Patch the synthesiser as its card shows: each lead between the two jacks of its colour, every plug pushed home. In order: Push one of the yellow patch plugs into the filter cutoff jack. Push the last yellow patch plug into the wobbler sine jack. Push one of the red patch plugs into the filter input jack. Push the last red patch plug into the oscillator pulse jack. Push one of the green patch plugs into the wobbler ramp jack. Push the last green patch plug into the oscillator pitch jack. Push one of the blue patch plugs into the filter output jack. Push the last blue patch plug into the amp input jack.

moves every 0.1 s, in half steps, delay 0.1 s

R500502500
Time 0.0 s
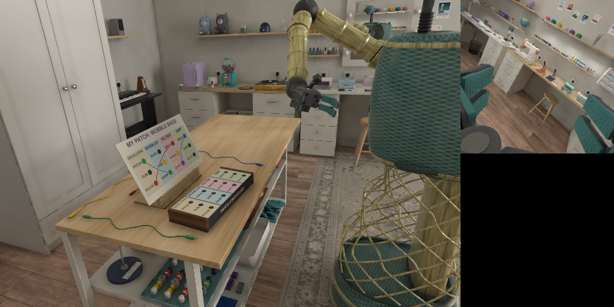C523 R568567489511506401404476488112e588495641

R500498500
R500490500e504480501
R502476498e502468500
R502464498e502456500
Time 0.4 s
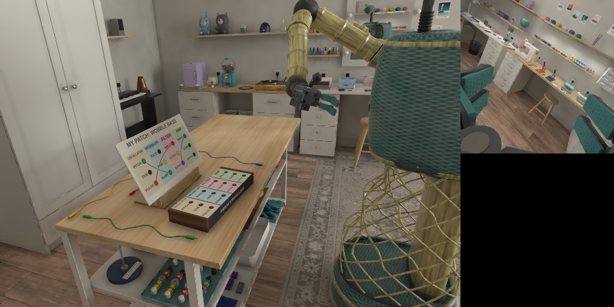C523 R568563489511506401404476488112e588492641

R500456498e506448501
R500446500e512442502
R500454500e508448501
R500458500e506450501
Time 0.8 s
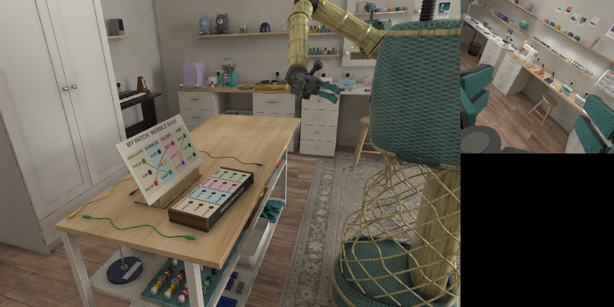C523 R568553489511506401404476488112e589482641

R500464500e502454500
R500460500e504452501
R500460500e504452501
R500458500e504450501
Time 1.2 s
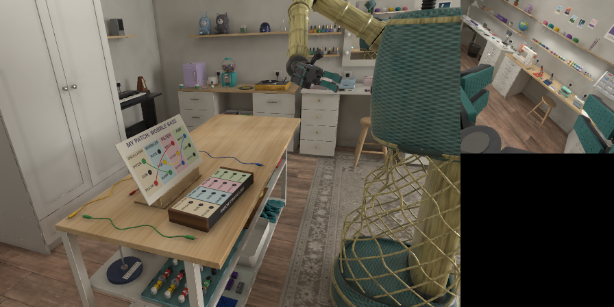C523 R568545489511506401404476488112e589475641

R500458498e504450501
R500462498e504452501
R500464500e504454501
R500462500e504454501
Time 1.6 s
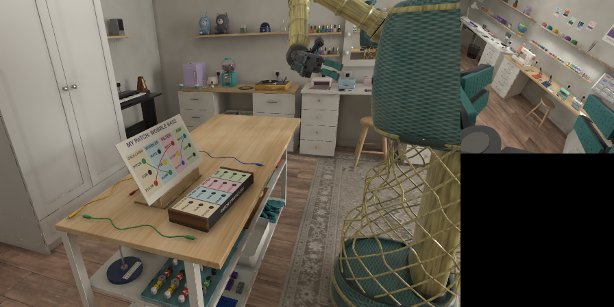C523 R568535489511506401404476488112e589464641

R500462500e504454501
R502466498e502456500
R502476498e498462500
R500488500e498476500
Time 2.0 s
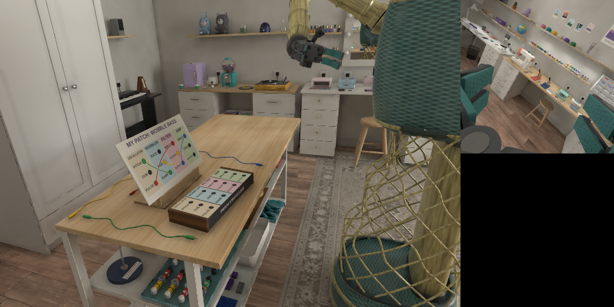C523 R568527489511506401404476488112e588456641

hold
hold
hold
hold
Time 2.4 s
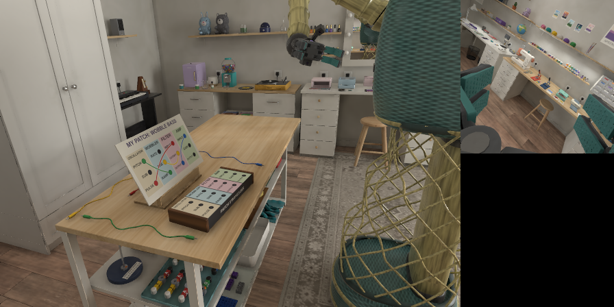C523 R568527489511506401404476488112e588455641

hold
B500500504
B500500513
B500500526
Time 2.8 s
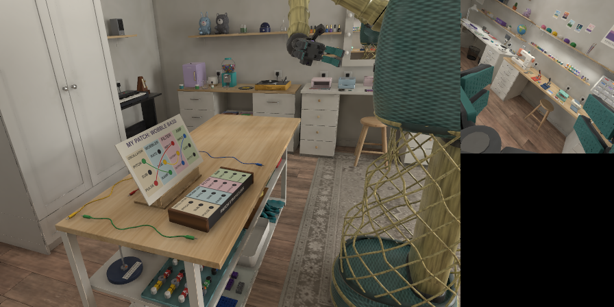C523 R569527488512506401404476487112e587455639

R501502496 B500500539
B500500550
R501502496 B500500560
B500500567
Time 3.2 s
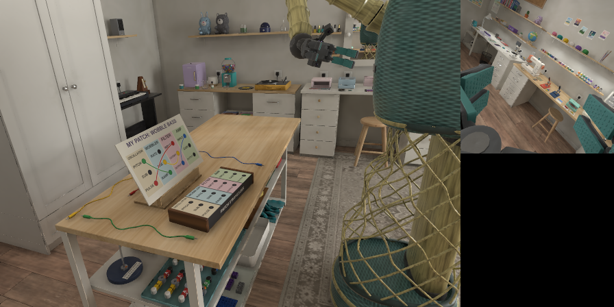C523 R576527474524506403406476475112e578455629

B500500573
B500500576
R502502498 B500500577
R502502498 B500500575
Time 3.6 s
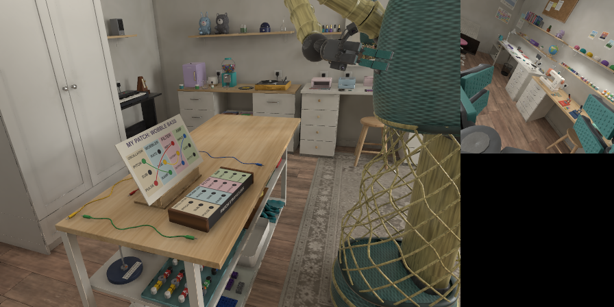C523 R597527448547506412415476453112e559455597

B500500570
B500500564
B500500556
R500502502 B500500545
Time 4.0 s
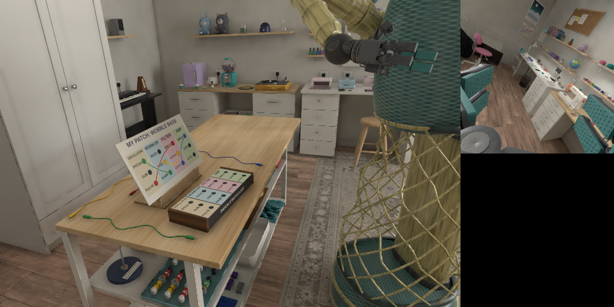C523 R617527432563506423426476437112e551455571

B500500533
B500500521
hold
R498502502 B506500503
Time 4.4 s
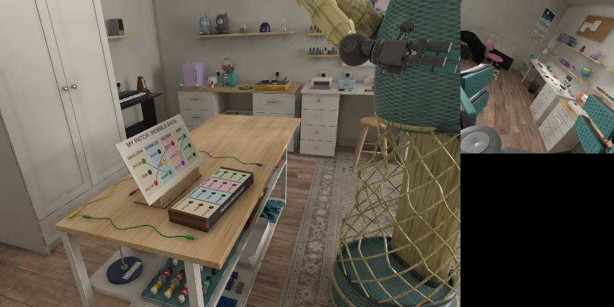C523 R625527428568506427430476432112e549455561

B515500505
B525500509
B535500513
B544501516
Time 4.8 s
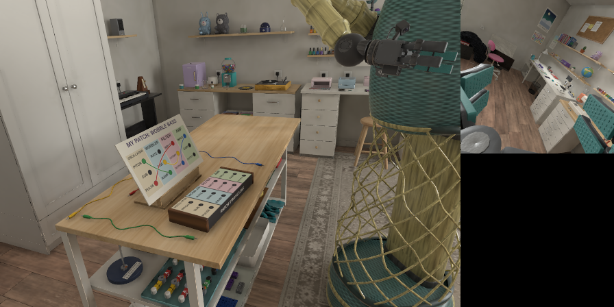C523 R618527424570506429432476431112e539455556

R498502500 B551501519
B556501520
B560501522
R500502498 B563501523
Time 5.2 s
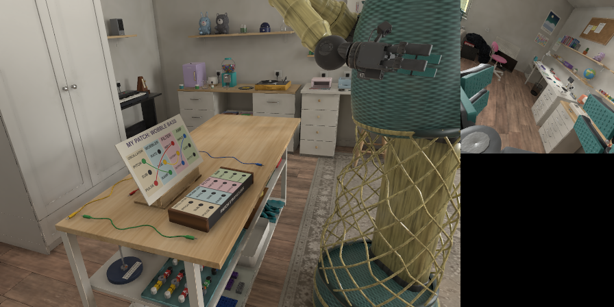C523 R602527414574506433436476427112e516455540

B563501524
B562501524
B560501523
B555501521
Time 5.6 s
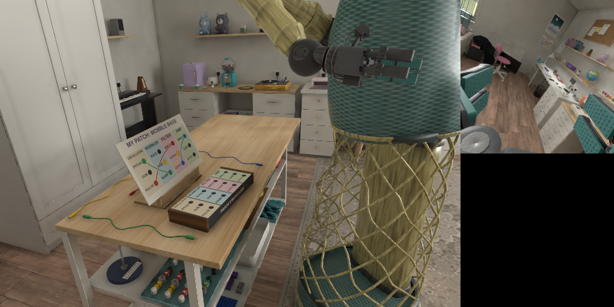C523 R585527399579506439442476422112e491455521

B548501518
R508490529 B541501516
B532501512
B522500507
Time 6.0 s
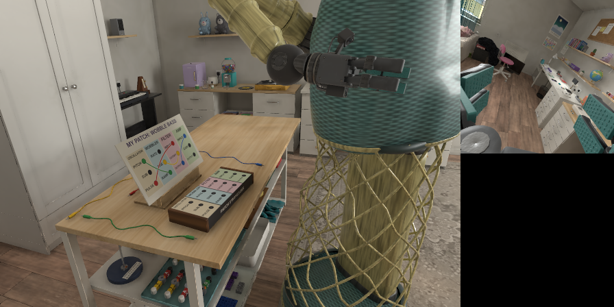C523 R575528389582506443446477419112e473454513

B512500502
hold
hold
hold
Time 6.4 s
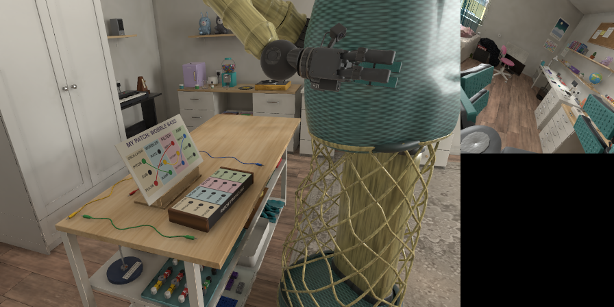C523 R574527390582506443446476419112e470454510

hold
hold
hold
R488506517505504507460
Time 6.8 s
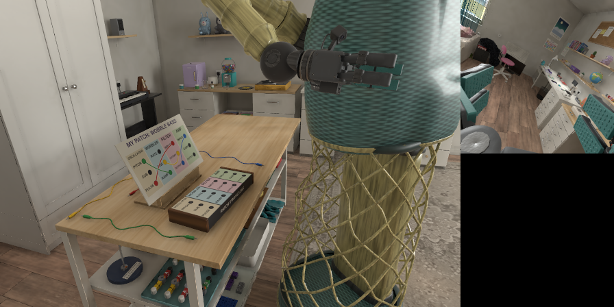C523 R573526390582506443446476419112e470453511

R468518514512508514460
R444528523520512519461
R424536538523514523500
R400542551525518527500e566422505
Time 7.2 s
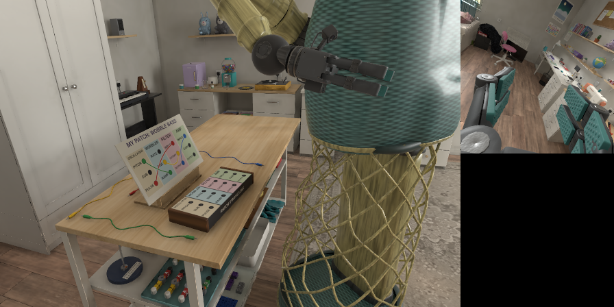C523 R562532394576524439443479421070e474442521

R385548557526522530500e575420500
R376552554527526528500e574428492
R374552554525526526500e571440481
R372550555521526523500e564450472
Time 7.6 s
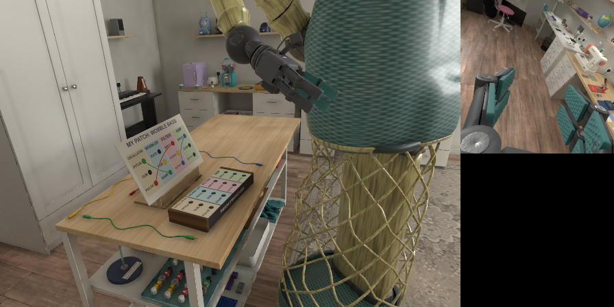C523 R537542405557549434433481428070e484428534

R369546559519528523500e555460467
R369542561517528520500
R369542561516528518500
R367540561514528516500
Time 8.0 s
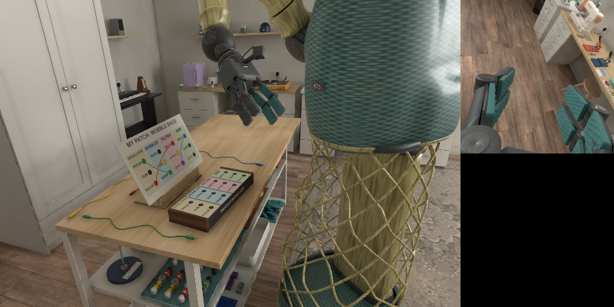C523 R509551417536563432423479440070e487423543

R367540561512530516500e518494458
R366536563510530513500e505502460
R366534563509528511500e495510463
R364534565505528509500e484516468
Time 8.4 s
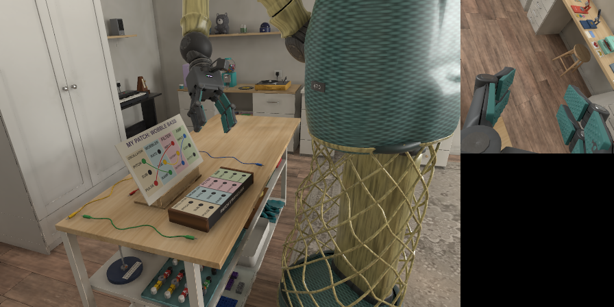C523 R481558429516571431414476455070e484425553

R366538565503528508500e478522467
R366536565503526506500e474526468
R368536565501526504500e472528468
R368536565500526502500e471530464
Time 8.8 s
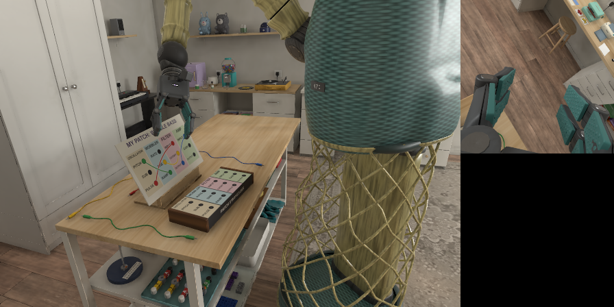C523 R456565440502572431408474470070e479430561

R370538567500526500500
R370540567498524498500
R372540566496522497500
R372544566496522497500
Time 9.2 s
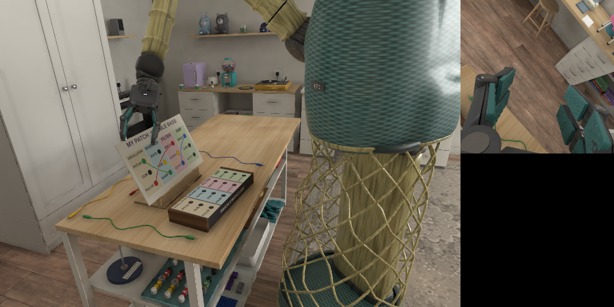C523 R425573456490571430404475489070e471439569

R374548566495522495500
R376550566495520493500e463544430
R378554568495518493500e462548424
R382560565495518491500e457560430
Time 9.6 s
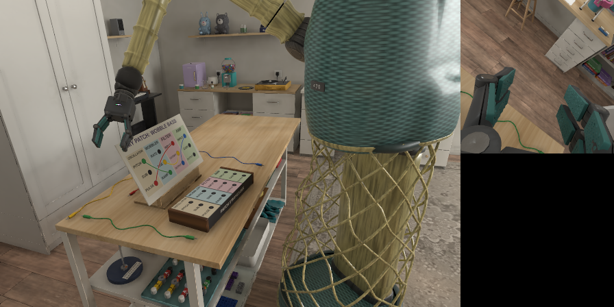C523 R398584470484569429402481504070e463449566

R385568563493518491500e454570437
R387576564495516491500e451580441
R393582562495514489500e453588445
R401590559495514489500e454598449
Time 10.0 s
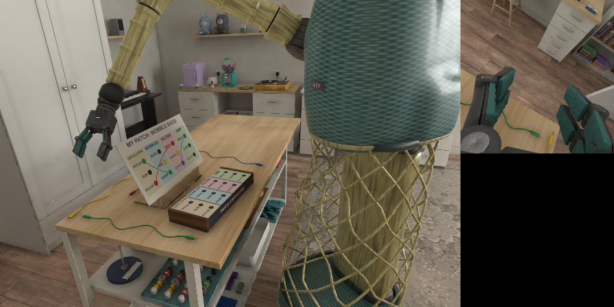C523 R374598485481567428402489515070e453466561

R409598559497514490500
R418606556497512492500
R427612551499510492500
R444608543499508494500
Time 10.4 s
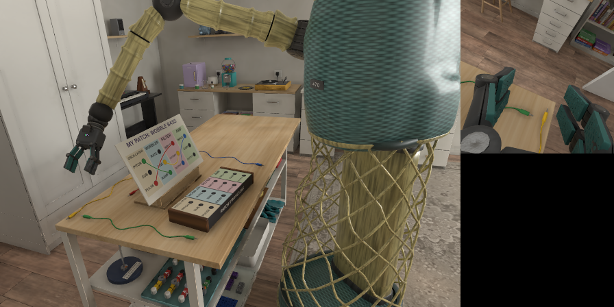C523 R356620499481567428403498524070e444491557

R460596531499506496500
R473576521
R483558510
R491538507
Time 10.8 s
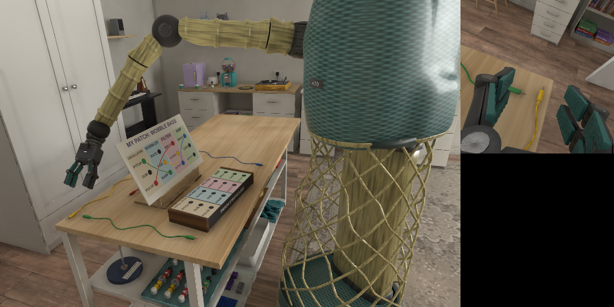C523 R349635505481567428403500526070e441507557

R497524510
R499510508
hold
hold
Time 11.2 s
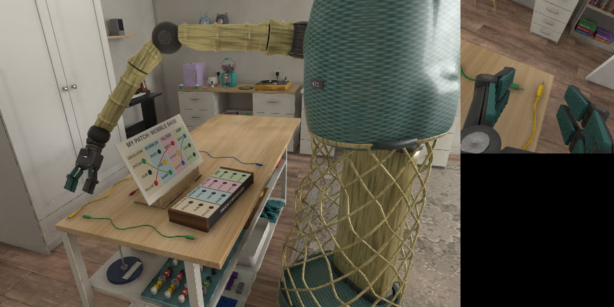C523 R348639505481567429403500526070e441513557

hold
R500502500
hold
R501502496
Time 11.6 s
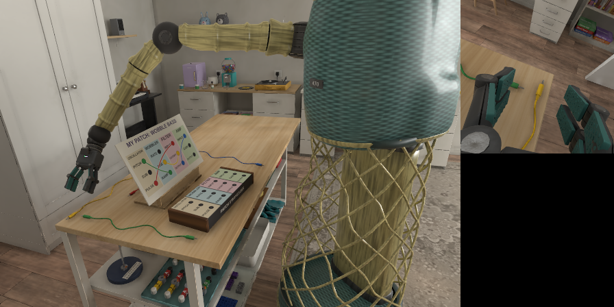C523 R348639506480567429404500526070e441513557

R501502496
hold
R500502502
hold
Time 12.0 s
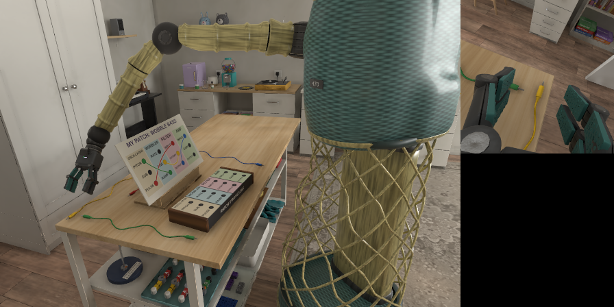C523 R348639505480567429404500526070e441513556

hold
R493508491500500500466e500504482
R484518484502502500500e498520471
R482528481
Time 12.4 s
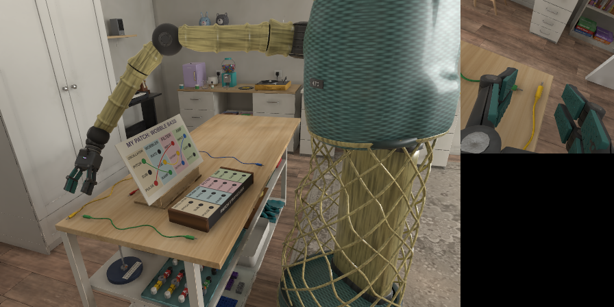C523 R346641503480568429404500526041e440516553

R486532486
R491526493500500500500
R497518496
hold
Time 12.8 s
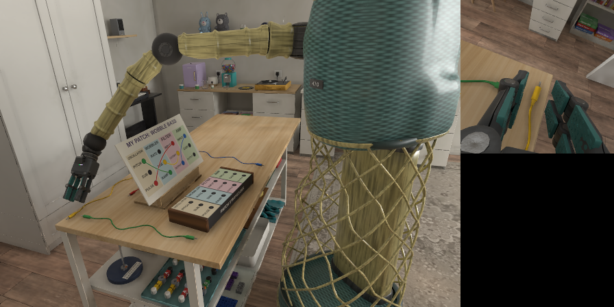C523 R344646501481568430404500527036e440523551

hold
hold
hold
R500502500
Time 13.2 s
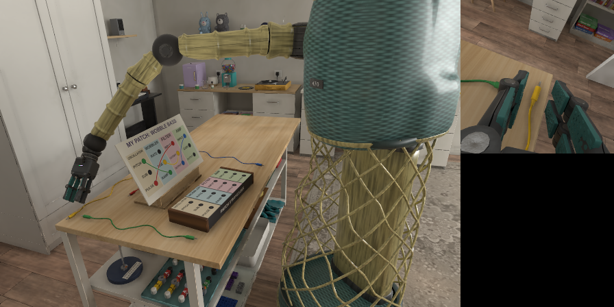C523 R344647501480568429404500527036e440524551

hold
R501502504
R501500504
hold
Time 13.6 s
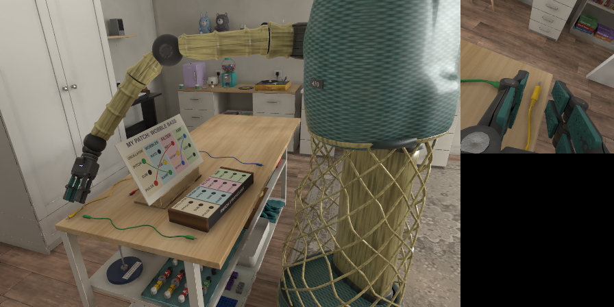C523 R344647501480568429404500527036e440523551

hold
hold
R499510496
R497520492498500500500
R498530488496500501500
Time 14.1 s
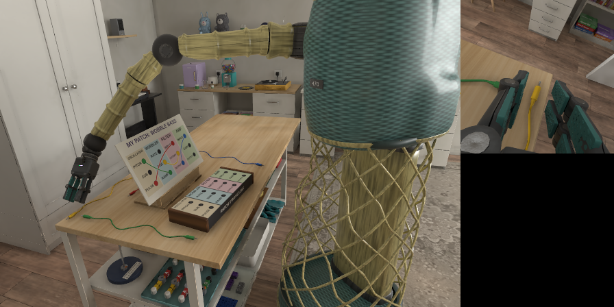C523 R344648501480568429404500527036e440526550

R495532489496500503484
R497532492496500501500
R497524492
R499518496
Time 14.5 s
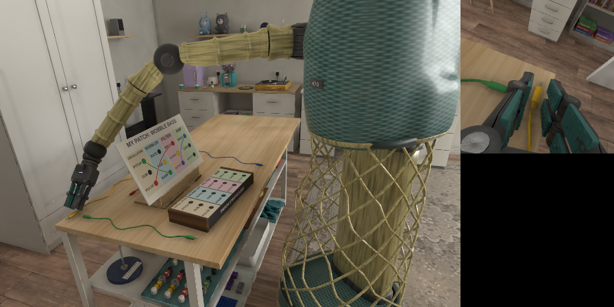C523 R343654498480566427404500526020e441535550

R498512498
R500508500
hold
hold
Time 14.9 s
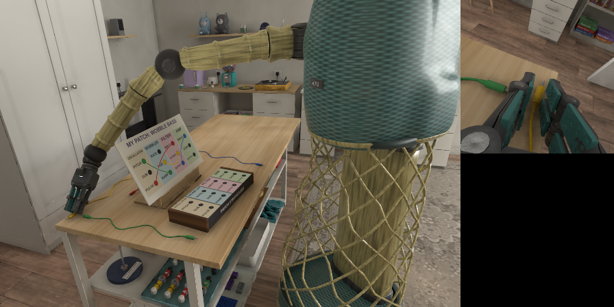C523 R343656498480566427404500527020e441537549

R500500502500500500480
hold
R500502500
hold
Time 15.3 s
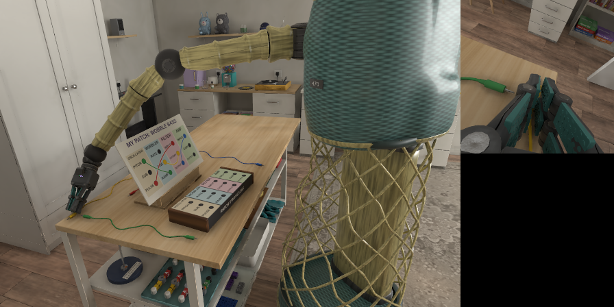C523 R343656498480566427404500527005e441536549

hold
hold
R503482506
R506458515
R514430532
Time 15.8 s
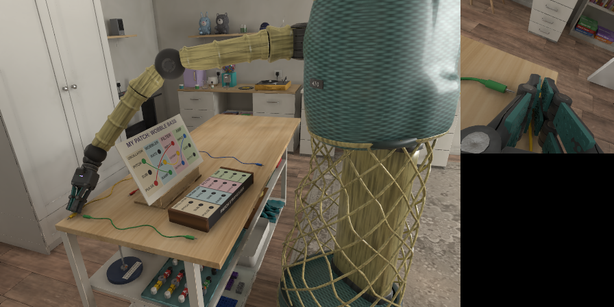C523 R343653498479566427404500527005e441531551

R524416548502500500500
R528414560512502504500e505362535
R534420563519504509500e513356524
R536420565527508510500
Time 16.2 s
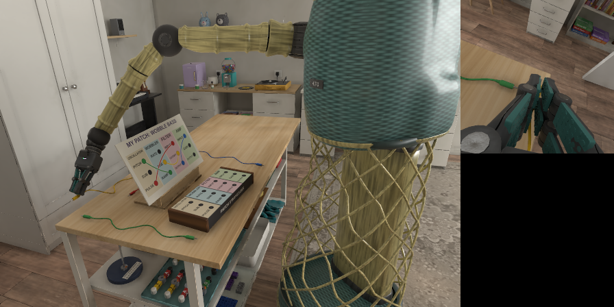C523 R348636508477569431404496528005e441504559

R537418568533510512500e534346503
R539416570538510515500e542350491
R544416579546512516500
R547412587550516517500
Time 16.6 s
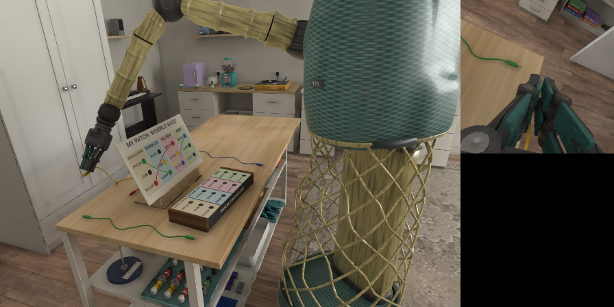C523 R356619523464580452408478532005e450474561

R547414587552516519500
R545422585550516517500e558404564
R545426587550516515500e555414529
R544424591554514515500e554408471
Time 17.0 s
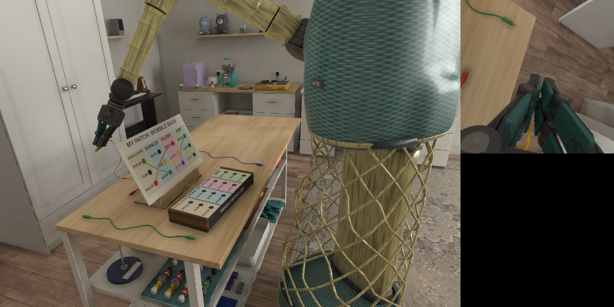C523 R366601541449585487416455530005e461453575

R548416593557514514500e556406431
R552414598557514512500e557412403
R553414604554514507500e559422391
R554416610550514503500
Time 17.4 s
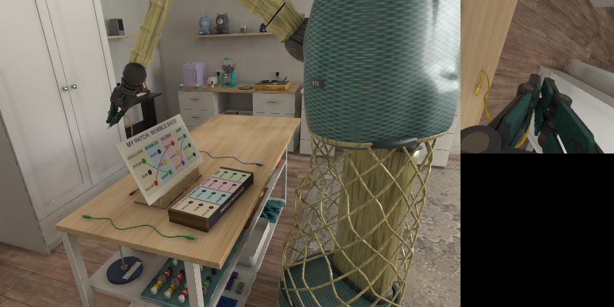C523 R375586558442579520423439518005e470440567

R556416612545514496500
R560414611542512491500
R567412606536512485500
R575414603531512480500
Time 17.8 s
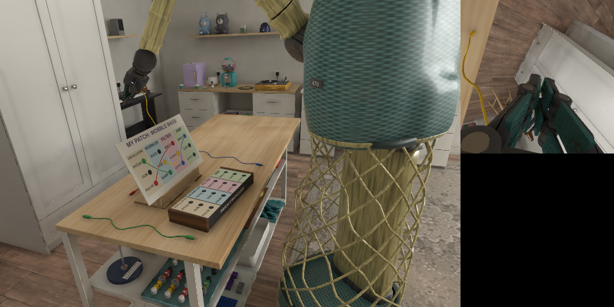C523 R388565584447568551422437502005e485425547

R584418598524510475500e570442505
R595424589518510470500e578438539
R611436577512510467500e583440556
R629454560509510465500e587444560
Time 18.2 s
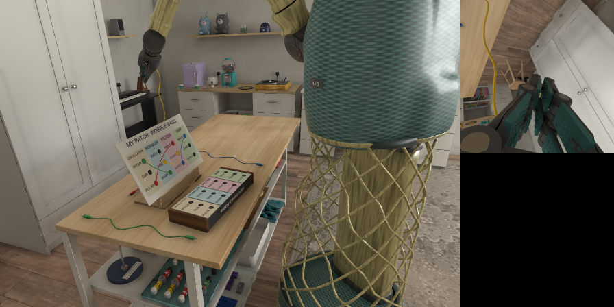C523 R407548603463567565412453498005e500412552

R639482531505510464500
R641516501501510462500
R630552475499510462500
R614580459497508463500
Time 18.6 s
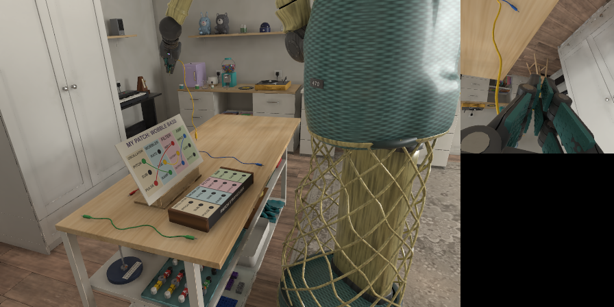C523 R436546608485572568403477503005e511406561

R598598445494506467500e455524492
R587608435494506471500e436536479
R579610424495502479500
R570608417498498488500
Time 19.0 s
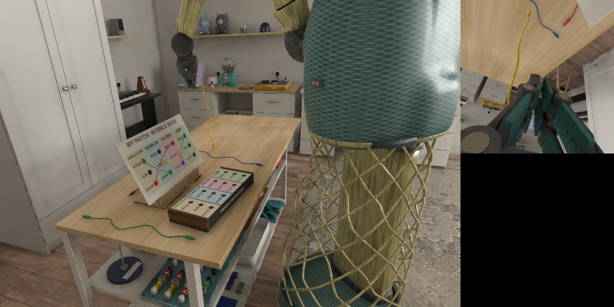C523 R457567595504575566400499507005e497414554

R565606410499496494500
R560604401499496496500e434566423
R553602394497496496500e440570421
R549600393e448574408
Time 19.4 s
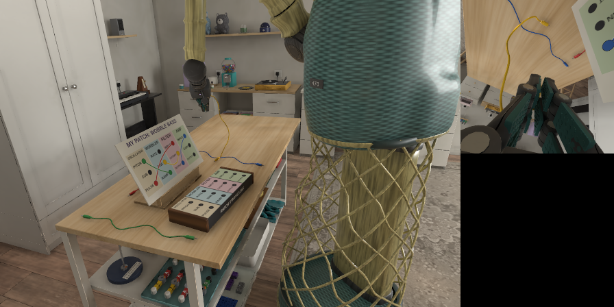C523 R471589575506574567400504504005e482430535

R545596389496498497500e459576400
R542592383496498497500e469576401
R540588378498498498500e478576408
R535584376498498498500e485574415
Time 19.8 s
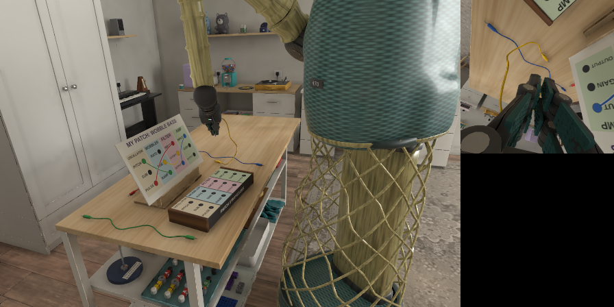C523 R480608551506575566400506502005e474448511

R528578383496498497500e492566426
R522566398
R516558425
R508552459
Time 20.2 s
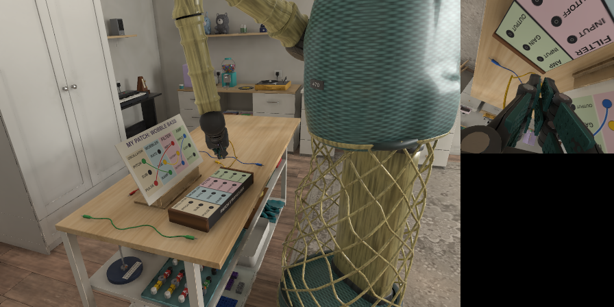C523 R486623526506575566400508501005e472462497

R504542486
R503530508
R502518518
hold
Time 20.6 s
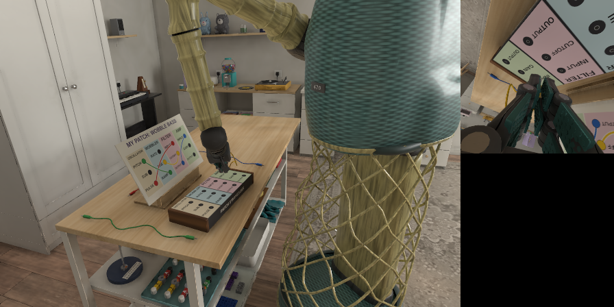C523 R486630521507575566400508501005e470468495

hold
hold
hold
hold
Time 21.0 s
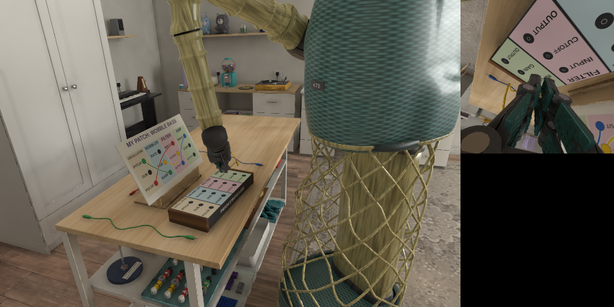C523 R486631522506576565400508501005e470468495

hold
hold
hold
hold
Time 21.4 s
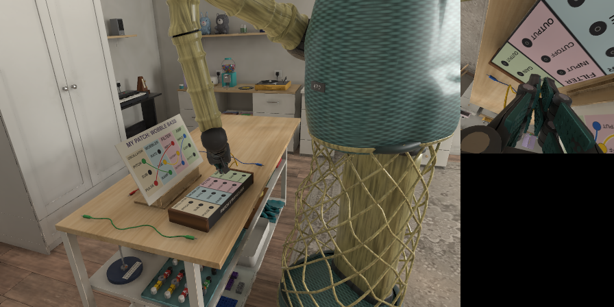C523 R486631519506575566400508501005e470468495

hold
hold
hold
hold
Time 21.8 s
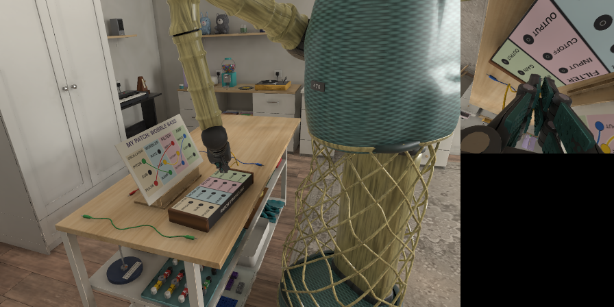C523 R486631521507576565400508501005e470468495

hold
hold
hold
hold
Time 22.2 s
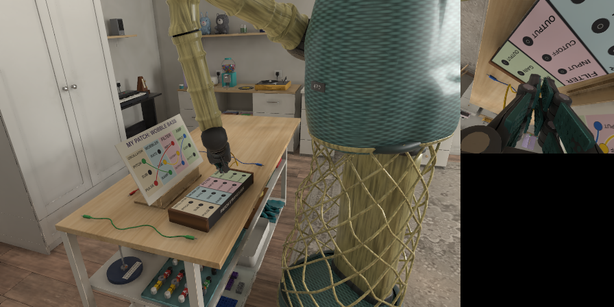C523 R486631521507576565400508501005e470468495

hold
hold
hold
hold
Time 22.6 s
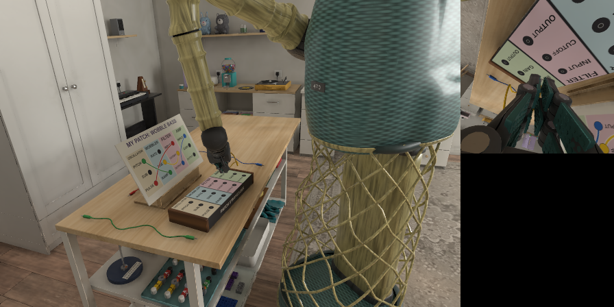C523 R486631521507575565400508501005e470468495

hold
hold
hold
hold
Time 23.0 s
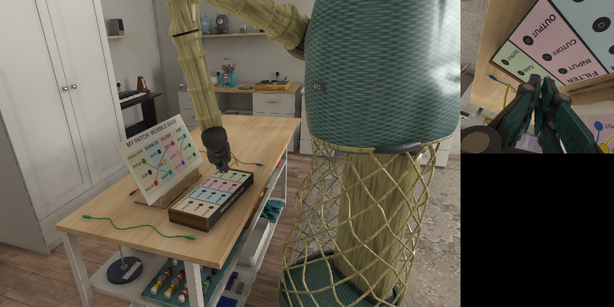C523 R486631521507575565400508501005e470468495

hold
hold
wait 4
R500514500
R501526496
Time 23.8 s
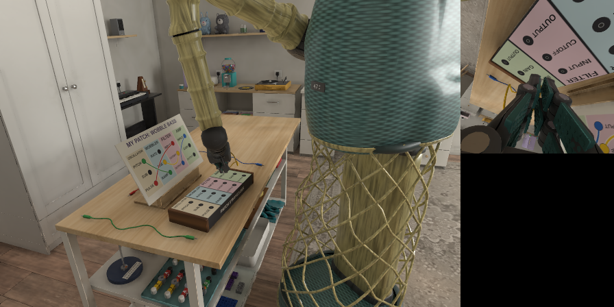C523 R486631521507576565400508501005e470469495

R501532494e504532470
R501530494
R501524496
R500518498
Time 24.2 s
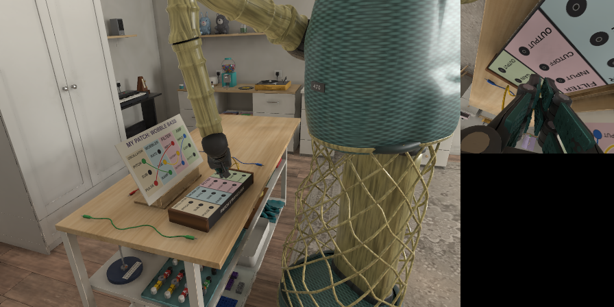C523 R487637519507575565400508501005e469474491

R500518502
R499520504
R499520504
R499518504
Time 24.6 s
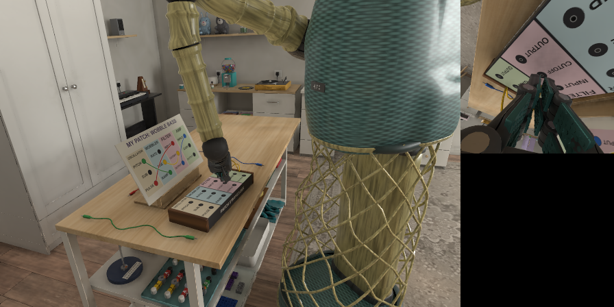C523 R487640519507575565400508501005e468478490

R499514504
R499512504
R500510502
hold
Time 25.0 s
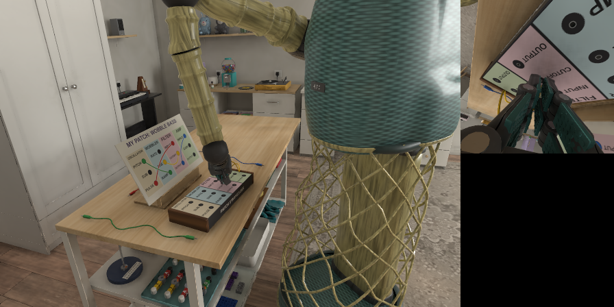C523 R487642519507575566400508501005e468479489

hold
hold
R499510504492500501500
R499516504488500500500
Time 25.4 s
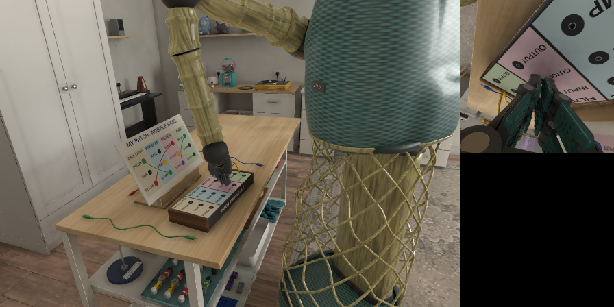C523 R487642518506576565400508501005e468479490

R499518504486500500500
R500520502488500500500
R500524502490500501500
R499524504
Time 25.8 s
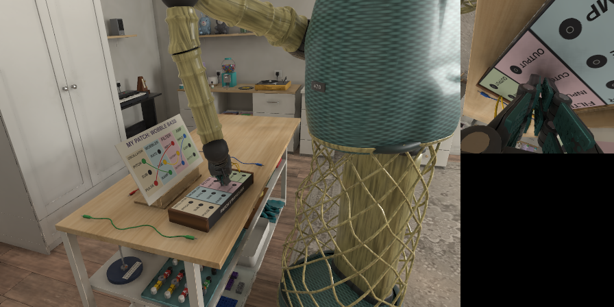C523 R487644518507579561400508501005e467479491

R499524504e501512490
Re501510490
hold
hold
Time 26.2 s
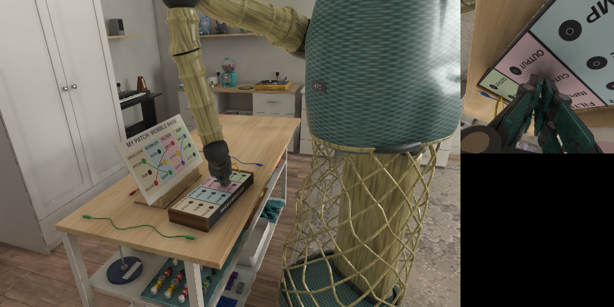C523 R487644518506579561400507501005e468480489

R499516506
R499508506
R499504506
R499504504494500499511
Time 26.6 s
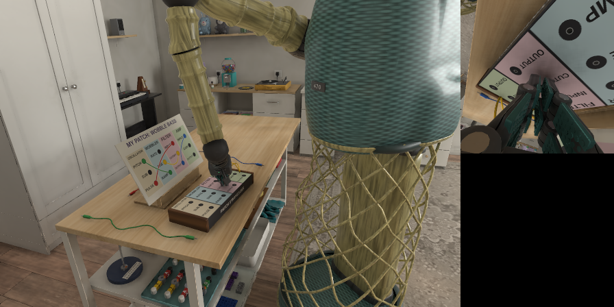C523 R487644518507580559400508501005e468479490

R499504504
hold
hold
R500502502
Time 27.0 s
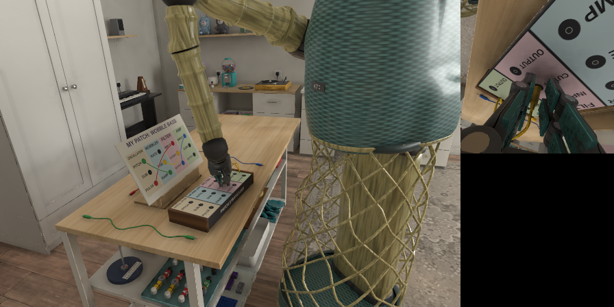C523 R487644518507581558400508501017e467478491

R499490494
R498474486
R495450477
R491430475e516434528
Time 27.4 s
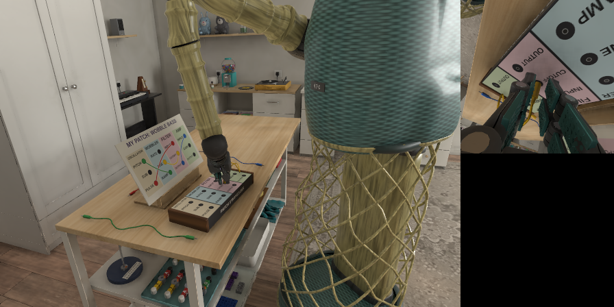C523 R486637515507581558400508501017e468471494

R482410502503494494500e513420552
R475398533506486485500e503420583
R472406557506472471500e488436603
R475424569506458458500e479458608
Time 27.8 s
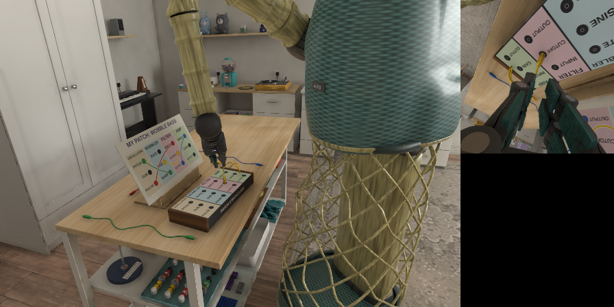C523 R482616518509579561402519490017e469453514

R476442571505450450500e479480596
R479456570503446448500e481494580
R483472566501442446500e479506564
R487488565499440445500e479516552
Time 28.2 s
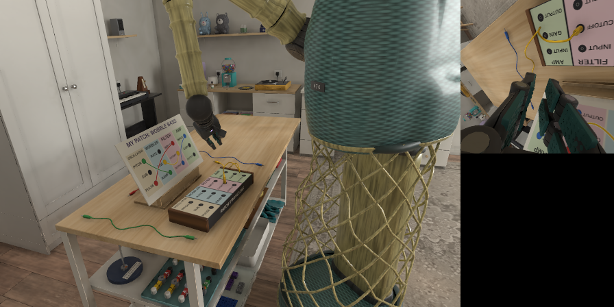C523 R478606532512574566428552455017e464449539

R490502563497440445500e479524538
R490512561497440445500
R494520560497440447500
R497528556495440449500
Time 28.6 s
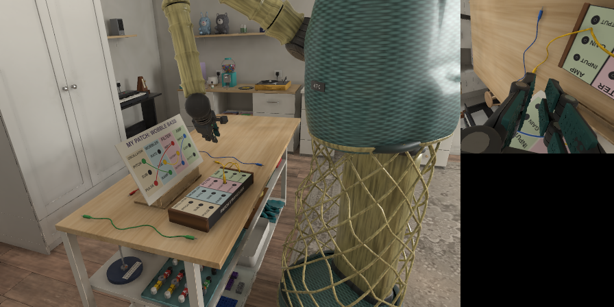C523 R476607545511571569479570432017e459455554

R499534552495438449500
R497538550495438449500
R500542546494436451500
R500544546494436453500
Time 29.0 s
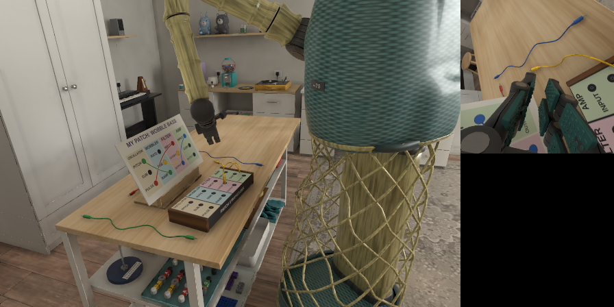C523 R476615556506571570538563433017e454463562

R502544545496436455500
R502544543496434457500
R503544541498432457500
R501544538499432460500
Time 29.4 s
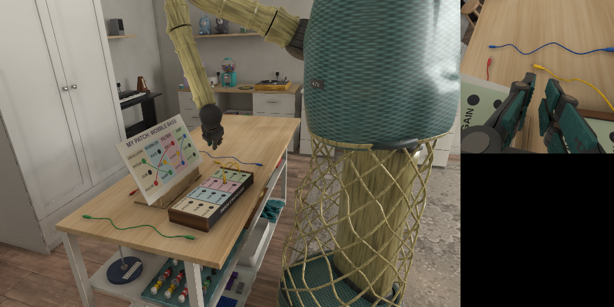C523 R476625568495574568583540462017e451471561

R501542538501430464500
R502538543503428466535
R503536553506428469500e489526478
R505538565506428473500e488538484
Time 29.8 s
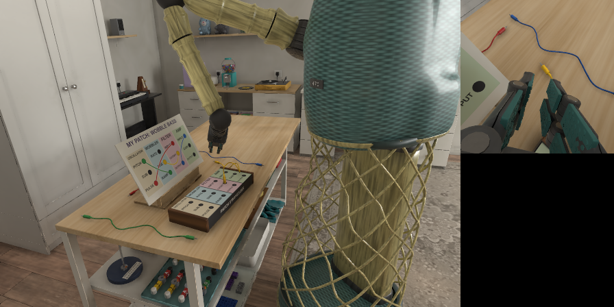C523 R476633576480575563598516512043e448479555

R504538573507428477500e486546484
R506538577511428481500e482560481
R507536572512438487500e483568480
R508532562511450495500e484572486
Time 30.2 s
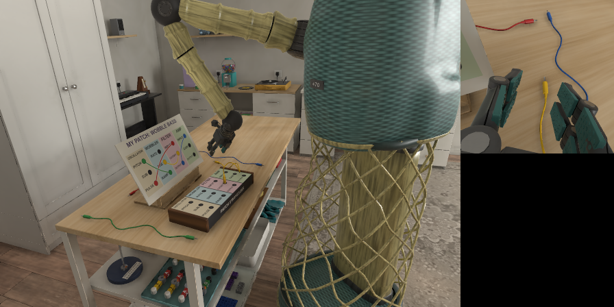C523 R477641591460575553580500560052e444493553

R506528549506466503500e488564502
R507524537501482508500e491554521
R505518523
R504512513
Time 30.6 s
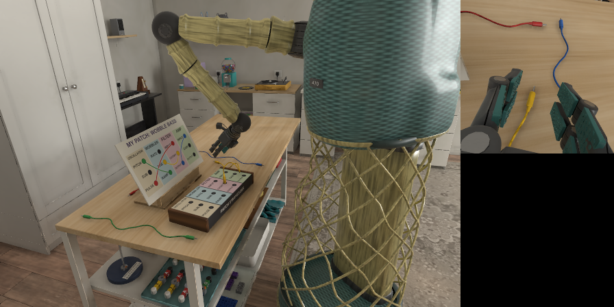C523 R478645600450572547569500573052e441504555

hold
hold
hold
hold
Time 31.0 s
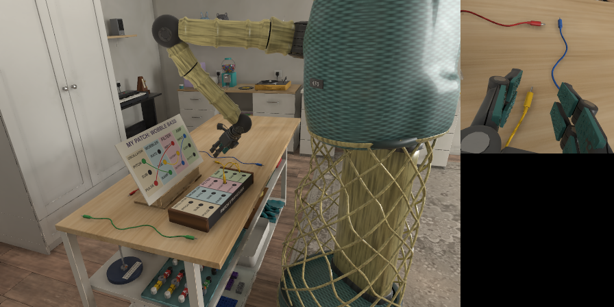C523 R479646601450572548569500572052e441507557

R499510494498496500500
R497520492496492497468
R497530492496490497500
R497536492497488496500e500524502
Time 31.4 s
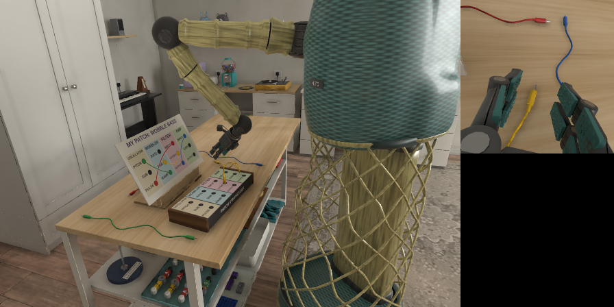C523 R478650599448574544565501576038e441510556

R497536496496492497500
R498530500496496497500
R500520502
R500514502
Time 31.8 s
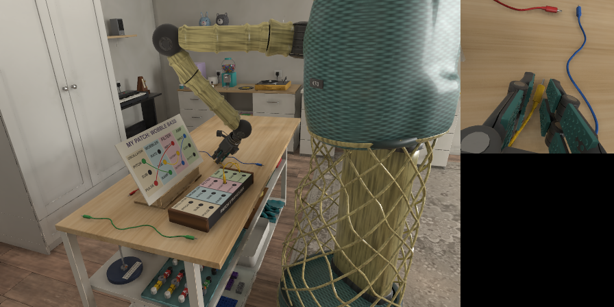C523 R477656599448575540562501578020e440515557

hold
hold
hold
R500504502500500500480
hold
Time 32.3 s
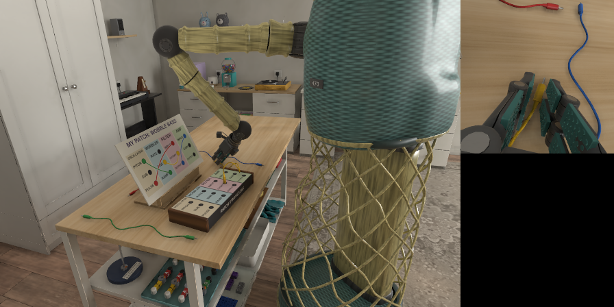C523 R477657599448575540562501578020e440516557

R500502500
hold
hold
hold
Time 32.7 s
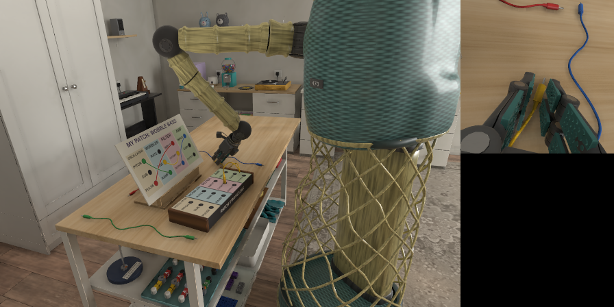C523 R477657599448575540562501578006e440516557

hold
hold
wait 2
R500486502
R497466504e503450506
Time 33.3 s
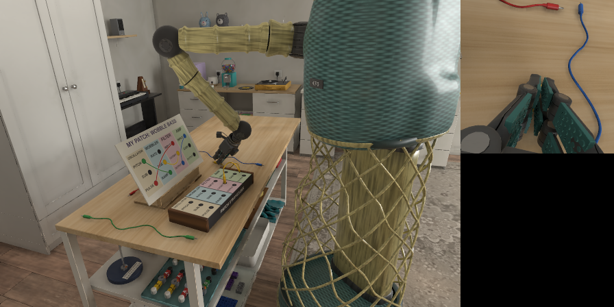C523 R477656599448575540562501578004e440515556

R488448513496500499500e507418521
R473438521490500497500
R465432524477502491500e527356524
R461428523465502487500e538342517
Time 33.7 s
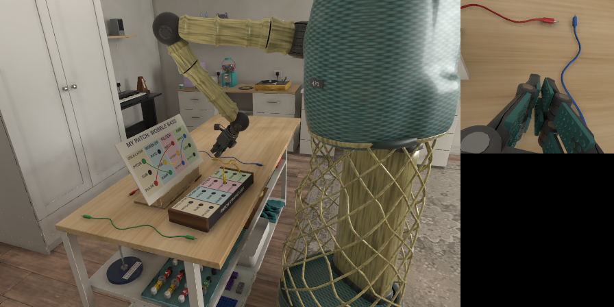C523 R473644602450579536562504578000e443494562

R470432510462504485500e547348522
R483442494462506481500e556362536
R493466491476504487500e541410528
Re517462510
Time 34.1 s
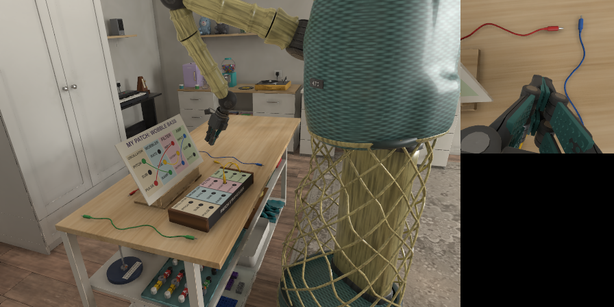C523 R467630603460591514566518573000e453468568

hold
R500504500500500500536
R502508498506500503500
R504518499515500508500
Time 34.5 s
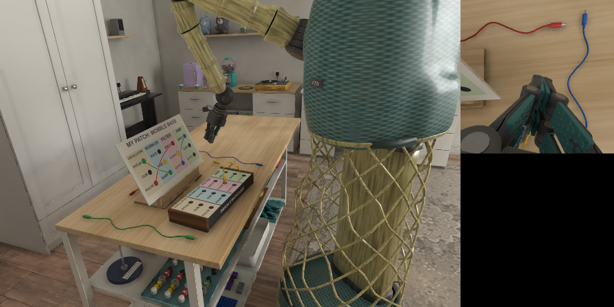C523 R467630603461591513566518573012e452469566

R505536495525502511500e468580411
R507548495532502514500e465608398
R513554494534500515500e471628383
R528554490534498517500e480642378
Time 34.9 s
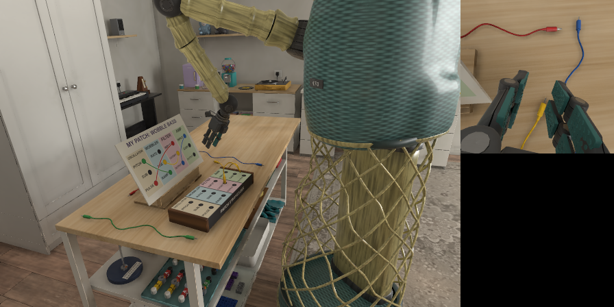C523 R469638602454583530566510575036e444492545

R541552483532498514500e492638394
R541544481523498511500e500610423
R532534484511498506500
R521522491504498503500
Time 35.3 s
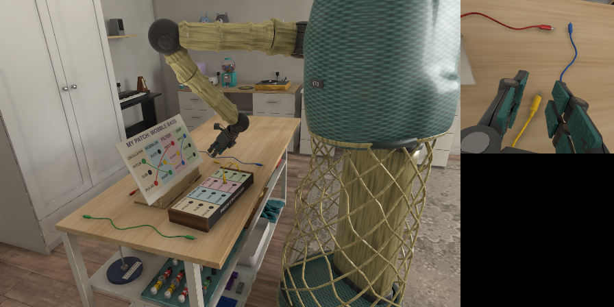C523 R476648598446572545564500577036e444517528

R513514496
R506508499
R502504500
hold
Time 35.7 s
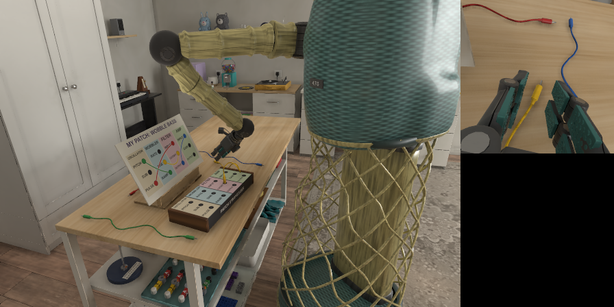C523 R479650597445571545564500577036e444520527

hold
hold
hold
hold
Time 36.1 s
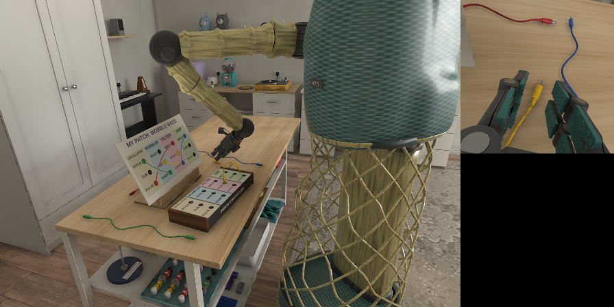C523 R479650597446571545564500577036e444520527

R502502502
hold
hold
R500504502
R496508503498502498500
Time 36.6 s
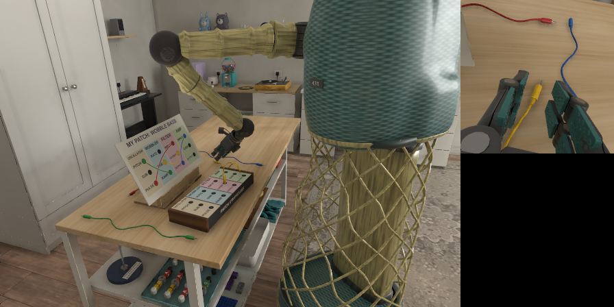C523 R479650597446571545564500577036e444520527

R493512507497504496500
R491518509493506493500
R493524507491506493484
R495524505493504495500e494484529
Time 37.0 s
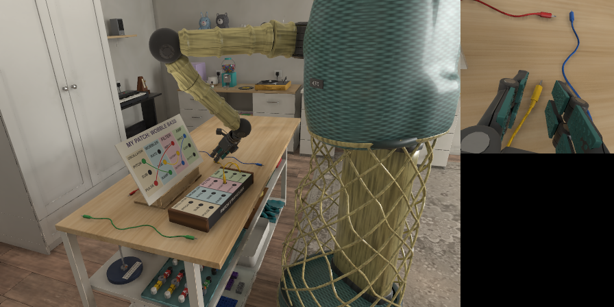C523 R477653599450574544566500575036e443518530

R497522504496502497500
R499518504
R500512502
hold
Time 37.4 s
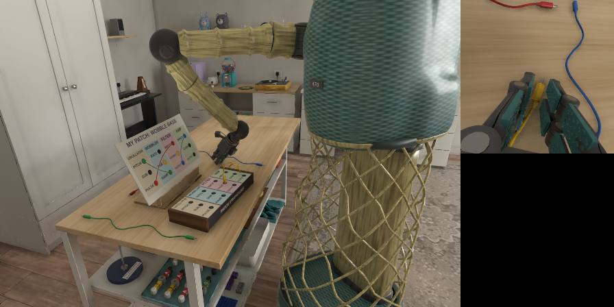C523 R477657599452576543567501574020e442520534

R500504500
hold
R500502502500500500480
hold
R500502500
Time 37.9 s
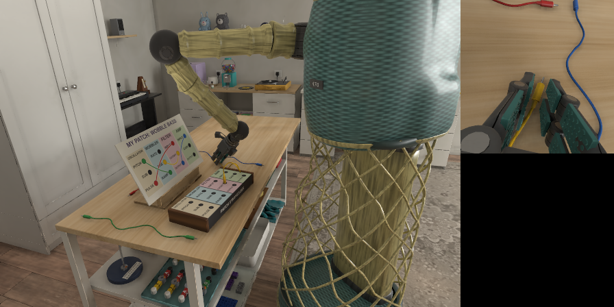C523 R476657600452576543567501574017e442520534

hold
hold
hold
R500486502
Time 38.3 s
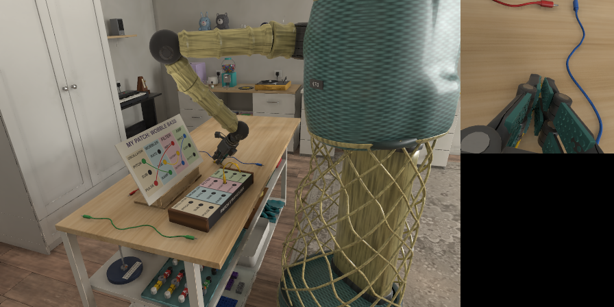C523 R476657599452576543567501574005e442520534

R498466502498500500500e501450506
R485448506492500501500e499414536
R474440513482498502500
R467442518466496501500
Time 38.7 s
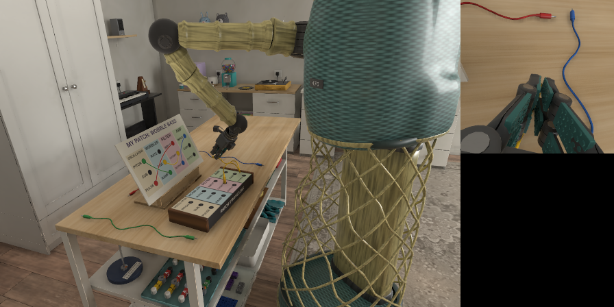C523 R473647600451579538567506574005e442505541

R467448518453496504500
R477454509445496501500e529378645
R490458499442498496500e540394622
R500460486443498490500e544404605
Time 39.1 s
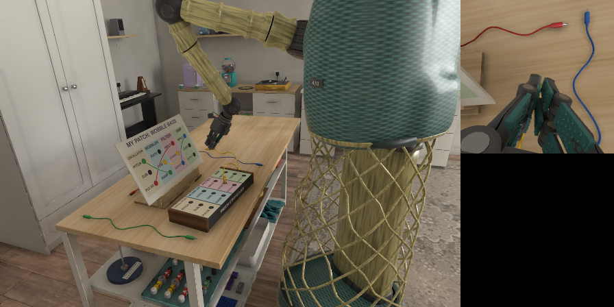C523 R468637602450586510565530570005e445486564

R510464467442498482500e556406612
R521468450443498476500e568408624
R528476429447498471500
R528482413454498466500
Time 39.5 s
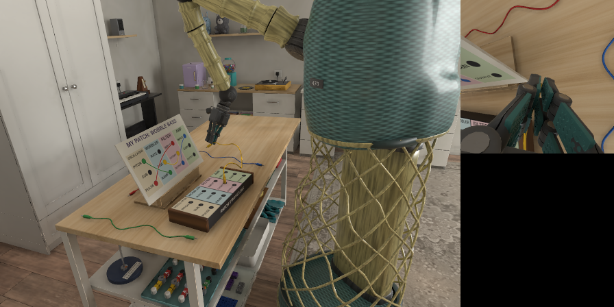C523 R471629594462588473570547554005e456467588

R522486398463498463500
R519490390471498464500
R517496387476496467500
R513498387480496469500e495494475
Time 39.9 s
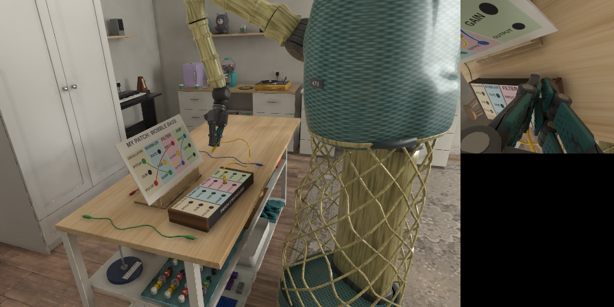C523 R475626572485585450581540544005e464460598

R509502384484496470500e485500458
R506506382486496470500e476506438
R504510381488496470500e470514421
R500514381490496472500e468518407
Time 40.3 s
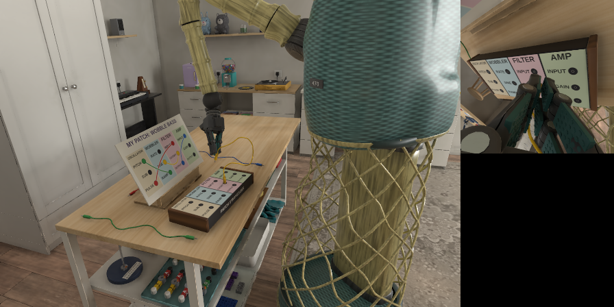C523 R477626544507580440587524542005e458462586

R498520383492496473500e467524397
R495526388493496475500
R491530402495494479500
R489532418494496483500
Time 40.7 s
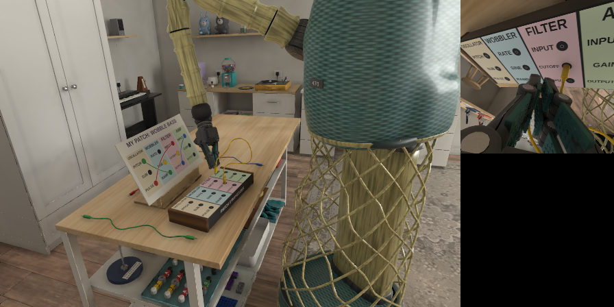C523 R476630524522575437589511545005e453468569

R488532440495498489500
R489528460497498494500
R493520479
R496514487
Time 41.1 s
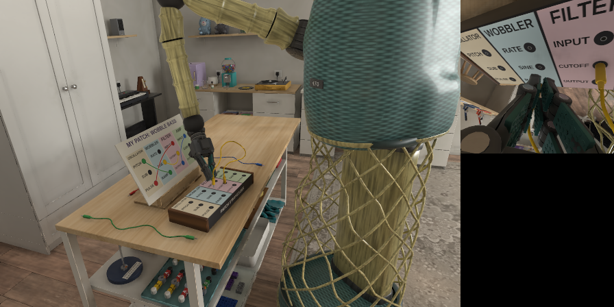C523 R473636511529571436588506547005e449476554

hold
R500504498
hold
hold
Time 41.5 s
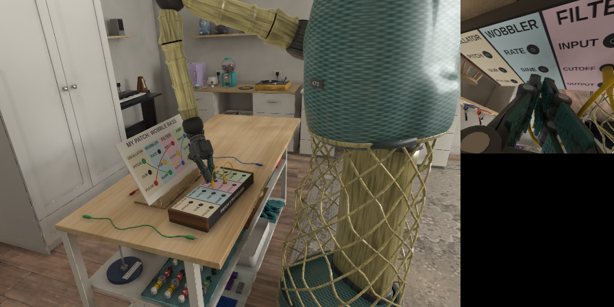C523 R473637510529571436588506546005e448477553

hold
hold
R500508502501500496500
R500514502501500492500
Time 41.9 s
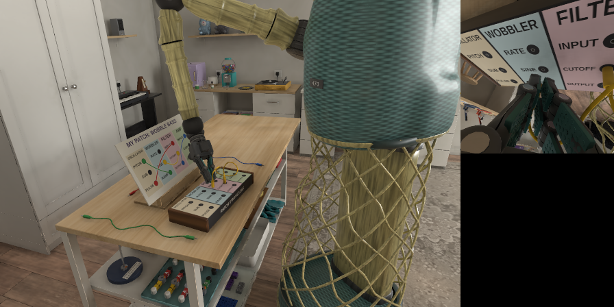C523 R473637511529571436588506546005e448477554

R500516502
R500514500
R502512500498500500500
R502512502
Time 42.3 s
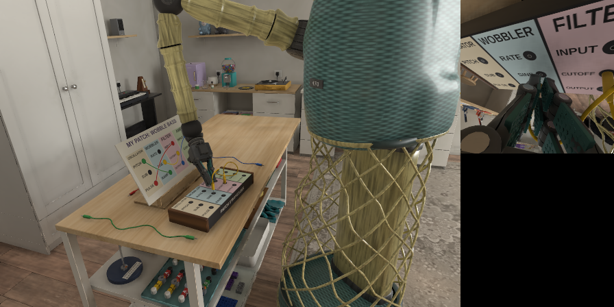C523 R473640511532570436588502547005e447481551

R500512502
R500510500
R500508500
hold
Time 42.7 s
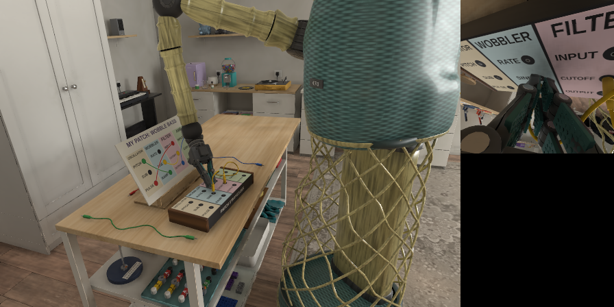C523 R473642511532570436588503546005e446483551

hold
hold
R500508500509500505500e507482493
R500512500517500508500e508476483
R500514502521502511500e509474475
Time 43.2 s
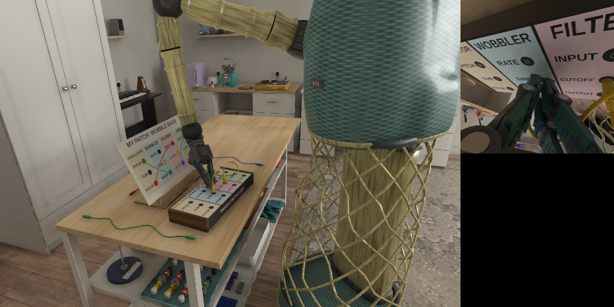C523 R473643511531573438588503547005e447481550

R500516502521502511500e510478473
R500520502515500508500e507488481
R500522502e502500488
Re499504494
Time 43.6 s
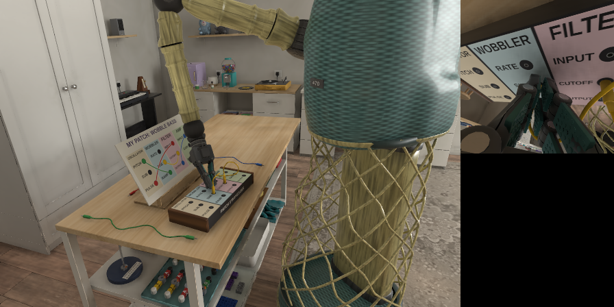C523 R473643511526579445589503546005e448479548

hold
hold
hold
R500514502
R500508502
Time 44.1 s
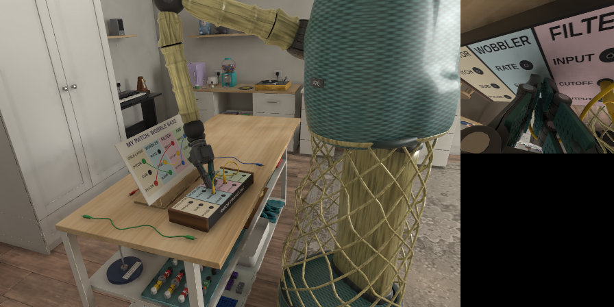C523 R473643511527579444589503546005e448479548

R500504500
R500504500506500501511
hold
R502502500
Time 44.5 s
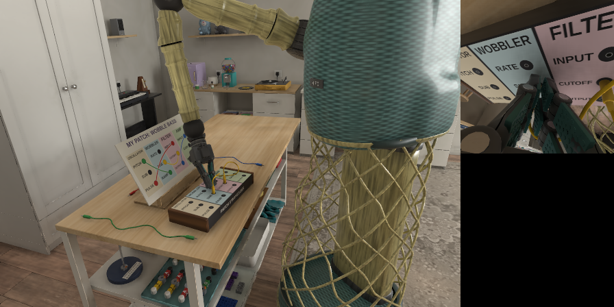C523 R473643511526581447588502547009e448478546

R502500502500500502500
R499498504
R497488510
R491474519
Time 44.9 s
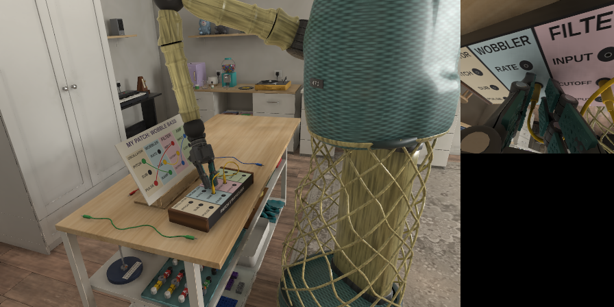C523 R473643511526581447588502547017e449477546

R484452530
R475432537
R461412535497498504500e548402506
R448398529494494511500
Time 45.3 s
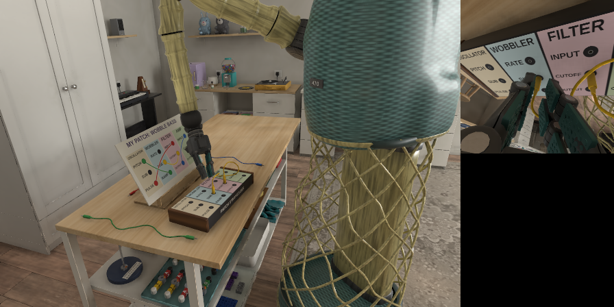C523 R468630518525581447588503546017e455462548

R440394524489490523500
R437396522486486532500
R431402519485482538500e565410573
R427406518486480543500e564422581
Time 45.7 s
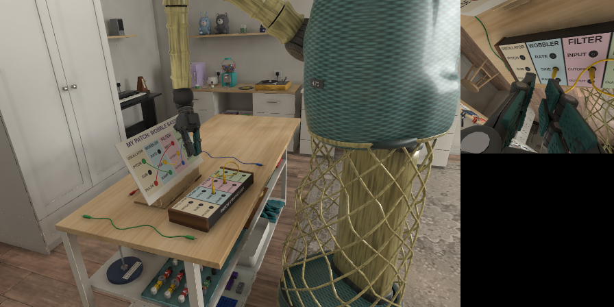C523 R455607523514580442582523552017e468442559

R425412516486478547500
R421418516487476549500
R417426519491472549500
R412434521493470552500e542474576
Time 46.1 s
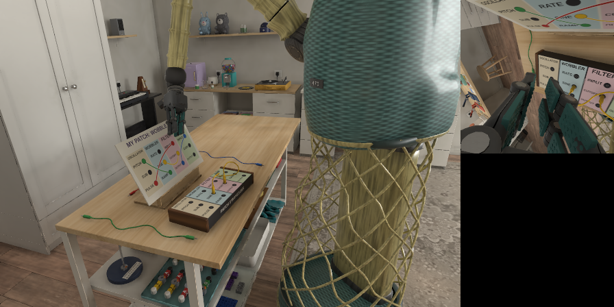C523 R438588526498577436558553561017e479431575

R410446522495468552500e532490581
R408458524499466552500
R406472526503464553500
R404484523505460553500
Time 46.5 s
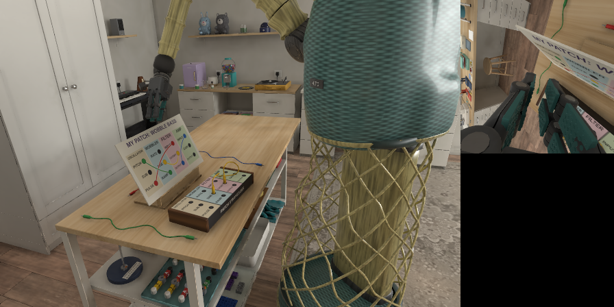C523 R419577531485572432517569570017e482432590

R408502524509458552500
R412520527513456550500e473544535
R418540525516452547500e462556529
R426558522516452545500e456564526
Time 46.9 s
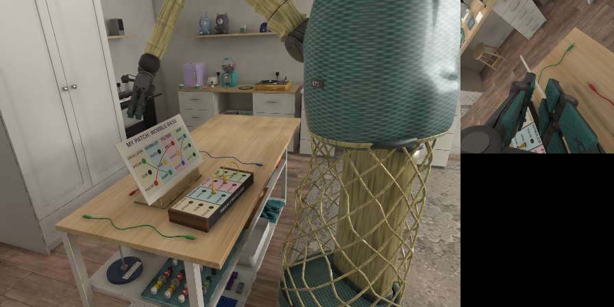C523 R399578536481571432468561573017e475442597

R441578520514452544500
R455594516515454542500
R472606512513458540500
R485616508509462536519
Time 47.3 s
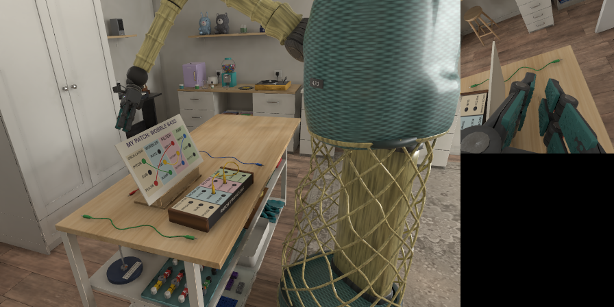C523 R387595540482573434428536559017e465461604

R496622503508464533500e469610550
R502626500508468531500e471604534
R512628498506472527500e471598518
R519628492505476521500e475602519
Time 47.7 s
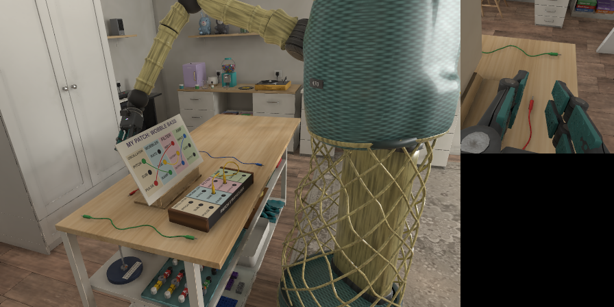C523 R385617541482573434410516541036e459479610

R521616493504482517500e485596524
R521598493502488512500
R519574492501494508500
R517554492501498504500
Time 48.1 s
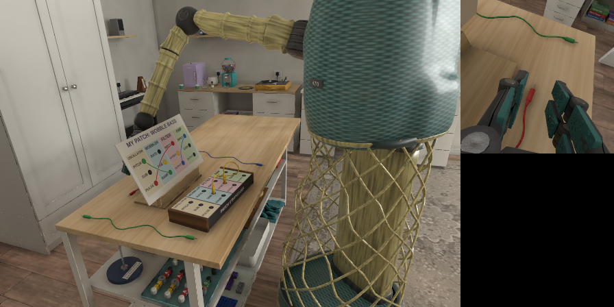C523 R388643540482573434404501527036e454503614

R513536496
R508522497500500500500
R504510499
R502504498
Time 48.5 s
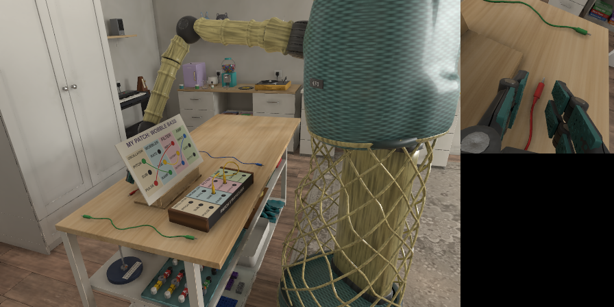C523 R390650539482573434404500526036e454508614

hold
hold
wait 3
R500500498
hold
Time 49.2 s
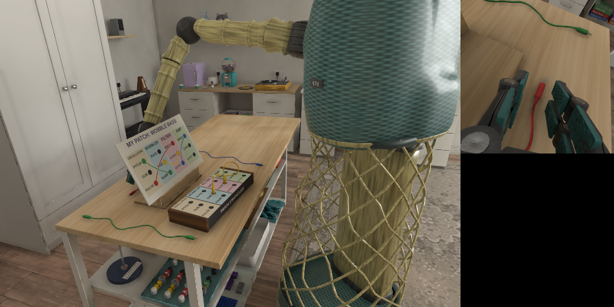C523 R391650539482573434404500527036e454508614

hold
R502502500
hold
R498506498
R493514493500504500500
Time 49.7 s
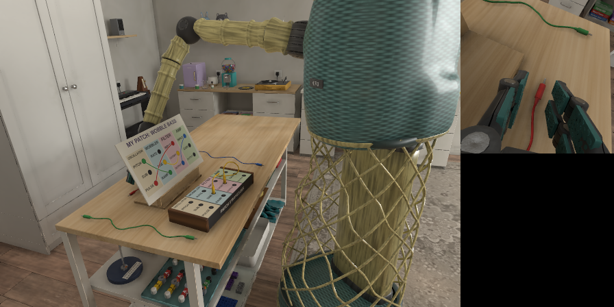C523 R391650539482573434404500527036e454508614

R491522489500506500484
R495528491
R497526494500502502500
R496518497
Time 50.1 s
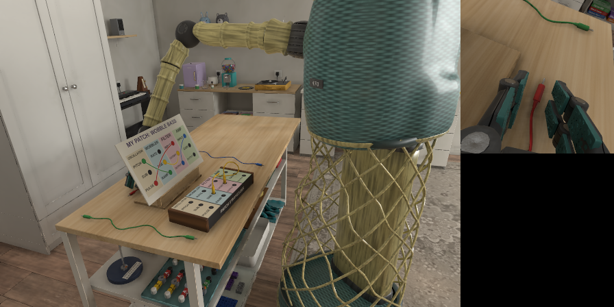C523 R389655537480573434404500529036e453513613

R498510498
R500506498
hold
hold
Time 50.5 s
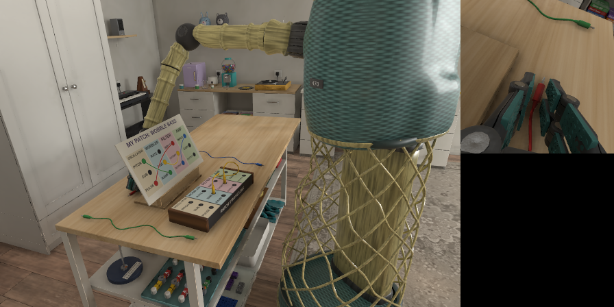C523 R389656536479573434404500530020e453514613

R502502500500500500480
hold
hold
R500504500
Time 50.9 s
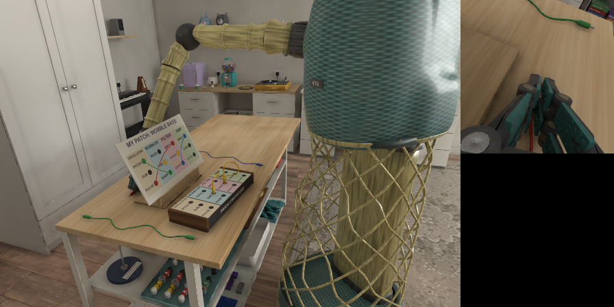C523 R389656536479573434405500530005e453514613

hold
hold
R499484504
R497460510
R495434522502502500500
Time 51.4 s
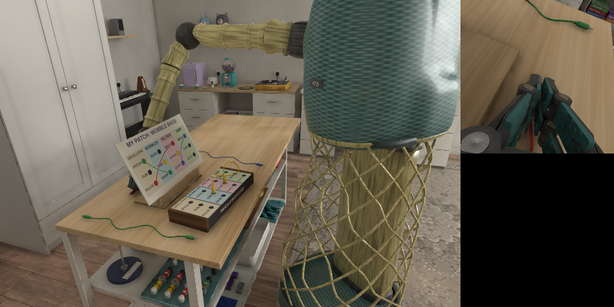C523 R388652537479572434405500530005e453511614

R494420531508502501500
R495416540516504504500
R494418542523508507500
R496420546529510508500
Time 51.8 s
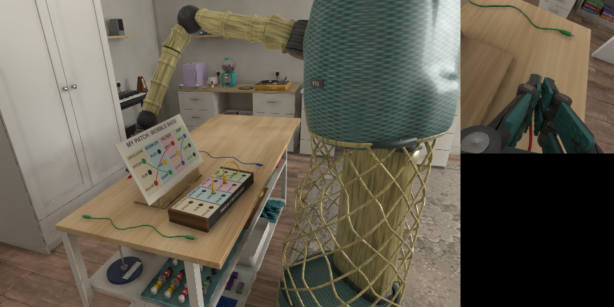C523 R387635545474578443406493533005e458491615

R499416552533514506500
R502412559537518509500
R507408566543522512500
R513406570547526512500
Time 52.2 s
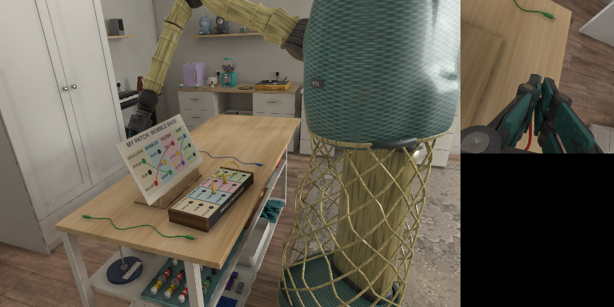C523 R388616557463587468411477540005e465465607

R518406573547530512500e544368401
R524410574547530514500e544382397
R530414575547530514500
R534416575544532516500
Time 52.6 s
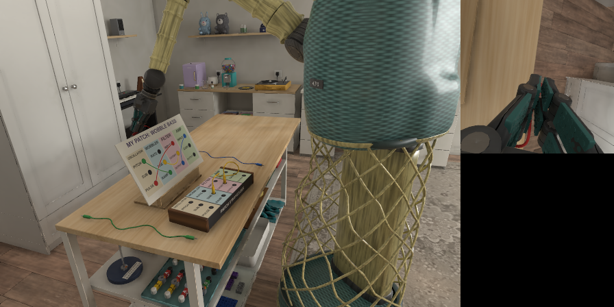C523 R392599571452588501423457547005e472446595

R540418576542532518500
R544418577542532518500
R550418581538532515500
R554416582536530515500e544448411
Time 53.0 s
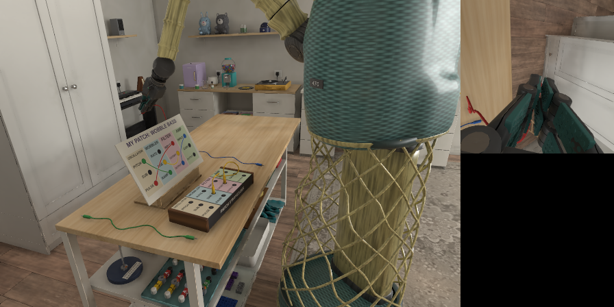C523 R401581587446576537440435546005e480430576

R560416581532530514500e548452430
R566416581529530512500e549454436
R572418580523528509500e556452443
R579418575520526505500e563452450
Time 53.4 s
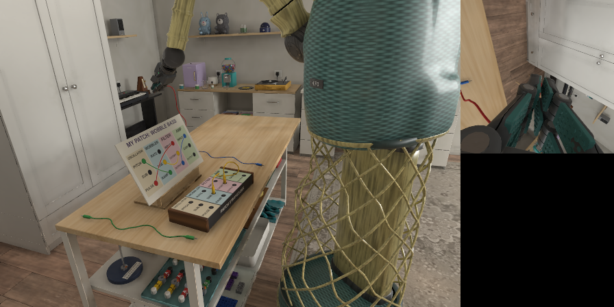C523 R416561607451559564458419542005e492418561

R592424565516526500500e571452455
R604432550511526495500e579452456
R614460519505526491500e571460449
R619492484500524486500e554472441
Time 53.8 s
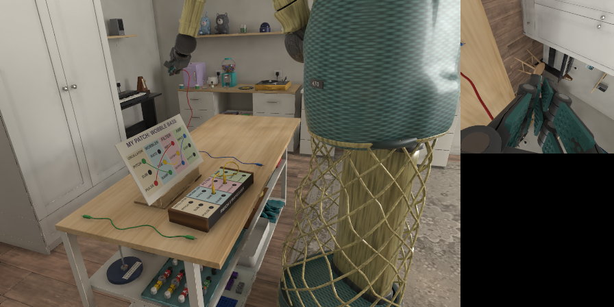C523 R438547616465555576463417543005e507409553

R606528450497524479500e524490441
R585558425491522475500e496504473
R566580416488520468500e470516514
R551588418483518463500e453524538
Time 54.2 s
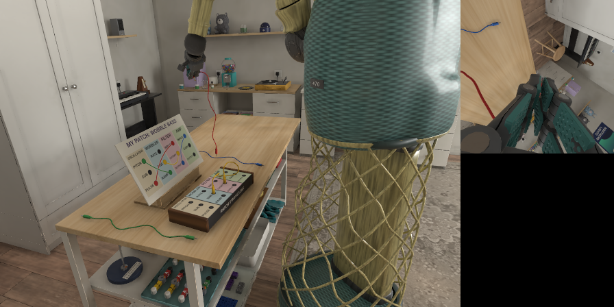C523 R457557602487562577457426552005e506410547

R543594421479518461500e437536552
R537598422477518461500e426548567
R530602423475518460500
R524602423473518460500
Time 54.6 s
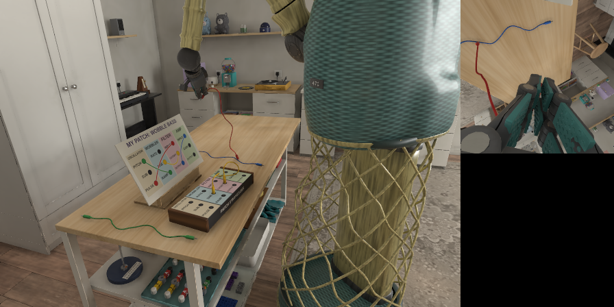C523 R465576585516573567447449568005e489421558

R521602422473518460500
R519604422473518462500
R517604422473518462500
R515604419475516464500
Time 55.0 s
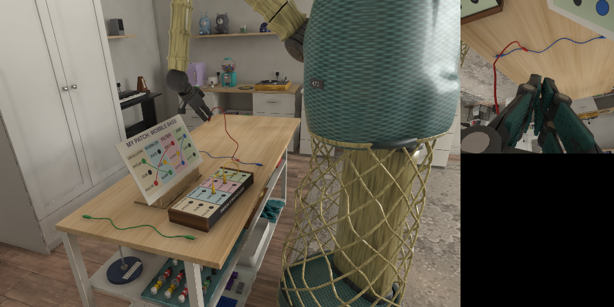C523 R469597568544575549446479581005e469442572

R513602415476516467500
R512598407478516471500
R510594398481512479500e440626528
R504586394487506488500e450614499
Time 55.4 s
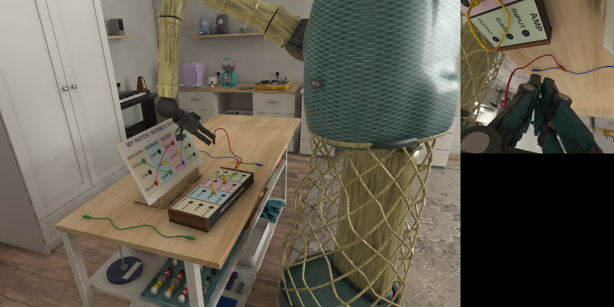C523 R471618549564569534452502588005e453470577

R503576402493504495500
R502566411
R501554434
R502546458
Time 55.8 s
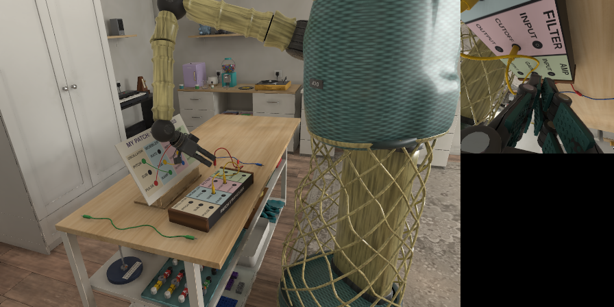C523 R472631531566568531453505588005e446486566

R501536480
R501526494
R500514500
hold
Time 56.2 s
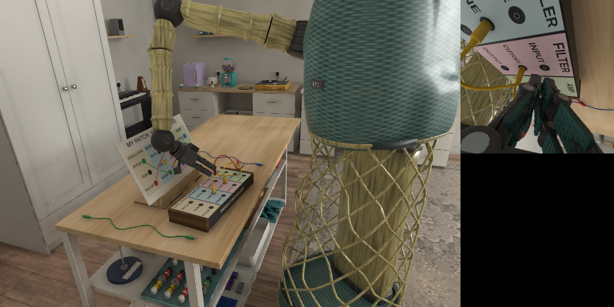C523 R471637527566569530454505588005e444490563

hold
hold
hold
hold
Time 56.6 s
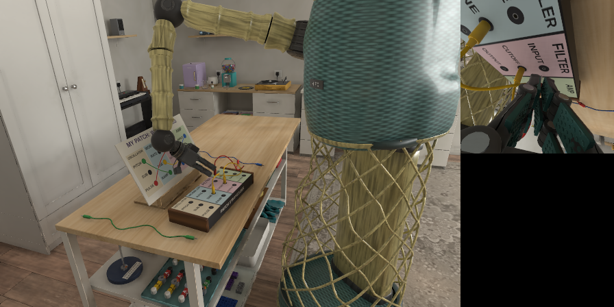C523 R472637528566569530454506588005e444490563

hold
hold
hold
hold
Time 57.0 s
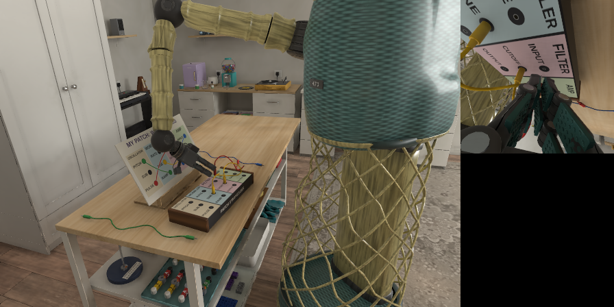C523 R471637527566569530454506588005e444491563

hold
hold
hold
hold
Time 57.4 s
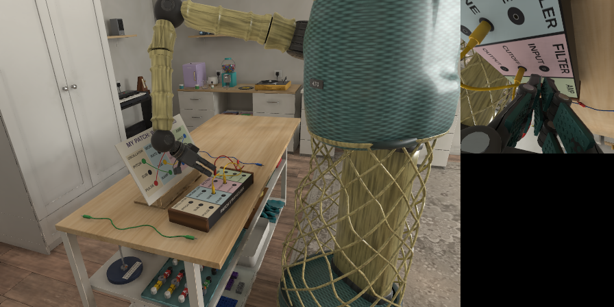C523 R472637528566569530454506588005e444491563

hold
hold
hold
hold
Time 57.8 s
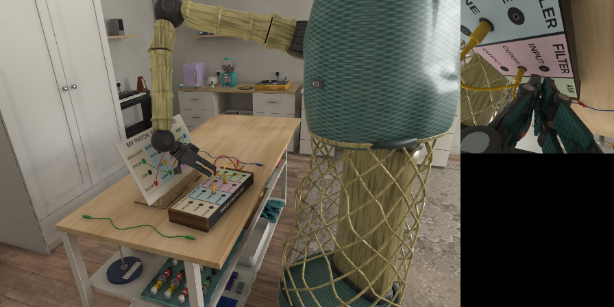C523 R472637527566569530454506588005e444491563

hold
hold
R500508500500500498500
R500516500
R500518502
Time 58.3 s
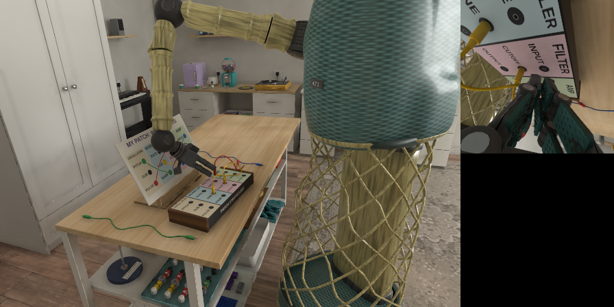C523 R471637527566568530454506588005e444491563

R500514502
R500512500
R500512500
R500512500
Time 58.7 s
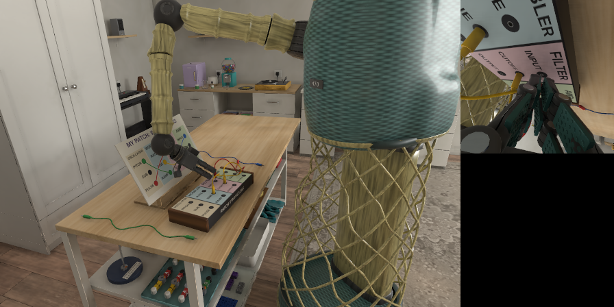C523 R471640527567568530454506588005e443494562

R500512500
hold
hold
R502502502
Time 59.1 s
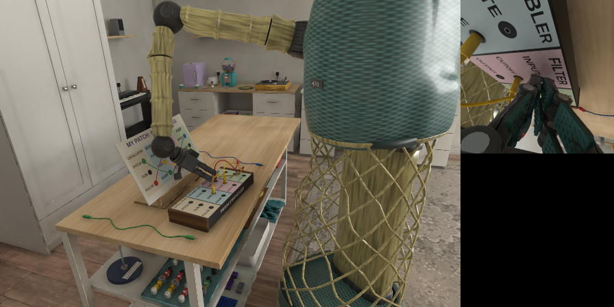C523 R471642527567568531454506588005e443496561

hold
R502504502500500502500
R502506500497500510500
R502510500492502517500
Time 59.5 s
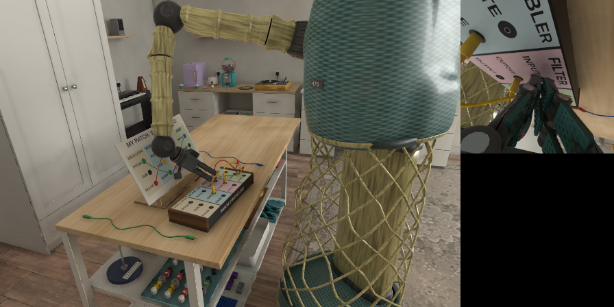C523 R471642527566569530454506588005e443494561

R500512500487502522500
R500516502487502522500
R500518502490500515500
R500522502495500507500
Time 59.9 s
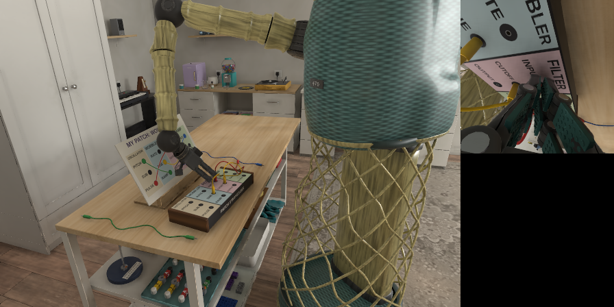C523 R471643527556579525454506589005e444489563

R500524502
hold
hold
R502516502
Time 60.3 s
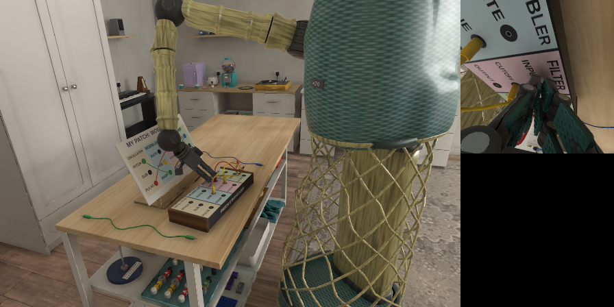C523 R471643527557578525454506588005e444490563

R502508502
R502506502
R502504502497500504511
R502504502
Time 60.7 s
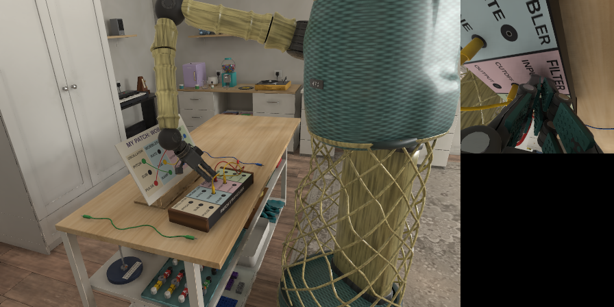C523 R471643527555580524454506588005e445488564

hold
hold
R500498500
R492488497
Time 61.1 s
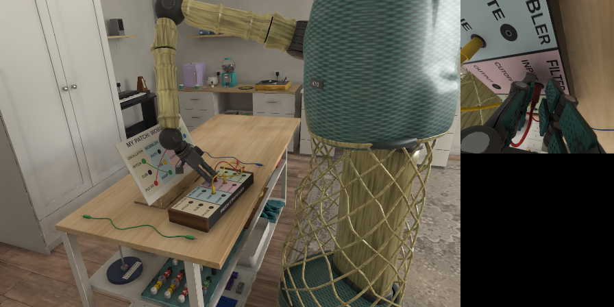C523 R471643527555580523454506588017e445488564

R483476494500500502500
R474456486503500504500
R470438482507500511500
R486436482518500529500e529416462
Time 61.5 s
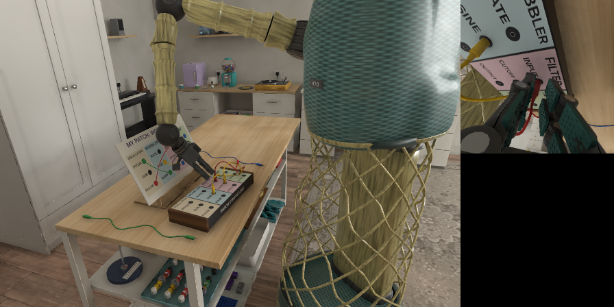C523 R467635525553581524454503588017e448479563

R506442487532502547500e535412436
R519452492537502555500e535420416
R525460497537502557500e534438410
R527470508534504559500e527462417
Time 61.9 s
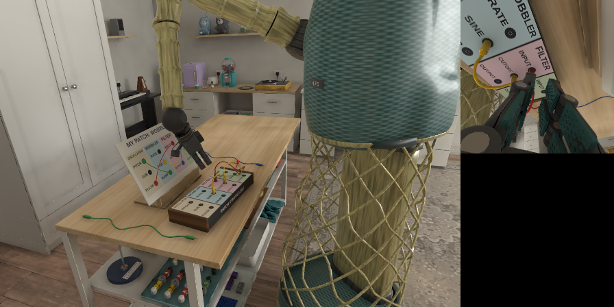C523 R468623523524587543460469586017e454464547

R528478518532504559500e515486433
R529484528531506559500e507508432
R529492542528508562500e519514392
R529500554527510566500e528524354
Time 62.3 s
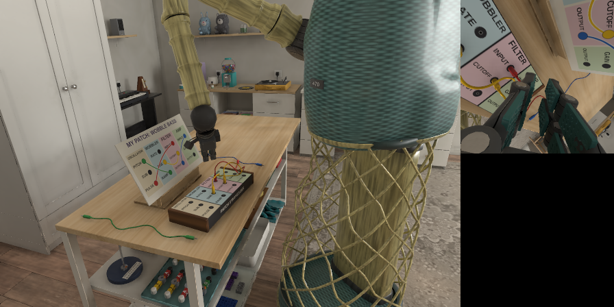C523 R474618526489577563484436576017e457465529

R530508565521516569500e528544352
R527514572513522568500e522562378
R525524586502530561500e503562432
R523532596487538551500e483550494
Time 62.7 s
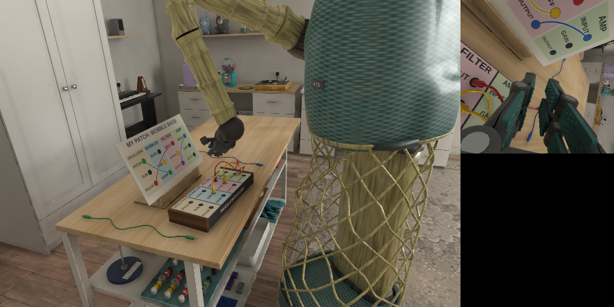C523 R479620538465556575528430566017e460477506

R524534606473548535500e465518566
R521536614465554522500e460490620
R517538611464558513500e474470618
R512538594466558512519e496462574
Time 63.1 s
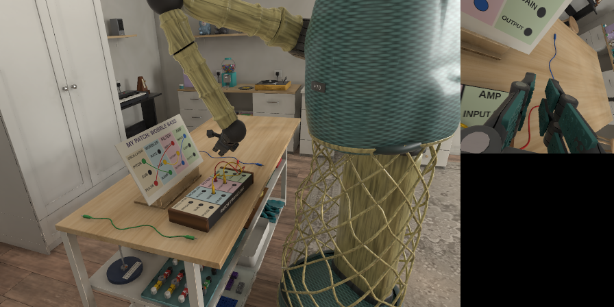C523 R484627559479563575565452559017e450480531

R509536580477554523500e498486546
R513536572489550535500e487522551
R521542567497546540500e477550566
R530548563499540538500e474566577
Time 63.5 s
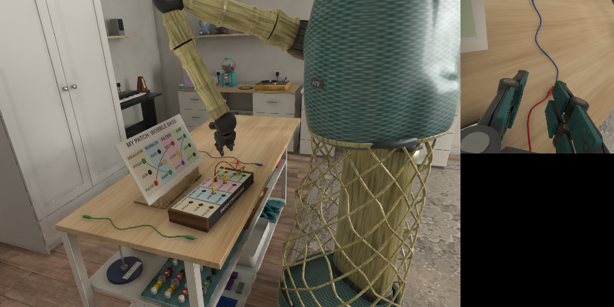C523 R487635580494573568591476534036e446484546

R543550558500532532500e476574575
R551548553499524524500
R547544545498516516500
R536536533497508510500
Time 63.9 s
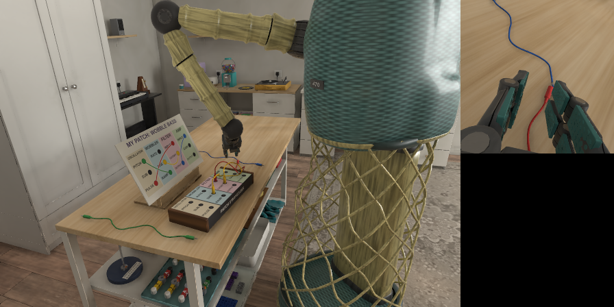C523 R496645590493571570599497513036e442502560

R525524522497504504500
R517514512
hold
hold
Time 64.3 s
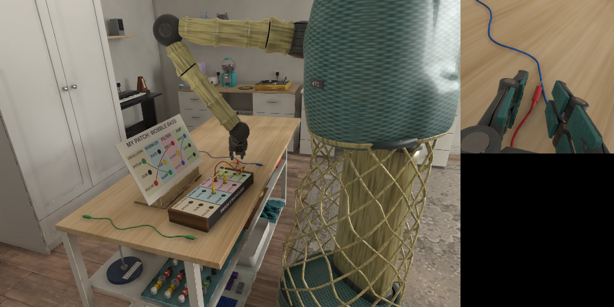C523 R501650595493572569600500510036e441507562

hold
hold
R501514506
R500528512500500500484
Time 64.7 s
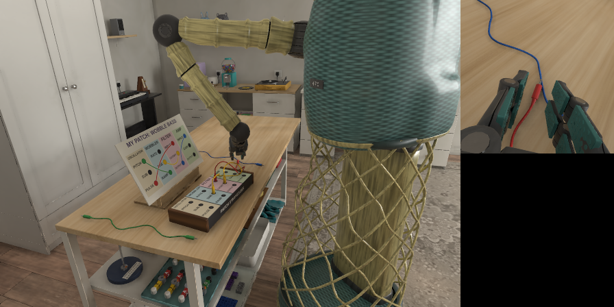C523 R500649593493572569600500510036e441508561

R500534514
R501532510500498500500
R501522504
R500514500
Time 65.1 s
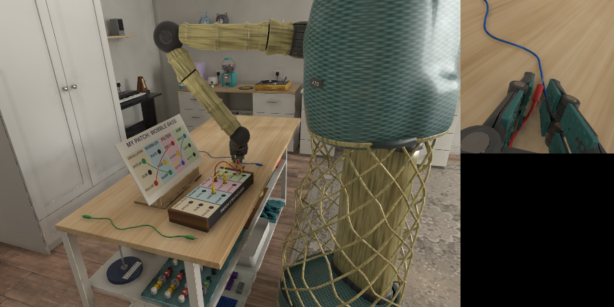C523 R501656596493572569599500511020e441514561

R500510502
hold
hold
hold
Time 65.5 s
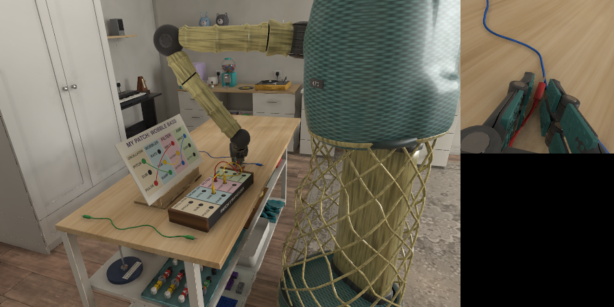C523 R500657596493572569599500511020e440515561

R500502500500500500480
hold
hold
hold
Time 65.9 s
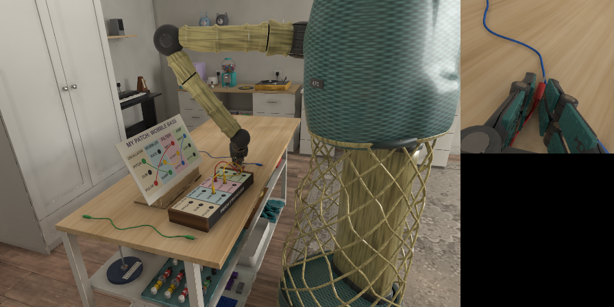C523 R500657596493572569599500511005e440515561

hold
R502502500
hold
hold
hold
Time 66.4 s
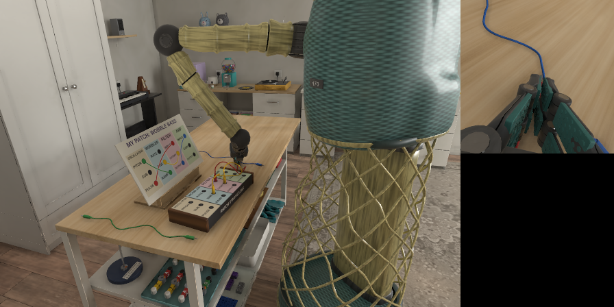C523 R500657596493572569599500511004e440515561

R498486500e503474510
R493468495
R478454483503502508500
R464448471508502517500
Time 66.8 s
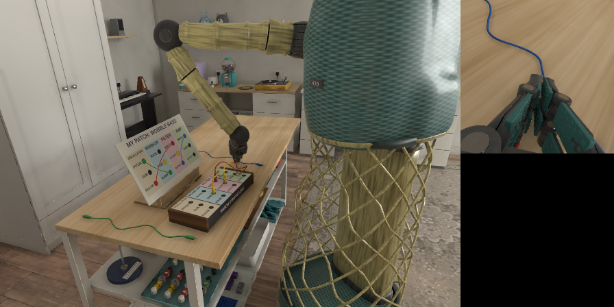C523 R498651595492571570599502510004e441508561

R450444455510502530500
R443444446513502540500e509458435
R443444440513504550500e510474425
R450446439513504554500e511486419
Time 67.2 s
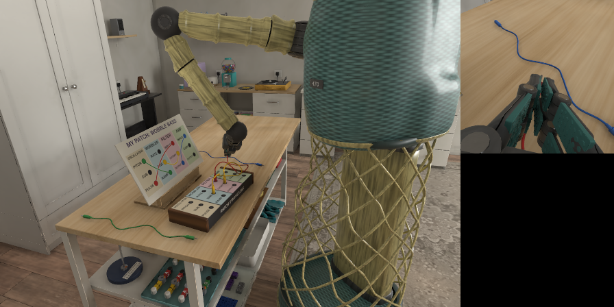C523 R487638584475561575596528509004e443500548

R456448438508502558500e511490419
R460450438506502559500e513494419
R466450435500502561500e517494422
R473452432494500560500e515488429
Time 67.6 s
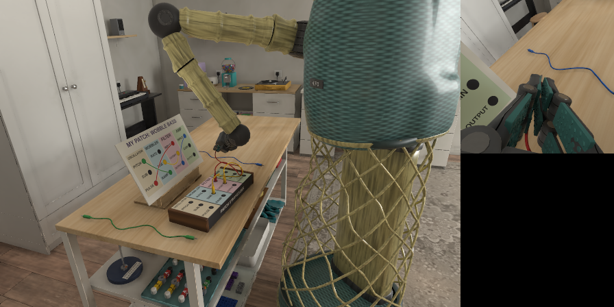C523 R478626570455543578576565508004e445499532

R477452430488498559500e516486440
R479454429482498558500e517482446
R480458425474498555500e518474456
R480464423469498550500e520464456
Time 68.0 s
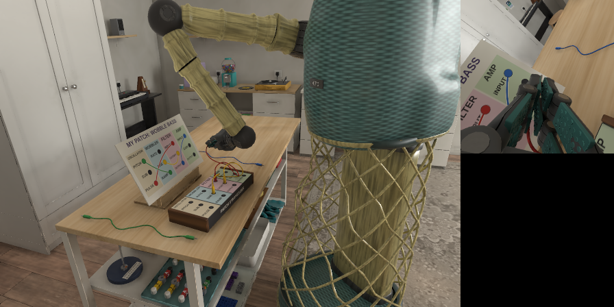C523 R473616554439531573543590498004e448496520

R480470423462498543500e537448432
R480478421457498539500e538442439
R479486418451498534500e523450479
R476496420448498527500e511460506
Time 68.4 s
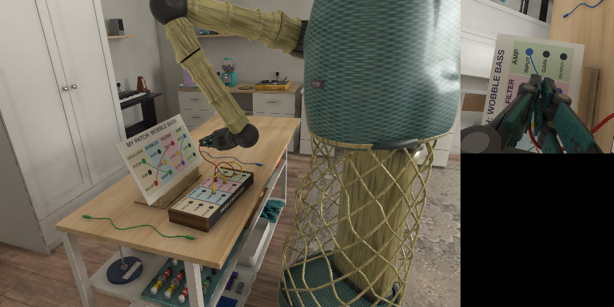C523 R469610535430532563515594469004e454487511

R474506426445496521500e504464519
R477512430441498516500e501472524
R480516435438498512500e498482530
R482522439438498510500e492492529
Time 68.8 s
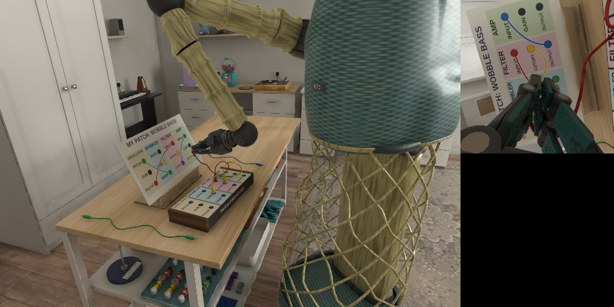C523 R464612515424545547504575434004e453482519

R486530438437500504500
R492538426439500500500e487520524
R503544416442500496500e480544528
R516550413446502497500e478562517
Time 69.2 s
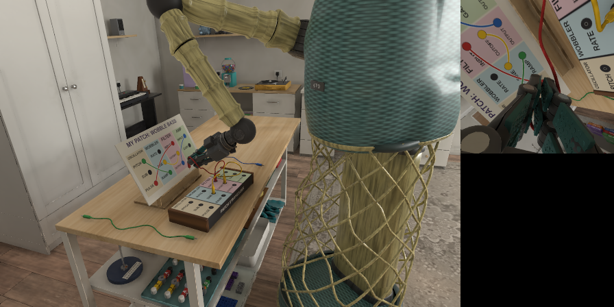C523 R462619500424560524501539408004e448487530

R533556418450502495500
R551560424456502494500
R559556439470504496500
R558548455482506498500
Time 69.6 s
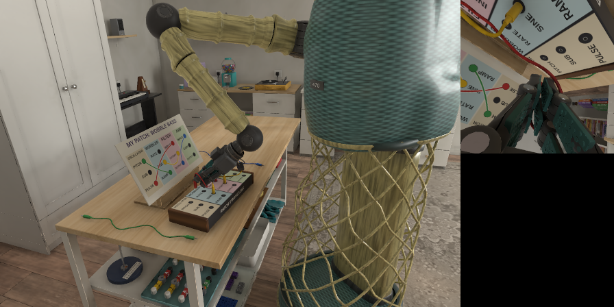C523 R472630485426567507498509400004e445504527

R550538470492504499500
R539528483
R527518494498500500500
R518510502
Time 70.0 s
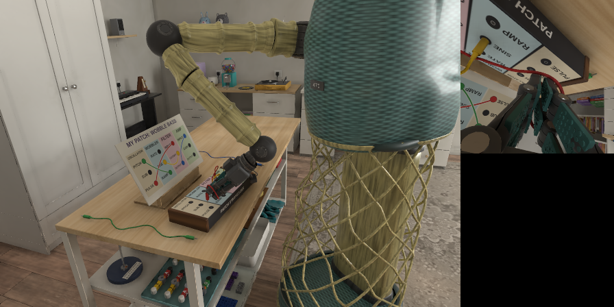C523 R480636479426567507496506400004e446513519

R509504509
hold
hold
hold
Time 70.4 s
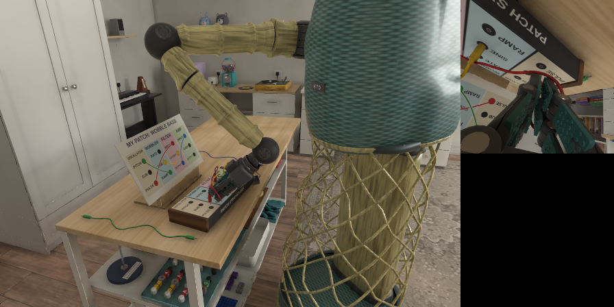C523 R481636480427568506496505400004e446514520

hold
hold
R499504496
R499504496
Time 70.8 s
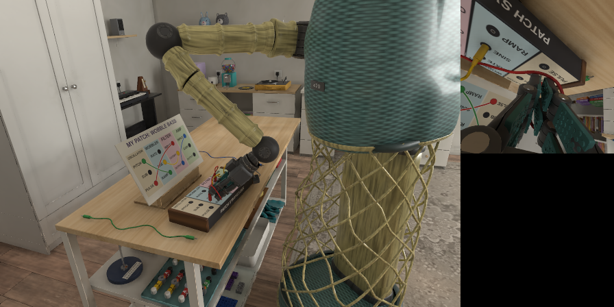C523 R481636480427568506496505400004e446514520

hold
hold
hold
hold
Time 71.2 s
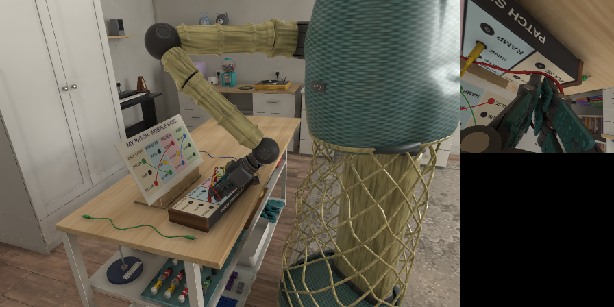C523 R481636479427568506496505400004e446514520

hold
hold
hold
hold
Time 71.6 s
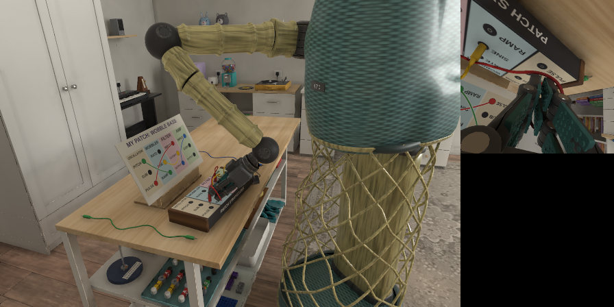C523 R481636479427568506496505400004e446514520

hold
hold
hold
hold
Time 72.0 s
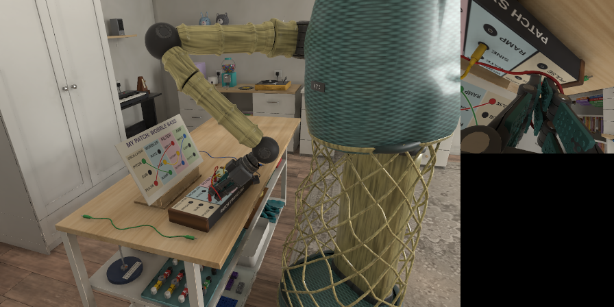C523 R481636479427568506496505400004e446514520

hold
hold
hold
hold
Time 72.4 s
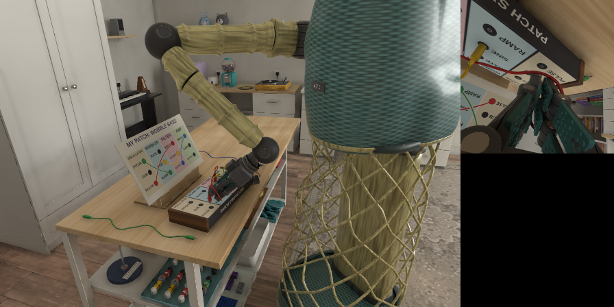C523 R481636479427568506496505400004e446514520

hold
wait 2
R501510508500500498500
R503516510
R501516508500500498500
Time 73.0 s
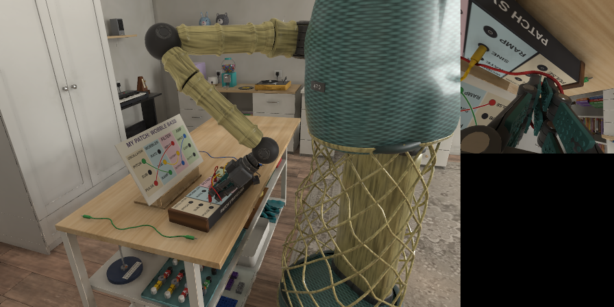C523 R481638480427568507496505400004e446515520

R499514504
R499514504
R499514504
R500514502
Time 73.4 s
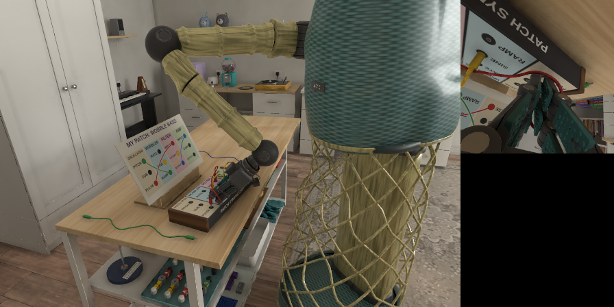C523 R481640480428569507496505400004e446517520

R499512504
R499508504
R499506504
hold
hold
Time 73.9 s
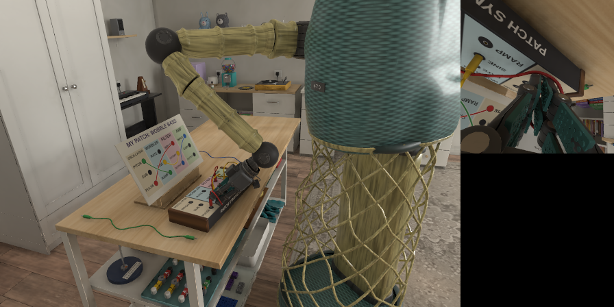C523 R481641480427569507496505400004e446518519

R499508504501502490500e500496498
R499514504501502480500
R499516504497500473500
R499518506497500473500
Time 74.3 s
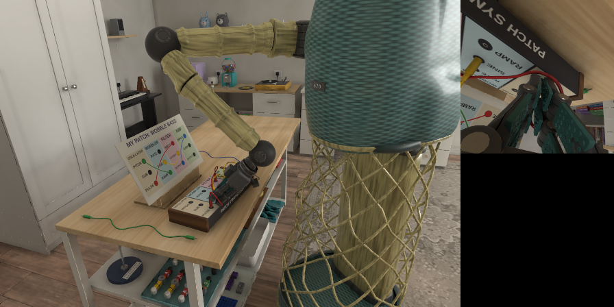C523 R481642480435576507496506400004e444516527

R499520506498500482500
R499524504501500490500
R497526504
hold
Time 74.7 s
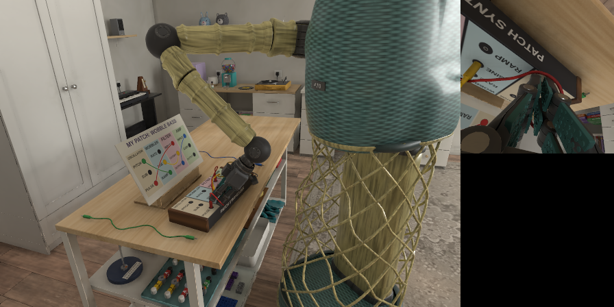C523 R482642480439579507496506400004e444515529

hold
R497518504
R497510504
R497506504
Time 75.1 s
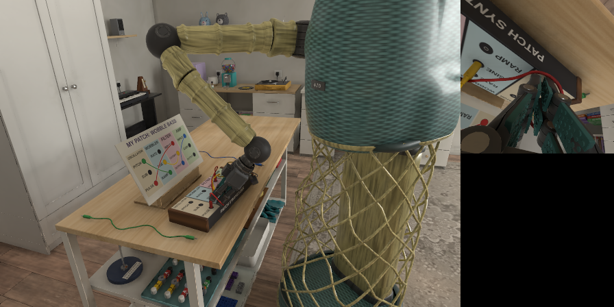C523 R482642480439579507496506400004e444515529

R497506504501500494511
hold
R497506504498500498500
hold
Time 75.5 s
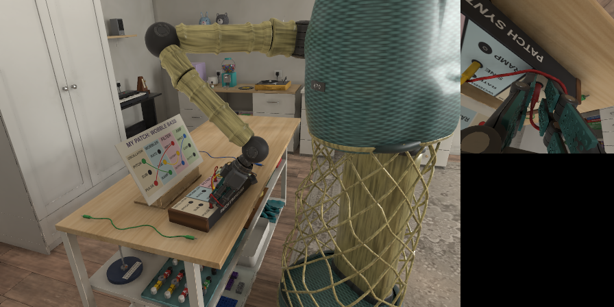C523 R481643480442581508496506400017e443514531

R503498508
R509490505
R516480500
R527466497
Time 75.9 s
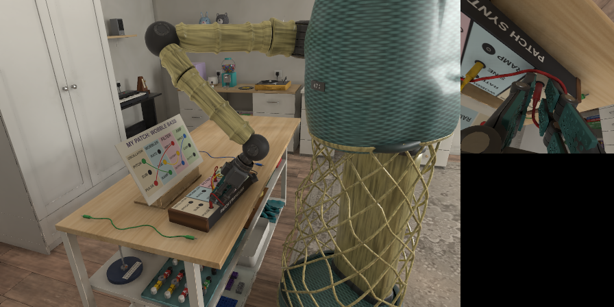C523 R483640480442581507496506400017e443512531

R537452497
R541444497
R541446497e514472453
R533458498
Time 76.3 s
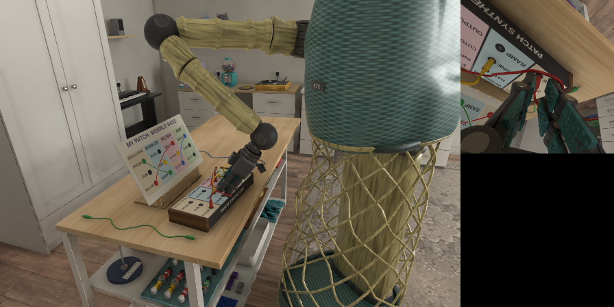C523 R491629479442581507496506400017e444506529

R520476501
R510490501
hold
hold
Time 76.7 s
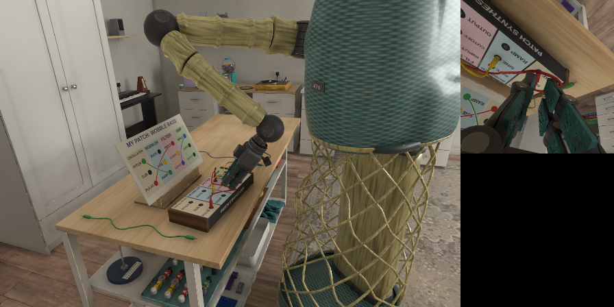C523 R493625479442581507496506400017e445504527

hold
hold
R500494502e508488467
R500476502e508472467
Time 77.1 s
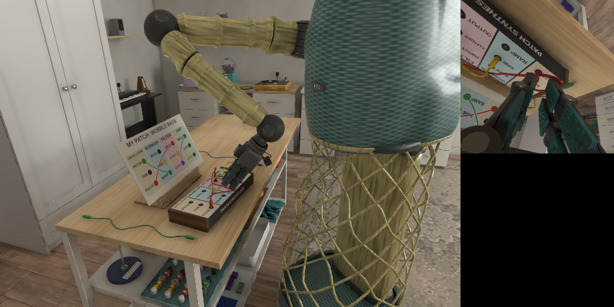C523 R493625479442581507496506400017e445504527

R502460502e508456467
R501452504e508450467
R501450504e510446469
R499454504e508450469
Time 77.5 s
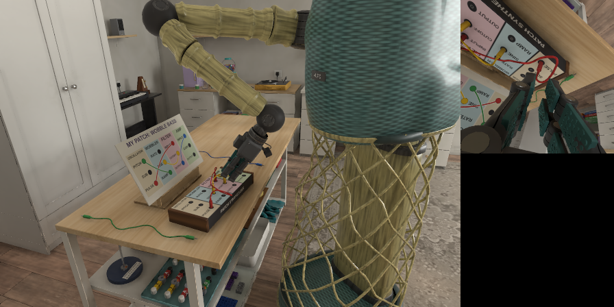C523 R494614479442581507496506400017e445493528

R499466504e509462465
R499484504
hold
hold
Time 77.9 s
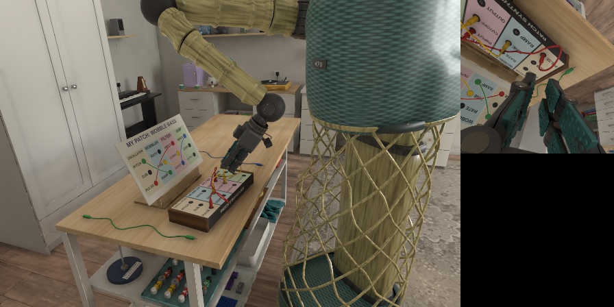C523 R494609479442581507496506400017e445489528

hold
hold
R496502501500500502519
R485504490
R473506474500500500500
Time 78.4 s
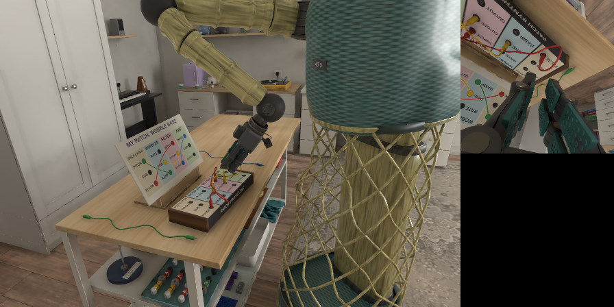C523 R493609478442581507496506400029e445488527

R460510454498500498500
R446514438497498494500
R432520422494498485500e501496494
R425524415491498475500e497508510
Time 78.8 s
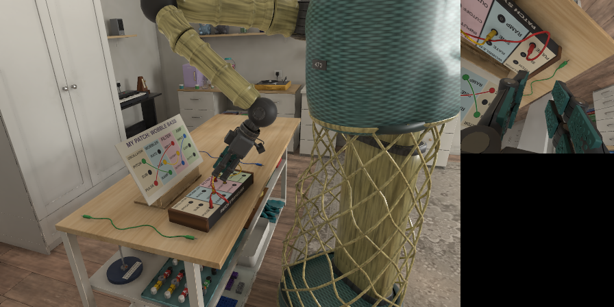C523 R486611469444582506496505400036e445486528

R424532421489500460500e490522531
R428540432485504446500
R438552449484508437500
R446562465483510433500e489582535
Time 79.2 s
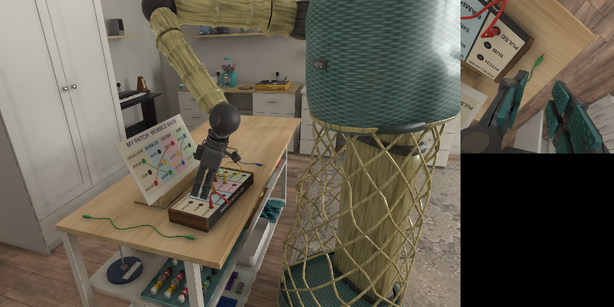C523 R468619450474597500494499400036e441492546

R456566484485510429500e491612537
R460568501487512428500e497636534
R465570518488512426500e506652527
R470572530490510426500e517658512
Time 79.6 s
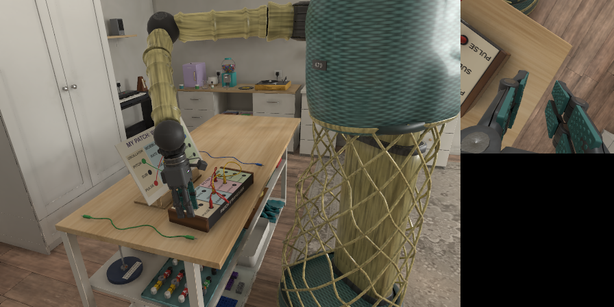C523 R459632446525596492484496401036e441517562

R477566537492506436500e521640491
R483556538495504449500
R487546535495502463500
R490536531497502477500
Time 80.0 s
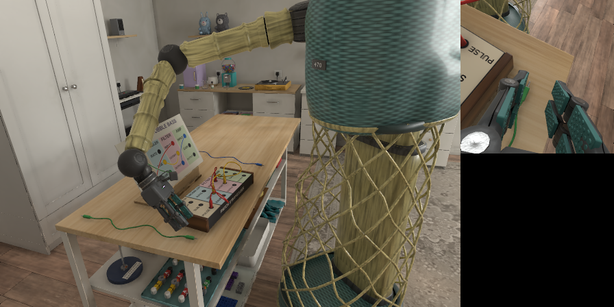C523 R453643452560579486479499402036e444536567

R495526524499500490500
R496516516
R499508508500500500500
hold
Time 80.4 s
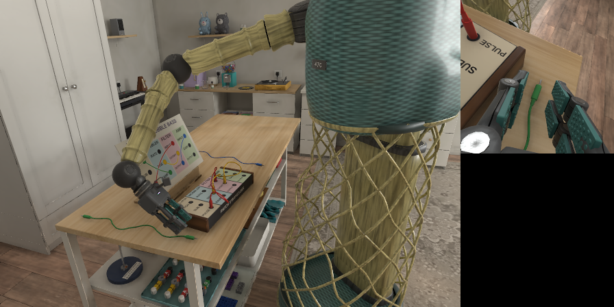C523 R451649457568571485478500402036e446543568

R501502504
hold
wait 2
R501500504
R501500508
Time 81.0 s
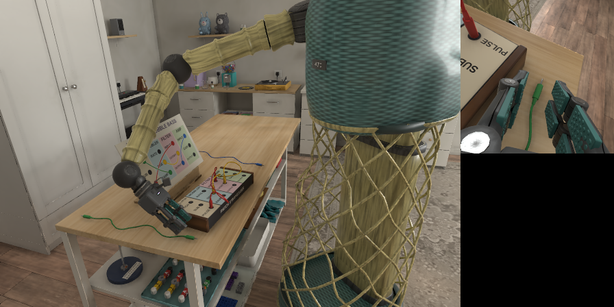C523 R451649457568571485478500402036e446543568

R501500508
R501500506
hold
hold
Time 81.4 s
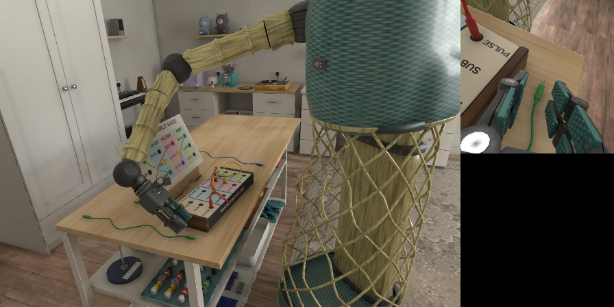C523 R452649458568571485478500402036e446542569

R502504502
R502510498499500496500
R504518497497500494500
R509526495495500489500e512546443
R508530497496502487484
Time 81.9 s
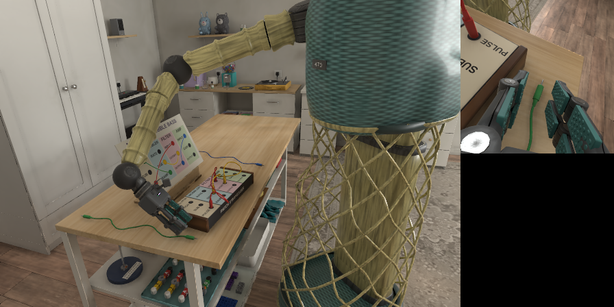C523 R452651457571569484478500402036e447547567

R510530497495502489500
R506526497
R506520499
R504514501
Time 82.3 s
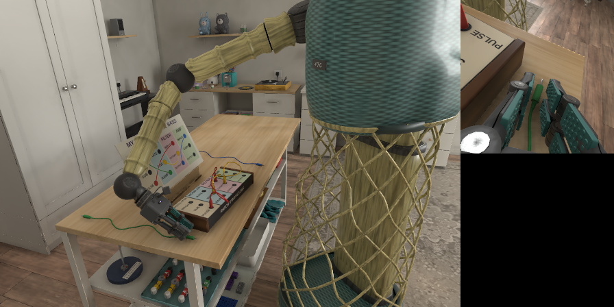C523 R454656456575564482477499403021e449552565

hold
R506516501
hold
R506516501498500500480
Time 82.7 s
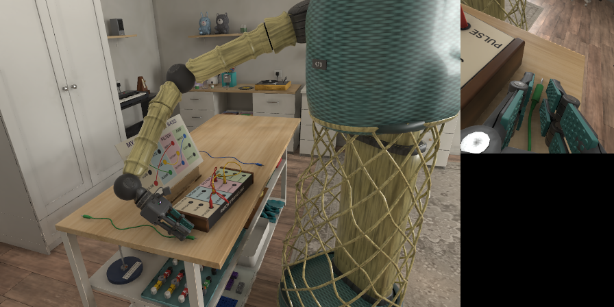C523 R454656456575564482477499403020e449552563

hold
hold
hold
hold
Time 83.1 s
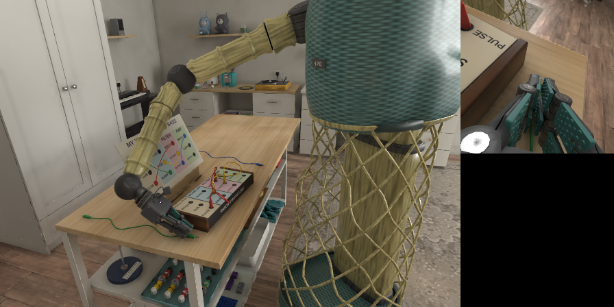C523 R454656457575563482477499403005e449553562

R503514492
hold
R503514492502500500500
hold
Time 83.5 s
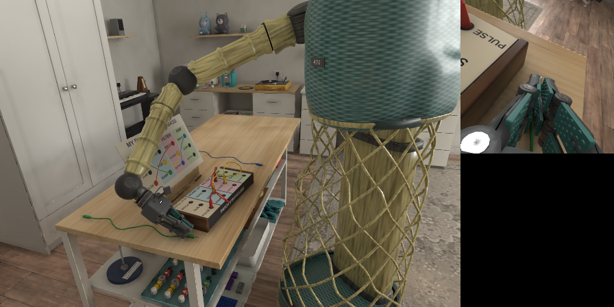C523 R454656457575563481477498403005e449554559

hold
hold
hold
hold
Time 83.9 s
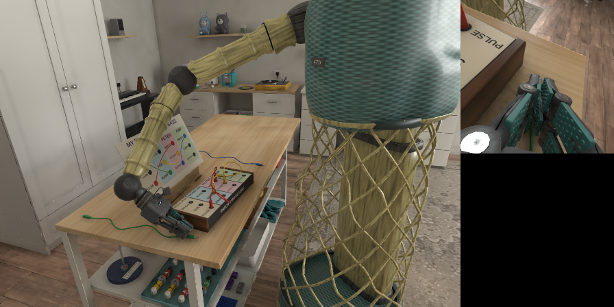C523 R454656456575563482477500403005e449554558

hold
hold
hold
hold
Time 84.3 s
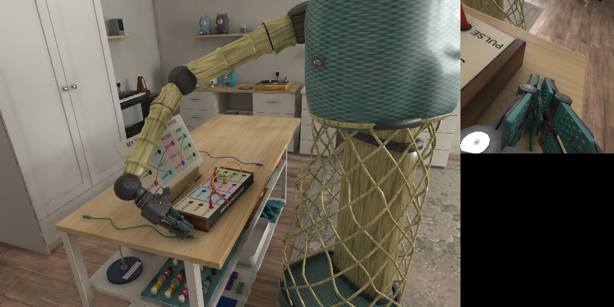C523 R454656456575563482477500403005e449554558

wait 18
R502498498
R504478497498500502500
R511450493495502505500e487464535
R521430491492504511500e485450550
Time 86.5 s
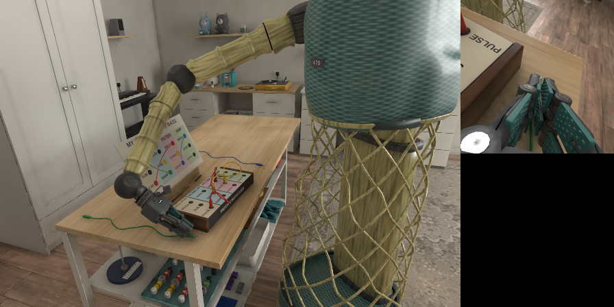C523 R455651455574565481477498403005e448550561

R540426485487508522500e484438560
R558430477482510530500e485432554
R572444471479512536500e487436539
R579456470479512540500e486438512
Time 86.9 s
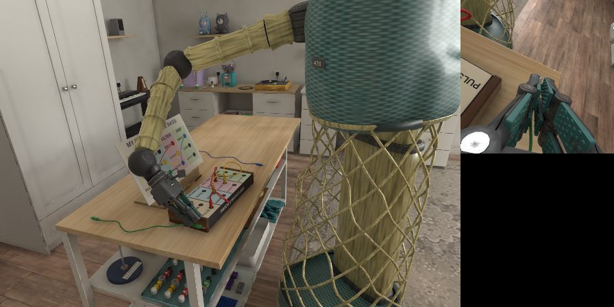C523 R466638447557576469473482406005e445536575

R576470476481510536500
R567478479484510532500
R559484482484508530500
R550488487488506527500
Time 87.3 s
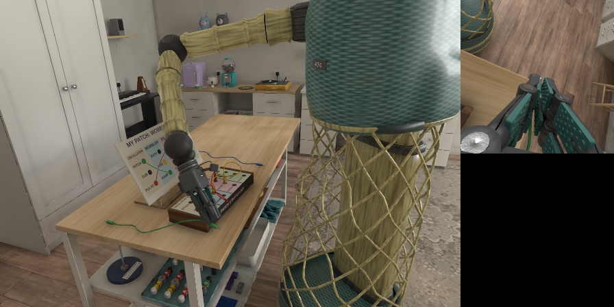C523 R481633440533583456473464411005e442521573

R545490492493504521500
R543492492493504519500
R542494487493506521500e504558458
R549492482495506526500e510596467
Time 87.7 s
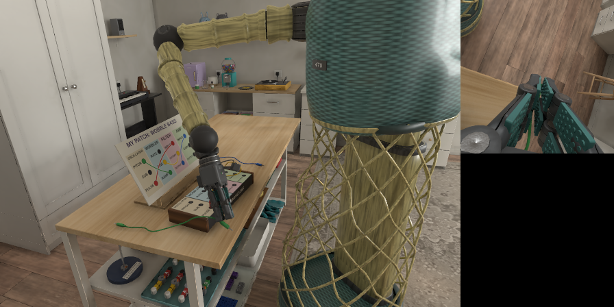C523 R490630437518585451476455414005e442521569

R559486478496508532500
R570480477495510538500
R578468476498510542500
R579458486504512543500
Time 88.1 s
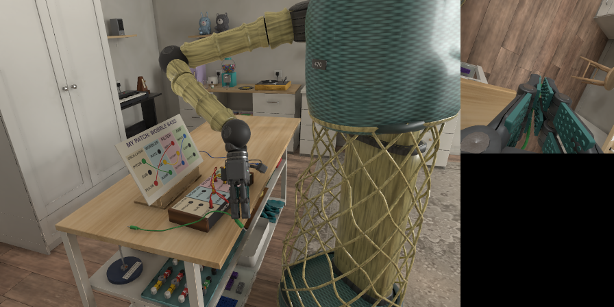C523 R505625433493585448483448416005e444538563

R566444507512512544500
R540440532520512543500
R498448558529514540500
R462462576533514537500
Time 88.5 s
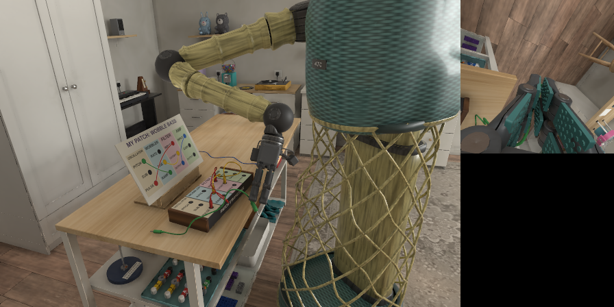C523 R513612438463585461490455411005e444534542

R440476587538514533500
R431490592542514530500
R430500589545516524500e502440438
R432510586546516520500e503452446
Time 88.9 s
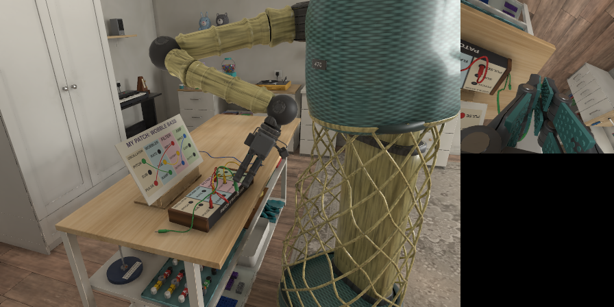C523 R500609456444582489487478403005e443522538

R436520586544514518500e503478464
R443532591539512513500e503496480
R454544601529510510500e503508492
R468554605519508507500e502518502
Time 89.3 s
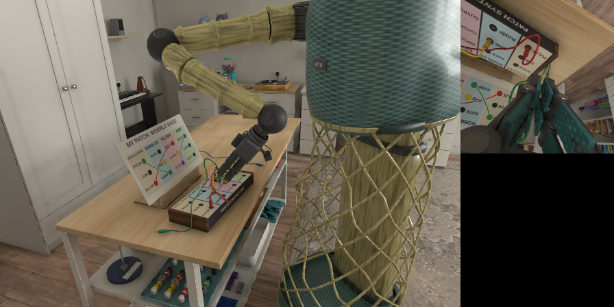C523 R489613471437576513481500402005e442518540

R486564603512504504500e503534510
R502568593
R512566574
R517558557
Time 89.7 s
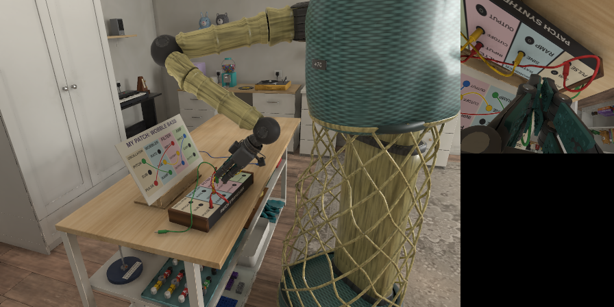C523 R488626492435574519478506403005e442524550

R517544541
R514534528
R510522517
R507514511
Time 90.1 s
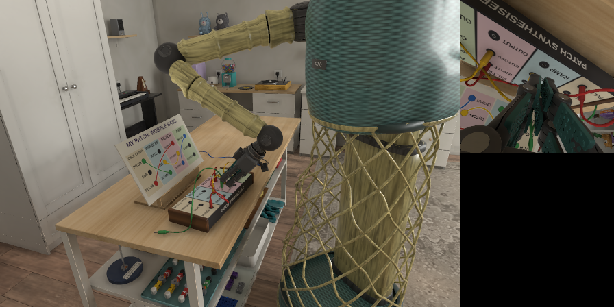C523 R491635500435574520478507403005e443532552

R503506504
hold
R500502502
hold
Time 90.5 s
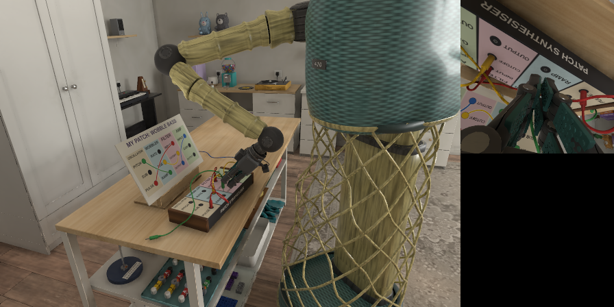C523 R492636500436574520478507403005e443532552

hold
hold
R499502508
Re503506476
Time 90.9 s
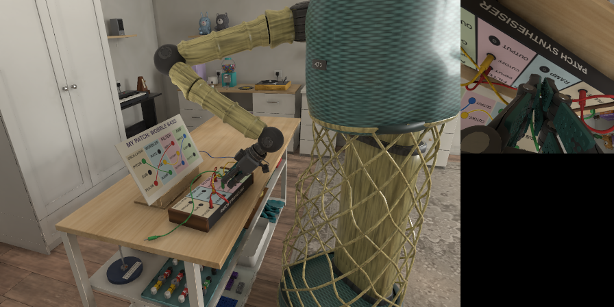C523 R492636499436574520478507403005e443532552

hold
hold
hold
hold
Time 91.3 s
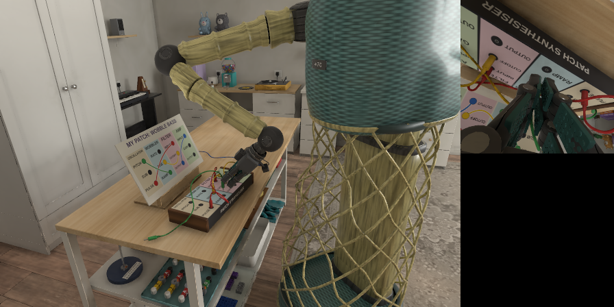C523 R492635501436574520478507403005e443533554

hold
hold
hold
hold
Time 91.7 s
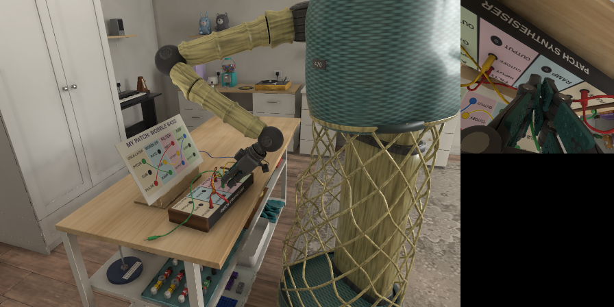C523 R491636500436574520478507403005e443533553

hold
hold
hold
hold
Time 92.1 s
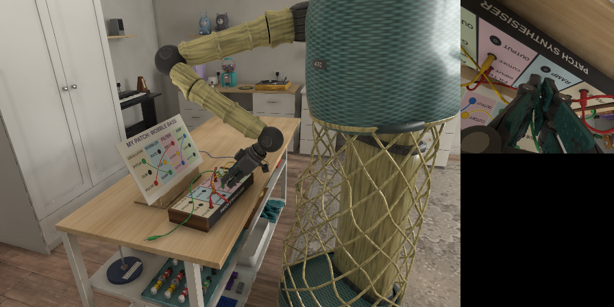C523 R491636500436574520478507403005e443533553

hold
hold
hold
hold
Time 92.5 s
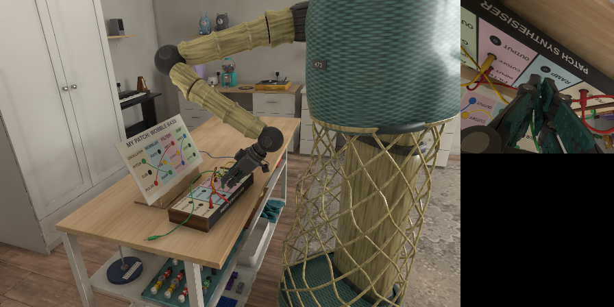C523 R492636500436574520478507403005e443533554

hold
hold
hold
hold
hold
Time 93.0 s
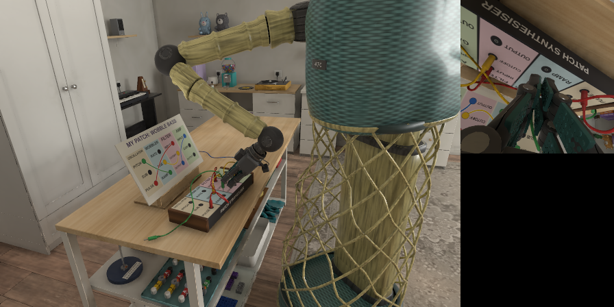C523 R492636500436574520478507403005e443533553

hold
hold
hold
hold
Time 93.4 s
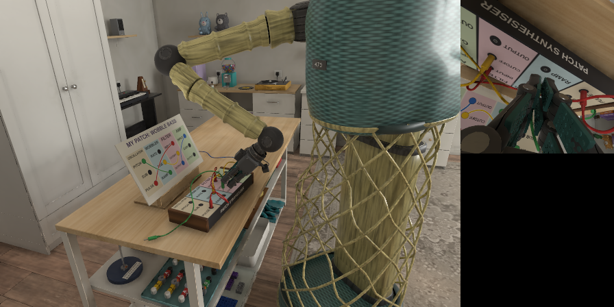C523 R492636500436574520478507403005e443533554

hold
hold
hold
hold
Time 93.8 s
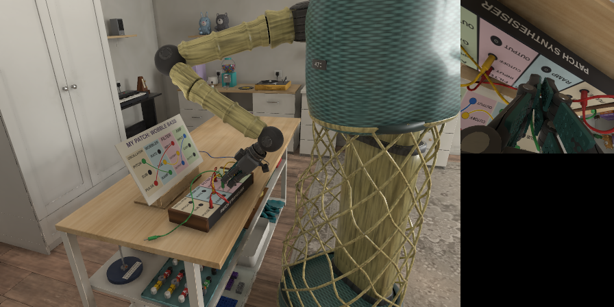C523 R492636500436574520478507403005e443533554

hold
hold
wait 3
R498510500
R499518496498500500500
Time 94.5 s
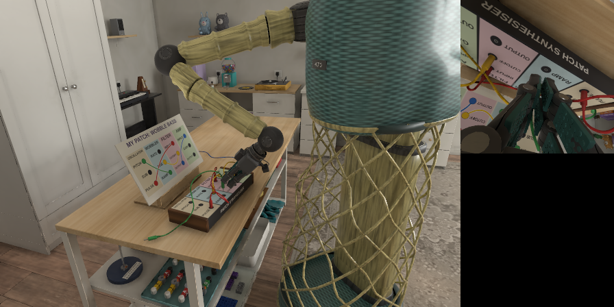C523 R492636500436574520478507403005e443533554

R498520498
R500518502
R499516504
R499516504
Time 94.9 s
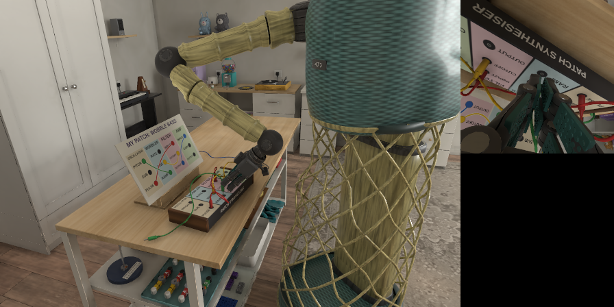C523 R491639499436574519478506403005e444535553

R499514504
R500512502
hold
hold
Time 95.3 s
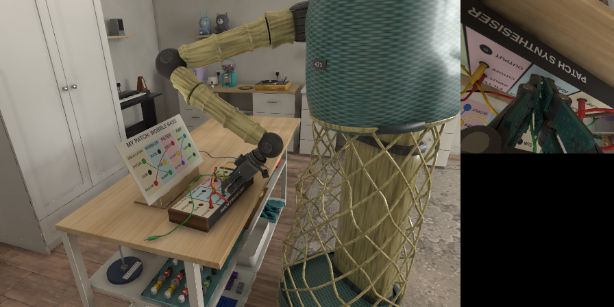C523 R491641499435574519478506403005e444536552

R499506504
hold
hold
R499512504499500494500
R499516504498500488500
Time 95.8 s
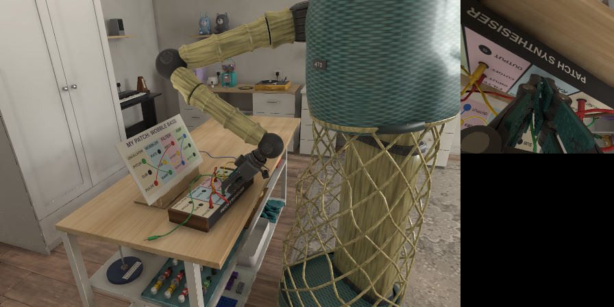C523 R491641499436574519478506403005e444536552

R499518504496500485500
R499520504496500485500
R499524506
R497524506
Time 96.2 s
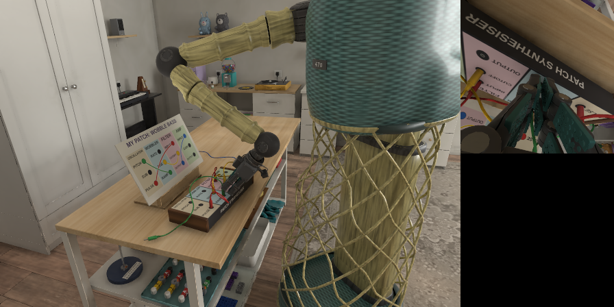C523 R491643499441579518478506403005e444535556

R499524504499500494500
R497524504
R497524504
hold
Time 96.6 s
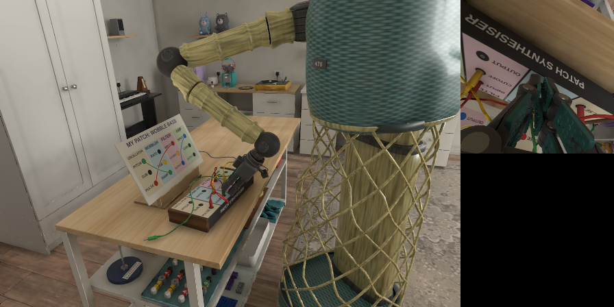C523 R492643499440578517478505403005e444535555

R497522504
R497516504
R498508502
R498506502
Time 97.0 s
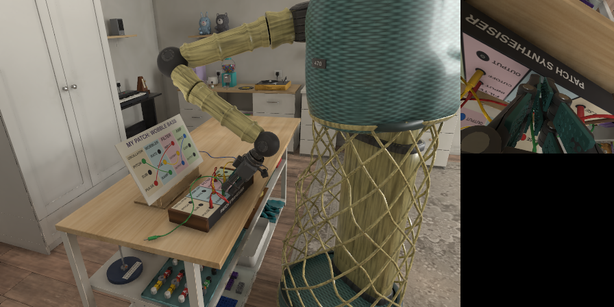C523 R492643499442579517479505402005e443535554

R498504502501500496511
hold
hold
hold
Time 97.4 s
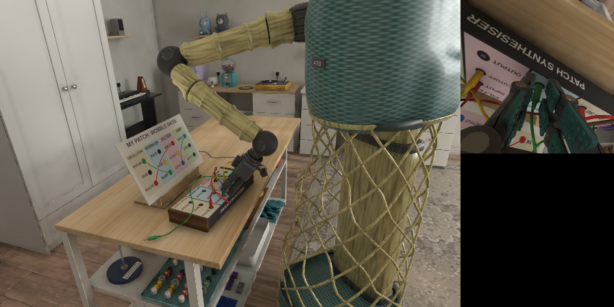C523 R491643499443580517479506402017e443534555

R502500500
R510488497
R519474494
R519456482504498501500e498484469
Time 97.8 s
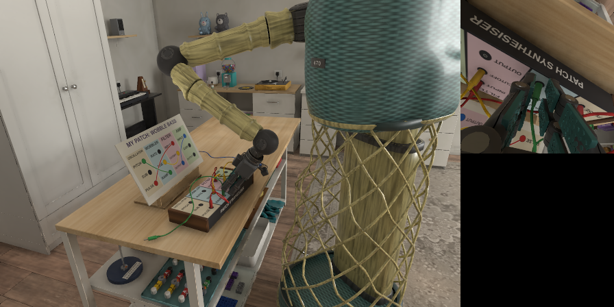C523 R493640499443581517479506402017e443533553

R508442471510492499500
R479440459527476497500
R452448449543460496500
R440458448553452493500e501404415
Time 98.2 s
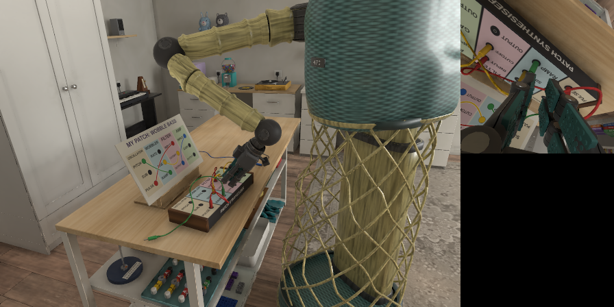C523 R491629492442579521492519402017e442526546

R442464450556450491500e506408422
R447468457556448489500
R451470461556446485500e514416437
R450472467555446483500e517418448
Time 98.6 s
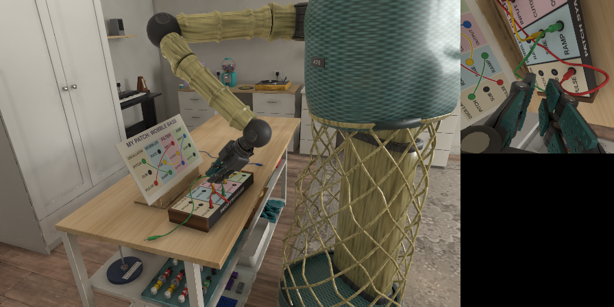C523 R479621482438573529529556422017e444507528

R451474471555446483500e519424450
R453474478553444481500e522428453
R454474482551442481500e524428453
R453474490549442480500e524434459
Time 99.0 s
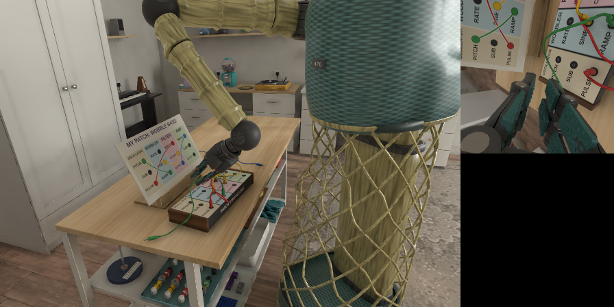C523 R467615471434568532564573476017e448487518

R452474496549442478500e526442457
R447480501547440480500e528448453
R443490492547438480500e529454451
R444510484547438480500e527472447
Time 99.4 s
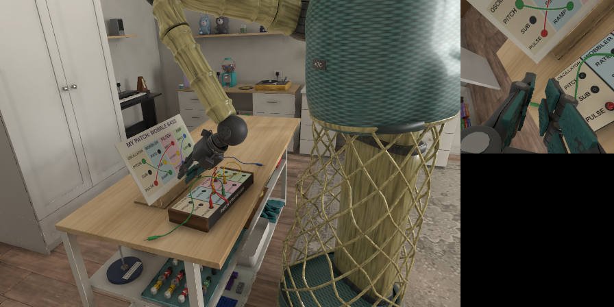C523 R456611470432568526573560533017e452474515

R446528485545436482500e523486451
R452546485543434483500e521500448
R456554484540434485519e522508442
R459558487538432489500e520516442
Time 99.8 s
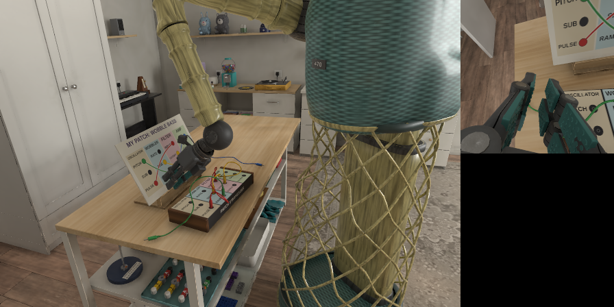C523 R445619466430570516551533579017e455472509

R465560489534430490500e520522442
R467566494531430494500e520532438
R467572494527432497500e521546434
R471576488522442501500e518554438
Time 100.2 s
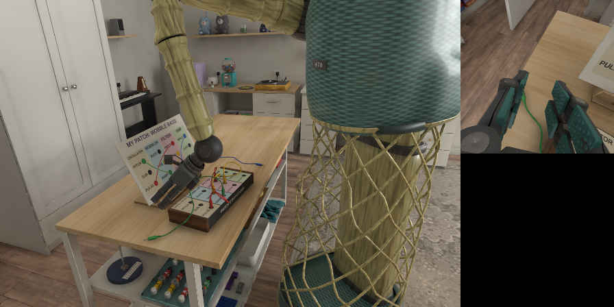C523 R437633462430572497505509599036e456477502

R476572485516454502500
R482560487510468501500
R489546494506482501500
R494532501502492502500
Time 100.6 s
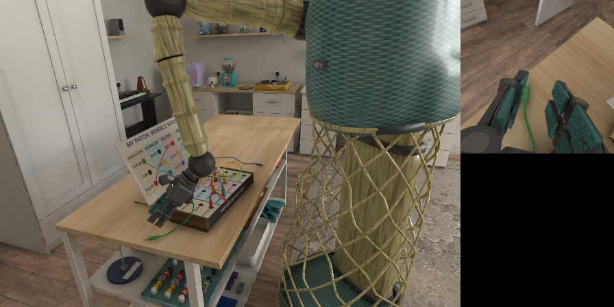C523 R433646458432572486479500598036e456488498

R495520505
R496510503
hold
hold
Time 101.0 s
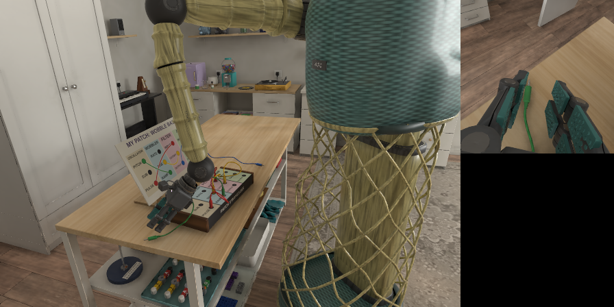C523 R432649458432571485478500598036e456490497

hold
R502512500
R501524496500500500484
R499532496
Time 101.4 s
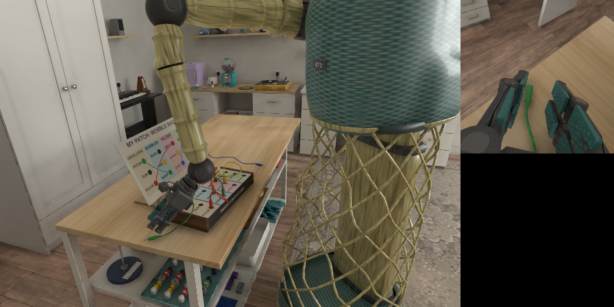C523 R432651458432572485478500598036e456493496

R494530497500500502500
R498526502
R497516504
R497508504
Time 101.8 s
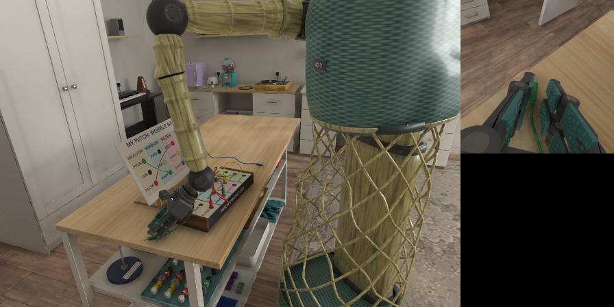C523 R431656457431571485479500598020e456498495

R499506504
hold
hold
R499502506500500500480
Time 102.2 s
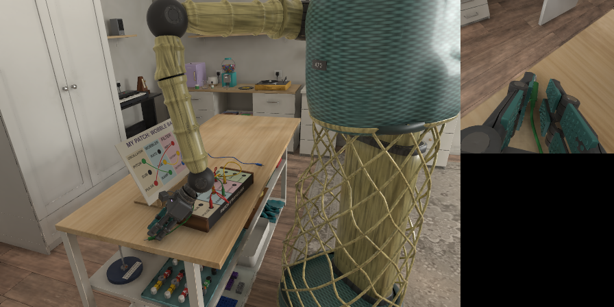C523 R431657457431571485479500598020e456498495

hold
hold
hold
hold
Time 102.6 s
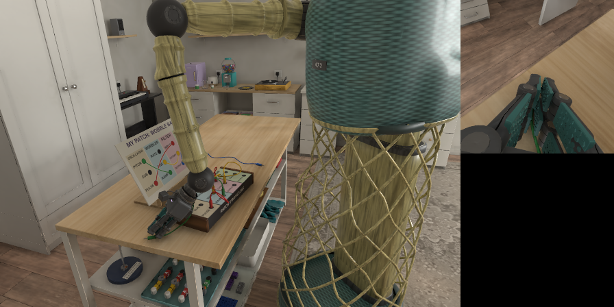C523 R431657457431571485479500598005e456498495

hold
R499484504
R499466506502500502500
R498448512511504506500e533454452
R495436520523510509500
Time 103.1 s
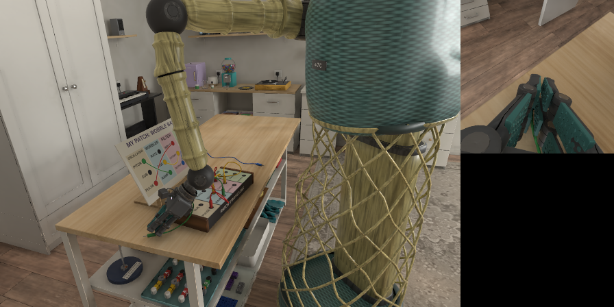C523 R431652457431571486479498598005e457492494

R494426531535516511500
R492424541546520506500e582434400
R493428552549522492500e568434428
R495438556545520478500e545436464
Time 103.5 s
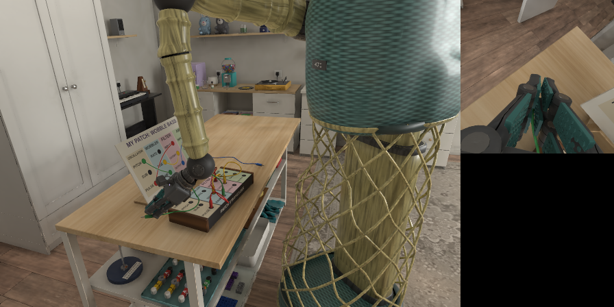C523 R430636464428568513490471595005e468476482

R499454556537514463500e513446506
R503466553531510452500e487460539
R508478545524506443500e462478570
R515484542516504438500e443500597
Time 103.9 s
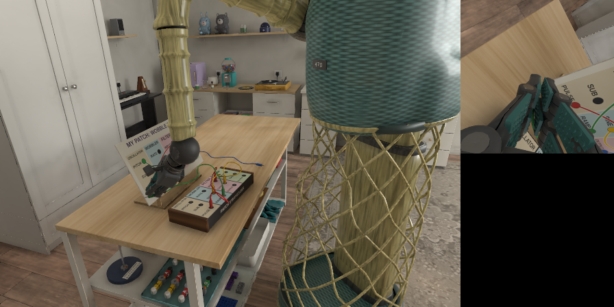C523 R431627475451579538486450586005e465464493

R519490537511504435500e430526616
R524496535507504432500e428554619
R528502532503504432500e435576608
R532510531499504431500
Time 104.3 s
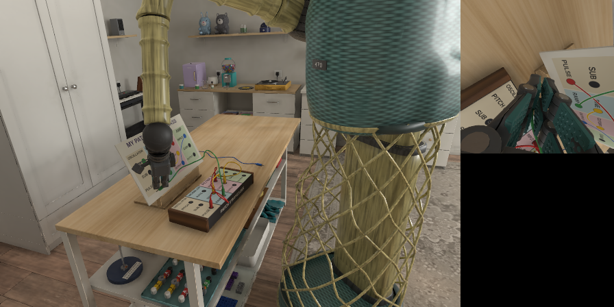C523 R435624481487588545467453582005e454465515

R535518527497504431500
R537528523495504431500
R536534521494506437500
R532536520495506447500
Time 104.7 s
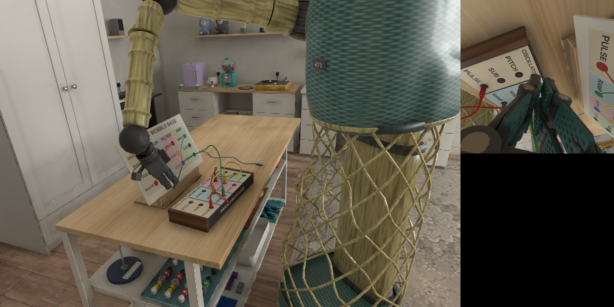C523 R442627485532584544451475584005e444483538

R528532518495504461500
R524528513497504475500
R517522510498502488500
R511516508
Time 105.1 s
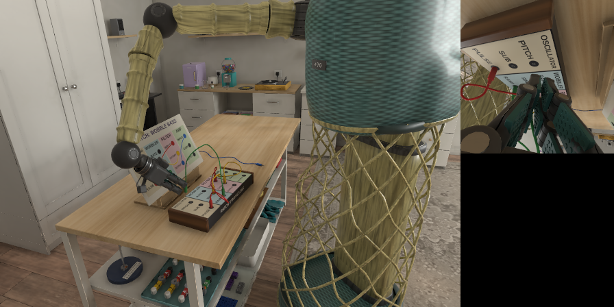C523 R448633488558571540449493586005e441499545

R507510507
R503506504500500500500
hold
hold
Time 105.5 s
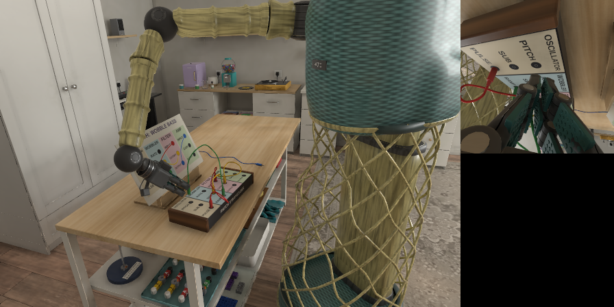C523 R450636489559570539449495586005e441502546

hold
hold
R504508499498500498500
R507516495499500496500
R504520497
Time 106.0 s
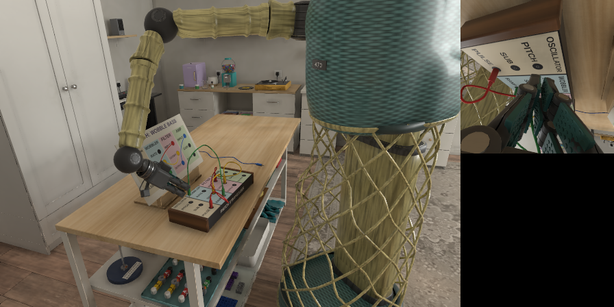C523 R451637488561570539449497586005e441504545

R500516498
R500514502
R501514504
R501512506
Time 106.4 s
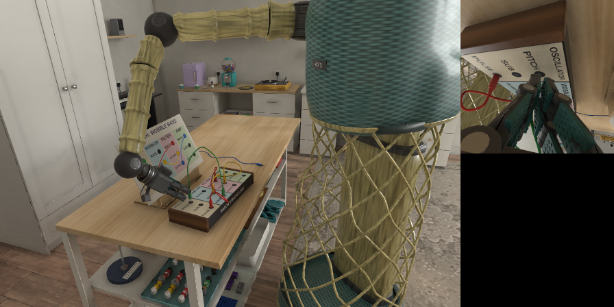C523 R451640487561569539449497586005e441506544

R499510504
R499508504
hold
hold
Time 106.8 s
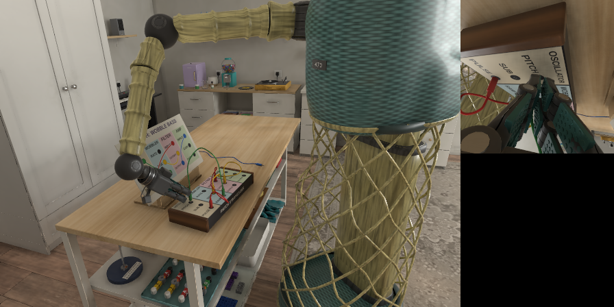C523 R451641487561569539449497586005e441507543

R499508504493500509500e503504476
R499512504488500517500e501492480
R499512504487500520500e503484480
R499516504489498521500e503488476
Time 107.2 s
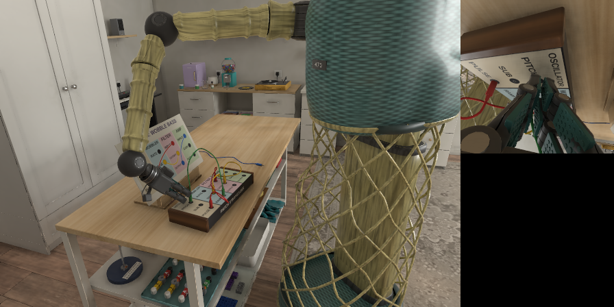C523 R451642487556575535449498586005e441505546

R500520502492498517500e501498466
R499522504e501510460
Re504518458
R501522506
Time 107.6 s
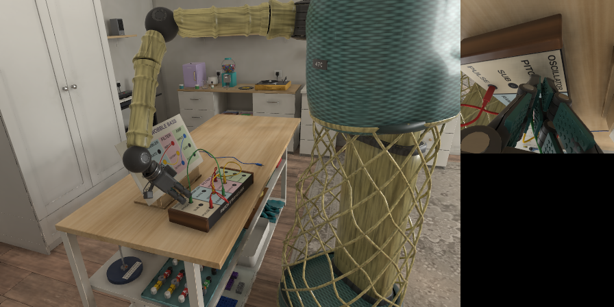C523 R451642487550580533449497586005e441502547

hold
hold
R501514506
R501506506
R501504506
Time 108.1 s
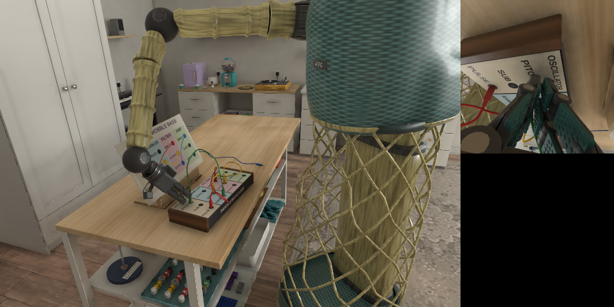C523 R450642487550580533449497586005e441502548

R501502506498500502511
hold
R501502504
hold
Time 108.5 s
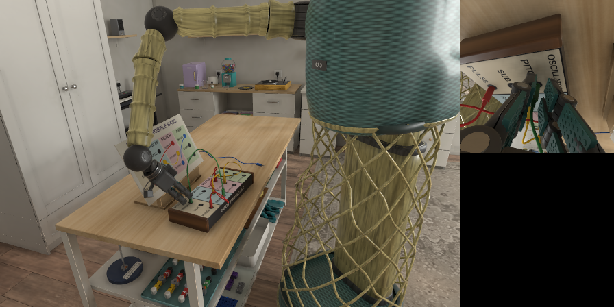C523 R451642488549581532449497586017e441501549

R498500502
R490488499
R483472494
R473448490500502502500
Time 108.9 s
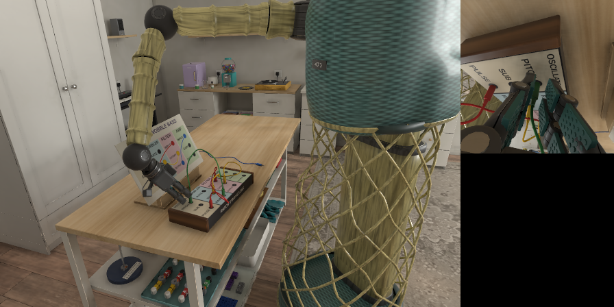C523 R449640487549581532449497586017e441500548

R469428492498504502500
R476408513493520507500
R489400537488538515500
R501400557486552516500
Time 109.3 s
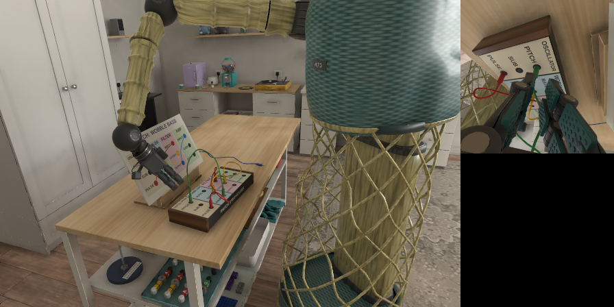C523 R444621488548585521462499593017e442483562

R510410564484558514500e526426610
R516420565485564508500e533442615
R520428565486568502500e541452614
R526436564486570496500e547464613
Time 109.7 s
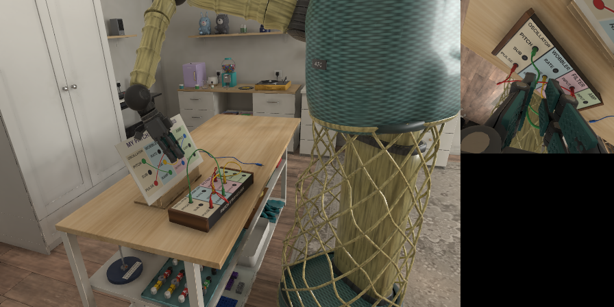C523 R447602501543589489508508599017e452469597

R530442565489570490500e552476610
R534454565492568483500
R538468562493568479500
R545490554496568471500
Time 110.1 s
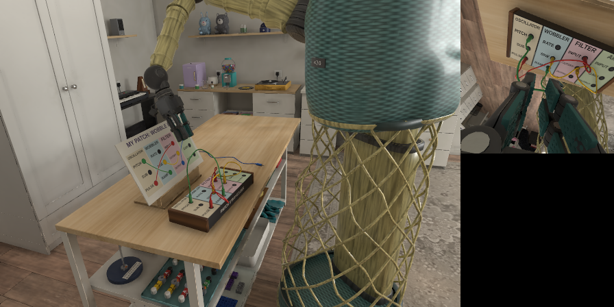C523 R455591518539583460557512581017e467468627

R550508545499566466500
R556526536503562462500
R560536534506560458500
R564542537508558455500
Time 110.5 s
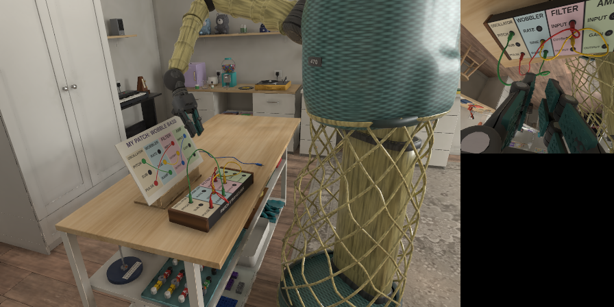C523 R465596529537573442589491545017e479475645

R557548542510556453500
R550556545513554449500
R544560546515552448500
R548558545521548446500
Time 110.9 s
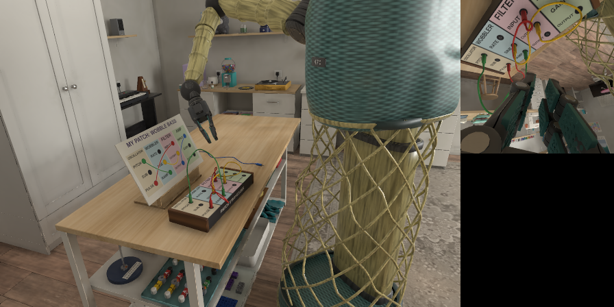C523 R476605536536566434591459509017e485482653

R553552539526544445500
R556548536529544445500
R555548538531542448500
R552544545535540448500
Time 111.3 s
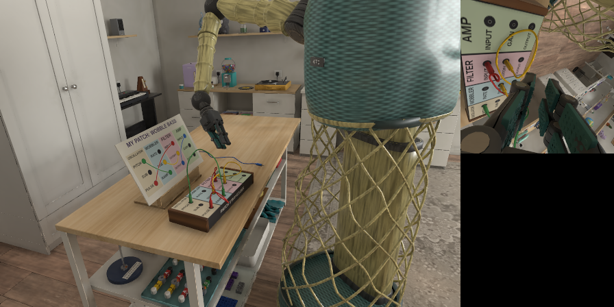C523 R488617546540563433559427466017e483484652

R551544555539538449500
R553540559541536449500
R555536558545536452500
R555534560549534454500
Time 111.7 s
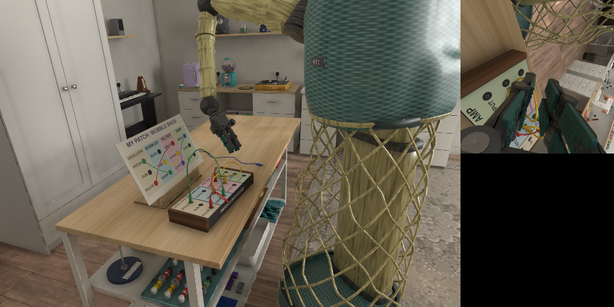C523 R500626559546566440515428432017e475479642

R554534564548532458519
R553534568550532460500
R555536574551532462500
R554542578553528465500
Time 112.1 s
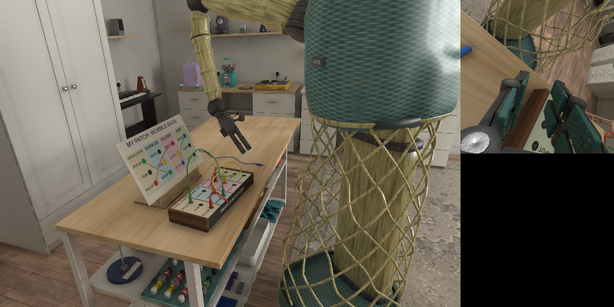C523 R511633573554570453477459412036e464478627

R552546578553526469500
R543548572546520476500
R532548565535514482500
R523542552521508491500
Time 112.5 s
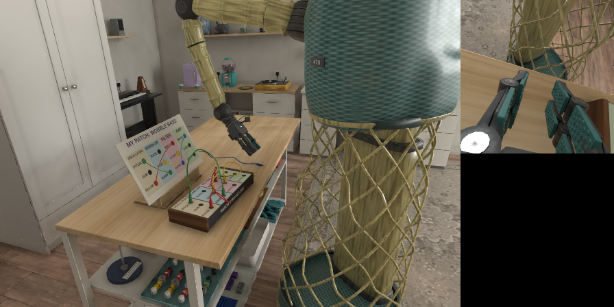C523 R520642587560572466458492409036e456484615

R515536538510504497500
R509526523
R504516513500500500500
R501508504
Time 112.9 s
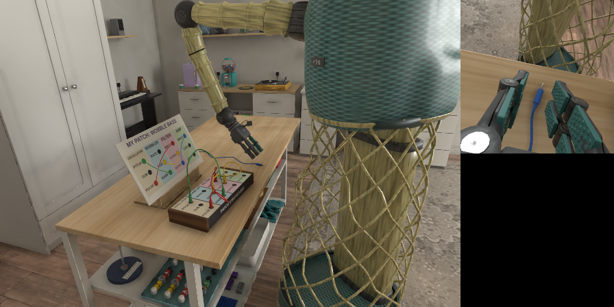C523 R523648595562572469455500411036e454492614

R500504500
hold
hold
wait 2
R501502496
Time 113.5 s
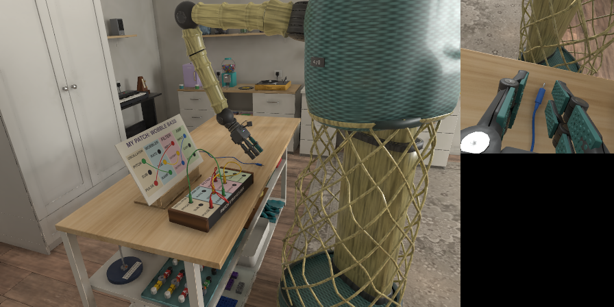C523 R523649595562572469455500411036e454493615

R501502494
hold
hold
R500510498
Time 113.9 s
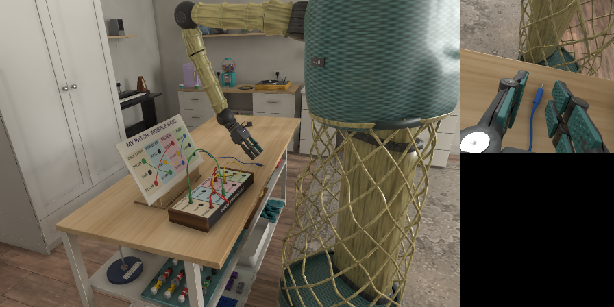C523 R523649594562572469455500411036e454493614

R499518496
R499526494498502498500
R501530494498502498484
R503528496
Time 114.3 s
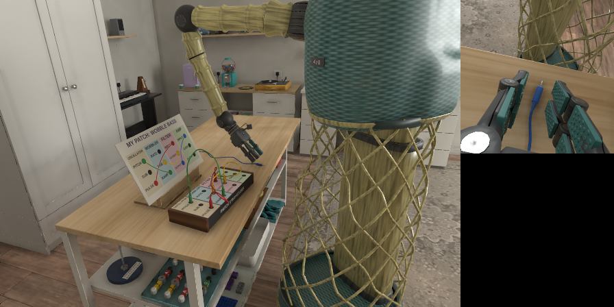C523 R523653593562571468455499411036e454496614

R503522496
R502516498
R502512498
hold
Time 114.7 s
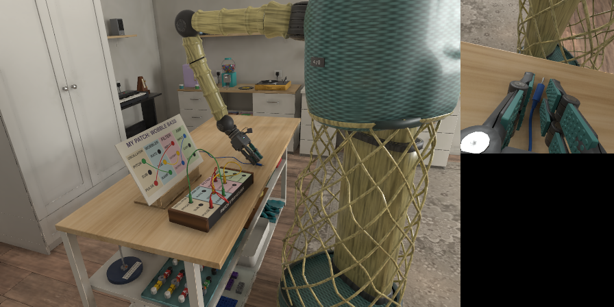C523 R523657592562571468455500411020e453502614

hold
hold
R500502500500500500480
hold
hold
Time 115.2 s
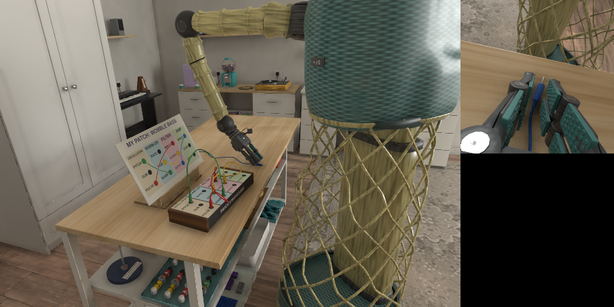C523 R523657592562571468455499411008e453502614

hold
hold
hold
R500486500
R499468496502500500500
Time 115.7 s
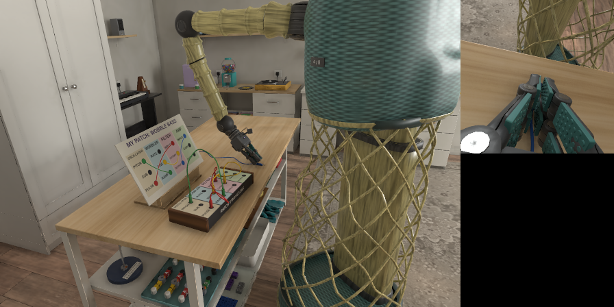C523 R523657592562571468455500411005e453500614

R492456481511496506500
R488450466521494509500
R486454452530492514500
R487462446534490517500
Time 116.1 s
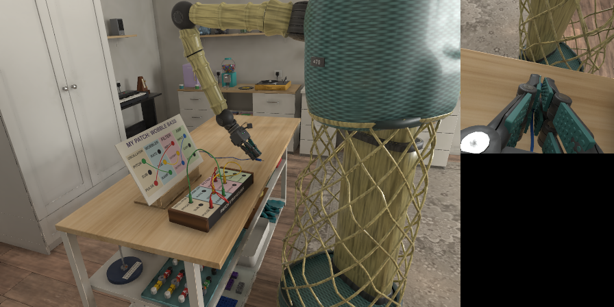C523 R521647588559578477457507410005e448487599

R491468446534490517500
R495476449534490519500
R498480453532490518500
R498482451532492518500
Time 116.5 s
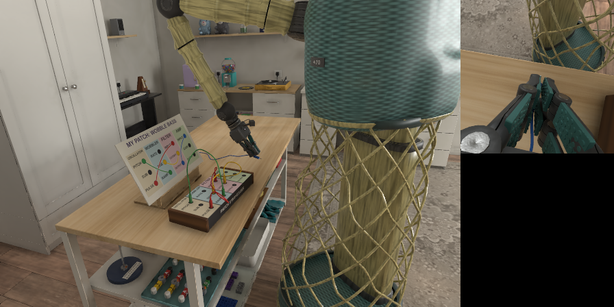C523 R520640576549587503461524411005e443481565

R501484450533492523500e509488324
R503484448533490525500e522492323
R506484442535488525500e534494325
R507484434538488531500e548502323
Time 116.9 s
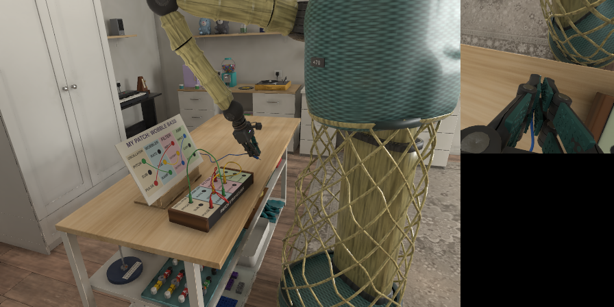C523 R520636565532590528462540417005e447480526

R510482429537488537500e554506340
R508480422535488543500e546514379
R507480420528486544500e546520397
R503478420520484547500e564518381
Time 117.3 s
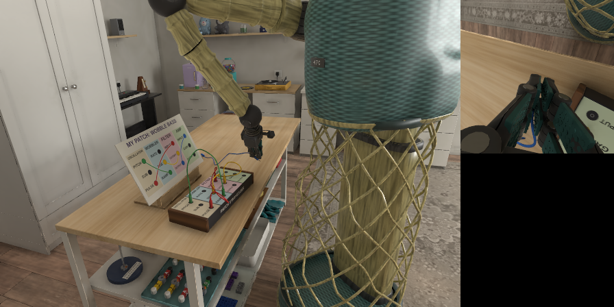C523 R522632551508585551457549424005e455483503

R496478421509484550500e560518399
R488476422497484552500e556508417
R473484430487482551500e538512445
R451498445480480546500e518516474
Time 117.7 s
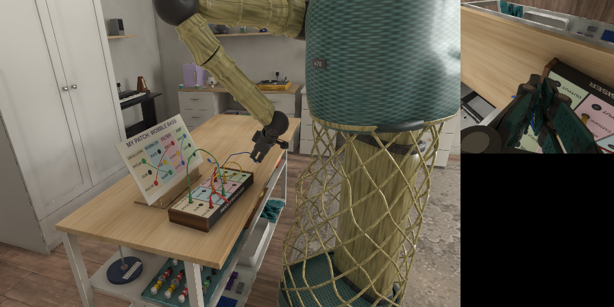C523 R520626527467575557449537422005e467490480

R438516467476482541500e499524496
R435532485477486533500e501524494
R445544489483488524500
R457544486488492515500
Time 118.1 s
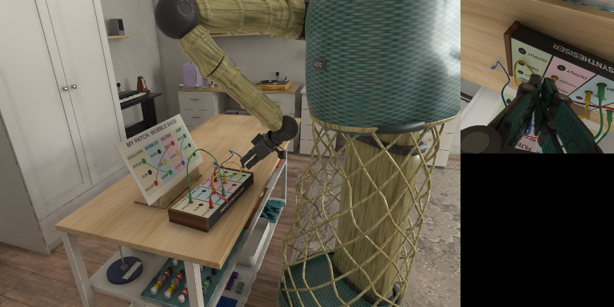C523 R508629520442570542452512413005e466500480

R469536488493496507500
R477526491
R486516498
R496508503500500500500
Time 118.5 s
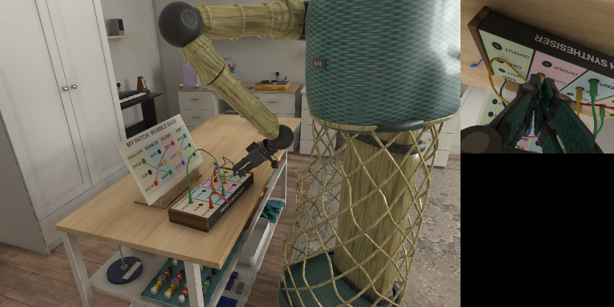C523 R502635517438569537454506412005e466503480

hold
hold
hold
hold
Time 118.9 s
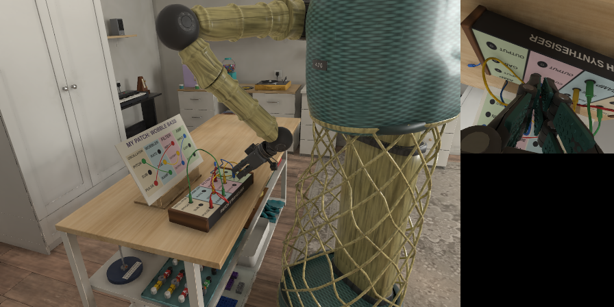C523 R502635517438569537453506412005e465503481

hold
R498504500
hold
R499504506
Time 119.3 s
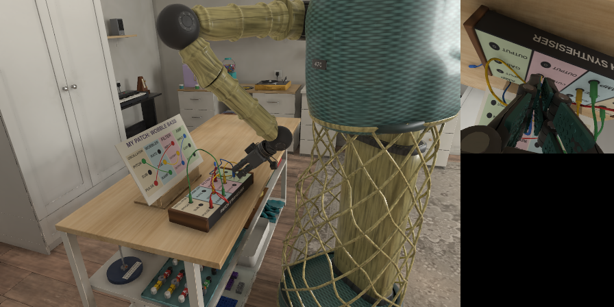C523 R502635517438569537453506412005e465503481

hold
hold
hold
hold
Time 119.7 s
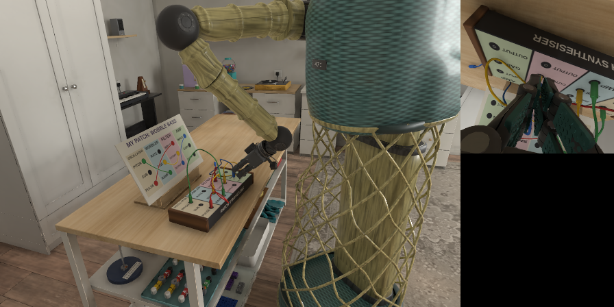C523 R502635518438569537453506412005e465504481

R500512498502498502500
R500522498503498504500
R500526500
R500524502
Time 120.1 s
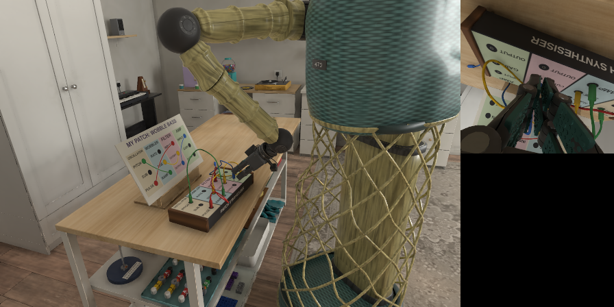C523 R502638517437567538454506411005e467507479

R500520502
R499516504
R499514504e503492496
R499512504e495496507
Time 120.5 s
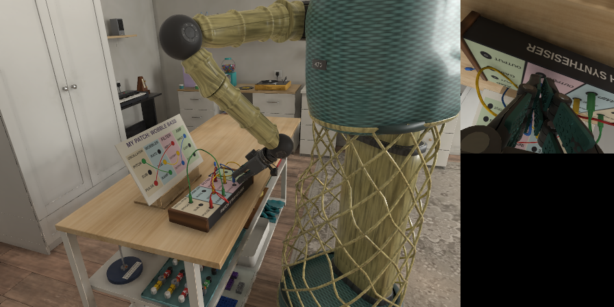C523 R502641517436567538454507411005e467510479

R499510504e497492504
hold
hold
hold
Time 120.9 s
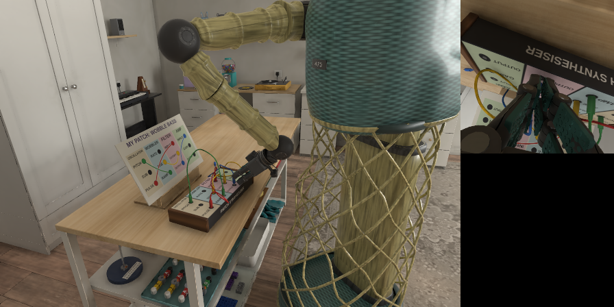C523 R502642517436567538454506411005e465512482

R500510502493502489500
R499514504489502480500
R499516506487502476500
R499518506487500476500
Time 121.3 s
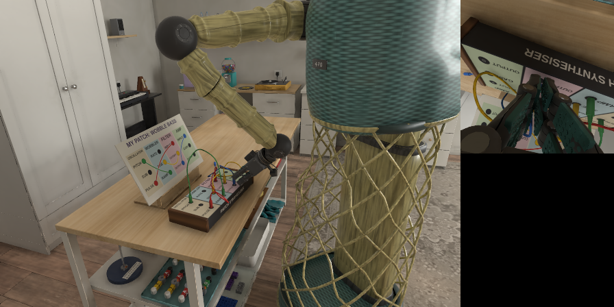C523 R502643517442573536454506412005e461508488

R499524504490500481500
R497526504
hold
R497526504
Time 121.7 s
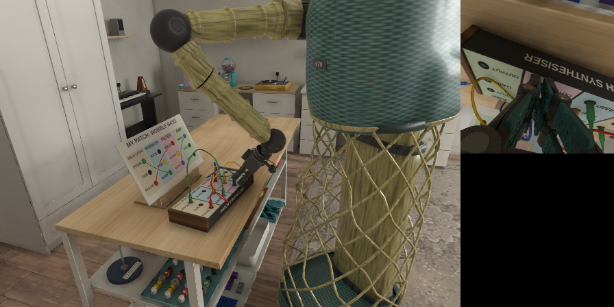C523 R502643517447578533454506412005e458506492

hold
hold
R496516503
R497510504
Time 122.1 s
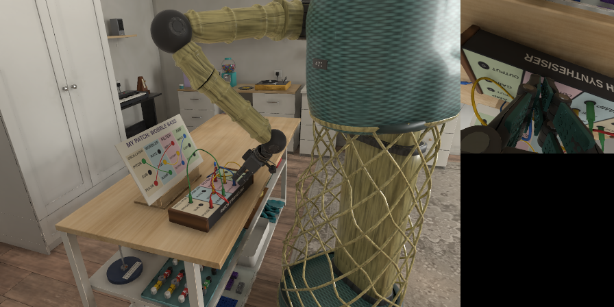C523 R502643517447578533454506412005e458506492

R497506504
R497506504497500496511
R497506504498500498500
hold
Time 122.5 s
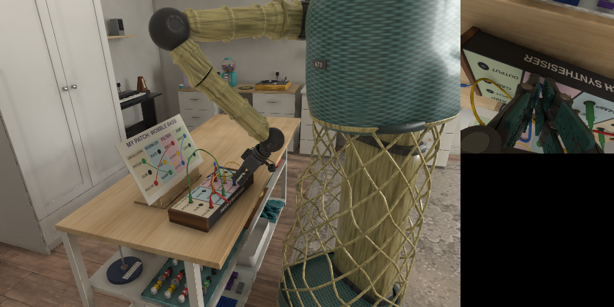C523 R502644517450580532454506412018e457505494

hold
R502500502
R508490499
R515474492
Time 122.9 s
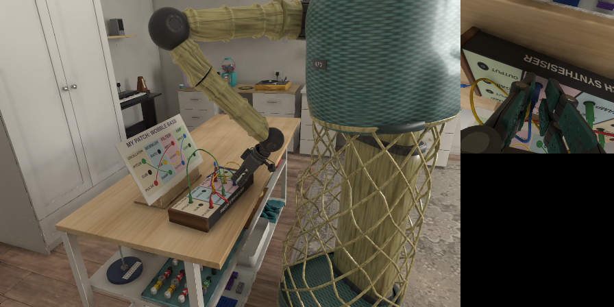C523 R503642517450580532454506412017e457504493

R528452486502502498500
R535434480507504495500
R526412487520508485500e524376489
R510400501536512475500e516350518
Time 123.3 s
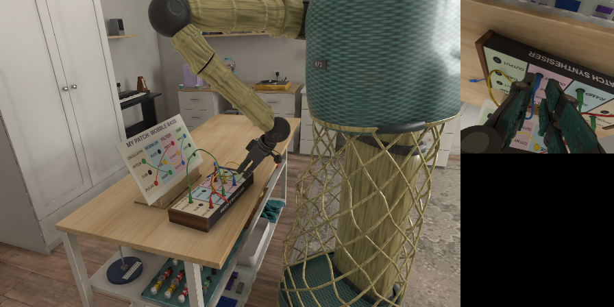C523 R509631513453581536452512413017e459495491

R481410524543510465500e508358547
R460430543546502460500e498392562
R450454558545494453500e487436569
R453474568543488447500e482474562
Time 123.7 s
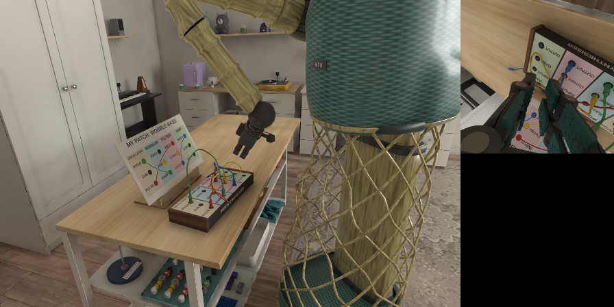C523 R503611519478573565461554425017e457466508

R457490577542482443500e477506551
R465504582538478441500
R473516583531474437500
R479524584525472435500
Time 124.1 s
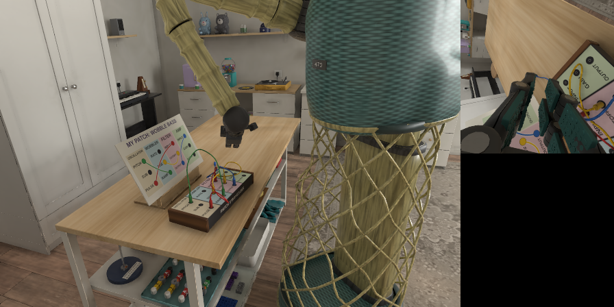C523 R496610534494560580496579439017e451468521

R481530584519470434500
R483534582513468433500
R485538581505464434500
R485542579499462435500
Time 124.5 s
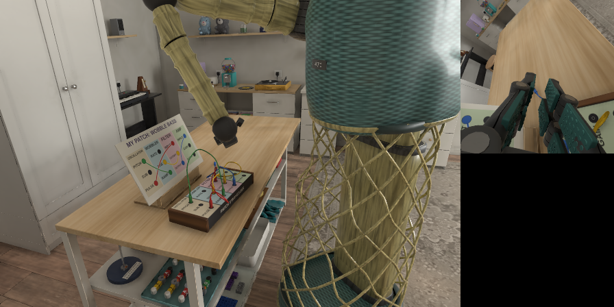C523 R492617553503551586555571456017e444481538

R482546576494460439500
R479550578490458442513
R478554578485456448500
R474558575480454451500
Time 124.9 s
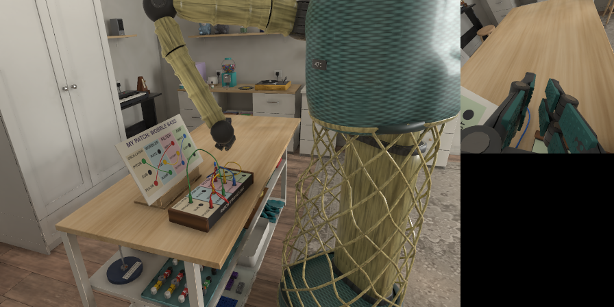C523 R488627569501556583590536475031e442488551

R468562574480450455500
R462566576479450463500
R459564567482456471500e498504516
R458558555485464480500e499504510
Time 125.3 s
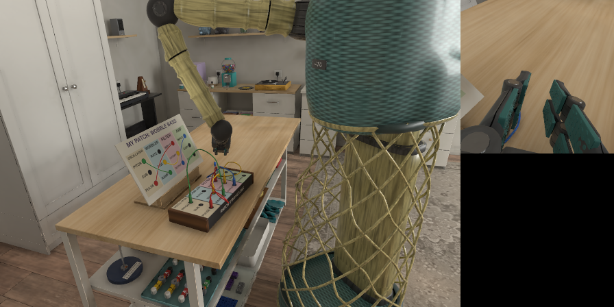C523 R480641585491568573600507506030e441492562

R464546540490476487500e500506498
R472534527497488494500
R481522510500496498500
R486512496
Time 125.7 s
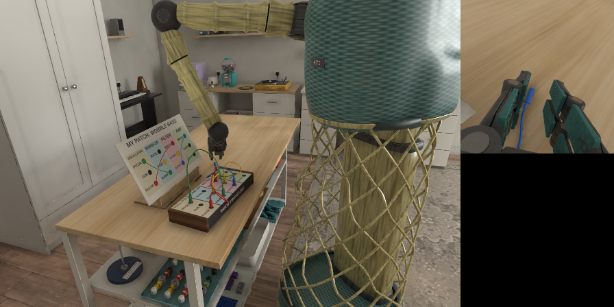C523 R474649595488572568599501517030e441495563

R491504489
hold
hold
hold
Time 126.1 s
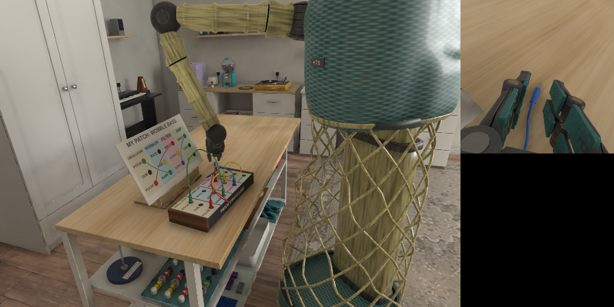C523 R473649592487571569599501517030e441496562

hold
hold
hold
R505504509
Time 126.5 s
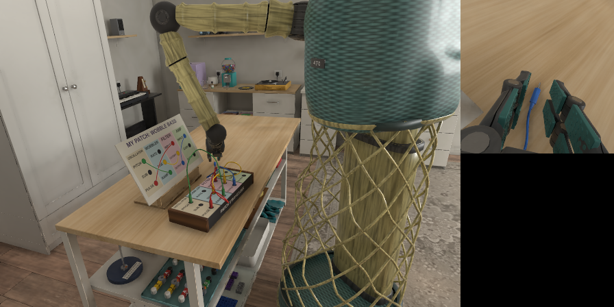C523 R473649593488572569599501517030e441496564

R503504508
hold
hold
hold
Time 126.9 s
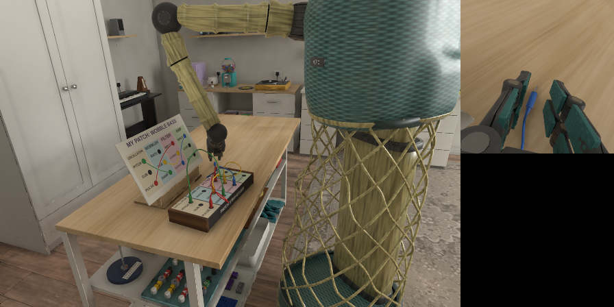C523 R473650594488572568599501517030e441496563

hold
R498514500
R494528499500500500490
R496534501e499522496
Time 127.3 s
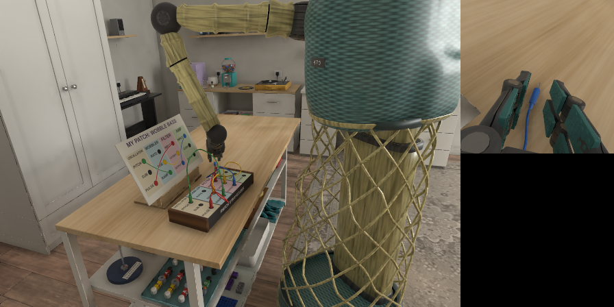C523 R472652593488572569599501517027e440498561

R498530502
R500524502
R500516500
R500510500
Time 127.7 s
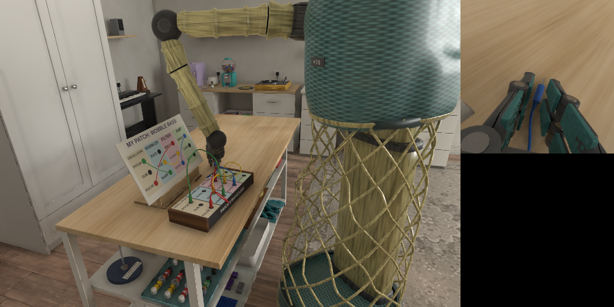C523 R472657593488571569599501517020e440503561

hold
R501504504
hold
R500504502500502500480
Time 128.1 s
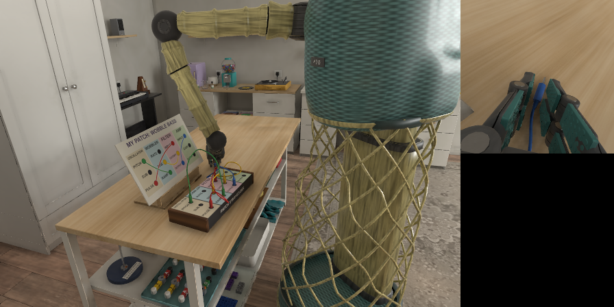C523 R472657593488572569599501517020e440504561

hold
R500504502500500500500
hold
hold
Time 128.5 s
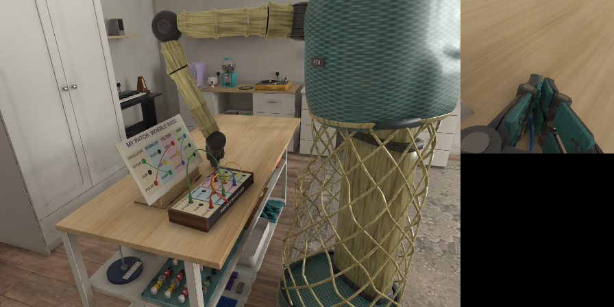C523 R472657593488572569599501516005e440504561

hold
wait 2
R502486500
R504470499498500502500
R515462494490496513500e503456535
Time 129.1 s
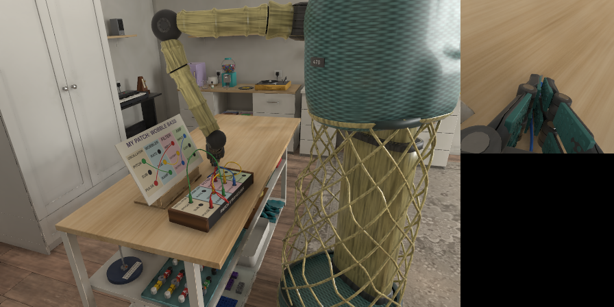C523 R472654593488572568599501517005e440500562

R526462489480492528500e506466563
R534466486467490538500e510478590
R539470483458490543500e517498613
R537476477451490546500e521516626
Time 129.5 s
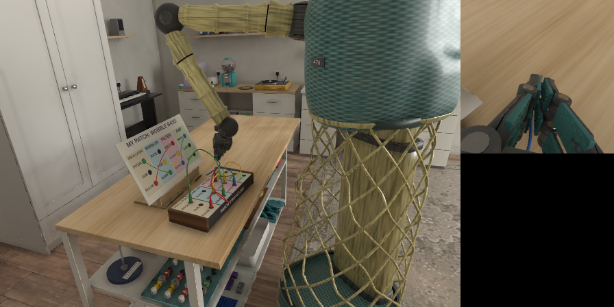C523 R478647591469578554595524519005e442496573

R532476474448490545500e529526629
R524476473444490541500e538522636
R518476474441492534500e548514636
R512474473438492526500e554494626
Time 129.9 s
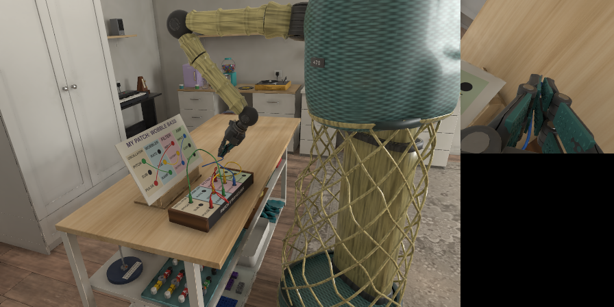C523 R483640585440578516580560506005e450502607

R510474471435492520500
R510472467432492507500
R513474463432492495500
R517476462436490483500
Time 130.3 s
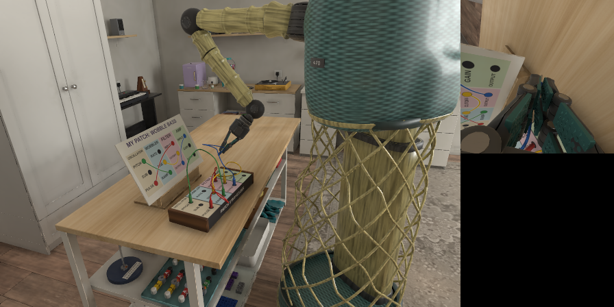C523 R485634579435573481576563482005e458499624

R522480459441488472500e530434532
R521488452446484463500
R519498450453484459500
R512512453463482461500
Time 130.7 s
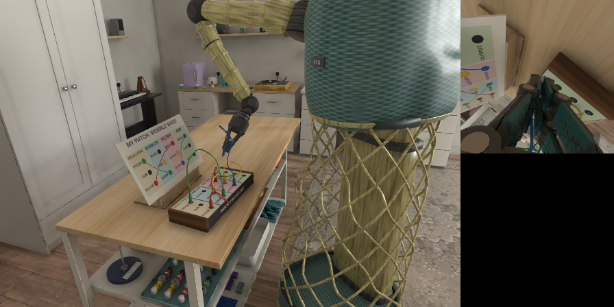C523 R489630569453570446588535468005e465488633

R504524458472482466500
R498530467481486475500
R497528475488490484500
R496520483495494491500
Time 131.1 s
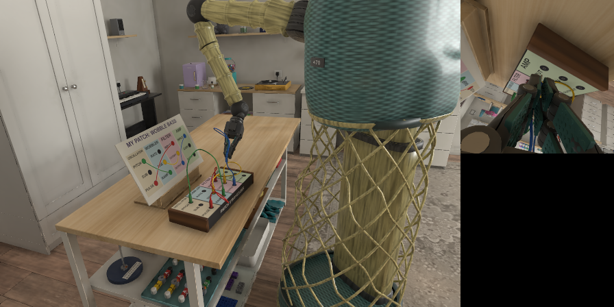C523 R490635560476565428596508474005e465489632

R497514490
R499508494
hold
hold
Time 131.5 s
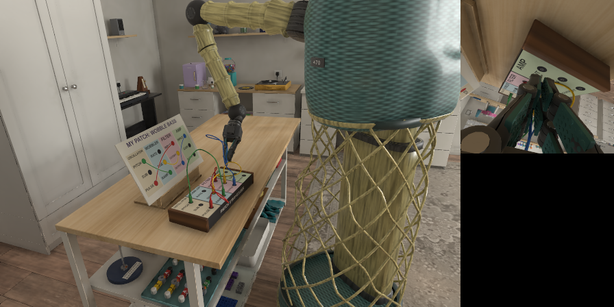C523 R489637559477566428597506475005e464490631

hold
hold
hold
R501502496
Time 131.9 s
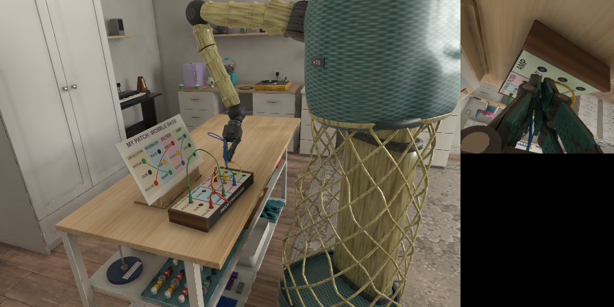C523 R489637559477566428597506475005e464490631

R501500492
R501500492
hold
hold
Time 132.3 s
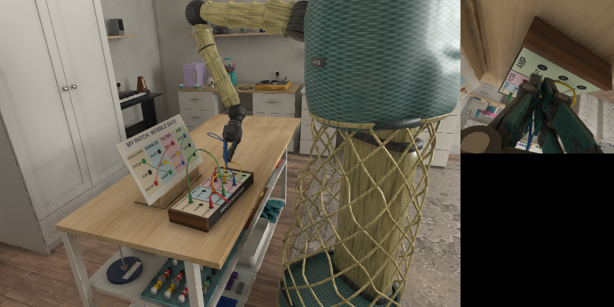C523 R489637557477566428597506475005e464491631

hold
R497508494502500498500
R493514491504500497500
R495514493504500497500
R498514498
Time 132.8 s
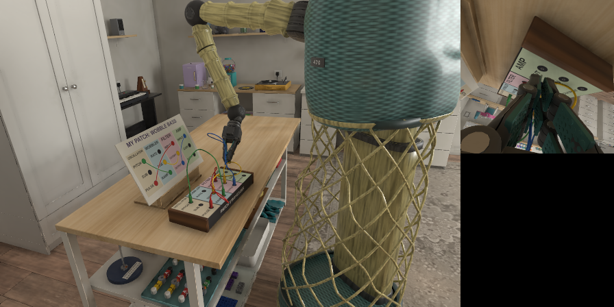C523 R488638556478567429597505475005e462491629

R500514500
R500514502e505506507
R500514500
R502512500
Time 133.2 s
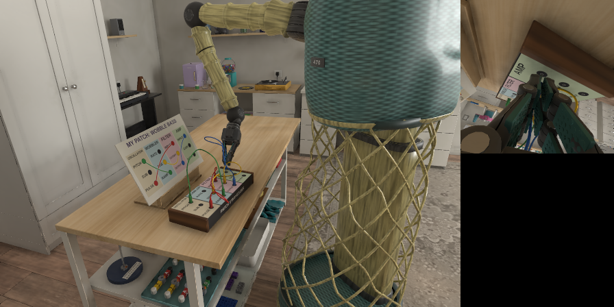C523 R488641556479568430597505475005e463494630

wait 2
R500504500
hold
R500504500502500500500
R500508500510502497500
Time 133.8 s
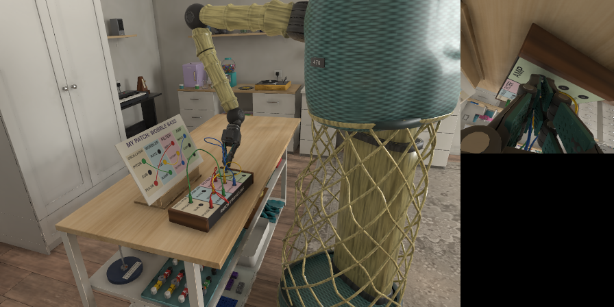C523 R488642556479568429597505475005e463494630

R500512500521502495500
R500514498527502494500
R500516500527500494500
R500520500519500494500
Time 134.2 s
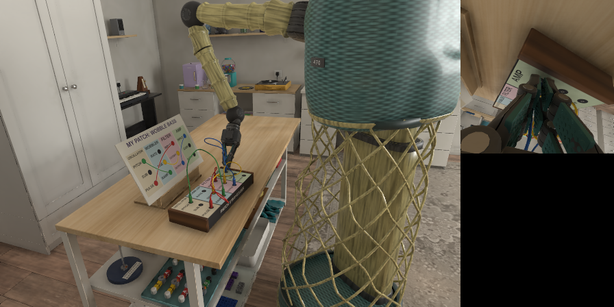C523 R488642556480577439597505475005e457490619

R498524500
R498524500
hold
hold
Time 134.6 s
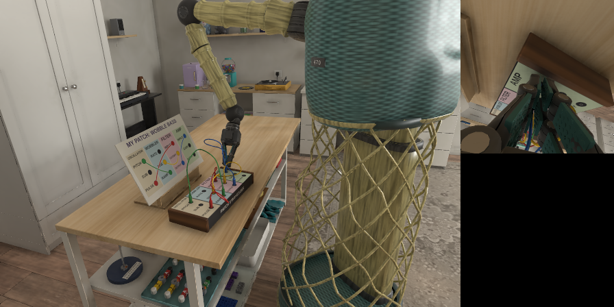C523 R489643556480578441597505475004e456490618

R498514500
R498508500
R498504500
R498502498504500499511
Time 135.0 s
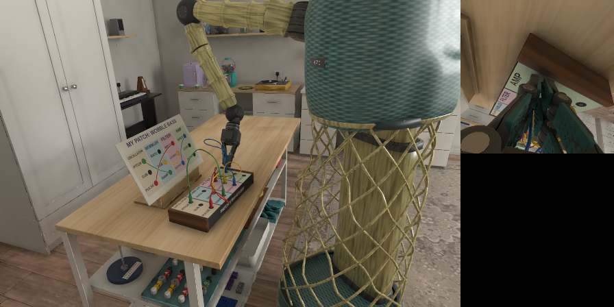C523 R489643556481580443597505475004e455489616

hold
hold
hold
R502500502
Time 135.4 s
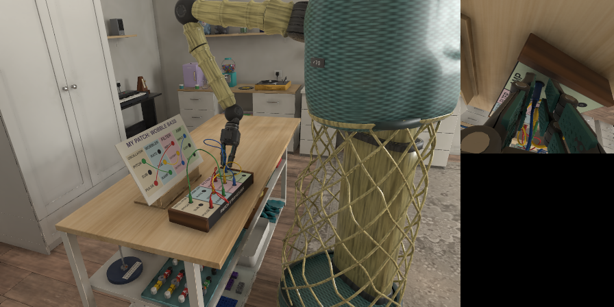C523 R488643556482581444597505475017e455489614

R503492508
R506478517
R510460528
R515446538e529426526
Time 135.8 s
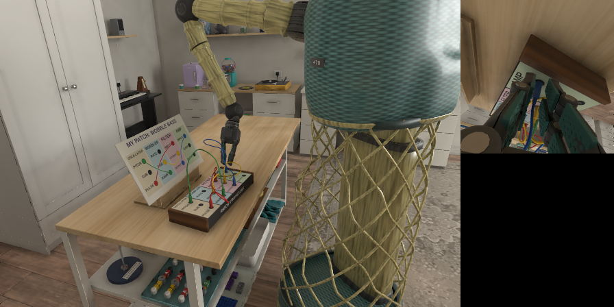C523 R489639559482581444597505475017e457483617

R518432547
R519422553
R516426549
R513438538
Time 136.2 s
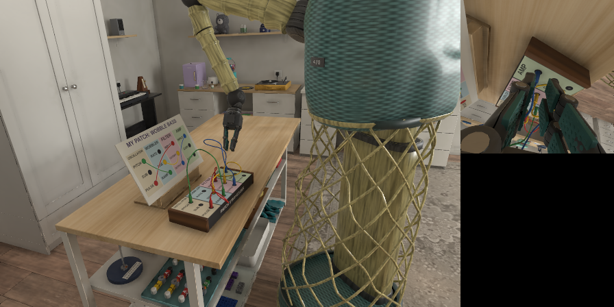C523 R493623569482581444597505475017e464464619

R509456525
R506470515
R503486508
hold
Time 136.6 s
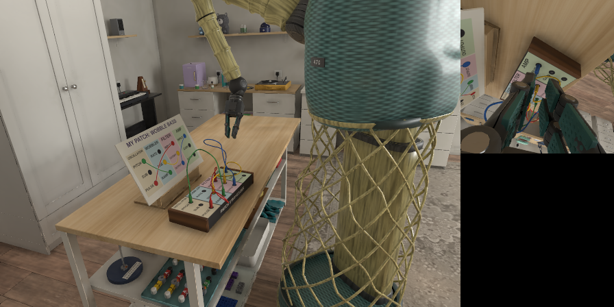C523 R494614574482581444597505475017e466455617

hold
hold
hold
hold
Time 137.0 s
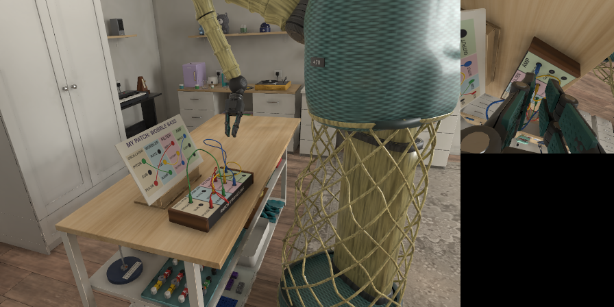C523 R494614574482581444597505475017e466455617

hold
hold
hold
hold
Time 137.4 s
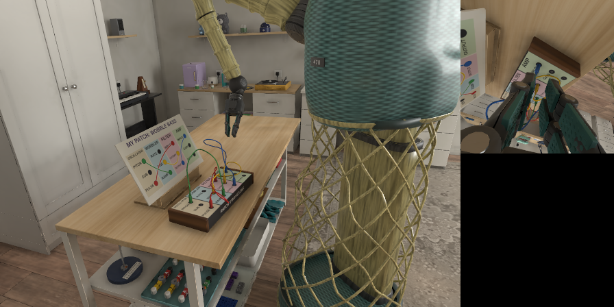C523 R494614574482581444597505475017e466455617

done
